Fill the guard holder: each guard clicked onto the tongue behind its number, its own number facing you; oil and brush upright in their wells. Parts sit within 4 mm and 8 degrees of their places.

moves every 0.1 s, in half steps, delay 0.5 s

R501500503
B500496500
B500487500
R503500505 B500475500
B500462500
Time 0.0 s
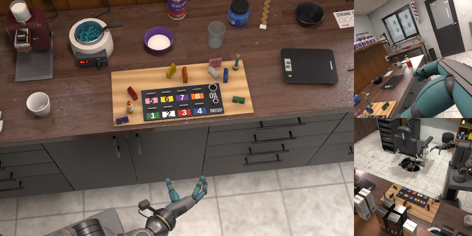C562 R498778347503534594600491500080t513490603i518589604m503590605e393767294

B499452500
B499444500
B499439500
B500437500
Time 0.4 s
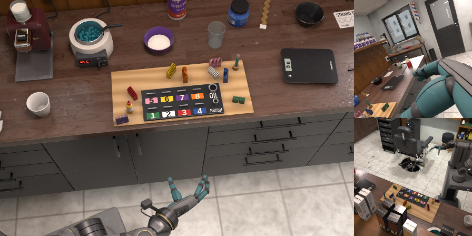C562 R503778349503534594600490500080t513490603i518589604m503590605e399766296

B500438500
B500441500
B499447500
B499455500
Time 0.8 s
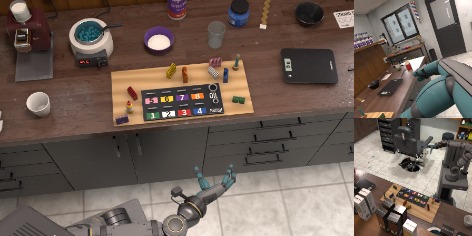C562 R525778359503534594600491500080t513490603i518589604m503590605e420766305

B500466500
B500478500
hold
hold
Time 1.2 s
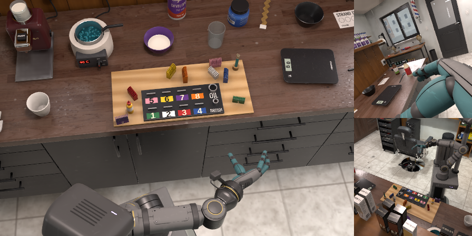C562 R549778369503534594600491500080t513490603i518589604m503590605e443767315

hold
hold
hold
hold
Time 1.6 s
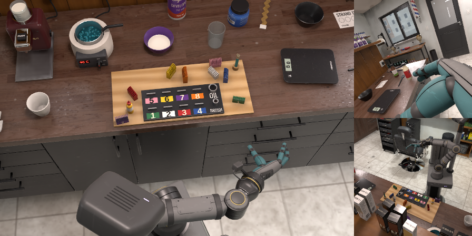C562 R559778373503534594600491500080t513490603i518589604m503590605e453767319

hold
R501500504
R501506511497498503500
R502516526493492508500e517490499
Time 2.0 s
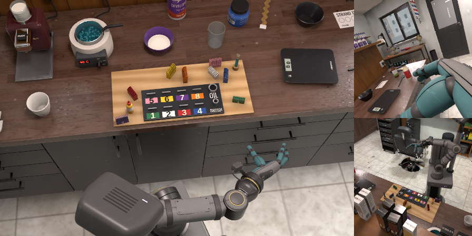C562 R558778372503534594600491500080t513490603i518589604m503590605e453767319

R503530543487486515500e534482498
R504544562481480521500e551474497
R505550573480478530500e565470501
R508548582484480539500e577466507
R508550588486482550500e591464518
R507556599482486557500e599464531
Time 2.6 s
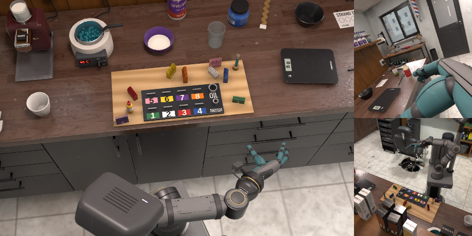C562 R558779375500536593600493502080t513490603i518589604m503590605e455765319

R503566612475488559500e604468551
R495576624465492558500e601472571
R482586633456496555500e594480594
R467592639445500548500e577488616
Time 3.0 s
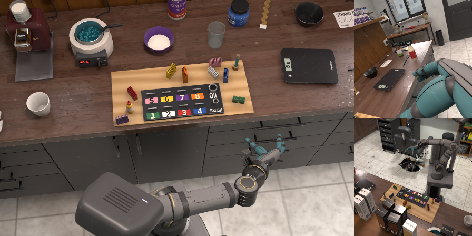C562 R558788386481544588598513514080t513490603i518589604m503590605e468760320

R454596643436506537500e555500632
R443594642432512523500e528512645
R432584638432522508500e499524646
R424566631437528493500e466534642
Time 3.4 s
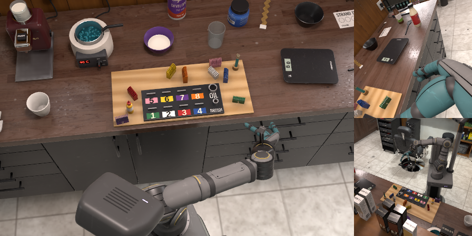C562 R558799405459546579586548516080t513490603i518589604m503590605e485754331

R412548628444534476500e439542630
R399532624456534461500e414552616
R384516619470532449500e395558595
R369498612484528438500e383564573
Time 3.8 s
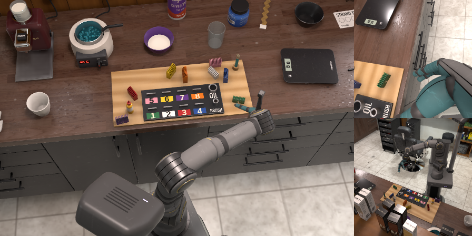C562 R550816428450562560574567492080t513490603i518589604m503590605e492756355

R357482602497522434500e378566550
R348472591510518434500
R342464577520512437500
R342462562528506444500
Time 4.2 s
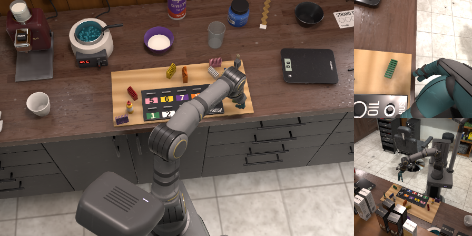C562 R536825448470585544577549458080t513490603i518589604m503590605e480764375

R350462545532502451500
R367466532531498461500
R388472522527496468500
R416480514521496479500
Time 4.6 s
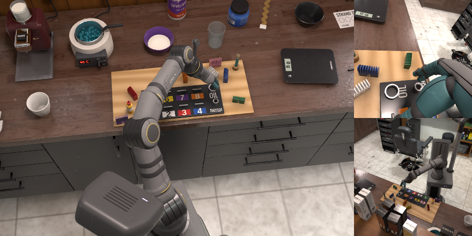C562 R513822465509589544583517447080t513490603i518589604m503590605e460775382

R448488507514498488500
R474494502
hold
hold
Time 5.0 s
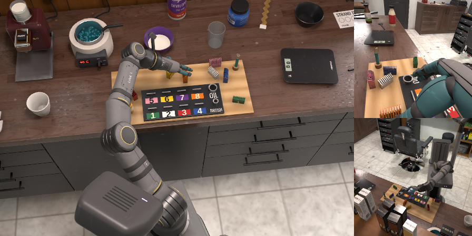C562 R489816473533575558585503448080t513490603i518589604m503590605e446783380

hold
hold
hold
R504500501
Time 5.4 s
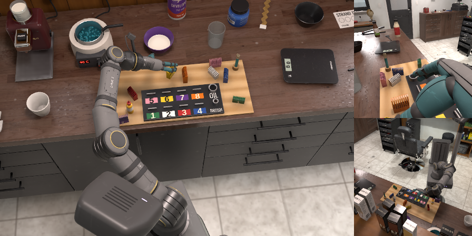C562 R480813475538567564586500449080t513490603i518589604m503590605e443786378

hold
R504500501
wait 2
R502504501
R502526501t500506501i500494501m500494500
R502552501t500511501i500489501m500488500
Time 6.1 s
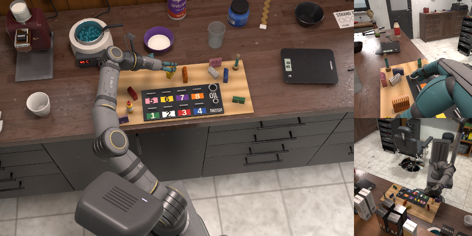C562 R480813475538567564586500449080t513490603i518589604m503590605e443786379

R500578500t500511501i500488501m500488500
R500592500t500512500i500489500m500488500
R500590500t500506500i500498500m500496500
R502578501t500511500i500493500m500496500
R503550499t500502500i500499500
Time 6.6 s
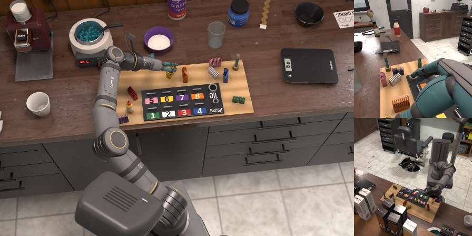C562 R481816475538567564586500449080t513493604i518585605m503587605e442787379

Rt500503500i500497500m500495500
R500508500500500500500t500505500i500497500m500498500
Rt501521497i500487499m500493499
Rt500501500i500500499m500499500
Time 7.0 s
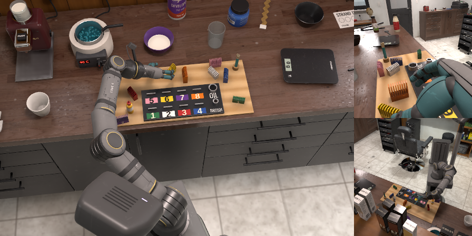C562 R480830475538567564586500449057t513505605i518575606m503575605e439792379

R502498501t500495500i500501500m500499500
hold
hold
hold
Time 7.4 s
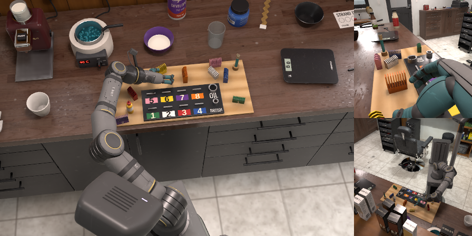C562 R480835475538567564586500449047t513511605i518570606m504571605e439793380

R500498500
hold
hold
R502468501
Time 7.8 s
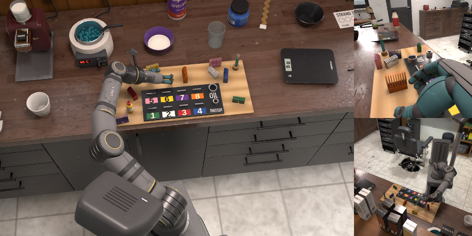C562 R480835475538567564586500449046t513510604i518569605m504569605e439793380

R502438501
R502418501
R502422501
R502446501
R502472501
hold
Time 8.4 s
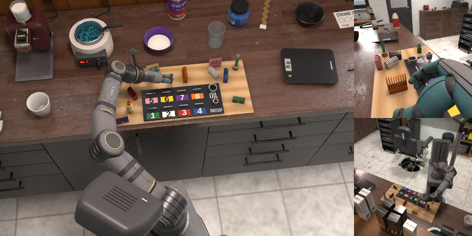C562 R480831475538567564586500449046t513510604i518569606m504569605e440791379

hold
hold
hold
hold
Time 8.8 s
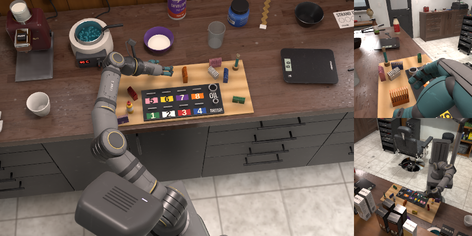C562 R480820475538567564586500449046t513510604i518569606m504569605e441788379

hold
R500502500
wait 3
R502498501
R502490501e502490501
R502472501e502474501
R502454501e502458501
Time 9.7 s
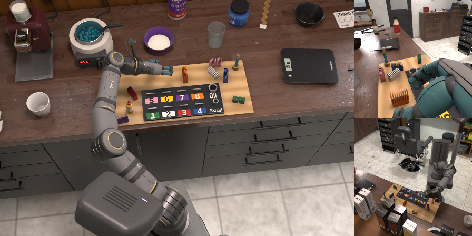C562 R480821475538567564586500449046t513510604i518569606m504569605e441788379

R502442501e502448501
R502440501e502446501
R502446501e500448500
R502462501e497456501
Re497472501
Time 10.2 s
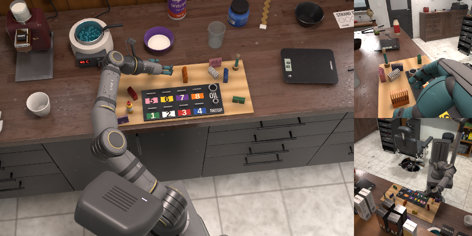C562 R480818475538567564586500449046t513510604i518569606m504569605e442784379

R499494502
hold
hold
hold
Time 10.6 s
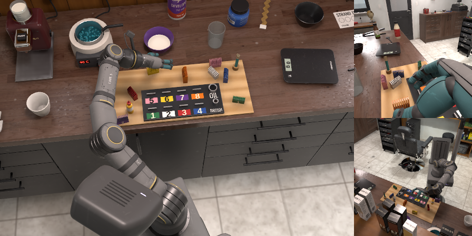C562 R480808475538567564586500449046t513510604i518569606m504569605e442776379

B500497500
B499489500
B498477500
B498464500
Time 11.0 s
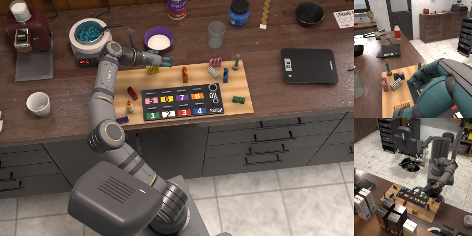C562 R480807475538567564586500449046t513510604i518569606m504569605e442774379

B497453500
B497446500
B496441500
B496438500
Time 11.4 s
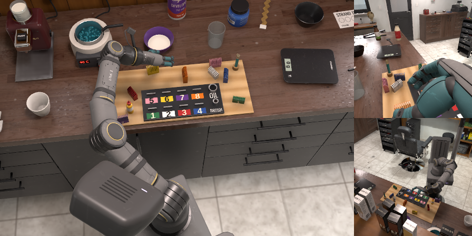C562 R484807476538567564586500449046t513510604i518569606m504569605e446774380

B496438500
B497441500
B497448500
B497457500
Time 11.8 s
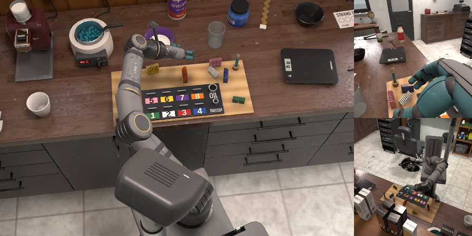C562 R506807484538567564586500449046t513510604i518569606m504569605e468774388

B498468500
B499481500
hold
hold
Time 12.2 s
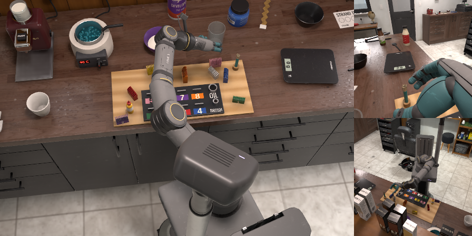C562 R531807493538567564586500449046t513510604i518569606m504569605e491774397

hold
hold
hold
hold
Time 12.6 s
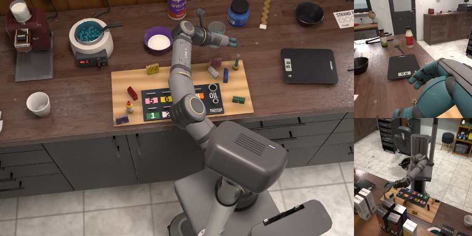C562 R539807496538567564586500449046t513510604i518569606m504569605e500774400

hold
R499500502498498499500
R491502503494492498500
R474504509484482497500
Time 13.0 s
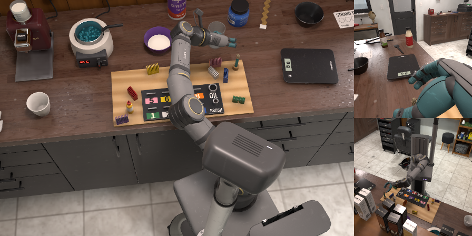C562 R539807496538567564586500449046t513510604i518569606m504569605e500774400

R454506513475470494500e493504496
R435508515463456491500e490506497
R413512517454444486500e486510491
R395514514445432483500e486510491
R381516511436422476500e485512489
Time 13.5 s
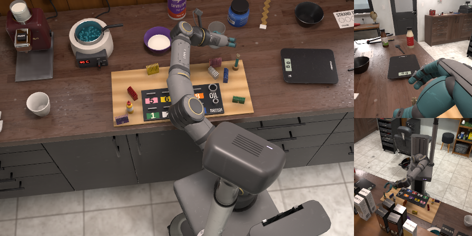C562 R537807496536569563588498452046t513510604i518569606m504569605e500774400

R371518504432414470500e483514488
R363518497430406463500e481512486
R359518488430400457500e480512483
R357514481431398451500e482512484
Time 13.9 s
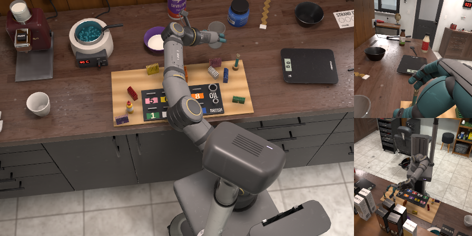C562 R523810499524581553597482483046t513510604i518569606m504569605e498776399

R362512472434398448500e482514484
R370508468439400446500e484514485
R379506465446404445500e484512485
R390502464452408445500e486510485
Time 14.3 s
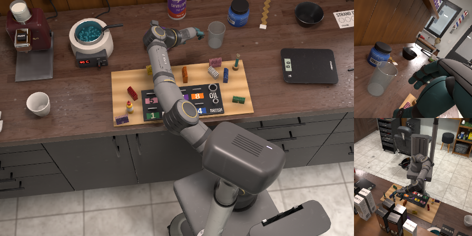C562 R500813498520594528585469543046t513510604i518569606m504569605e495778397

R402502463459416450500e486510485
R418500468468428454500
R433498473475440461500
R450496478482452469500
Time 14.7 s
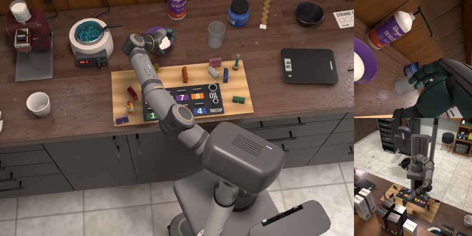C562 R478815492540591511534475590046t513510604i518569606m504569605e492781394

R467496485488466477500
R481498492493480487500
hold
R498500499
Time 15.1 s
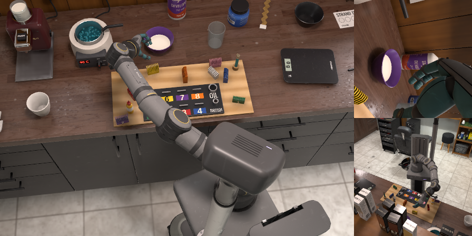C562 R463815486559580515486492599046t513510604i518569606m504569605e490782392

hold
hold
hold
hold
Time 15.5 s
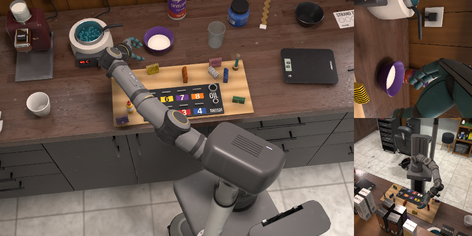C562 R458814484564574520470500595046t513510604i518569606m504569605e490782391

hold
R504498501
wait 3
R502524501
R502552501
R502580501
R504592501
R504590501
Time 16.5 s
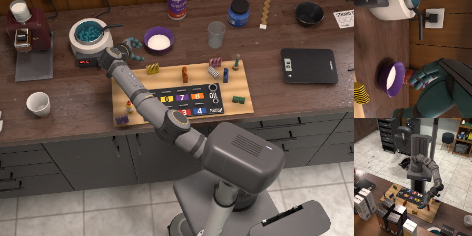C562 R458814484564574520470500595046t513510604i518569606m504569605e490782391

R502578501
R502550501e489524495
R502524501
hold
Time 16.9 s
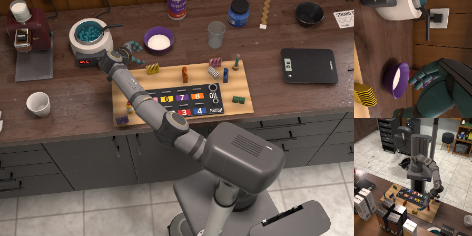C562 R458823484564574520470500595046t513510604i518569606m504569605e488785389

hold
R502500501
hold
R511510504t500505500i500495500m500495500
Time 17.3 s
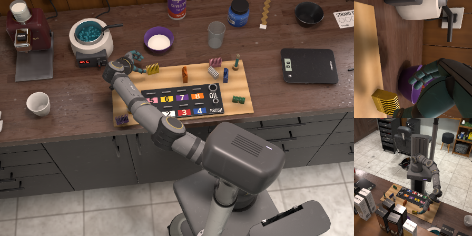C562 R458835484564574520470500595046t513510604i518569606m504569605e486789389

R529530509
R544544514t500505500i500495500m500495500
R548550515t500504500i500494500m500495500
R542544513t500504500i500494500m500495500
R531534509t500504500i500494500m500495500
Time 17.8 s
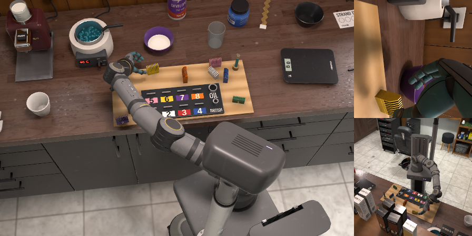C562 R459836484564574520470500595046t513510604i518569606m504569605e486789388

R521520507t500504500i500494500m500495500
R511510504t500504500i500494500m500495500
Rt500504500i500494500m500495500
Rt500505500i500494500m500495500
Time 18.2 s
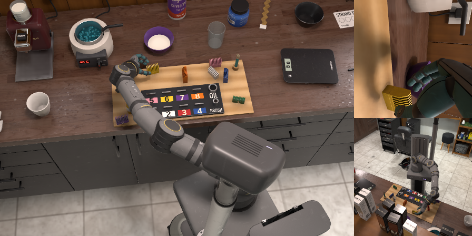C562 R465843486564574520470500595034t513515605i518562606m504562605e485790387

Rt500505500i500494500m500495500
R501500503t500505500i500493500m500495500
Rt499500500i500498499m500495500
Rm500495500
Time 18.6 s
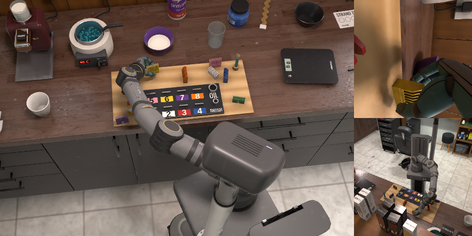C562 R468847487564574520470500595023t513520605i518554606m504556605e485790387

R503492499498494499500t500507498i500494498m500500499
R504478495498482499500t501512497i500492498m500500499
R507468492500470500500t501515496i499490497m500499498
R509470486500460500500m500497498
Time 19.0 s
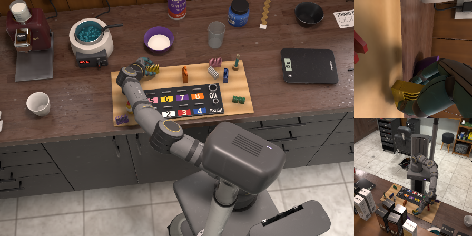C562 R468847487564574520470500595015t513523605i518550607m504551605e485790387

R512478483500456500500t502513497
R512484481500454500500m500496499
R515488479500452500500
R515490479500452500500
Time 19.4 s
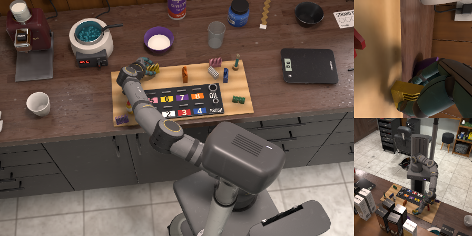C562 R468845487563574523465500594014t512523605i518549606m504551605e485786384

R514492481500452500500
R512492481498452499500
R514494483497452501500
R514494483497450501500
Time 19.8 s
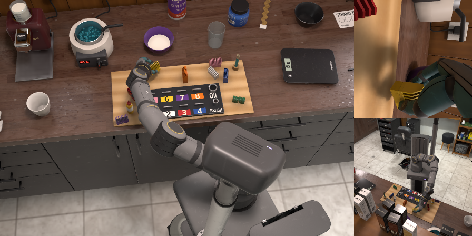C562 R469841485555574539442500581013t512524605i517549606m503550605e488774378

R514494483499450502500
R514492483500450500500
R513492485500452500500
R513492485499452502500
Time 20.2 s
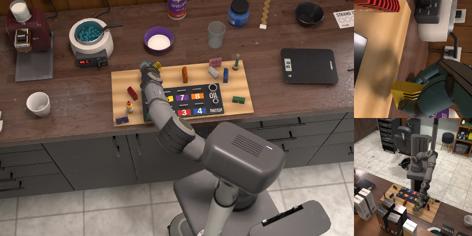C562 R471840482542574553421501562013t512523605i517549606m503550605e496763379

R510492487499452502500
R512494487499450502500
R512496487498450499500
R514496488498452499500
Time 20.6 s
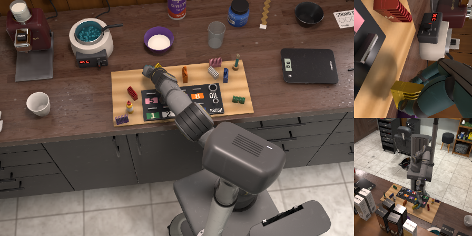C562 R473839479525574562407501537013t513523605i517549606m503550605e510754385

R514498488498452499500
R516498488497452501500
R514500488497452501500
R516500488498452499500
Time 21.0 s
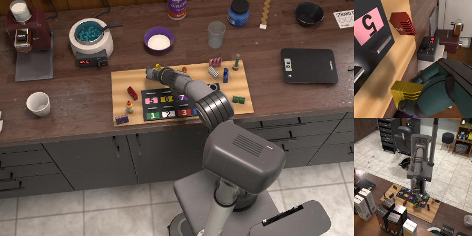C562 R474838477506574567400500509013t513523605i517549606m503550605e523751391

R514498488498452499500
R514498490498450499500
R514498490498450499500
R512496489500450500500
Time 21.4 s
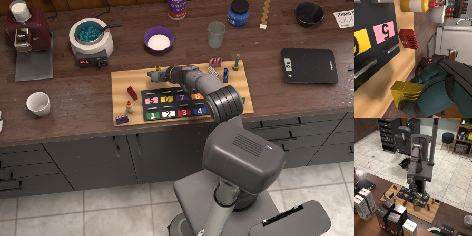C562 R475837474487574566402500480013t513523605i517549606m503550605e527751394

R514496490500452500500
R512498489500452500500
R514498490500452500500
R512498489499452502500
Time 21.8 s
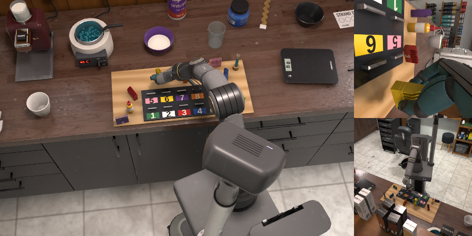C562 R476837472469574559412500453013t513523605i517549606m503550605e528753399

R512498489499452502500
R512498489498452499500
R510498488500452500500
R510498488500452500500
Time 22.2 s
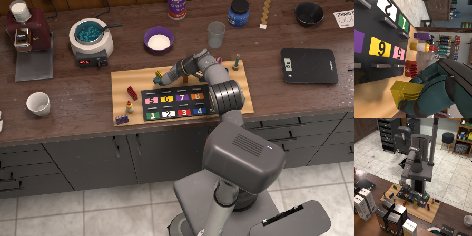C562 R478837470453574548429500430013t513523605i517549606m503550605e528757404

R512500487500452500500
R512500487500450500500
R511502485500450500500
R511504485500450500500
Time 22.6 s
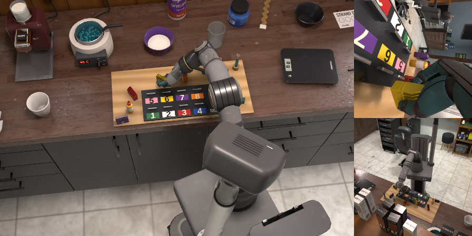C562 R479836467441574532452500413013t513523605i517549606m503550605e528763409

R509510486498454499500
R507518490498456499500
R506520494500466500500
R503514497
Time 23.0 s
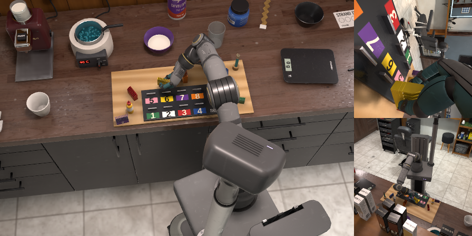C562 R481836464435574515479500402013t513523605i517549606m503550605e527769414

hold
R501502498500498500500
hold
hold
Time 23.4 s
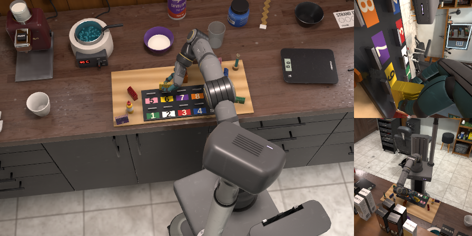C562 R482838461433574496506500400013t513523605i517549606m503550605e525776418

R502498501
hold
R502500501499502497500
R503502499494502492500
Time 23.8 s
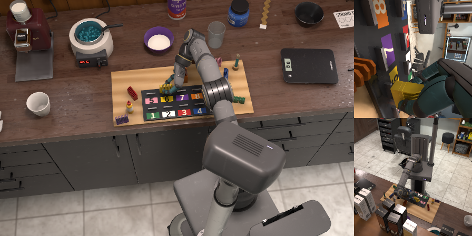C562 R483840461434574492512500401013t513523605i517549606m503550605e524778418

R503504499493502489500
R503506499
R501508498
R500510500
R500512500
R500514500
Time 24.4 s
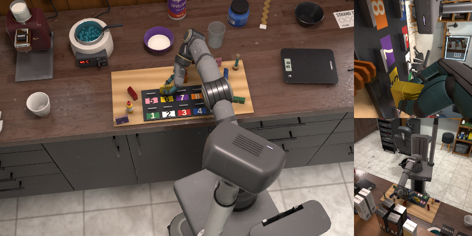C562 R483840461436576491511497401013t513523605i517549606m503550605e524779418

R502512501
R502508501t503513496i500491497
hold
hold
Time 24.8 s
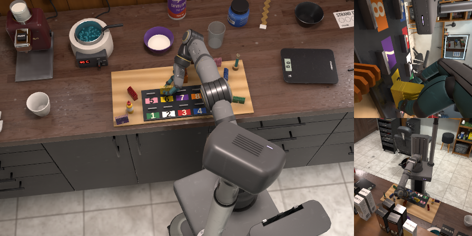C562 R483842461437577491510496401013t513523605i517549606m503550605e524780419

hold
R502502501t502516496i499488496m500495498
R502504501t503526490i498481492m500492496
R500508500t504534484i498476488m501489494
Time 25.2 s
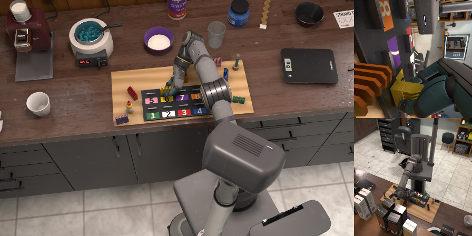C562 R483844461437577490510496401013t513524605i518549606m503550605e523781419

R502512501t505534483
R502518501t505535483i496476488m501488495
R502522501m500489495
R500522500
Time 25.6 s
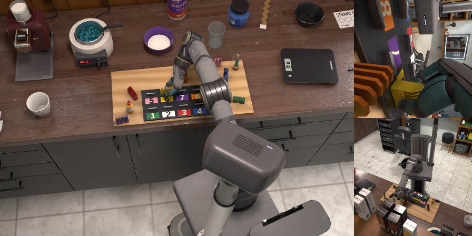C562 R483844461437577490510496401012t513524605i519549606m503550605e523781419

hold
R499508502t506534483i498475487
R499500502
R500498500
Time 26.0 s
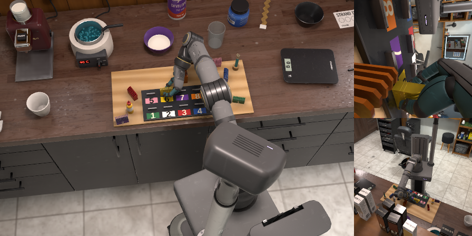C562 R483845460437577491510496401011t511525604i518548606m504550605e523781420

hold
R500500500
hold
hold
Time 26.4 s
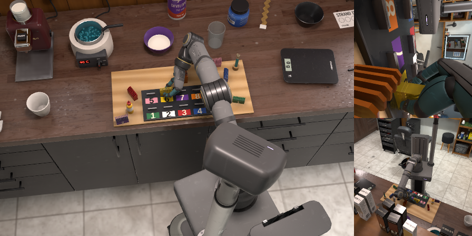C562 R483845460437577491510496401011t510525604i518548606m503549605e523781420

R500500500t502519494i499487495m500494498
Rt499500500i500499500m500499500
R500498500t500499500i500501500m500501500
Rt500499500i500502500m500502500
Rt500499499i500502499m500502499
Rt500498499i500502499m500503499
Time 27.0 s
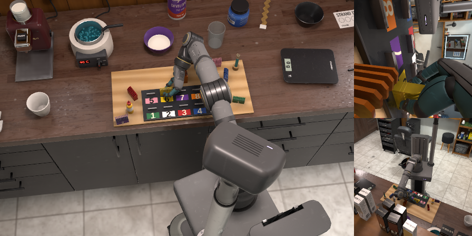C562 R483845460437577491510496401011t511525604i518548606m503549605e523781419

R500496500t501493500i500511499m500508500
R502490501t501489500i499515499m500513500
R502466501t501488501i499516500m500515501
R502438501t501493500
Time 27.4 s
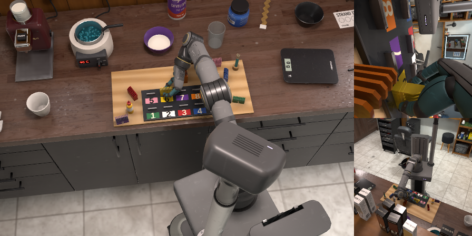C562 R483845460437577491510496401016t511522605i518550606m503551605e523781419

R500412500
R500400500
R500402500
R502416501
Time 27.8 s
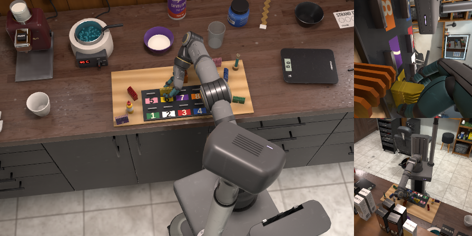C562 R483844461437577491510496401034t512514604i518562605m503561605e523780419

R502444501
hold
hold
hold
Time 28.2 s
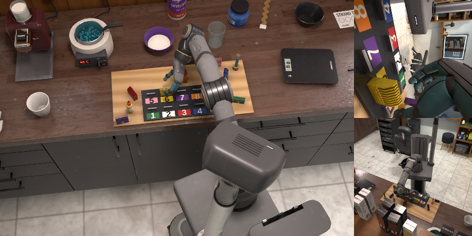C562 R483829461437577491510496401047t512510604i518569606m503569606e524774416

hold
hold
hold
R500500500
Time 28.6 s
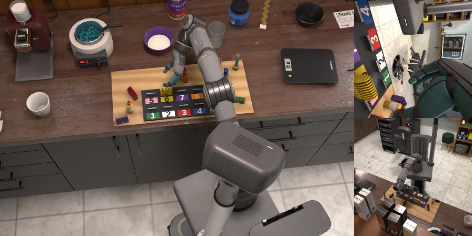C562 R483820461437577491510496401047t512510604i518569606m503569606e525773416

R498500499
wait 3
B499500500
B491502500
B477506500
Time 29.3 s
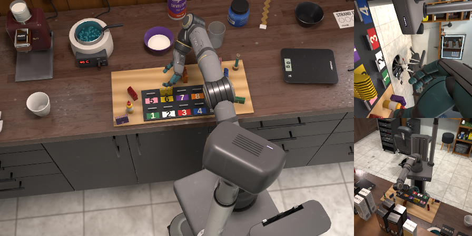C562 R483820461437577491510496401047t512510604i518569606m503569606e525773416

B467509500
B467509500
B476506500
hold
hold
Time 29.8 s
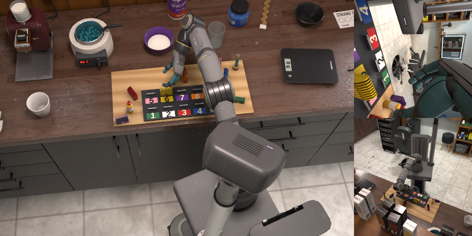C562 R483821459437577490510496401047t512509604i518569606m503569606e526773411

hold
hold
hold
hold
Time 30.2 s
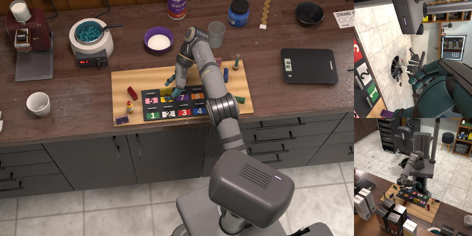C562 R485820445437577491510497401047t512509604i518569606m503569606e527773401

R502500501
hold
hold
R500480500
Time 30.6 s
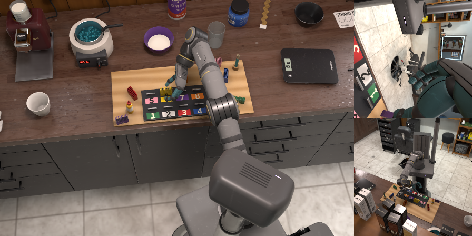C562 R485820446437577491510496401047t512509604i518569606m503569606e527773401

R500462500e515494500
R500450500e524492503
R502452501e530494505
R502466501e524496505
hold
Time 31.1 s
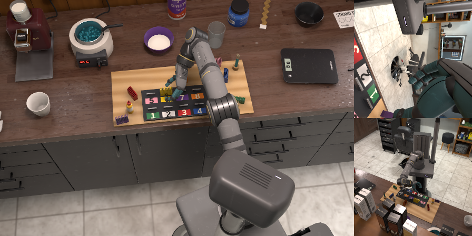C562 R485820446437577491510496401047t512509604i518569606m503569606e527773401

hold
R500498500
hold
hold
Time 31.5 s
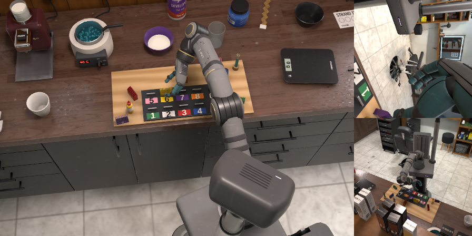C562 R485812446437577491510496401047t512509604i518569606m503569606e531772401

R500500500
R492506500501506498500
R477516499500516494500e485486487
R462526501501530490500e474476477
R452534506504546487500e465466464
R455536517507564485500e461456450
R469532532511582485500e462448440
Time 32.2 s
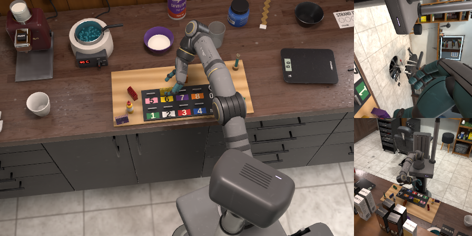C562 R485812446437577491510496401047t512509604i518569606m503569606e532771402

R495520551512598489500e465442430
R526504565514610494500e474440423
R557486574515618500500e483442421
R584474574513618506500e493446422
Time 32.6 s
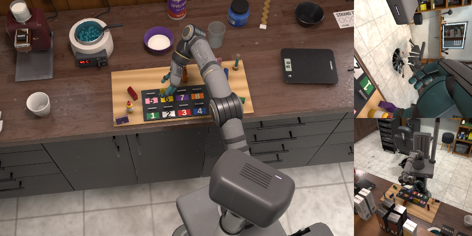C562 R478817447442581503491497400047t512509604i518569606m503569606e527767396

R601468565511612512500e501454429
R605470552508598515500e508462440
R592478535506578514500e510472453
R567486521503552509500e508482469
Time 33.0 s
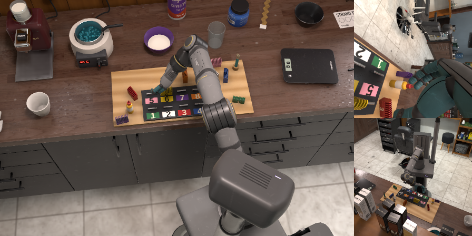C562 R478820456459583537439505421047t512509604i517569606m503569606e522757385

hold
R515496505
hold
R502500501500502500500
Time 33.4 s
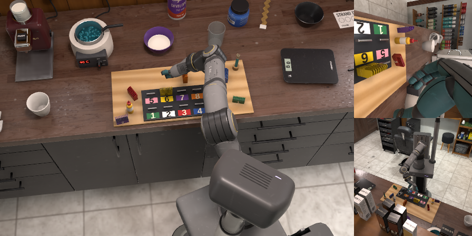C562 R495815467485578560404503472047t512509604i517569606m503569606e522751374

hold
hold
R499524502
R501550503
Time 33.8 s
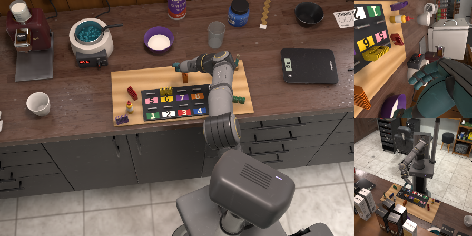C562 R501814469493577563401500489047t512509604i518569606m503569606e523749372

R501576503
R502586501
R500584500
R501572498
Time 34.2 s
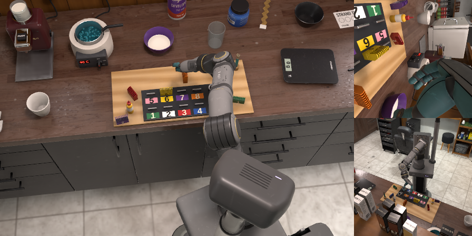C562 R501814469493577563401500490047t512509604i517569606m503569606e523749372

R502546501
R502522501
hold
hold
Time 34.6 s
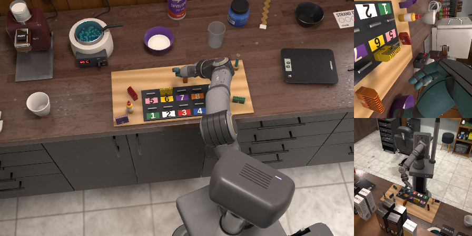C562 R501827470493578563401500489047t512509604i518569606m503569606e520753377

hold
R498524520t500506500i500495500m500495500
R496548539500498500500
R495562549i500495500m500495500
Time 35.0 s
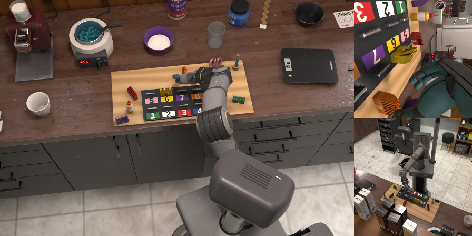C562 R502834469493577563401500490047t512509604i518569606m503569606e519755380

R496558547t500504500i500494500m500494500
R497544537t500504500i500494500m500494500
R496530526i500494500m500494500
R500516515t500504500i500494500m500494500
Rt500504500i500494500m500494500
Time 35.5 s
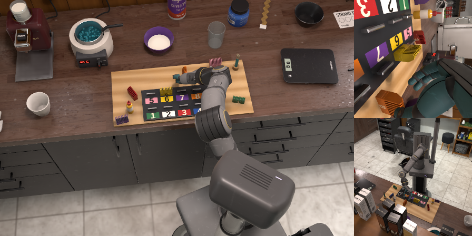C562 R501839473493578563401500489038t512514604i517565606m503565606e517761385

Rt500504500i500494500m500494500
R500500500t500504500i500494500m500494500
Rt500504500i500494500m500494500
Rt500504500i500494500m500494500
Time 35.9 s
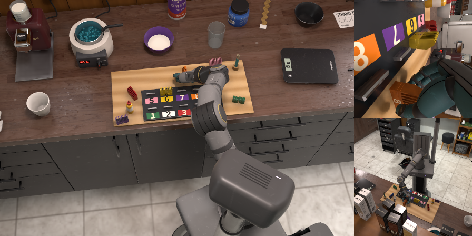C562 R500846479493578563401500489028t513518604i517558606m503558606e516767391

R502500501t500501500i500498499m500499499
R502498501500502500500t500505498i500496498m500498498
R503486499500510500500t501510497i500494497m500498498
R501470496500522500500t501512497i500493498m500497499
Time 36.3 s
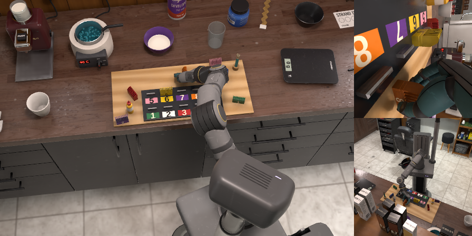C562 R500847480493577563401500489017t513522604i517551606m503551606e516767391

R502464492500532500500
R505468489500540500500m501496499e487466454
R508476488500544500500i499492497
R509482486500546500500
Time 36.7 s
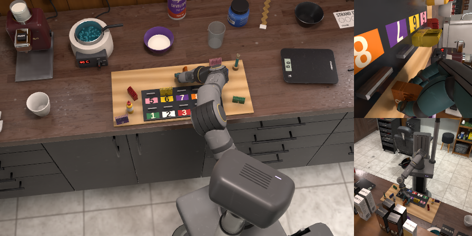C562 R500847479493577563401500489015t513522604i518549605m503549605e516766390

R509486486500548500500
R509488484500548500500
R509490486500546500500
R509490486500546500500
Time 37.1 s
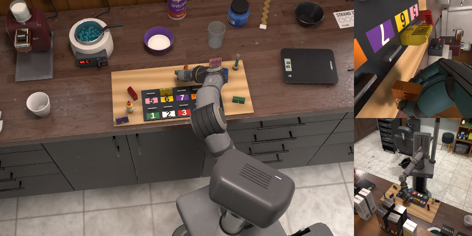C562 R501842478505577563400500508013t513523604i518549606m504550606e514761383

R510492487498546499500
R509492486498546499500
R510494487500546500500
R509494486500546500500
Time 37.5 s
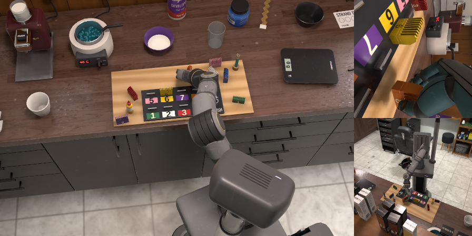C562 R503839476522577559406500535013t513523604i518549605m504549606e513756376

R510494487500548500500
R510494487501548498500
R510494488501546498500
R510494488500546500500
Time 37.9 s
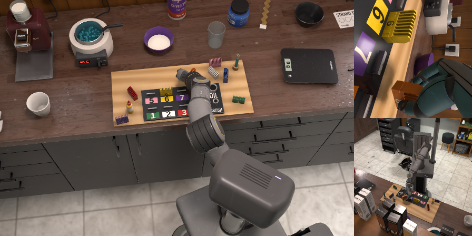C562 R505838473537578551419500559013t513523604i518549605m504549606e511755371

R512496487500546500500
R513496485500546500500
R514500483500546500500
R514502483500546500500
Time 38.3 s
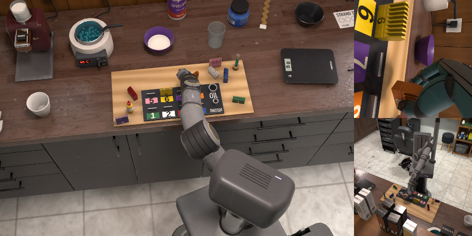C562 R507837470550578539438500579013t513523604i518549605m504549606e507756367

R512514487500544500500e484522512
R511522491501538498500
R508522496501526498500
hold
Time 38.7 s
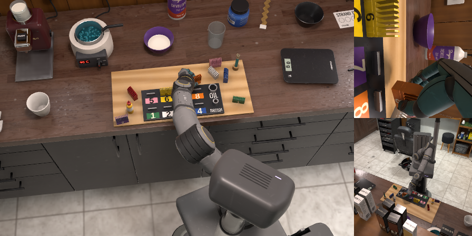C562 R509837467558578524462500592013t513523604i518549605m504549606e504758366

hold
hold
Rt502512497i500494498
hold
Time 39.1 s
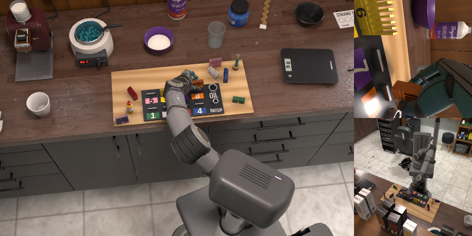C562 R511839465562578510485500599013t513523604i518549605m504549606e501762368

R499500502
R498504506501498498500
R498506508
R500508506
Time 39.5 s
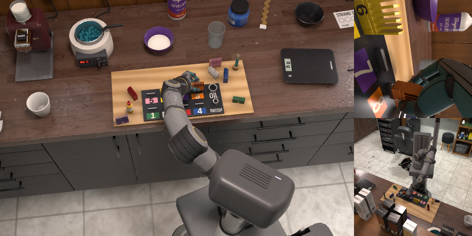C562 R512840464563577507489500599013t513523604i518549605m504549606e501763369

R501508503
R502510501
R502512501
R502514501
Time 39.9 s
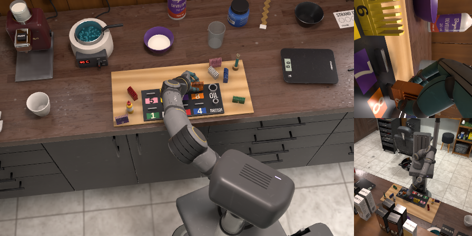C562 R511841465564577508488500599013t513523604i518549606m504549606e500764369

R502514501
hold
hold
hold
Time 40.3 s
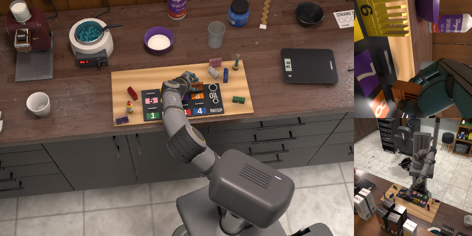C562 R511842465564577508488499599013t513523604i518549606m504549606e499765369

hold
R500502500t502519493i499488495m500493496
R499504502t503530487i498481491m500489494
R499508502t504533485i498479490m500488494
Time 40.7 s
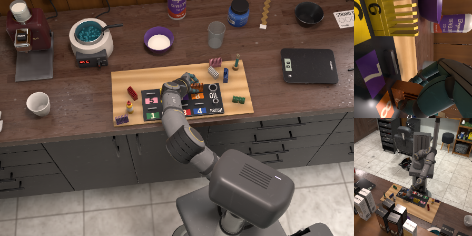C562 R511844465564577508488499599013t513523604i518549606m504549606e499766370

R499512502t504533484i497478489m500488494
R500520500
R500524500
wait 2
R502510501
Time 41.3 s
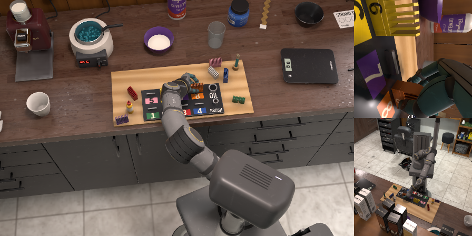C562 R511845465564577508488499599011t513524604i519548605m503549605e498766370

R502500501
R502498501
hold
hold
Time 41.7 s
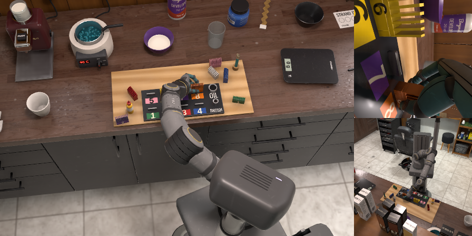C562 R511846465564577509488499599011t511524604i519548605m503549605e498767370

hold
Rt502518494i498488495m501494497
Rt499500500i500499500m500499500
R500500500t500499500i500501500m500501500
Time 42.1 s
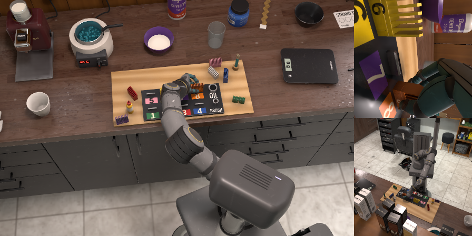C562 R511845465564577508488499599011t512524604i519548605m503549605e498766370

Rt500499500i501502500m500502500
R502500501t501499500i500502500m500502500
Rt501498500i500502500m500503500
R501496503t501493500i500510500m500509500
R502490501t501489500i500515500m500514500
R502462501t500488500i499516500m500515500
R506436500t500493500
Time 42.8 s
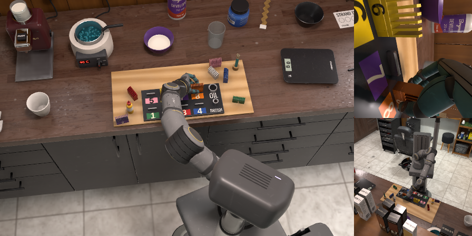C562 R511845465564577508488499599017t511522604i519551606m503551605e498766370

R525426495500506500500m501505500
R550436486499512502500
R580466479499520502500
R601494473499528502500
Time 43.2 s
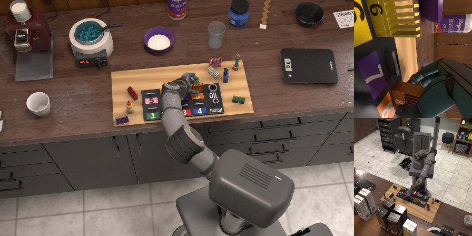C562 R511843465564577508488499599039t512512604i519564606m503564605e499765369

R612514470497532501500
R612522470497532501500
R603520471500528500500
R587518475500522500500
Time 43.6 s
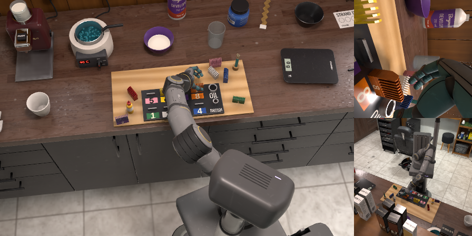C562 R518832463563577505494499600047t512509604i518569606m504569605e505758367

R558512482
hold
hold
hold
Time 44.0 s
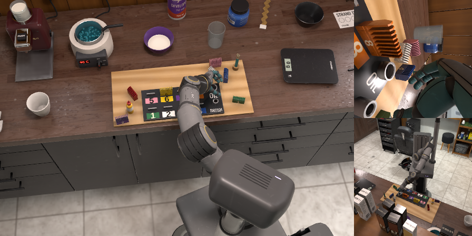C562 R536835458562578493512500599047t512509604i518569606m504569605e507757368

hold
R517518499t500507500i500495500m500495500
R533538496500502500500
R544548493i500495500m500495500
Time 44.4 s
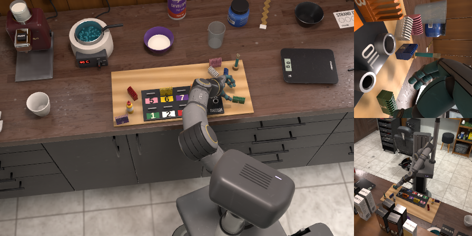C562 R544837455562578489517500599047t512509604i518569606m504569605e507757368

R540548493t500504500i500494500m500495500
R531538495t500504500i500494500m500495500
R522526496i500494500m500495500
R513514498t500504500i500493500m500495500
Rt500504500i500493500m500495500
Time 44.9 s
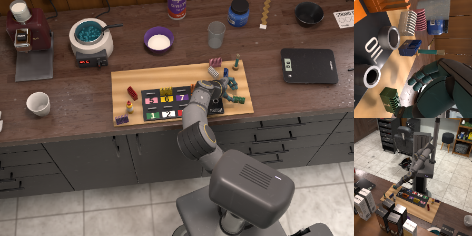C562 R548842455562578489518500598037t512515604i518564606m504564605e506759370

Rt500504500i500493500m500495500
R502502501t500504500i500493500m500495500
Rt500504500i500493500m500495500
R500496500t500504500i500496500m500495500
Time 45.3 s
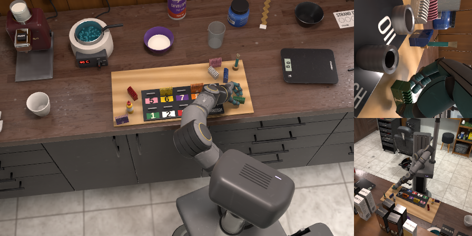C562 R552847454562578489518500598026t512519604i518557606m504558605e504762372

R500466500t500499500i500499499m500494500
R494436500m500494500
R461430496500496500500t501506499i500493498m500499499
R421444490500494500500t501513497i499491498m500500498
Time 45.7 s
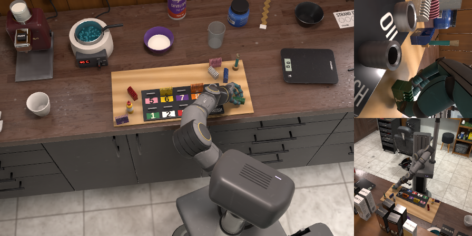C562 R552847454562578489518500598016t512522605i518550606m504552606e503762372

R389466486500490500500t501516496i499490497m500499498
R375482484498488499500
R371490485498488499500m500497499
R369496482500488500500t502513497i499490497
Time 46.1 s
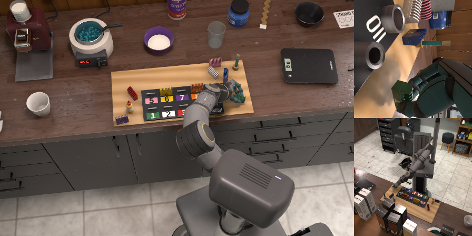C562 R550839454562578489517500599015t513520605i518549606m504548606e507757369

R369498482500486500500
R369500482500484500500
R371500483500484500500
R371500483500484500500
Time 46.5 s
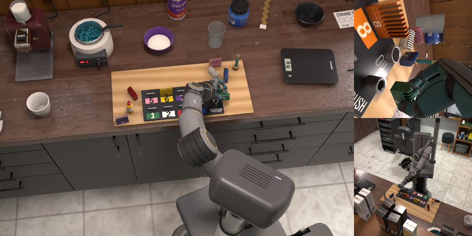C562 R531835451563578493511500599013t512523605i518548606m504550605e506755362

R369502482499486502500
R369504484499486502500
R371508483499486502500
R375512484500488500500i500489496
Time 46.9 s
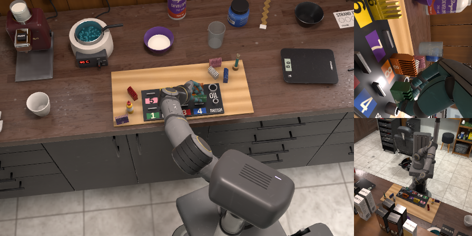C562 R508835448563577499502500600013t512523605i517548607m504550605e502758358

R392522485500490500500
R413532490
R449528495499496502500
hold
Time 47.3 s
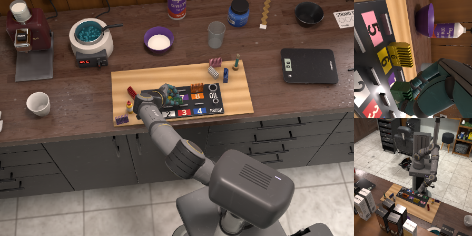C562 R486835445563578504494500600013t512523605i517548607m504550605e497763357

R494504498499498502500
hold
hold
hold
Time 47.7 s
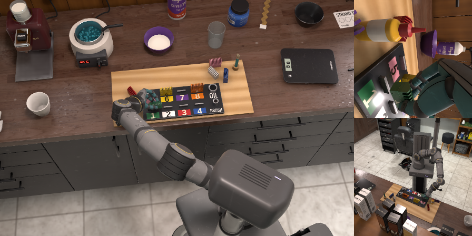C562 R470839443563577507490500599013t512523605i518548606m504550605e491771359

hold
hold
R503498503
hold
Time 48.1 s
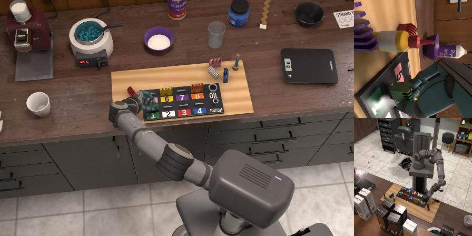C562 R469840443562578507489500599013t512523605i518548606m504550605e491771359

hold
R503498503505502506500
R503500505510506516500
R502502507513506519500
R503504505510506516500
R503508505
R501510503t503513497i499489496
R502514501
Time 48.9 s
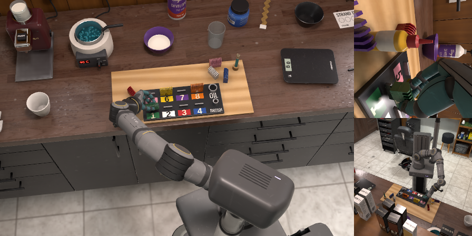C562 R469840444560580508490497599013t512523605i518548606m504550605e491770358

R502514501
R502512501
R502508501
hold
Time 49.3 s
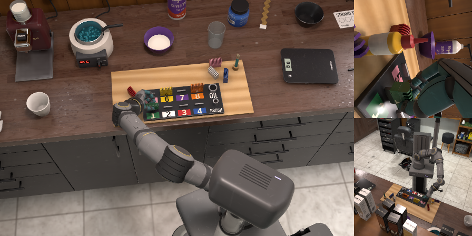C562 R469841444555583510493493599013t512523605i518548606m504550605e491770357

hold
hold
R501502503t503517495i499487494
R501504503t505527490i498480490m500494497
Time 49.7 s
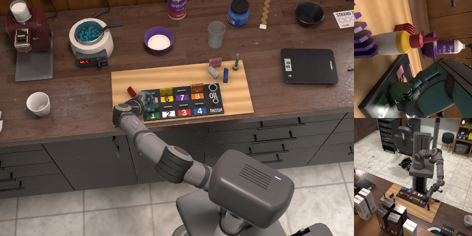C562 R469843444555583510493493599013t512523605i518548606m504550605e491771357

R501510503t506535483i498475486m500490495
R502512501t506535483i497475486
R502518501t506536483i497474486
R504522501t507535483m501490496
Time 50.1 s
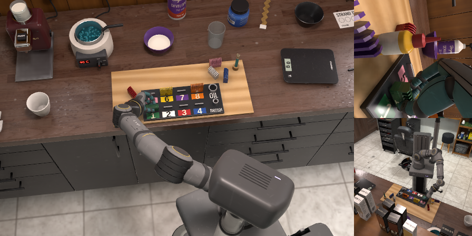C562 R469844444555583510493493599013t512523605i518547606m504550605e491771357

R504522501
R504518501t506535483i498475487m501489495
R503508503
R503500503
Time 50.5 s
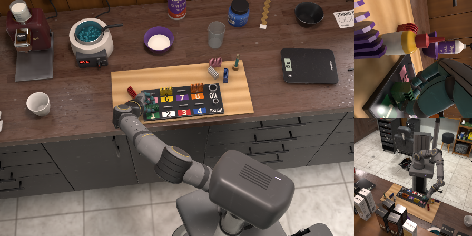C562 R469845444555583510493492599011t511524604i518547606m503549605e490772357

R503498503
hold
hold
R503500503t504527489i499481491m501491496
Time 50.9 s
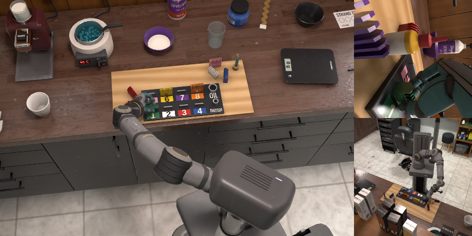C562 R469845444555583511493492599011t510524604i517547606m503549605e490773357

R503498503t501510498i500493498m500497499
Rt500499500i500501500m500501500
Rt500499500i500501500
R504498501t500499500i500502500m500502500
Rt500499500i500502500m500503500
R502496501t500496499i500507499m500506500
R501490503500498500500t501492499i500513499m500511500
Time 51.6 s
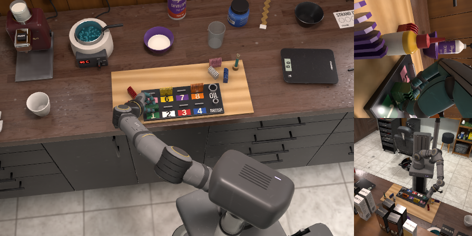C562 R469845444555583510493493599013t510523605i518547606m503549605e490772357

R509468505500492500500t502488499i500517499m500515500
R518444510500482500500t502490500i500515500m500513500
R533436516498470499500t501495500
R545442522498462499500
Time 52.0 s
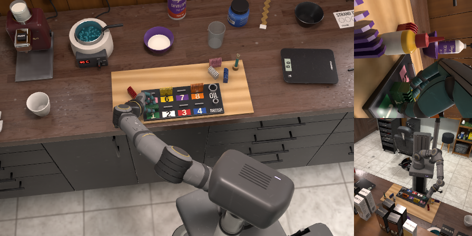C562 R469844444555583510493493599018t511520605i518550606m503552605e490772357

R553456525498456499500i500501500
R555466525498454499500
R555472525498452499500
R553478525498452499500
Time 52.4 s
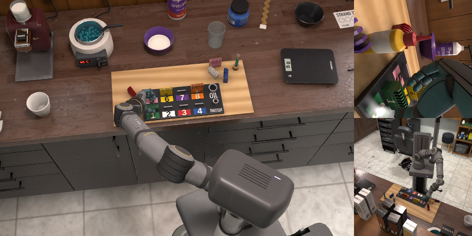C562 R470839445554583514487492599045t512509604i518567606m503567605e494765356

R551482524498452499500
R550486522498454499500
R549486524498454499500
R549490524498454499500
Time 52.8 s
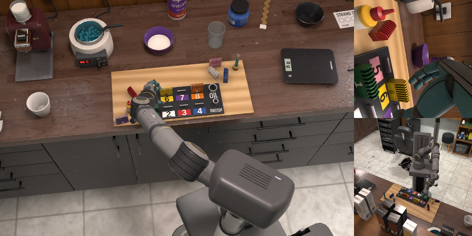C562 R479831450549583526462494592048t512509604i518569606m503569605e504755354

R543492522498458499500
R538496518498464499500
R533496516500470500500
R527496513500474500500
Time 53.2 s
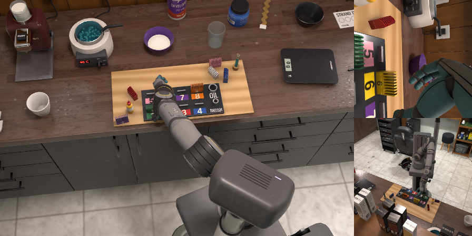C562 R487828454541583538438495578048t512509604i518569606m503569605e515748356

R522496511500478500500
R518498510500482500500
R517498507500484500500e557496526
R517502507498486499500e562500530
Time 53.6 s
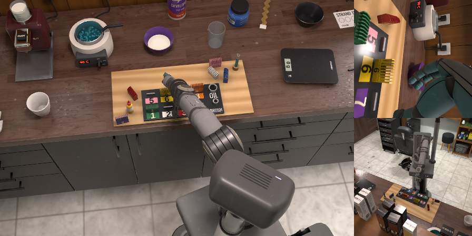C562 R493827458531583546421496561048t512509604i518569606m503569605e527744362

R517498507498486499500e570504530
R518500510498482499500e581510536
R519498512499478502500e597518539
R523496513499476502500e612530543
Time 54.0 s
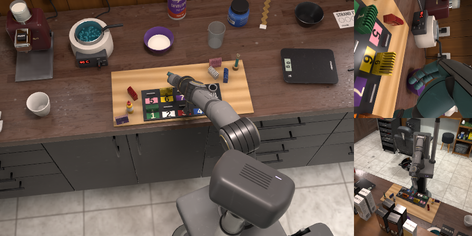C562 R497826460526583550414496551048t512509604i518569606m503569605e536743366

R526494517501474503500
R532494518501468503500
R539494523501462503500
R546494527502456501500
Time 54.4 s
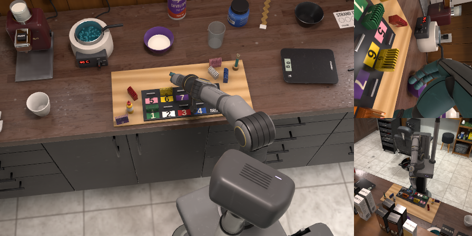C562 R499827461522583551409498542048t512509604i518569606m503569605e549745372

R551498526502454501500
R551506526500452500500
R549510526500452500500
R548512527501452498500
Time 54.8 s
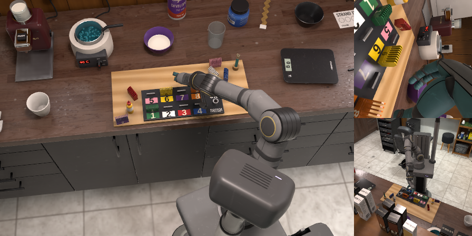C562 R503827463513583554404498527048t512509604i518569606m503569605e572755380

R550514528501452498500
R550518528501452498500
R552522529501452498500
R553524531501452498500
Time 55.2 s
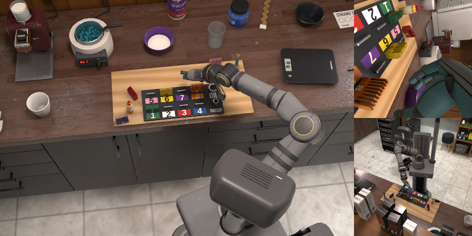C562 R511827467499583556400498501048t512509604i518569606m503569605e591780387

R557528532501452498500
R559532533501454498500
R559532533501458498500
R543524524501470498500
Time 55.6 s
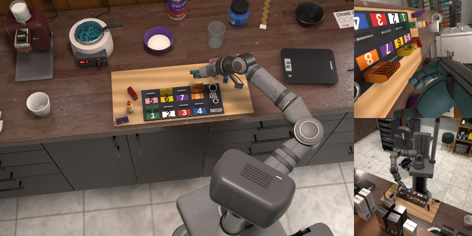C562 R519829472484583553404499473048t512509604i518569606m503569605e593795391

hold
R507504504
hold
hold
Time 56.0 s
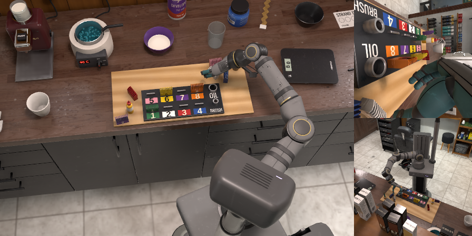C562 R529834477470583547415499447048t512509604i518569606m503569605e587801398

hold
hold
hold
R498500499
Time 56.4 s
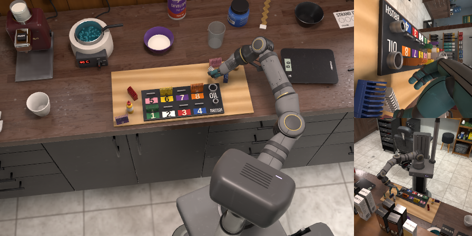C562 R533837480466583544421500439048t512509604i518569606m503569605e583802401

R496500499
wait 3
R493520510t500503501i500498500m501498500
R483538520500498500500t500506501i500496500m501495500
R479548527i500495500m500495500
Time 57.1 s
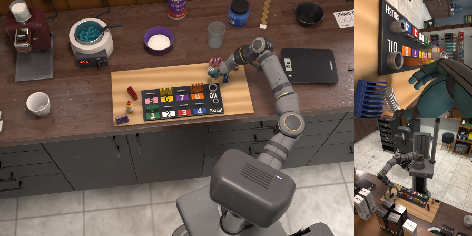C562 R533837480466583544421500439048t512509604i518569606m503569605e583802401

R479546527t500504500i500495500m500495500
R483538520t500504500i500494500m500495500
R490526513t500505500i500494500m500495500
R493514508i500494500m500495500
R497506503t500505500i500494500m500495500
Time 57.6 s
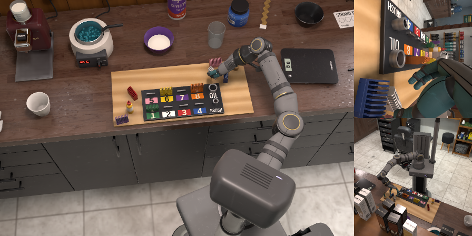C562 R531840481466583544421500439042t512512605i518567606m504566605e580804403

Rt500506500i500494500m500495500
Rt500506500i500494500m500495500
R500500500t500506500i500494500m500495500
Rt500506500i500494500m500495500
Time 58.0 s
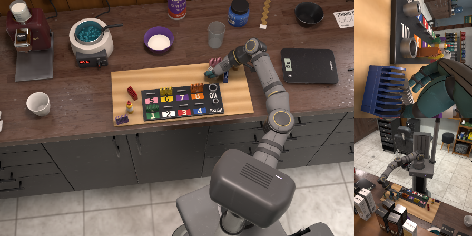C562 R528846485466583544421500438030t513517605i518560606m504560605e576806405

Rt500501500i500498500m500495500
R498496499499502502500t500503499i500497499m500499500
R493476496500512500500t501508498i500494498m500499499
R487452490500522500500t501513496i500492497m500498498e544486474
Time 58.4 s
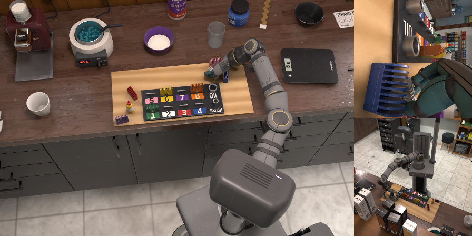C562 R528847485466583544421500438018t513523605i518553606m504554605e576806406

R479440479500534500500t501515496i500491497m500496498e559472464
R473440473500540500500t501514496e562468456
R468450469500546500500i499491497
R464456468499546502500
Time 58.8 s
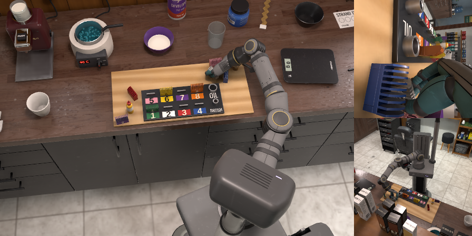C562 R528847485466583544421500439015t512524605i518551606m504552606e577806405

R464464468499548502500t502513496
R466468468499546502500
R466472468499546502500
R466476468499546502500
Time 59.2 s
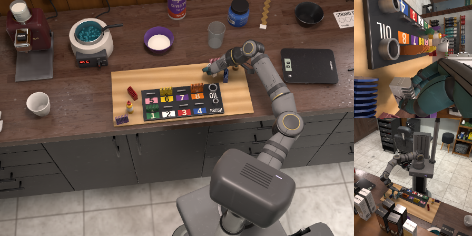C562 R525837482476583550410501456013t512525605i519550606m503552605e586801398

R465480470500548500500
R465482470500548500500
R463482470500548500500
R463486470499546502500
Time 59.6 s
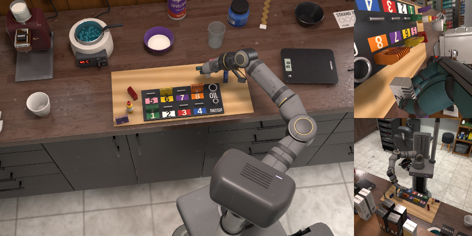C562 R519831477491583555402500483013t512525605i518551606m503552605e591790392

R463488470499546502500
R465492470500548500500e354384444
R465490470500548500500e341404438
R465488472500548500500e351432439
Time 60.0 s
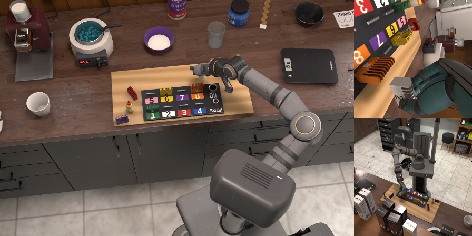C562 R514828472506583555401501511013t512525605i518551606m503552605e585770386

R467486473501550503500e383458451
R467486473501550503500e422478467
R464490474502550501500
R464496474502548501500
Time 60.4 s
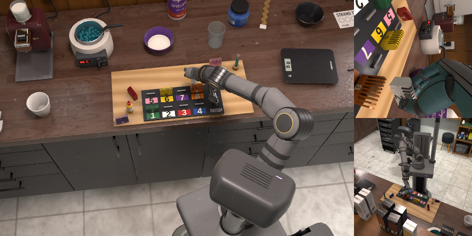C562 R508827466521583551407501537013t512525605i518551606m503552605e562750377

R463502472502548501500
R463506470500548500500
R463510470500548500500
R461512469500548500500
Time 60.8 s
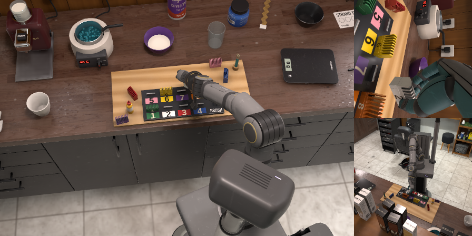C562 R503825461534583543421501562013t512525605i518551606m503552605e546744371

R462516467500548500500
R460522467501548498500
R460530467501548498500
R460540467500546500500
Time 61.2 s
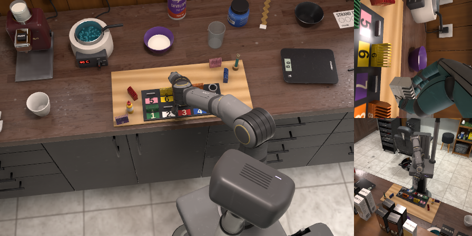C562 R497825456545583532442500581013t512525605i518551606m503552605e542746375

R470554474500538500500
R480564483500526500500
R492550491498514499500
R497528497500506500500
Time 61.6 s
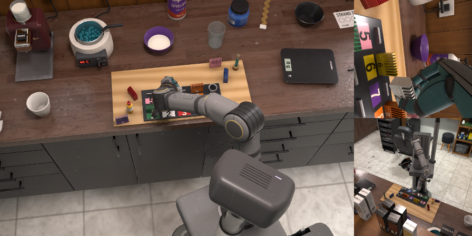C562 R491828450552583519467500594013t512525605i518551606m503552605e534751382

hold
hold
hold
hold
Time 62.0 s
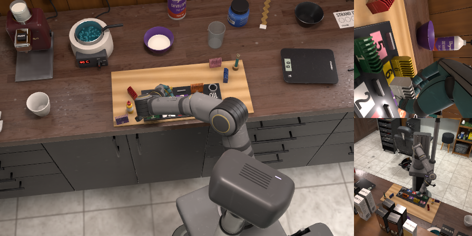C562 R486838445555583507487500599013t512525605i518551606m503552605e527758388

hold
R504498501
hold
hold
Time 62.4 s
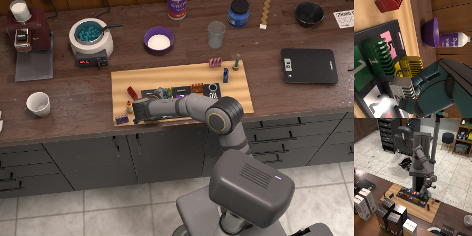C562 R485840445555583506489500599013t512525605i518551606m503552605e526759389

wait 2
R502502501
R502504501503502505500
R502506501505504506500
R501506503
R500508500501502503500e501506509
R500512500
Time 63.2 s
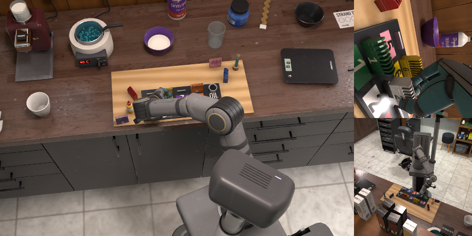C562 R486840445555583506489500599013t512525605i518551606m503552605e526758389

R502514501
R502514501
R502512501
hold
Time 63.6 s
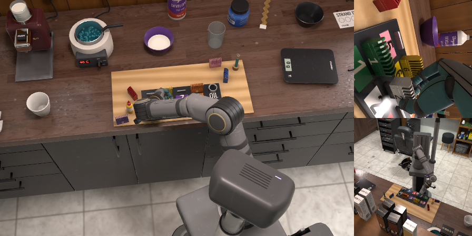C562 R486841445554584507490498599013t512525605i518551606m503552605e526759389

hold
hold
hold
R500500500501500498500
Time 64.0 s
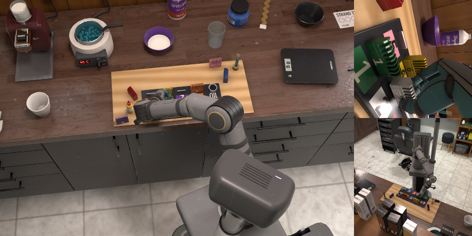C562 R486843445553584507490498600013t512525605i518551606m503552605e526760390

R499502502502500494500
R499502502502500494500
hold
R502498501501500498500
hold
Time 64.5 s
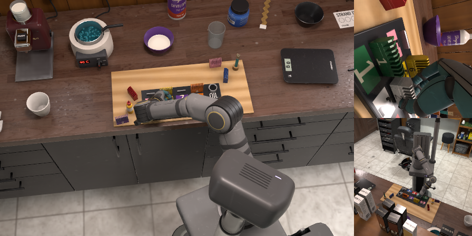C562 R486844445553584507490498600013t513525605i518551606m503552605e526760391

hold
hold
R502500501t503521493i499485495m500493497
R502502501t504531486i499478490m501489495
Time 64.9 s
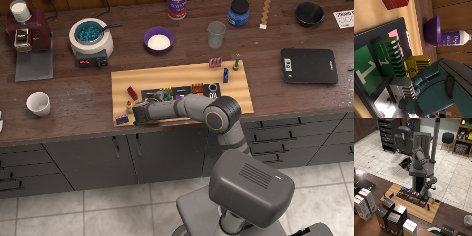C562 R485844445555583508490497599013t513525605i518551606m503552605e525761391

R502508501t505534483i498476488m501488494
R502512501t505535483i499476488
R500516500
R500522500
hold
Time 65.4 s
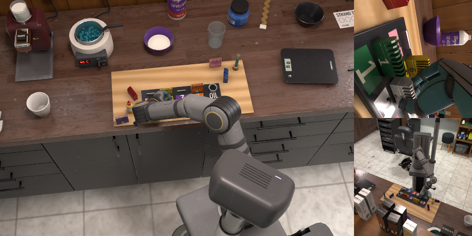C562 R485844445556583508490497599012t513526605i517550606m503551605e525761391

hold
R502508501
R502500501
R502498501
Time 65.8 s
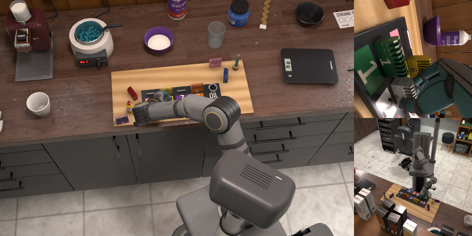C562 R485845445556583508491496599011t512526605i517549606m504551605e524762391

hold
hold
Rt505535482
hold
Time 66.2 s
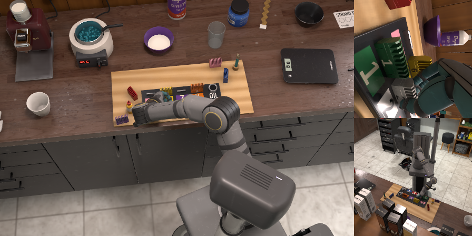C562 R485845445556583508491497599011t511526605i517549606m504550604e524762391

hold
R502500501t502519494i500488496m500494498
Rt500499500i500499500m500499500
R502498501i500501500m500501500
Rt500498500i499501500m500501500
Ri500502499m500502499
Rt500498499i500502499m500503499
R502496501t500493499i500510499m500509499
R502490501t500489500i500514500m499514501
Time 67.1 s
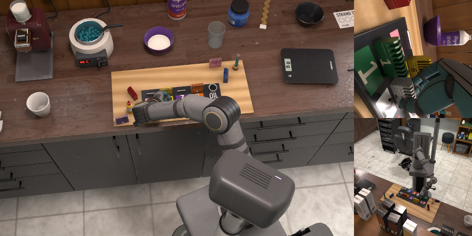C562 R485845445556583508490497599014t512524605i518551606m505551605e525761391

R502462501t500487500i500515500m499515501
R502430501t501491500i500509500m499508501
R500402500
R502386501t500499500e526464464
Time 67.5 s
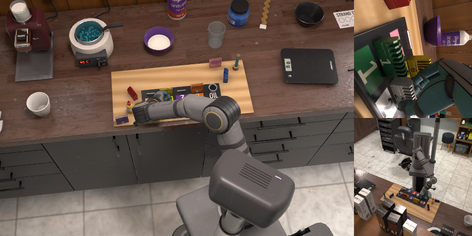C562 R485845445556583508490497599019t512522605i518553605m505554604e525761391

R499378502e526466464
R501376503
R502376501
R502378501
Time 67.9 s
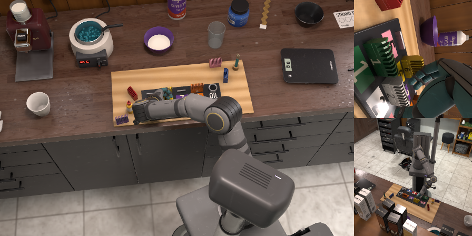C562 R485837445556583508490497599046t513510604i518568605m504569605e527757387

R502388501
R502406501
R502438501
hold
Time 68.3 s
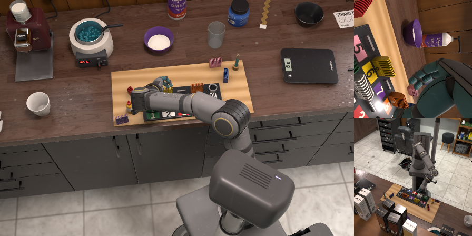C562 R485817445555583508490497599046t512510605i518569605m504569606e531751381

hold
hold
hold
hold
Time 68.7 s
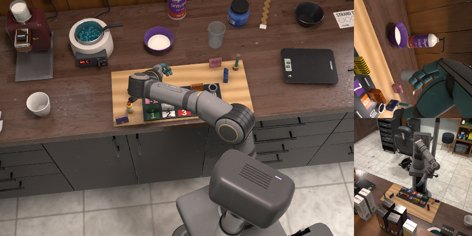C562 R485799445555583508490497599046t512510605i518569605m504569606e532748377

R502502501
R502506501499504502500
R503512499498508506500
R503520497497514510500e493500496
R506526495496520513500e488498490
R508528494497526518500e485496487
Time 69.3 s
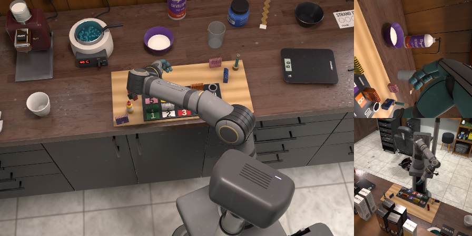C562 R485797445556583508490497599046t512510605i518569605m504569606e532748376

R509530492497532524500e486496485
R511530493497538529500e485496481
R511528493498544533500e484496478
R510522495501550538500e484494476
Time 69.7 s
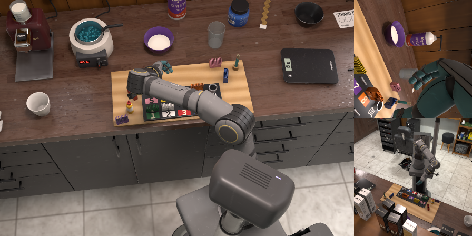C562 R486799445553585504496498600046t512510605i518569605m504569606e531748376

R509514497503556543500e487492473
R510506501506560548500e490492472
R511498505507566552500e492492470
R516492517511568552500e492492472
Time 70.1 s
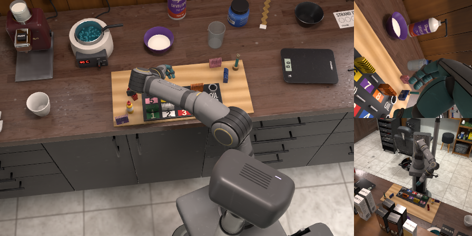C562 R487805443541591493515501599046t512510605i518569605m504569606e528748373

R538496541517572545500m500501500e489498482
R572508571524574531500e481504494
R611516593533574516500e473512506
R638512602539572504500e465516510
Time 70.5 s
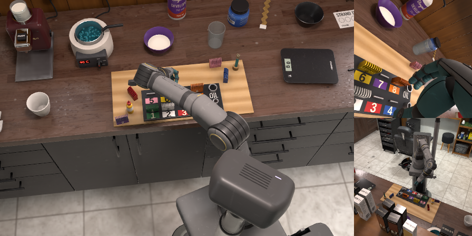C562 R487807442513598486545507589046t512510605i518569605m504569606e526746368

R649504594543566497500e460520508
R643500574542562494500e455524505
R626500552541556496500e450526499
R607496533539550497500e445530494
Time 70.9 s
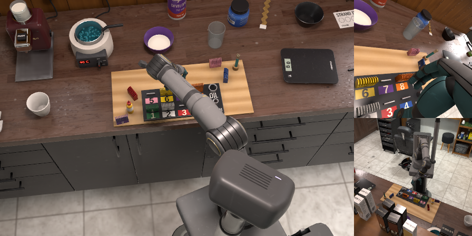C562 R494808450484599498576513564047t512510605i518569605m504569606e523747367

R592488520538544499500e445530489
R578476512538540499500e446530485
R565464508538534499500e451528483
R553456506535528501500e458526481
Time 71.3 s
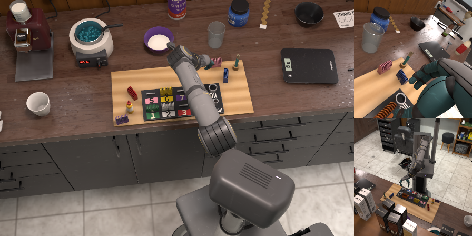C562 R517809466489596526595502532047t512510605i518569605m504569606e516750368

R543454503533522502500e465522483
R533458502529516501500e474518483
R523466499523512501500e479514487
R513476500515508500500
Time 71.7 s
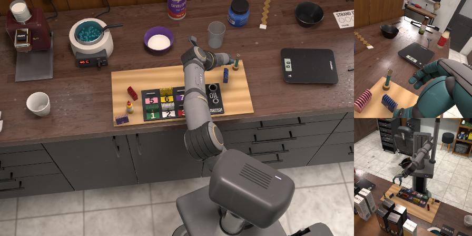C562 R533807470498588548600498506047t512510605i518569605m504569606e508755366

hold
hold
hold
hold
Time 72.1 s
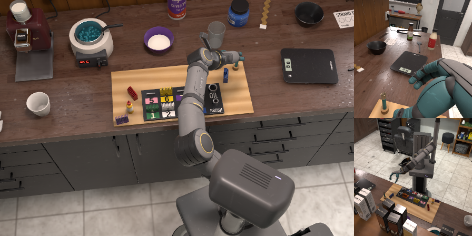C562 R540799471504577564600500494047t512510605i518569605m504569606e503758363

R504534501
R502572501
R502606501
R502622501
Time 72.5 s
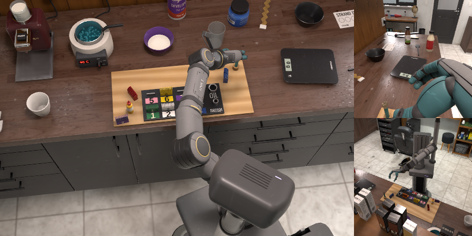C562 R541797471506574567600500491047t512510605i518569605m504569606e502759362

R502630501
R502630501
R502620501
R503604499
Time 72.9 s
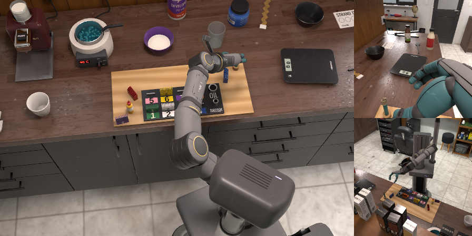C562 R541806471506574567600500491047t512510605i518569605m504569606e499762364

R503570499
hold
hold
hold
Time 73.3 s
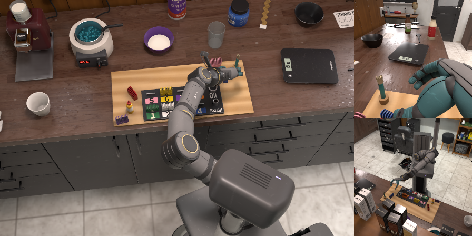C562 R541828471506574567600500491047t512510605i518569605m504569606e494771368

hold
R500518519t500503500i500497500m500497500
R504534535t500505500i500495500m500495500
R505544544500498500500i500495500m500495500
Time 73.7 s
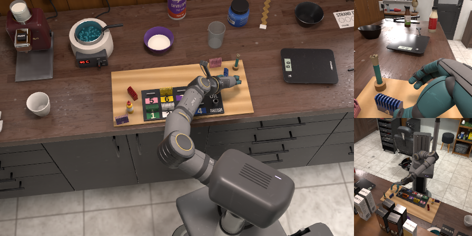C562 R541837471506574567600500491047t512510605i518569605m504569606e492775370

R506542542t500505500i500495500m500494500
R504534533t500504500i500495500m500494500
R504524522t500504500i500495500m500494500
R500514513t500504500i500495500m500494500
Rt500504500i500495500m500494500
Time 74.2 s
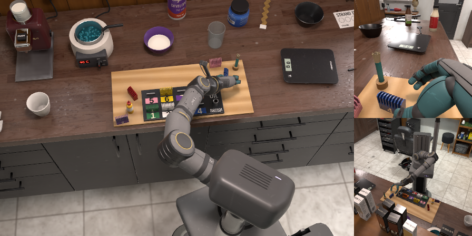C562 R541840474506574567600500491041t512513605i518566605m504566606e492779374

Rt500505500i500495500m500494500
R502500501t500505500i500495500m500494500
Rt500505500i500495500m500494500
Rt500505500i500495500m500494500
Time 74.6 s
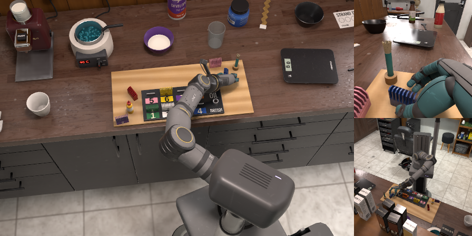C562 R542846480506574567600500491030t513517605i517560605m504559606e493783379

Rt500501500i500495500m500499499
R500496500500498500500i500495500
R497476497500490500500t500506498i500498499m500497498
R494454492500478500500t501511497i500497498m500495499
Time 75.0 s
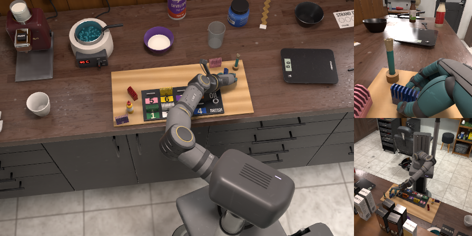C562 R542846480506574567600500492018t513522605i517554605m504552606e493783379

R490442484500466500500t501515496i500495497m500494498
R488444477500458500500t501513497i500493498
R483454474500454500500
R481462473500452500500
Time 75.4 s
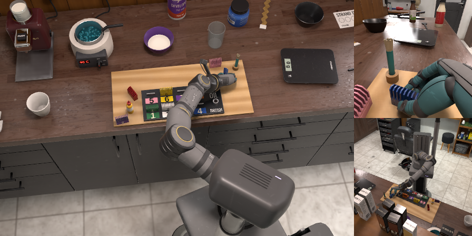C562 R542846480505574567600500492015t513522605i518550606m504551605e493782379

R481468473500452500500
R481472473500452500500
R479476473500452500500
R479478473500452500500
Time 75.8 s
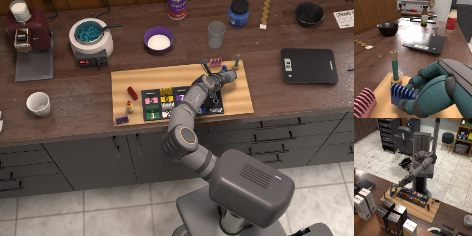C562 R539837477492574567599500512013t513524605i518551605m503550606e496770372

R479482473499452502500
R479484473499452502500
R479488475499452502500e590452488
R479490475500452500500e590460492
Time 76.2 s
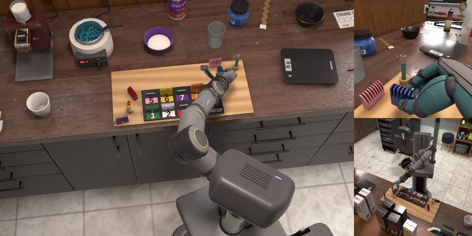C562 R535831472474574562592500539013t513524605i518550606m503550605e505758366

R477494472500452500500e588468494
R475494471500452500500e583474496
R475496471500452500500e566482497
R475500473500452500500
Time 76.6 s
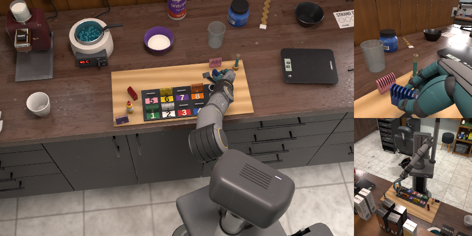C562 R531828467457574552578500563013t513524605i518550606m503550605e519748364

R473506471499452502500
R473510471497450501500
R472516468497450501500
R472520468498450499500
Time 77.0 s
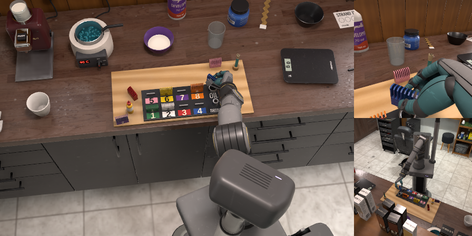C562 R526827462445574539557499582013t513524605i518550606m503550605e532743363

R472526470498452499500
R473534471500452500500
R476544476499456502500
R481550481499460502500
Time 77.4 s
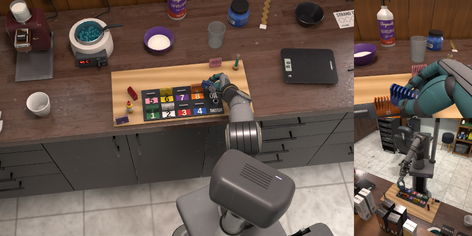C562 R521828457436574522532499595013t513524605i518550606m503550605e535743365

R487540488
R494522494500486500500
hold
hold
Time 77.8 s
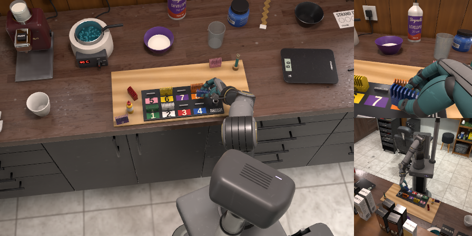C562 R517833451433574503504500600013t513524605i518550606m503550605e531746371

hold
R501500503
R501504503504498499500
R503506505507494498500
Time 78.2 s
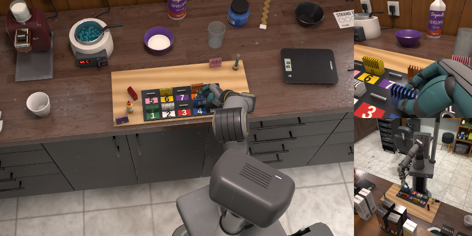C562 R514839448433574493489500599013t513524605i518550606m503550605e529750377

R501508504507494498500
R501508503
R500510500
R500510500e489510509
R501512503
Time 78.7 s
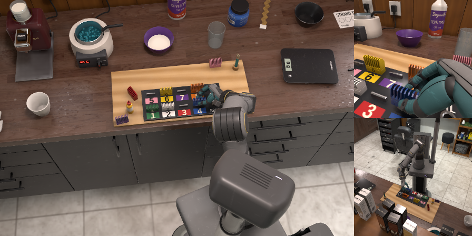C562 R514839448433574493488499599013t513524605i518550606m503550605e528750378

R501514503
R500512500
R500506500
hold
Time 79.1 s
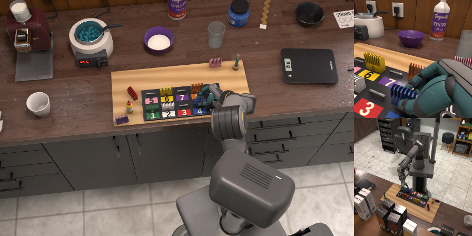C562 R515841449434575493485496599013t513524605i518550606m503550605e527751380

hold
R500502500t501515495i499491496m501492497
R500504500t502525490i499484493m501489495
R500510500t504533484i499479490m501486493
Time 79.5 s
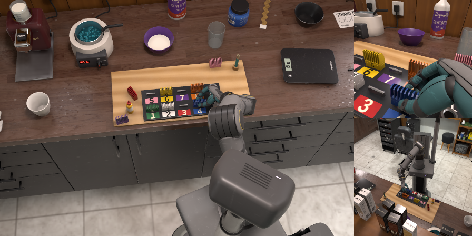C562 R515843449434575493486496599013t513524605i518550606m503550605e526753381

R502514501t504533484
R502518501t503533484i498479490
R501524503
hold
hold
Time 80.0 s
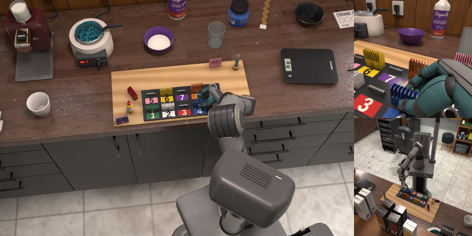C562 R514844449434575493486496599012t513525604i519550605m504549605e526753381

R498508499
R498500499
R498498499
Rt501534483m497487494
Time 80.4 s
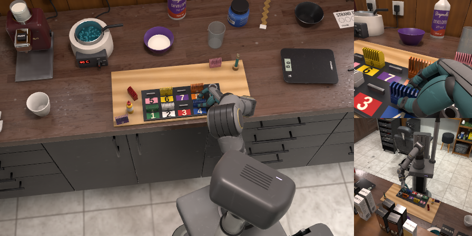C562 R515845449434574494485495599011t516525604i519550605m506549605e526754383

hold
hold
hold
R500502500t501518494i498489496m502493497
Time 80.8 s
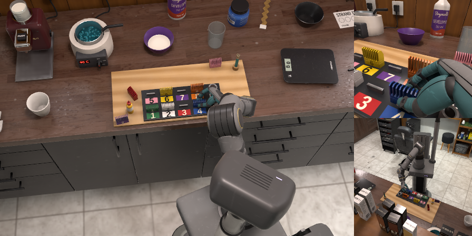C562 R515844449434575493485496599011t516525604i519549605m507549605e526754382

R500500500t501500500i501500500m501500500
Rt500499500i500501500m501501500
Rt500499500i501502500m500502500
Rt500499500i500502500m500502500
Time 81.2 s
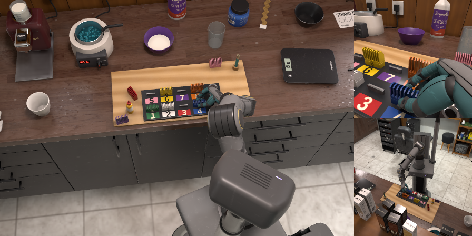C562 R515844449434575493485496599011t515525604i519550605m501549605e526753382

Rt500498500i500502500m500502500
R500496500t499493499i500508499m500509499
R497490501t499489500i499513500m501514500
R487464500500498500500t498485500i499517500m501517500
R468440501500496500500i499513500m501513500
R433432500500492500500
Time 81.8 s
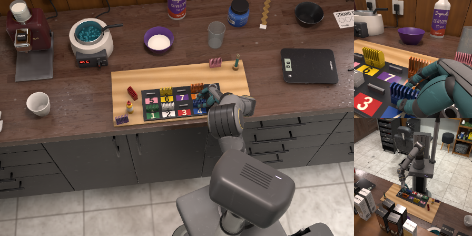C562 R515844449434575493486496599017t515523605i519553605m502552606e526753382

R400440498497488501500
R377456497497484501500
R367470496496480501500e475500480
R365480496497480501500e463510493
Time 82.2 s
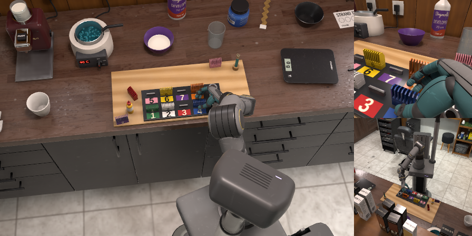C562 R513841449434575493485496599044t513511605i518567605m503567606e527750378

R363490495497480501500
R363498497497482503500
R363504495497482503500
R373510496497486501500
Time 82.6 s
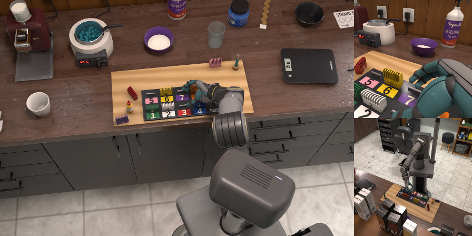C562 R497831448435575487478497597053t513506605i518572605m503572605e527747371

R392512496497488501500
R430510497
hold
R490500499
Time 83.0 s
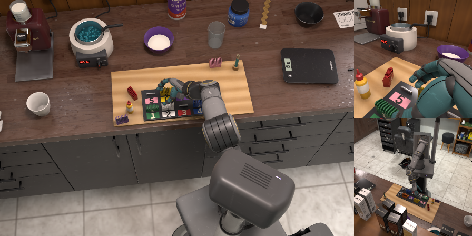C562 R474830447436574478467499594053t513506605i518572605m503572605e519751372

hold
hold
hold
R487516496t500505500i500494500m501495500
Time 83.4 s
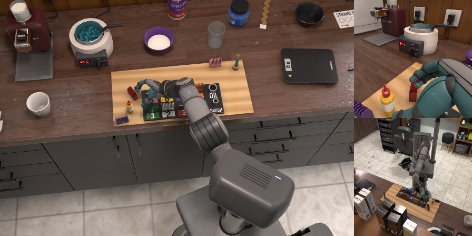C562 R457832446438573473460501592053t513506605i518572605m503572605e514754373

R474532490
R465544485i500494500m500495500
R465540485t500504500i500495500m500495500
R474532490t500504500i500495500m500495500
R481522492t500504500i500495500m500495500
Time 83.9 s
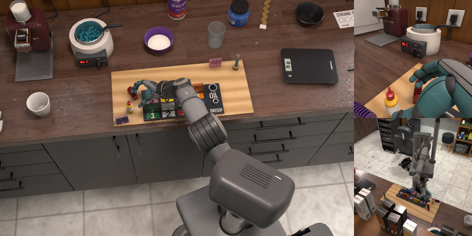C562 R456832446437573473460500592053t513506605i518572605m503572605e513755374

R490514497t500504500i500495500m500495500
Rt500504500i500496500m500495500
Rt500505500i500496500m500495500
Rt500505500i500496500m500495500
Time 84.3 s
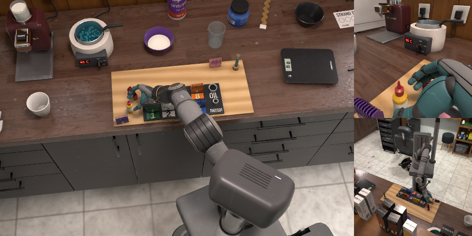C562 R450838444437573473460500592041t513512605i518564605m503565605e510758375

R502500501t500505500i500496500m500495500
Rt500505500i500496500m500495500
Rt500505500i500496500m500495500
R504494501t500501500i500496500m500500499e496500492
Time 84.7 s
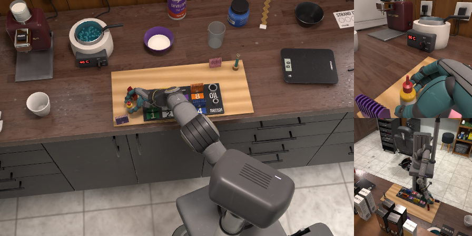C562 R448841443438573473460500592030t513516605i518559605m504559605e509759375

R510466503500502500500t500502499i499500500m500499499
R523436507500504500500t500509498i499497499m500497499
R556422515500510500500t501516496i499493498m500495499
R591428524500514500500t501513497i500493498
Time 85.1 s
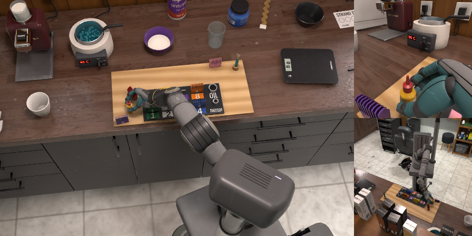C562 R448841443437573473460500592021t513521605i518554605m503554606e509759375

R616444532500520500500i500492498m500494498
R627456535500522500500t500512497
R631468537500524500500t500514496i500491497m500493498
R635474538500526500500t501516495i500490496m501493497
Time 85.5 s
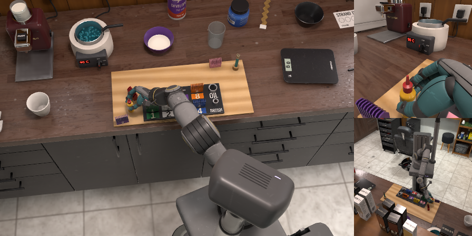C562 R450835443437573474462500592019t513522605i517554605m503554605e512755372

R635480536500528500500t501514496i499492497m501494498
R635482536500530500500e533486494
R635488536498528499500t500512497i499494498m500495498
R635492538498528499500
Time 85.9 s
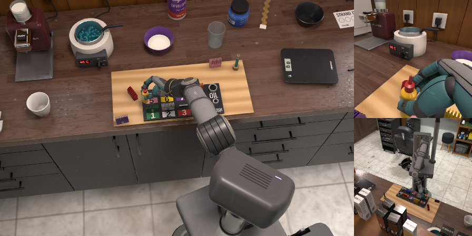C562 R469825449434573482473500596018t513523605i518553605m503554606e522748369

R635496538500526500500
R635500538500526500500
R631512537500522500500
R620528533501520498500
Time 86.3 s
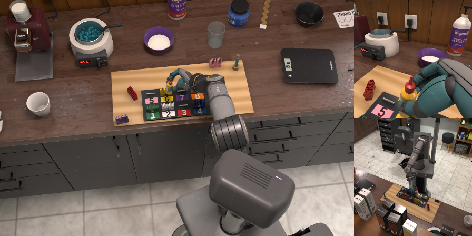C562 R492822455432573493489500599017t513523605i517552605m504553606e529746368

R585554524
R545574512t500513496
R515562505t500515496i500492498m500494498
Rt501516495i500491497m500493497
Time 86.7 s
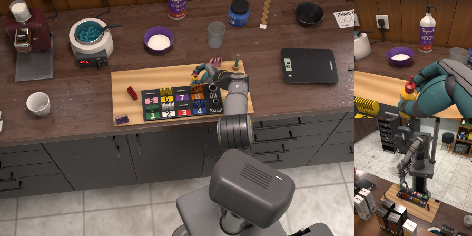C562 R515821462432573503505500600018t513523605i517553605m503553606e532746372

Rt501514496i500492498m501494498
R500502500t500512497i500494498
hold
Rm500494498
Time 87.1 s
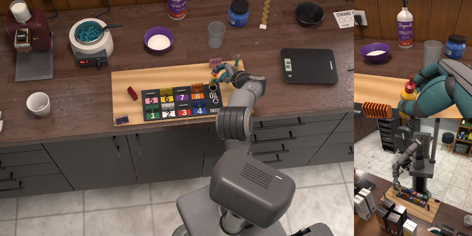C562 R528830466432573508511500599018t513523605i517553605m503553606e530751381

Ri499494498
hold
R498500499
hold
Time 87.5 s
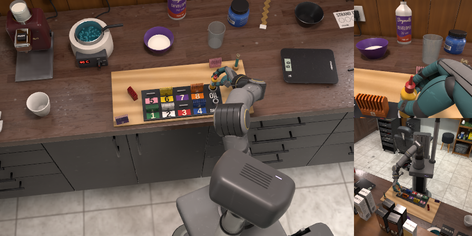C562 R528833466433573508512500599018t513523605i518553605m504554606e530752382

hold
hold
hold
R499500502500500494500e489500495
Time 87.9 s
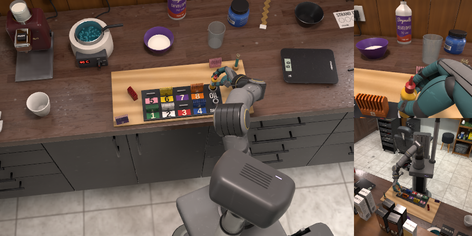C562 R528833466433573508512500599018t513523605i518553605m503554606e530752382

R497500503502500482500
R495502503503500476500
R496504501
R498508499
R502510501
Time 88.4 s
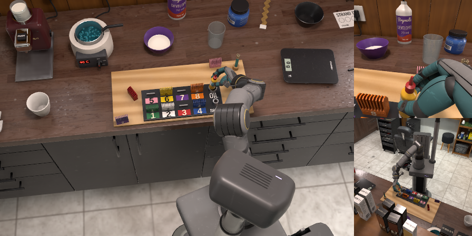C562 R528833466433574508511500599018t513523605i518553605m503553606e530752382

R501514503
R501514503
R499514502
R500514500
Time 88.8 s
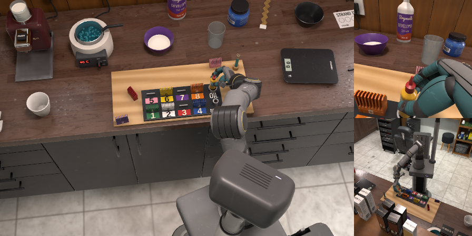C562 R528834466441580509511497599018t513523605i518553605m503553606e528751380

R500514500
hold
hold
hold
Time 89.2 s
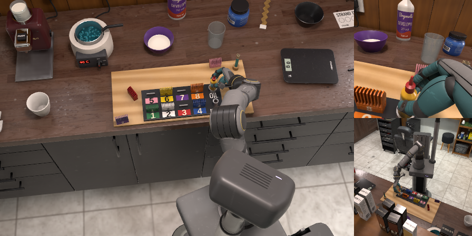C562 R528836466441580509511497599018t513523605i518553605m503553606e527752381

hold
R500498500t500509498i500495499m500496498
Rt500503499i500498499m500498499
Rt500499500i500501500m500501500
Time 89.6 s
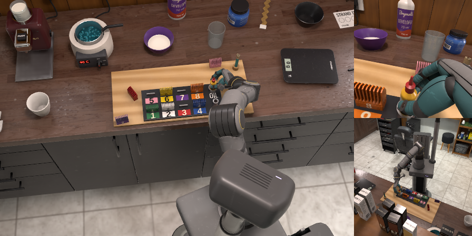C562 R528838466441580509511497599018t513523605i518553605m503553606e527753382

R500498500t500499500i500501500m500501500
Rt500499500i500502500m500502500
R502498501t500498500i500503500m500503500
R502496501t500495500i500506500m500507500
R502490501t500490500i500511500m500511500
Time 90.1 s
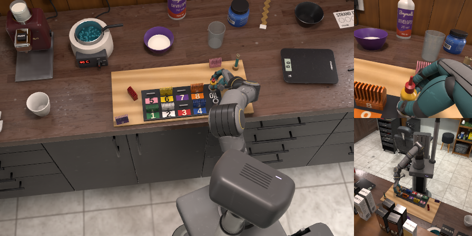C562 R528838466441580509511497599020t513521605i518553605m503554606e527753382

R498462499t500490500i500512500m500512500
R489438496
R457440484498496499500
R422462469498490499500
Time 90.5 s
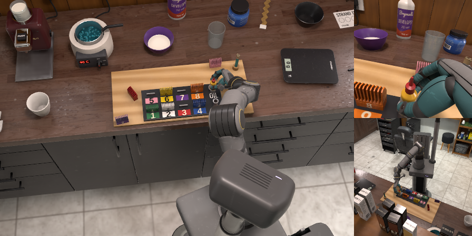C562 R528838466441580509511497599025t513519605i518557605m503558606e527753382

R394486459498486499500
R385500454498484499500
R383506453498484499500e489490467
R381510452498482499500
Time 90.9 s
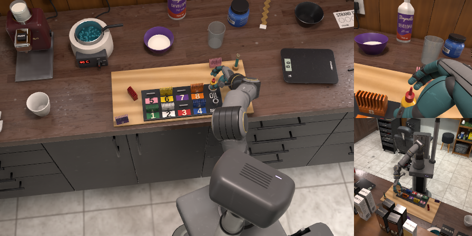C562 R525830465441581509511497599046t512510605i518568605m503569606e529749376

R381512452497480501500
R381512452497480501500
R382512455499480502500
R380512454500478500500
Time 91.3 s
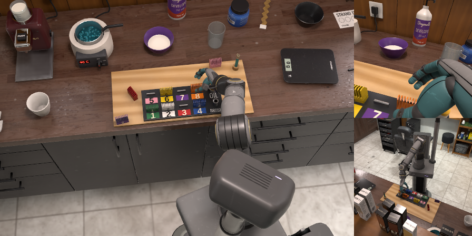C562 R507829458441581503503498600047t512509605i518569605m503570606e529745368

R380512454498480499500
R381514452498480499500e463514491
R383514453497482501500e459516491
R385512454499484502500e457518491
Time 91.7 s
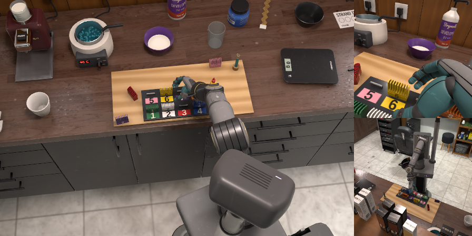C562 R487831449441581496491499600047t512509605i518569605m503570606e526745365

R394510459500488500500
R411508464500490500500
R443506476
R470502489
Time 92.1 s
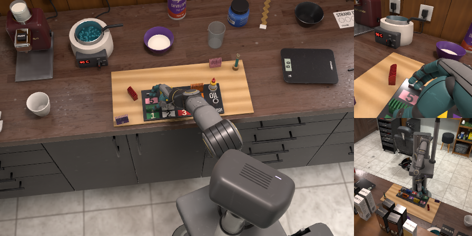C562 R466833441443581488480500598047t512509605i518569605m503570606e520747364

hold
hold
hold
hold
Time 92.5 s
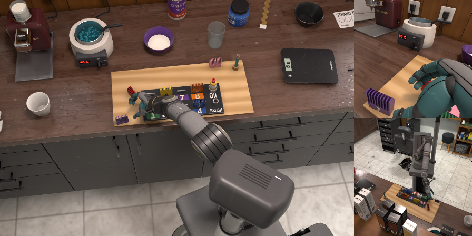C562 R450835434444581484473500596047t512509605i518569605m503570606e515750363

hold
hold
R504500501
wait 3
R486520498t500504499i500497500m500497499
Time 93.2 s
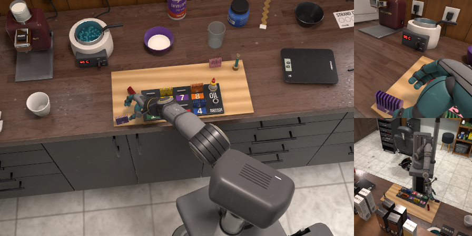C562 R449835434443581484473500596047t512509605i518569605m503570606e514750363

R473540494t500506499i500495500m500494499
R463552491t500506500i500495500
R465550491t500504500i500495500m500495500
R473540492t500504500i500495500m500496500
R483528495i500495500m500496500
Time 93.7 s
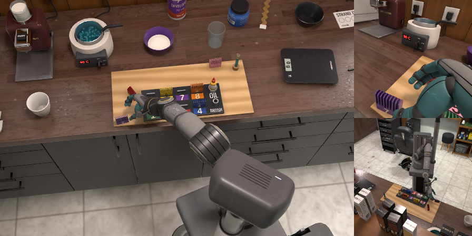C562 R449836434443581484473500596046t513510605i518568605m503569606e514750363

R490516497t500503500i500496500m500496500
Rt500503500i500496500m500496500
Rt500503500i500496500m500496500
Rt500504500i500496500m500496500
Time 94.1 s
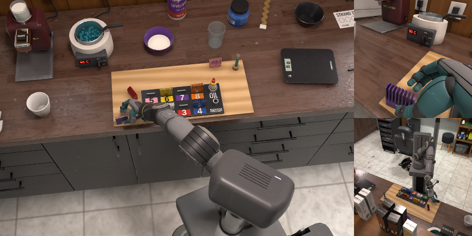C562 R443844432443581484473500596033t513516604i518562605m503563605e506756364

Ri500496500m500496500
R503496503t500504500i500496500m500496500
R518470510t500504500i500496500m500496500e519484500
R537442522500502500500t500504500i500495500m500496500e544466501
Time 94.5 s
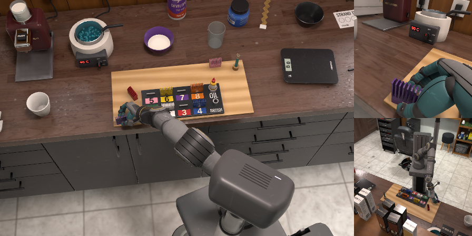C562 R441846432443581484473500596025t513519604i518557605m503558605e505757364

R564426537500504500500t500499500i500495500m500495500e563456505
R590430549500508500500t500501500i500499500m501500500e569458507
R607442559498510499500t500506499i500498499m500500499e562468509
R615454563498510499500t501512497i500496498m500500499
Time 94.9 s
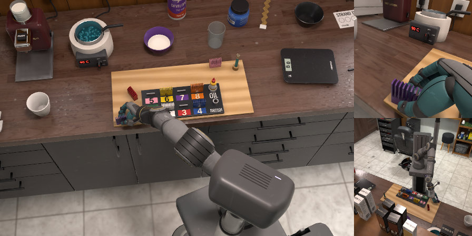C562 R442845432443581484473500596017t513523604i518552605m503553605e505756364

R620466567498510499500t501513497i499494498m500498499
R620478567500510500500t501510497m500497499
R622488567500510500500t501510497i499492497m500495498
R623498568500510500500
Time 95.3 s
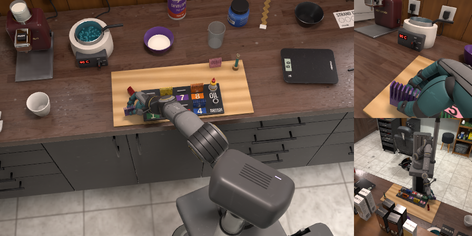C562 R455834439443581487477500597016t513523605i518550606m504552605e516750365

R622510565500510500500
R616526563500510500500
R590548549t501511497i500493498m500497499
R559562533e480538552
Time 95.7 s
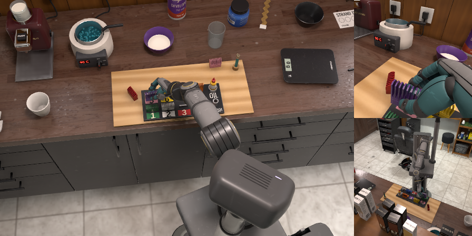C562 R475829451442581490483500598013t513525604i517551606m503552605e522748368

R530550518
R513530506
hold
hold
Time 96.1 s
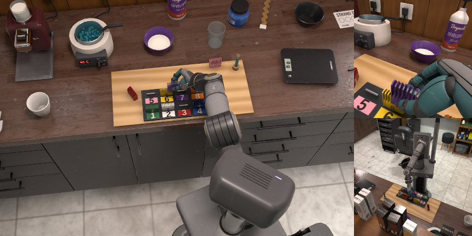C562 R494833461441581493488500599013t513525604i517550605m503551605e523751376

hold
R500494500502502488500
R500488500503504478500
R498488499506504466500
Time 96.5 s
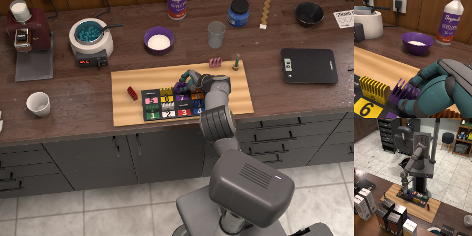C562 R497839463441581493488500599013t513525604i518550605m503551605e521755380

R496490501508504461500
R496500501509504459500
R496504501507504463500
R497504501506502475500
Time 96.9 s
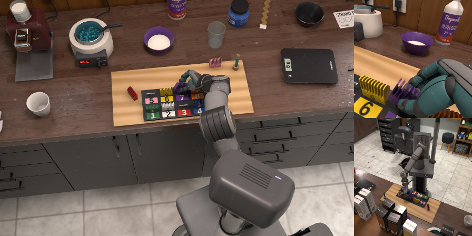C562 R498839463446584494489500599013t513525604i518550605m503551605e520754378

hold
R499500502502500494500
hold
R502500501
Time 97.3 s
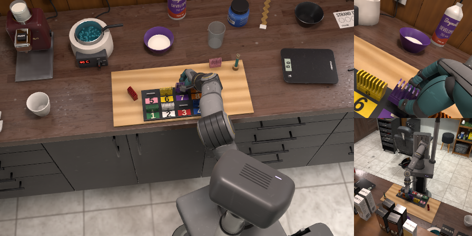C562 R498838463466594499491498600013t513525604i518550605m503551605e518752373

hold
R502502501
R500504500
R500506500
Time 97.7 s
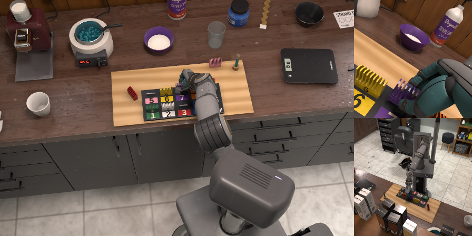C562 R498839463472596501491497600013t513525604i518550605m503551605e517752372

R500506500
R499508502
R499510502
R500512500
R502514501
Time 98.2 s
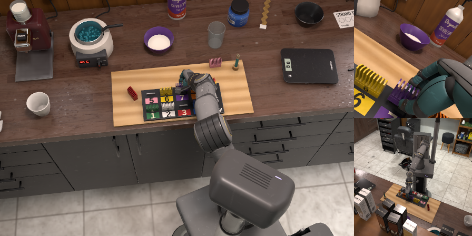C562 R498839463472596501491497600013t513525604i518550605m503551605e517752372

R502514501
hold
hold
hold
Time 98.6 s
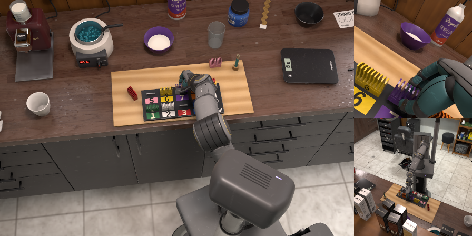C562 R497841463472596501491497600013t513525604i518550605m503551605e516753373

hold
hold
R500500500
hold
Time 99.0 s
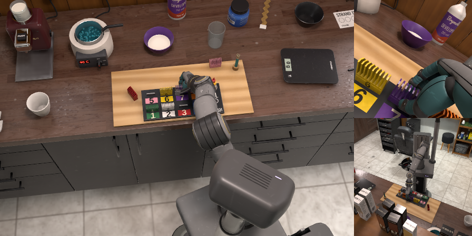C562 R497843463472596501491497600013t513525604i518550605m503551605e516753374

hold
R500502500t500514496i499490496m501496499
R500504500t501524491i499484493m501493498
R500508500t503532485i499478490m501490496
R500512500i499478489
R500518500t504532484m500489495
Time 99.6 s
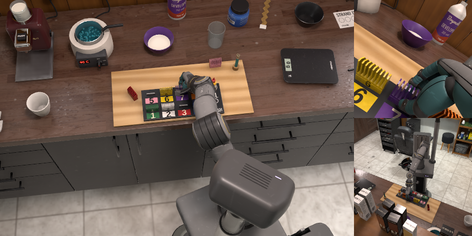C562 R497843463472596501491497600013t513525604i518550605m503551605e516753374

R499524502
R499524502
hold
R499512502
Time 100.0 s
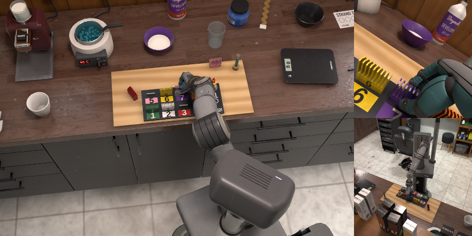C562 R497843463471596501491496600012t512526604i517550605m504551605e516754374

R499502502
hold
R502502501
hold
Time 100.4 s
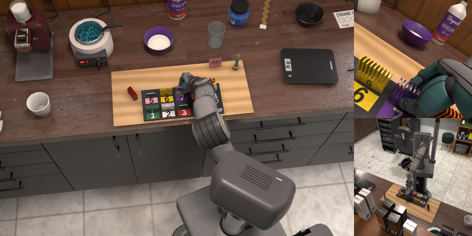C562 R497844463471596501491496600011t513526604i517550605m503550605e516754375

hold
hold
R500502500t502517494i500489496m501494498
Rt500499500i500499500m500499500
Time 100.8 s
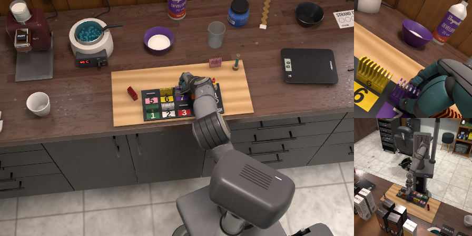C562 R497843463471596501491497600011t513526604i517550605m503551605e516754374

Ri500501500m500501500
R500500500t500499500i500501500m500502500
Rt500499500i500502500m500502500
Rt500498500i500502500m500503500
R501498503t500492500i500510500m500508500
R501490503t500489500i500514500m500512500
R503462503i500511500
R509434505501498498500m501506500
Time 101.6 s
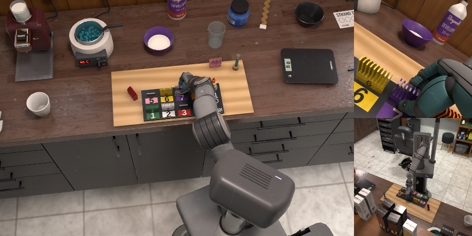C562 R497843463472596501491497600016t512523604i517552605m503553605e516754374

R538428520502494494500
R570440538501490490500
R597458553500486487500
R607472559498482485500
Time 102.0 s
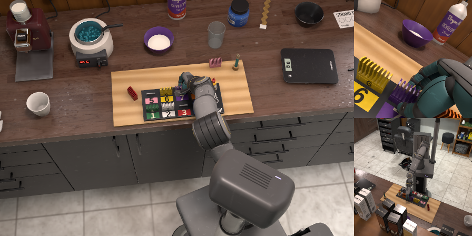C562 R497843463472596501491497600034t512516604i517563606m503562605e517753373

R611480560502480482500
R611484560502480482500
R611486560502480480500
R611488560502480480500
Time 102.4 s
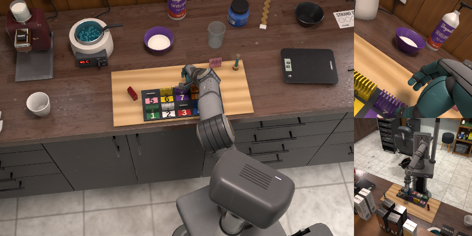C562 R504832467475597500487496599041t512512604i517566606m504566605e519751373

R611488560503480482500
R610490557505480485500
R603490553504484487500
R587494544504488489500
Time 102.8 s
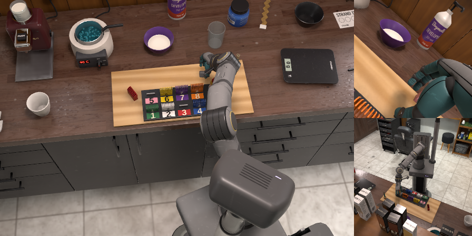C562 R523828477485599498476498597041t512512604i517566606m504566605e523756384

R556496528
R529498515
hold
hold
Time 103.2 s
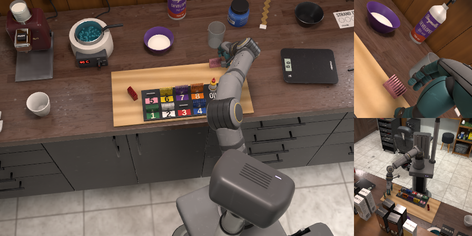C562 R542826487496600499464500593041t512512604i517566606m504566605e530763395

hold
R500520500t500504501i500497500m500497500
R500540500t500506501i500495500m500495500
R500552500i500495500m500495500
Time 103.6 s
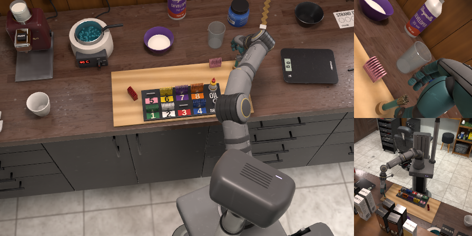C562 R552826492500600500460500592041t512512604i517566606m504566605e534767399

R500550500t500505500i500494500m500495500
R500538500t500505500i500494500m500495500
R500526500t500505500i500494500m500495500
R499514502t500505500i500494500m500495500
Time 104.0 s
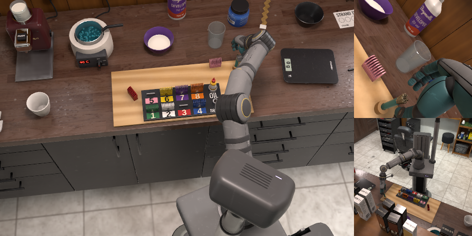C562 R552828492500600500461500592036t512515605i517563606m504563605e534767399

R500508500t500505500i500494500m500495500
Rt500505500i500494500m500495500
Rt500506500i500494500m500495500
R500500500t500506500i500494500m500495500
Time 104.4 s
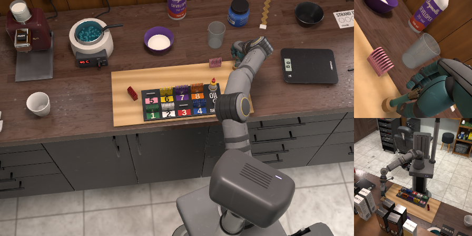C562 R552835492500600500461500592024t512520605i517556606m504557605e534769400

R500494500t500506500i500493500m500495500
R500464500t500506500i500494500m500495500
R497432495500498500500t500505498i500497498m500499499
R484420470500490500500t501509496i500495497m500498498
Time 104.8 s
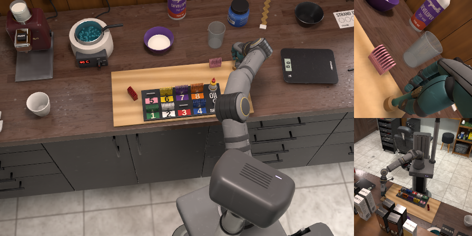C562 R552837492500600500461500592011t513526605i517549606m504551605e534769401

R467430437500480500500t501514494i500494496m500496497
R453454408500470500500t501511496i500495498
R444474390500462500500m500493497
R439488385498458499500t500509497
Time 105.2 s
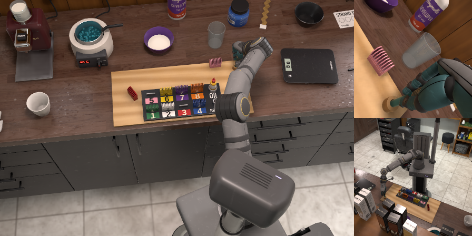C562 R552832492500600500460500592005t513529606i518544606m504548606e534768400

R438494382498454499500m501492496
R438500382497454501500
R440506383497458501500
R448520398497466501500
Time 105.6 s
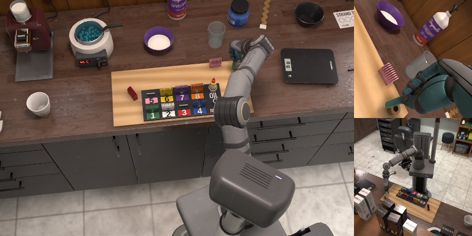C562 R545822479500600501447499585000t513533604i518541604m503550606e531757389

R458532420498474499500
R473528452498484499500
hold
R496506492
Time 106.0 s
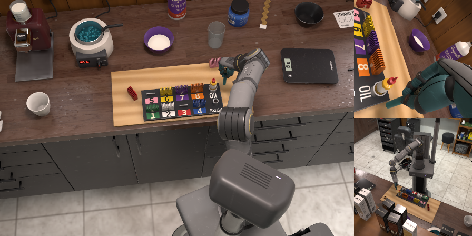C562 R535822460500600501428499569000t513532604i518541604m504550605e533747374

hold
hold
hold
R502502501504500501500
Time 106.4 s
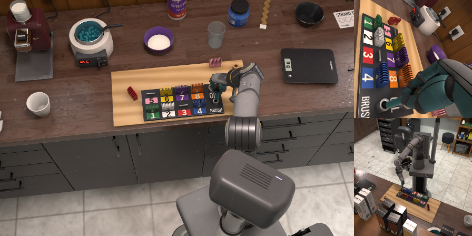C562 R529826449500600501420500560000t513532604i518541604m504550605e536744368

R501506496513500504500
R502508494519500506500
R502510494
R503510499508500502500
R500512500
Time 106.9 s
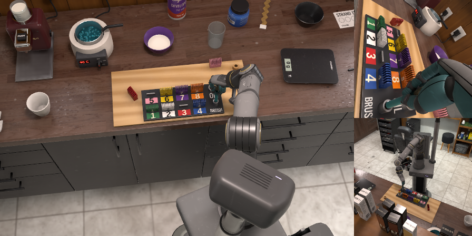C562 R529826449500600500420500560000t513532604i518541604m504550605e536744368

R500512500i499499500m500491496
R500514500
R502514501
R502514501
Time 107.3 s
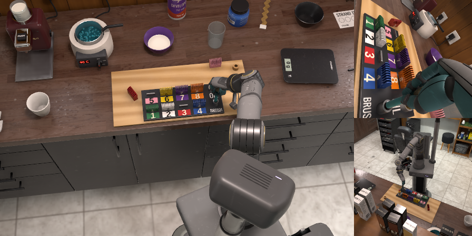C562 R529828448497600509420493560000t513532604i518541604m504550605e538743365

R500514500
R500516500
R499514502
R501514503
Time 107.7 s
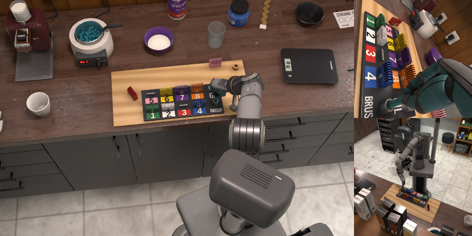C562 R529830448497600509420492560000t513532604i517542605m503549605e537743367

R499512502
R500508500t499509497i500498499m501491495
hold
hold
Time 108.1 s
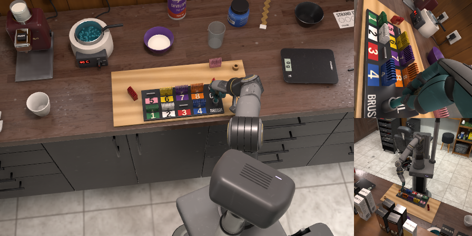C562 R529833448497600509420492560000t513532604i517542605m503549605e537744368

hold
Rt499508497i500499500m501493497
R499498502t500503499i500499500m501497499
Rt500499500i500501500m500501500
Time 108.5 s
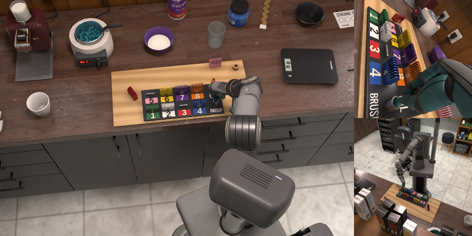C562 R529834448497600509420492560000t513532604i517541604m503549605e536744369

Rt500499500
Rt500498500i500503500m500501500
Rt500498500i500504500m500502499
R502496501t500495500i500508500m500505499
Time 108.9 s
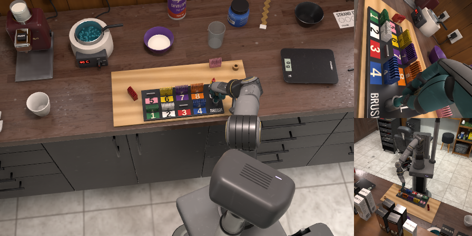C562 R529834448497600509420492560001t513532604i518541604m503549605e536744369

R502488501t500490500i500515501m500510500
R499458502t500485500i500519501m500515500
R493428502501498498500t500484500i500519501m501515500
R463428503503488497500m501509500
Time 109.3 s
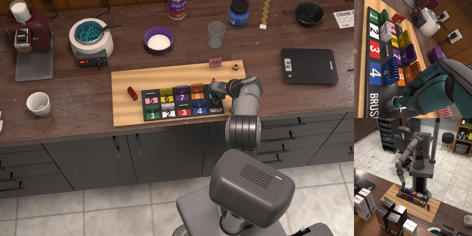C562 R529834448497600509420492560004t513530604i517543604m503551605e536744369

R432450504508476494500
R408482507511466491500
R401502507514460490500i500501500
R404514506516456490500
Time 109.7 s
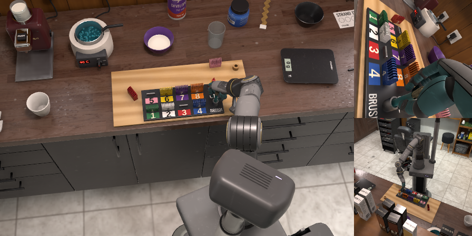C562 R529830448497600509420492560030t513519604i518559605m503563605e538743366

R408518505518456491500
R415520505517456493500
R419518504519456493500
R424518503518456495500
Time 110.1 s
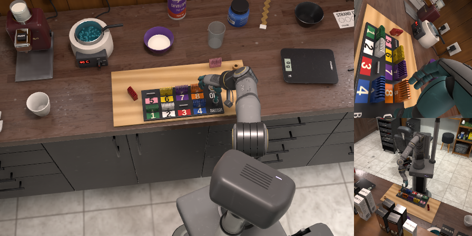C562 R518823449500599514412493547046t513510604i518568605m504569605e537742364

R424518503518456497500
R425518504520456498500
R425518504520456498500
R425518504519456500500
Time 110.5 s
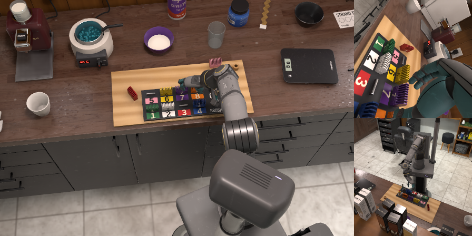C562 R503826450501597523403495523047t513510604i518569605m504569605e532745367

R423518505518454502500
R421518505520454504500
R419520506520456504500
R414522507519456506500
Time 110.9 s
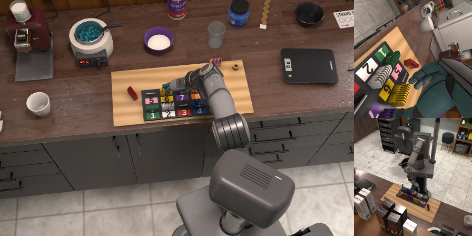C562 R489828451495594534400497496047t513510604i518569605m504569605e526748371

R408524507519458506500
R406522506517460507500
R412520506513466506500
R440512504509478505500
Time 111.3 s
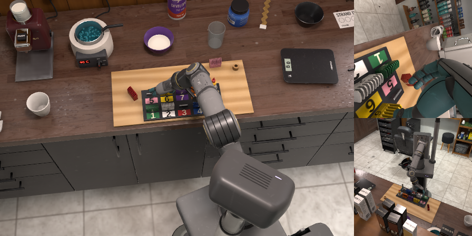C562 R476832452485590541405498470047t513510604i518569605m504569605e521752377

R470506503
hold
hold
hold
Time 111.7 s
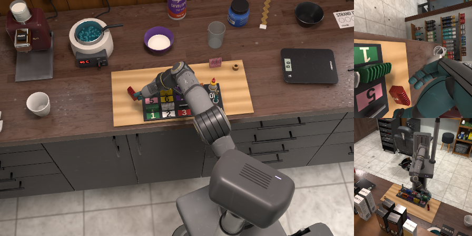C562 R460835453472585545415500447047t513510604i518569605m504569605e515760383

R492518512t500503500i500497500m500498500
R485538522t500506500i500495500m500495500
R481550528i500495500
R483546526t500505500i500495500m500495500
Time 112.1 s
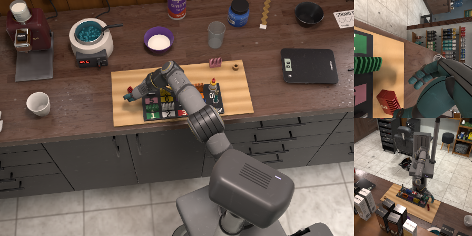C562 R454837453467583545419500441047t513510604i518569605m504569605e513762384

R487536521t500504500i500495500m500495500
R493524515i500495500
R495514509t500503500i500495500m500496500
Rt500503500i500495500m500496500
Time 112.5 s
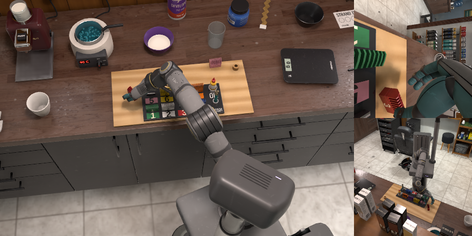C562 R451842456467583545419500441038t513514604i518565605m504565605e511766387

Rt500504500i500495500m500496500
R502500501t500504500i500495500m500496500
Rt500504500i500495500m500496500
Rt500504500i500495500m500496500
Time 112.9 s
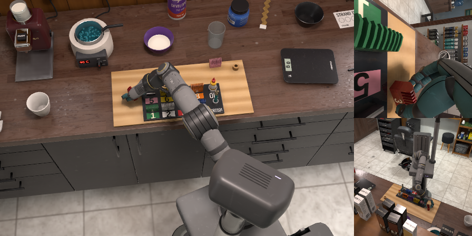C562 R449847459467583545419500441029t513518604i518559605m504560605e510771390

Rt500504500i500495500m500496500
R503496499500502500500t500504500i500498500m500496500
R507476498500510500500t500499500i500500499m500495500
R514454496500522500500m500495500
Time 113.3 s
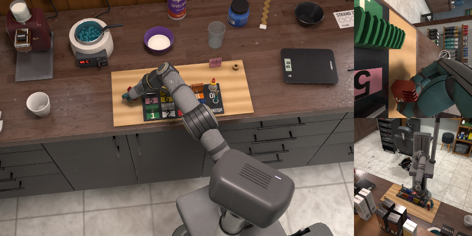C562 R449847459467583545419500441020t513522604i517553605m504555605e510772390

R523442493500534500500t500505499i500495499m500500499
R532444491500544500500t500511498i500493499m500500499
R535454488500548500500t501515496i500491498m500500499
R537462488500548500500m500498499
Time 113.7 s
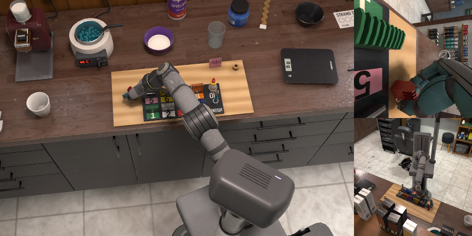C562 R450846459468583546418500443015t513523605i518551606m504551605e510770390

R537468488500548500500i499491497m500496499
R537472488500548500500t501511497
R537476488498548499500i499490497
R536478490498550499500
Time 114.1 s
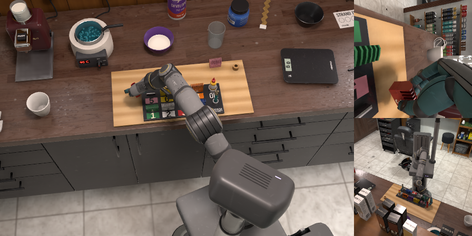C562 R454837458479583552407500463014t512524605i518550606m504551605e513760381

R536482490500550500500
R536484492500548500500
R538486491500548500500
R536488490500548500500
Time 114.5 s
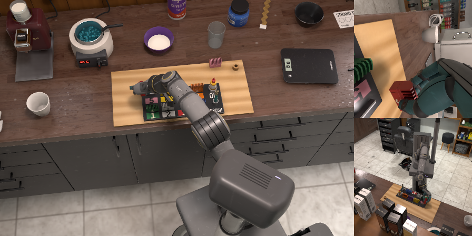C562 R461832456494583556400500490013t513525604i518550606m503551605e517753373

R536492490500550500500
R536496492501550498500
R538496493501550498500
R538494493500548500500
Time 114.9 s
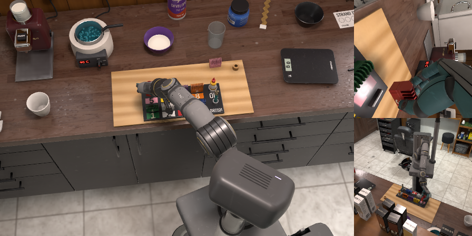C562 R468829454510583555402500519013t512524604i518549606m503551605e519749367

R538492493502548501500
R538496493502550501500
R538498493503550499500
R538500493501550498500
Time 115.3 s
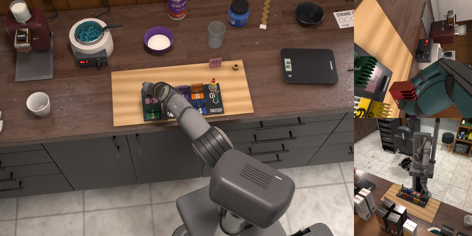C562 R474829453526583549411500546013t512524604i518549606m503551605e513750357

R540504493500550500500t502512497i499490496
R542510494500550500500
R544514495502550501500
R544518493500548500500
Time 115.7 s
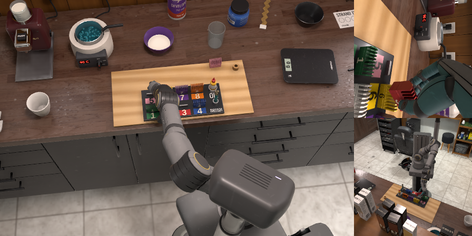C562 R481829451538583540428500569013t512524604i518549606m503551605e498761344

R546524493500548500500
R546532493500548500500
R544544495501546498500
R537548497501540498500e481580513
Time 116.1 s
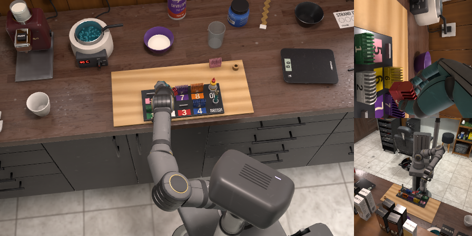C562 R488830449548583527451500587013t512524605i518549606m503551605e487777338

R524538497500528500500e488562513
Re494532505
hold
hold
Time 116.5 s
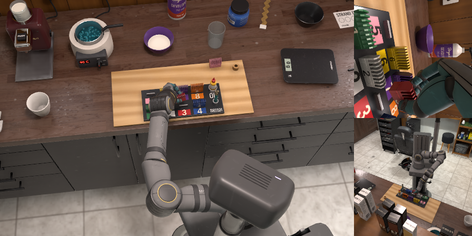C562 R496835447554583513477500597013t513524605i518549606m503551605e482790338

hold
R501500503499500502500
R503502503505502512500e500506494
R505504504509502524500e500506492
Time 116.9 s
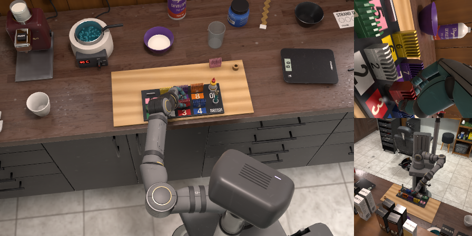C562 R499840446555583507489500599013t513524605i518549606m503551605e481798339

R503504503510502522500
R503506503
R501510503
R501512503
R502512501
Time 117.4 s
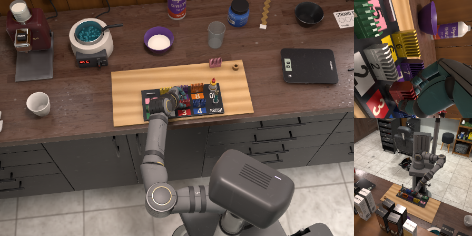C562 R499840447551586508490497599013t513524605i518549606m503551605e481798339

R502514501
hold
hold
R502502501t503512497m500498499
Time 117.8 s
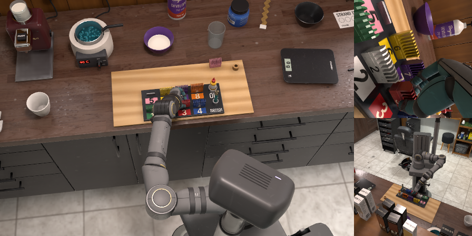C562 R499842447546588510490494599013t513524605i518549606m503551605e481799338

hold
hold
hold
R501502503t503521493i499485494m500495498
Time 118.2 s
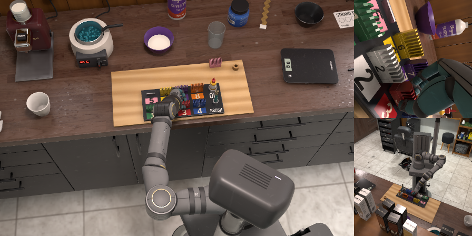C562 R499844447546588510490494599013t513524605i518549606m503551605e481800338

R501504503t504531486i499478489m500491496
R501508503t505534483i499476487m501490495
R502512501t505534483i499475487m501490495
R502518501t505534484
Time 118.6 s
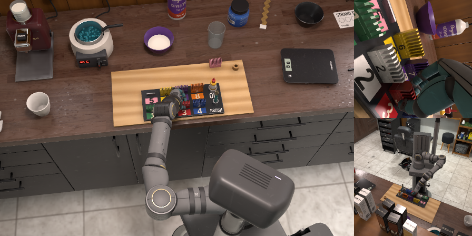C562 R499844447546588510490494599013t513524605i518549606m503551605e481800338

R502524501
hold
Rt505534483i499476488m500489495
R501510503
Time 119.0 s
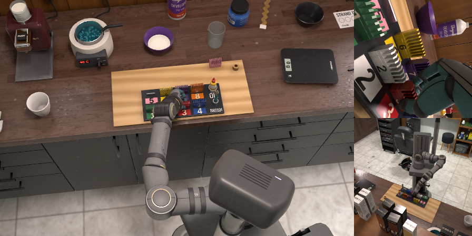C562 R499844447546588510490493599011t513525604i517549605m504550605e481800338

R501502503
R503500503
hold
hold
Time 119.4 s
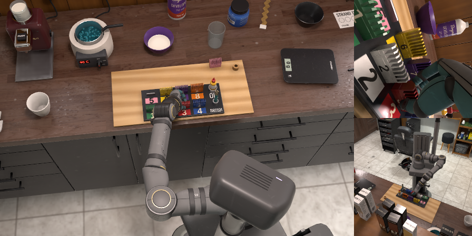C562 R499845447546588511491493599011t512525604i517549605m504550605e481801338

hold
R502502501t502518494i500487495m501494498
R502500501t499500500i500499500m500499500
Rt500499500i500501500m500501500
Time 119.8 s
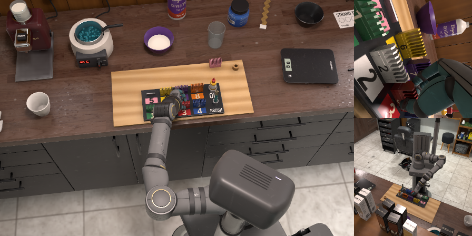C562 R499845447546588510491493599011t512525604i517549606m503550605e481800338

Rt500499500i499501500m500502500
Rt500499499i500502499m500502499
Rt500498499i500502499m500503499
R501496503t501493500i500510499m500508500
R501490503t501489500i500515499m500513500
R501466503t501488500i500515500m500514500
R502438501t500492500m500509500
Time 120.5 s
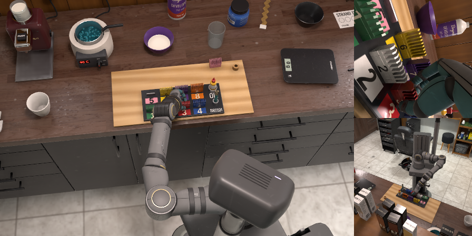C562 R498845447546588510490494599016t512523605i517551606m503552605e481800338

R502412501
R502400501
R503402503
R503416503
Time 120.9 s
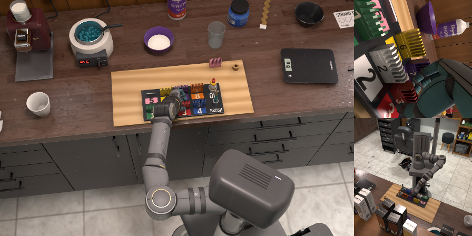C562 R499844447546588510490494599034t512515604i517563605m503562605e481800338

R503444503
hold
R502490501
hold
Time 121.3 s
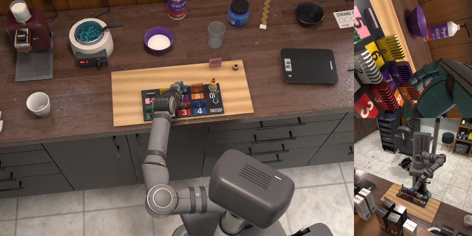C562 R498829447546588510490494599046t512509604i517569605m503568605e482794338

hold
hold
B504499500
B516495500
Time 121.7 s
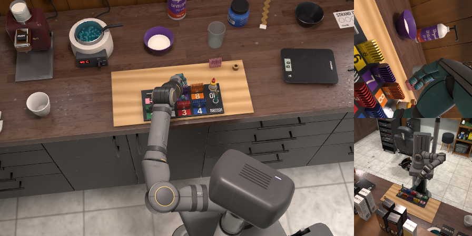C562 R499820447546588510490494599047t512509604i517569605m503568605e482792339

B529491500
B535489500
B530491500
B517495500
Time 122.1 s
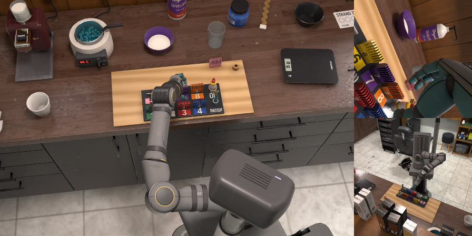C562 R499820447546588510490493599047t512509604i517569605m503568605e482792340

R502496494502500501500
hold
hold
hold
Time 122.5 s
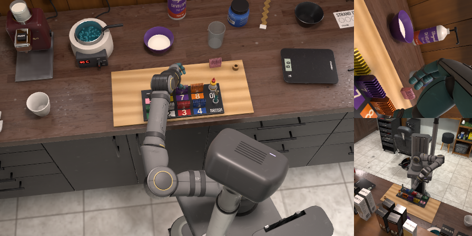C562 R497821462546588510490494599047t512509604i517569605m503568605e480792353

R501482503
R502464501
R502452501
R503454503
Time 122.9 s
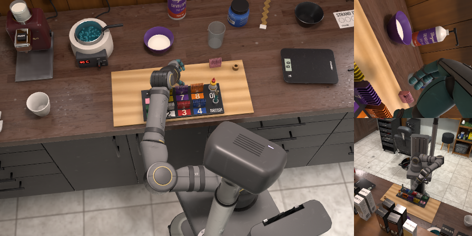C562 R497820462546588511490493599047t512509604i517569605m503568605e480792354

R503468503
hold
R502494501
hold
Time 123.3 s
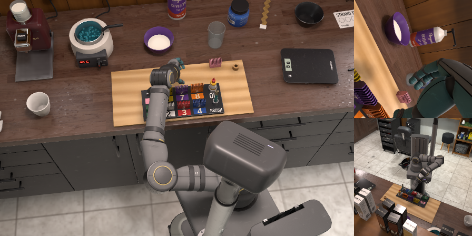C562 R497816462546588511490493599047t512509604i517569605m503568605e481790355

hold
hold
hold
hold
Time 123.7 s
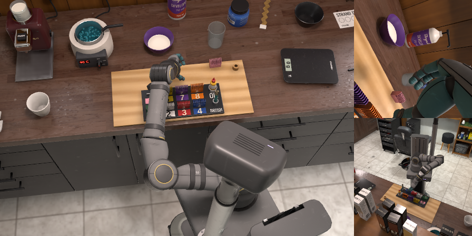C562 R497812462546588510490493599047t512509604i517569605m503568605e481789355

R503500503
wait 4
R501500504500498500500
R496500511502492501500
R490500524501484503500e501492509
R484500537505476504500e502490515
R480496552510468503500e501488523
R476490564516462503500e502488528
R476480576523458501500e504482533
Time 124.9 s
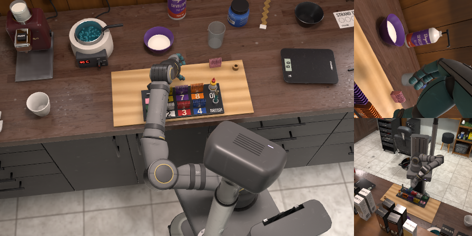C562 R497812463546588511490493599047t512509604i517569605m503568605e481788356

R482470586532458499500e507478538
R494456594539462497500e510474543
R511442600548470494500
R532432600554482489500e515470547
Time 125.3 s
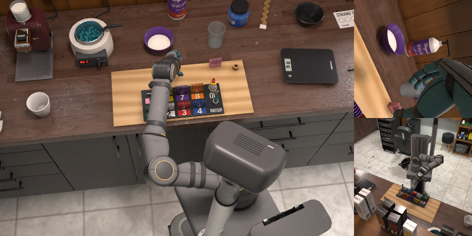C562 R494812469542588520476489596047t512509604i517569605m503568605e481787359

R552426596556496488500e519468548
R572422585555510486500e521468546
R587428571548524486500e522470544
R599444552538536487500e521474540
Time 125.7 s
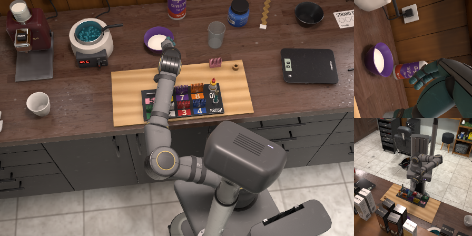C562 R490806484535582545454474585047t512509604i517569605m503568605e483783366

R606466535522544490500
R610496517504550493500e521480534
R604522503488550498500e522478530
R591546489472546502500e523478528
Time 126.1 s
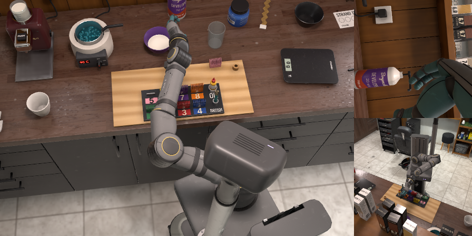C562 R499793501539562568449453572047t512509604i517569605m503568605e486777374

R572564478458538506500e524478524
R549576471450528512500e524478522
R525580468445518516500e525478520
R506576468446508519500e521480519
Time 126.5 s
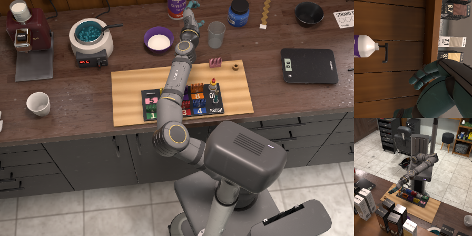C562 R517788507559551562465446577047t512509604i517569605m503568605e490773380

R490566472450498518500e520482517
R481556475457492518500e517486514
R477544480465490518500e515488511
R479532485474490515500e512490508
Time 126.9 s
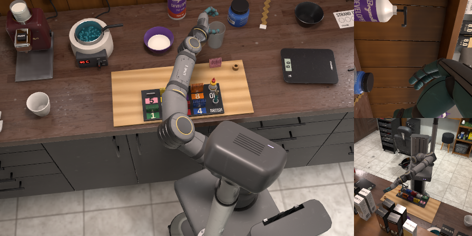C562 R529799502568564535485465592047t512509604i517569605m503568605e494769384

R485520489482492511500e509492505
hold
R497504497
hold
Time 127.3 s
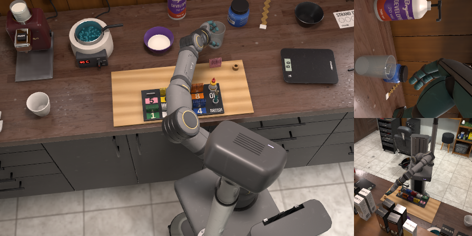C562 R527811497561578515487491599047t512509604i517569605m503568605e496767386

hold
hold
R502526501
R501554503
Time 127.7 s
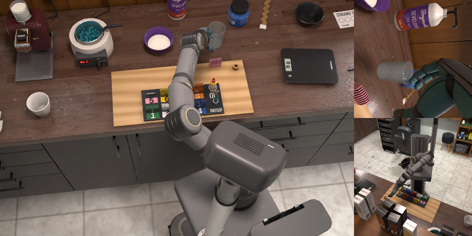C562 R524814494556583509484500599047t512509604i517569605m503568605e497766387

R502584501
R502596501
R502594501
R502580501
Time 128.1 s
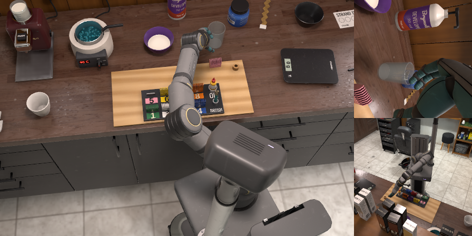C562 R524815494555583509483500599047t512509604i517569605m503568605e497766387

R502552501
R502526501
R500508500
hold
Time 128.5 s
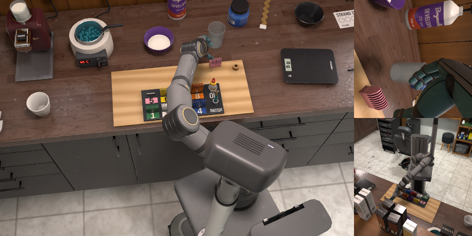C562 R524830494555583509484500599047t512509604i517569605m503568605e495771389

hold
hold
hold
R514518502t500504500i500497500m500498500
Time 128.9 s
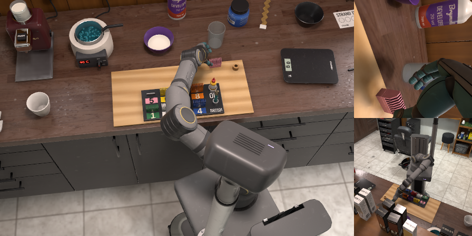C562 R524837494555583509484500599047t512509604i517569605m503568605e494773391

R527536506t500506500i500495500m500495500
R536548507
R534546506t500505500i500495500m500495500
R526538504t500504500i500495500m500496500
R518526503m500496500
R510516501t500504500i501496500m500496500
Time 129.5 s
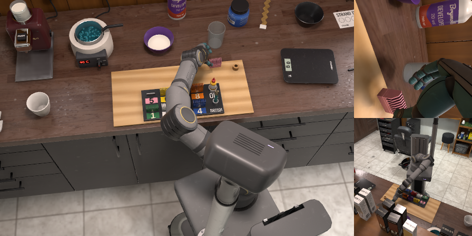C562 R526839495555583509484500599042t512512604i517567605m503567605e495773392

Ri501496500m500496500
R502502501t500504500i500496500m500496500
Rt500504500i500496500m500496500
R502500501t500504500i500496500m500496500
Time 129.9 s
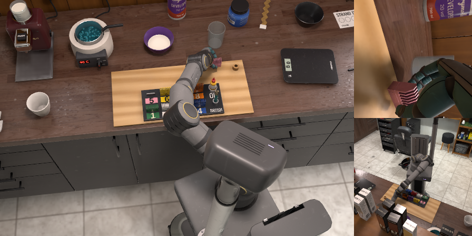C562 R531846496555583509484500599031t512517604i517561605m503561605e496775395

R500498500499498502500t500504500i500496500m500496500
R492482493500488500500t500504500i500496500m500496500
R483466488500478500500t500504500i500495500m500496500
R472460481500466500500t500499500i500495500m500495500
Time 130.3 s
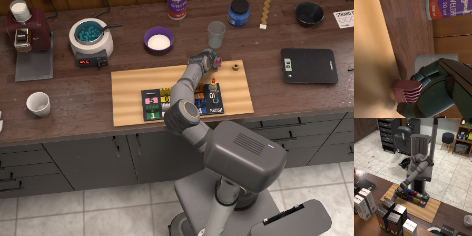C562 R531847496555583509484500599023t513521604i518556605m503556605e497775396

R465468477499458502500t500503499i500499499m500500499
R464476474499454502500t501508498i500497499m500500499
R464482474500452500500t501514496i499496498m501499499
R463484476500452500500t501512497
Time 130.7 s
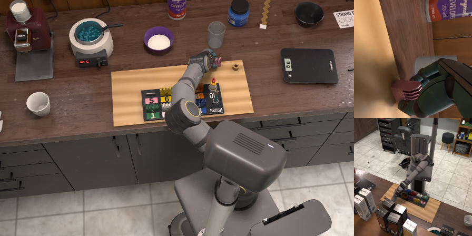C562 R530845495555583512478500598015t513524605i518552605m503552605e498771395

R463486476500452500500i499493498m500496499
R465486477499452502500
R467486477499450502500m500495498
R469484480499450502500
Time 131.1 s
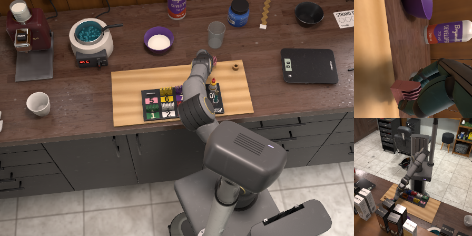C562 R524840491550583525454500589014t513525604i518552605m503552605e510757392

R470484482500450500500
R470488480500452500500
R470490480499452502500
R472492483499452502500
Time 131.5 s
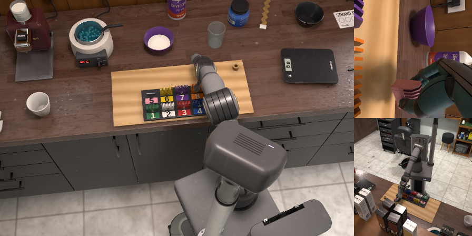C562 R518839487541583538431501572013t513526604i517552605m503552605e528749392

R474490483499452504500
R476490484499452502500
R476490484499452504500
R475490486499452502500
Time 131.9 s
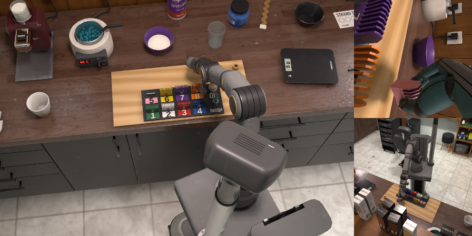C562 R512837484529583548413501550013t513526604i517552605m503552605e545747393

R475490486499452502500
R477492487499452502500e574566525
R478492485499452502500
R475494486499452502500
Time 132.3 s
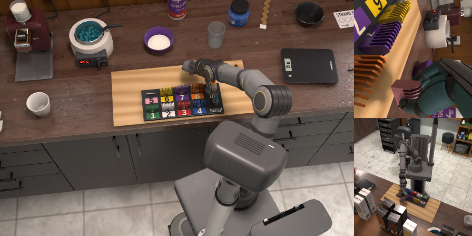C562 R507835481514583554403501523013t513526604i517552605m503552605e563753397

R473494485499452502500
R473494485499452502500
R474494483499452502500
R474494483500452500500
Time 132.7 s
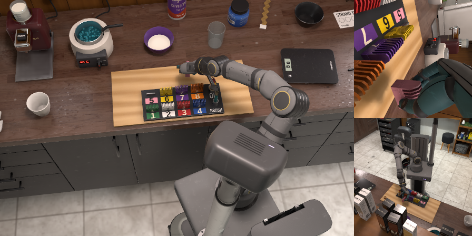C562 R502834478498583556400501495013t513526604i517552605m503552605e576763401

R473494485500452500500
R473494485500452500500
R473496485500452500500
R473496485500452500500
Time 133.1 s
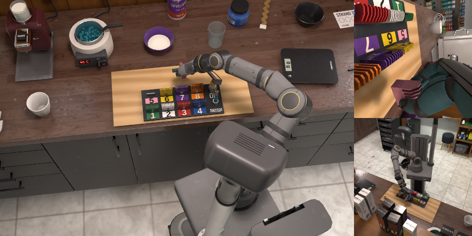C562 R497833476482583553405500468013t513526604i517552605m503552605e582774406

R471496485498452499500
R471494485498452499500
R469494484500452500500t500510498m500497499
R469494484500452500500
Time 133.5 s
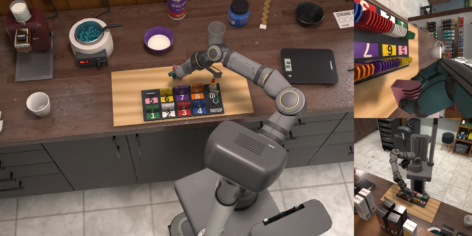C562 R492832473468583546418500442013t513526604i517552605m503552605e580782412

R467494484500452500500
R467494484500452500500
R465494483500452500500
R464494482500452500500
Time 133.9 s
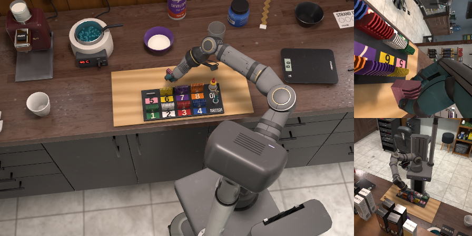C562 R487831470456583535438500422013t513526604i517552605m503552605e574787418

R462494482500452500500
R458496481500452500500
R457498478500452500500
R455506478500452500500
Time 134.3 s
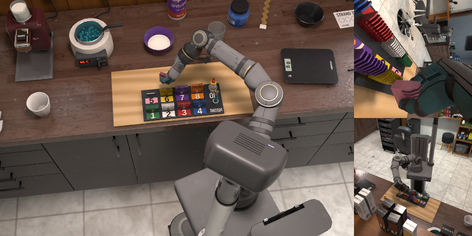C562 R481830466448583521463500407013t513526605i517552605m503552605e564790423

R455516478500456500500
R467544484500468500500
R482566490
R497558497
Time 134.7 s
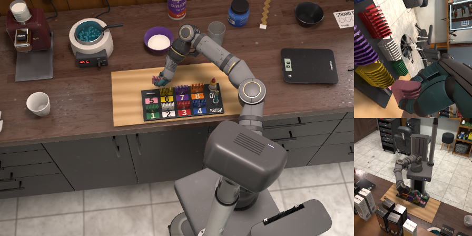C562 R474829463444583506490500400013t512526605i517552605m503552605e550792426

hold
hold
R500502500
R500500500
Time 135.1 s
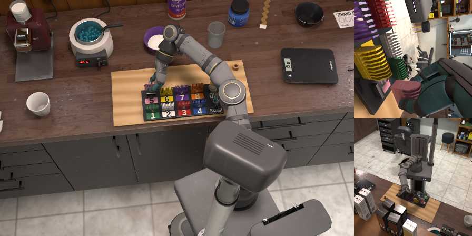C562 R468836459444583494511500401013t512526605i517552605m503552605e537797427

hold
hold
hold
hold
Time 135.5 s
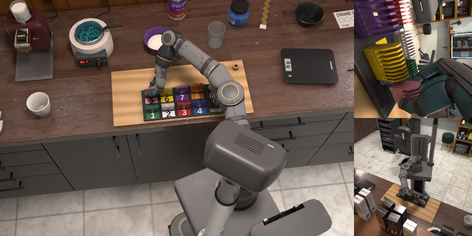C562 R468840459444583494511500401013t512526605i517552605m503552605e538798427

R501498498
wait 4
R501500503501498496500
R501502503504498495500
R499504502504498495500
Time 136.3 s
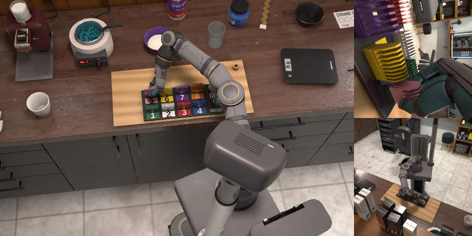C562 R468840459444583494511500401013t512526605i517552605m503552605e538798427

R500506500
R500508500
R502512501
R502514501
R502514501
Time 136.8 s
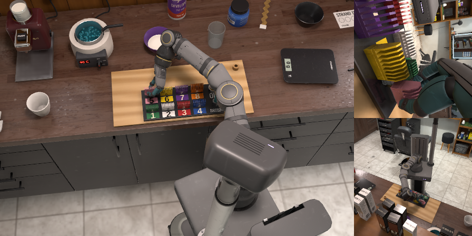C562 R468840459446584494512501401013t512526605i517552605m503552605e537798427

R500510500
hold
hold
hold
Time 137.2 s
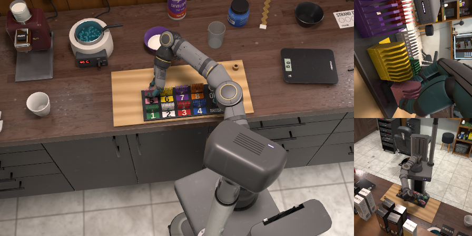C562 R468842459446584494512501401013t512526605i517552605m503552605e536799427

R502502501t501514495i500491497m500495498
R502506501t502524490i500484494m500492497
R502510501t504532484i499479490m501489495
R502512501
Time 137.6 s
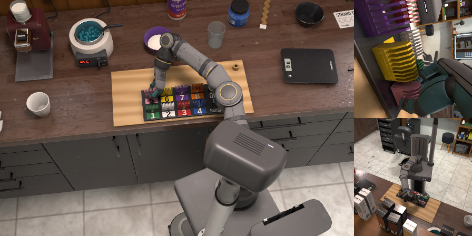C562 R468844459446584495512501401013t512526605i517552605m503552605e536799427

R502518501t504532484i497478490m501487495
R502522501
R502522501t505533483i496480491m500488495
Ri497479490
R501510503
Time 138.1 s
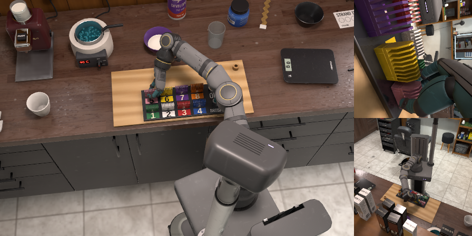C562 R468844459446584495512501401012t512527604i520551605m503551605e536799427

R499500502
R499498502
hold
hold
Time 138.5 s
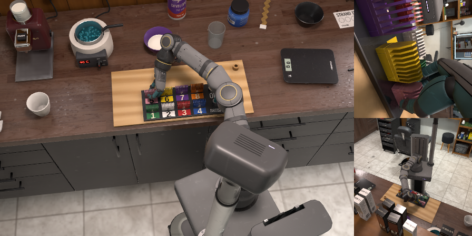C562 R468845459446584495512501401011t511526604i520549605m503550605e537800427

R498498499t504526489i501483493m501491496
Rt501509498i500494498m500497499
R500498500t500499500i499500500m500501500
Ri498501500
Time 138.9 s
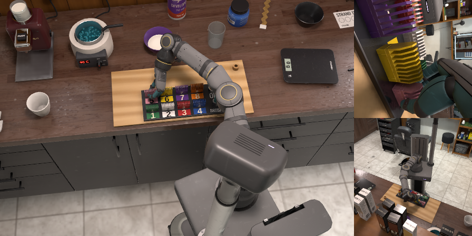C562 R468845459446584494512501401011t511526604i516550605m503551605e537800427

Rt500499500i499502500m500502500
R500498500t500498500i499502500m500502500
R500496500t500495500i499506500m500506500
R503490499t501490500i500511500m500510500
R519462500t502487500i501515500m500515500
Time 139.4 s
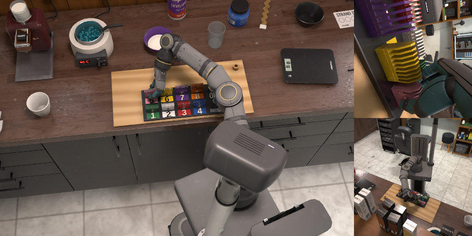C562 R468845459446584494512501401015t511524605i517551605m503552605e537799427

R535430494t502484500i502518500m500517500e542470499
R546402474m500513500
R546390454
R545388435
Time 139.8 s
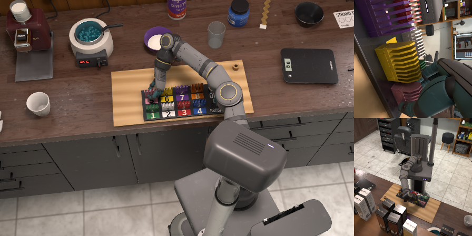C562 R468844459446584494512501401026t511519605i516558605m503558605e537799427

R545390424
R546392418
R547394416
R546406420e564456463
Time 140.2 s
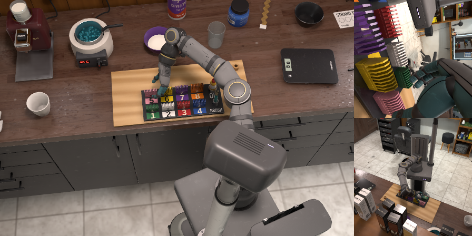C562 R474830456446584495512502401057t513504605i518575606m503574605e546792427

R541424429
R527452452
R514476475
hold
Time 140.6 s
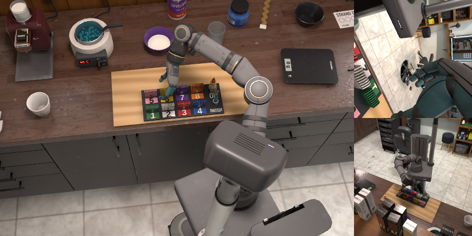C562 R482812443446584496512502401059t513503605i518575605m503575605e560781421

hold
hold
hold
hold
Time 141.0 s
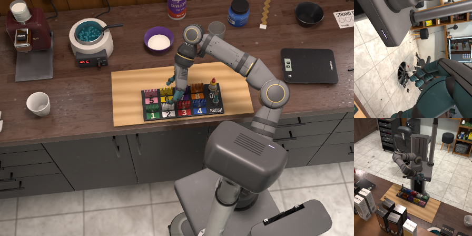C562 R487802433446584495512502401059t513503605i518575605m503575605e568776416

hold
hold
hold
hold
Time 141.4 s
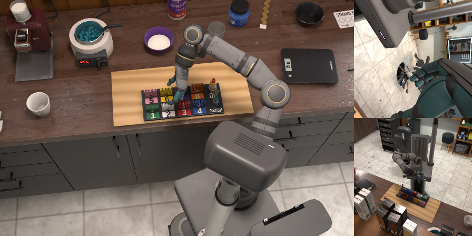C562 R487802433446584495512502401059t513503605i518575605m503575605e568777416

hold
hold
hold
hold
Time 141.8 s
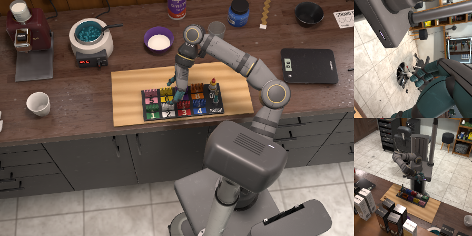C562 R487802433446584495512501401059t513503605i518575605m503575605e568777416

done
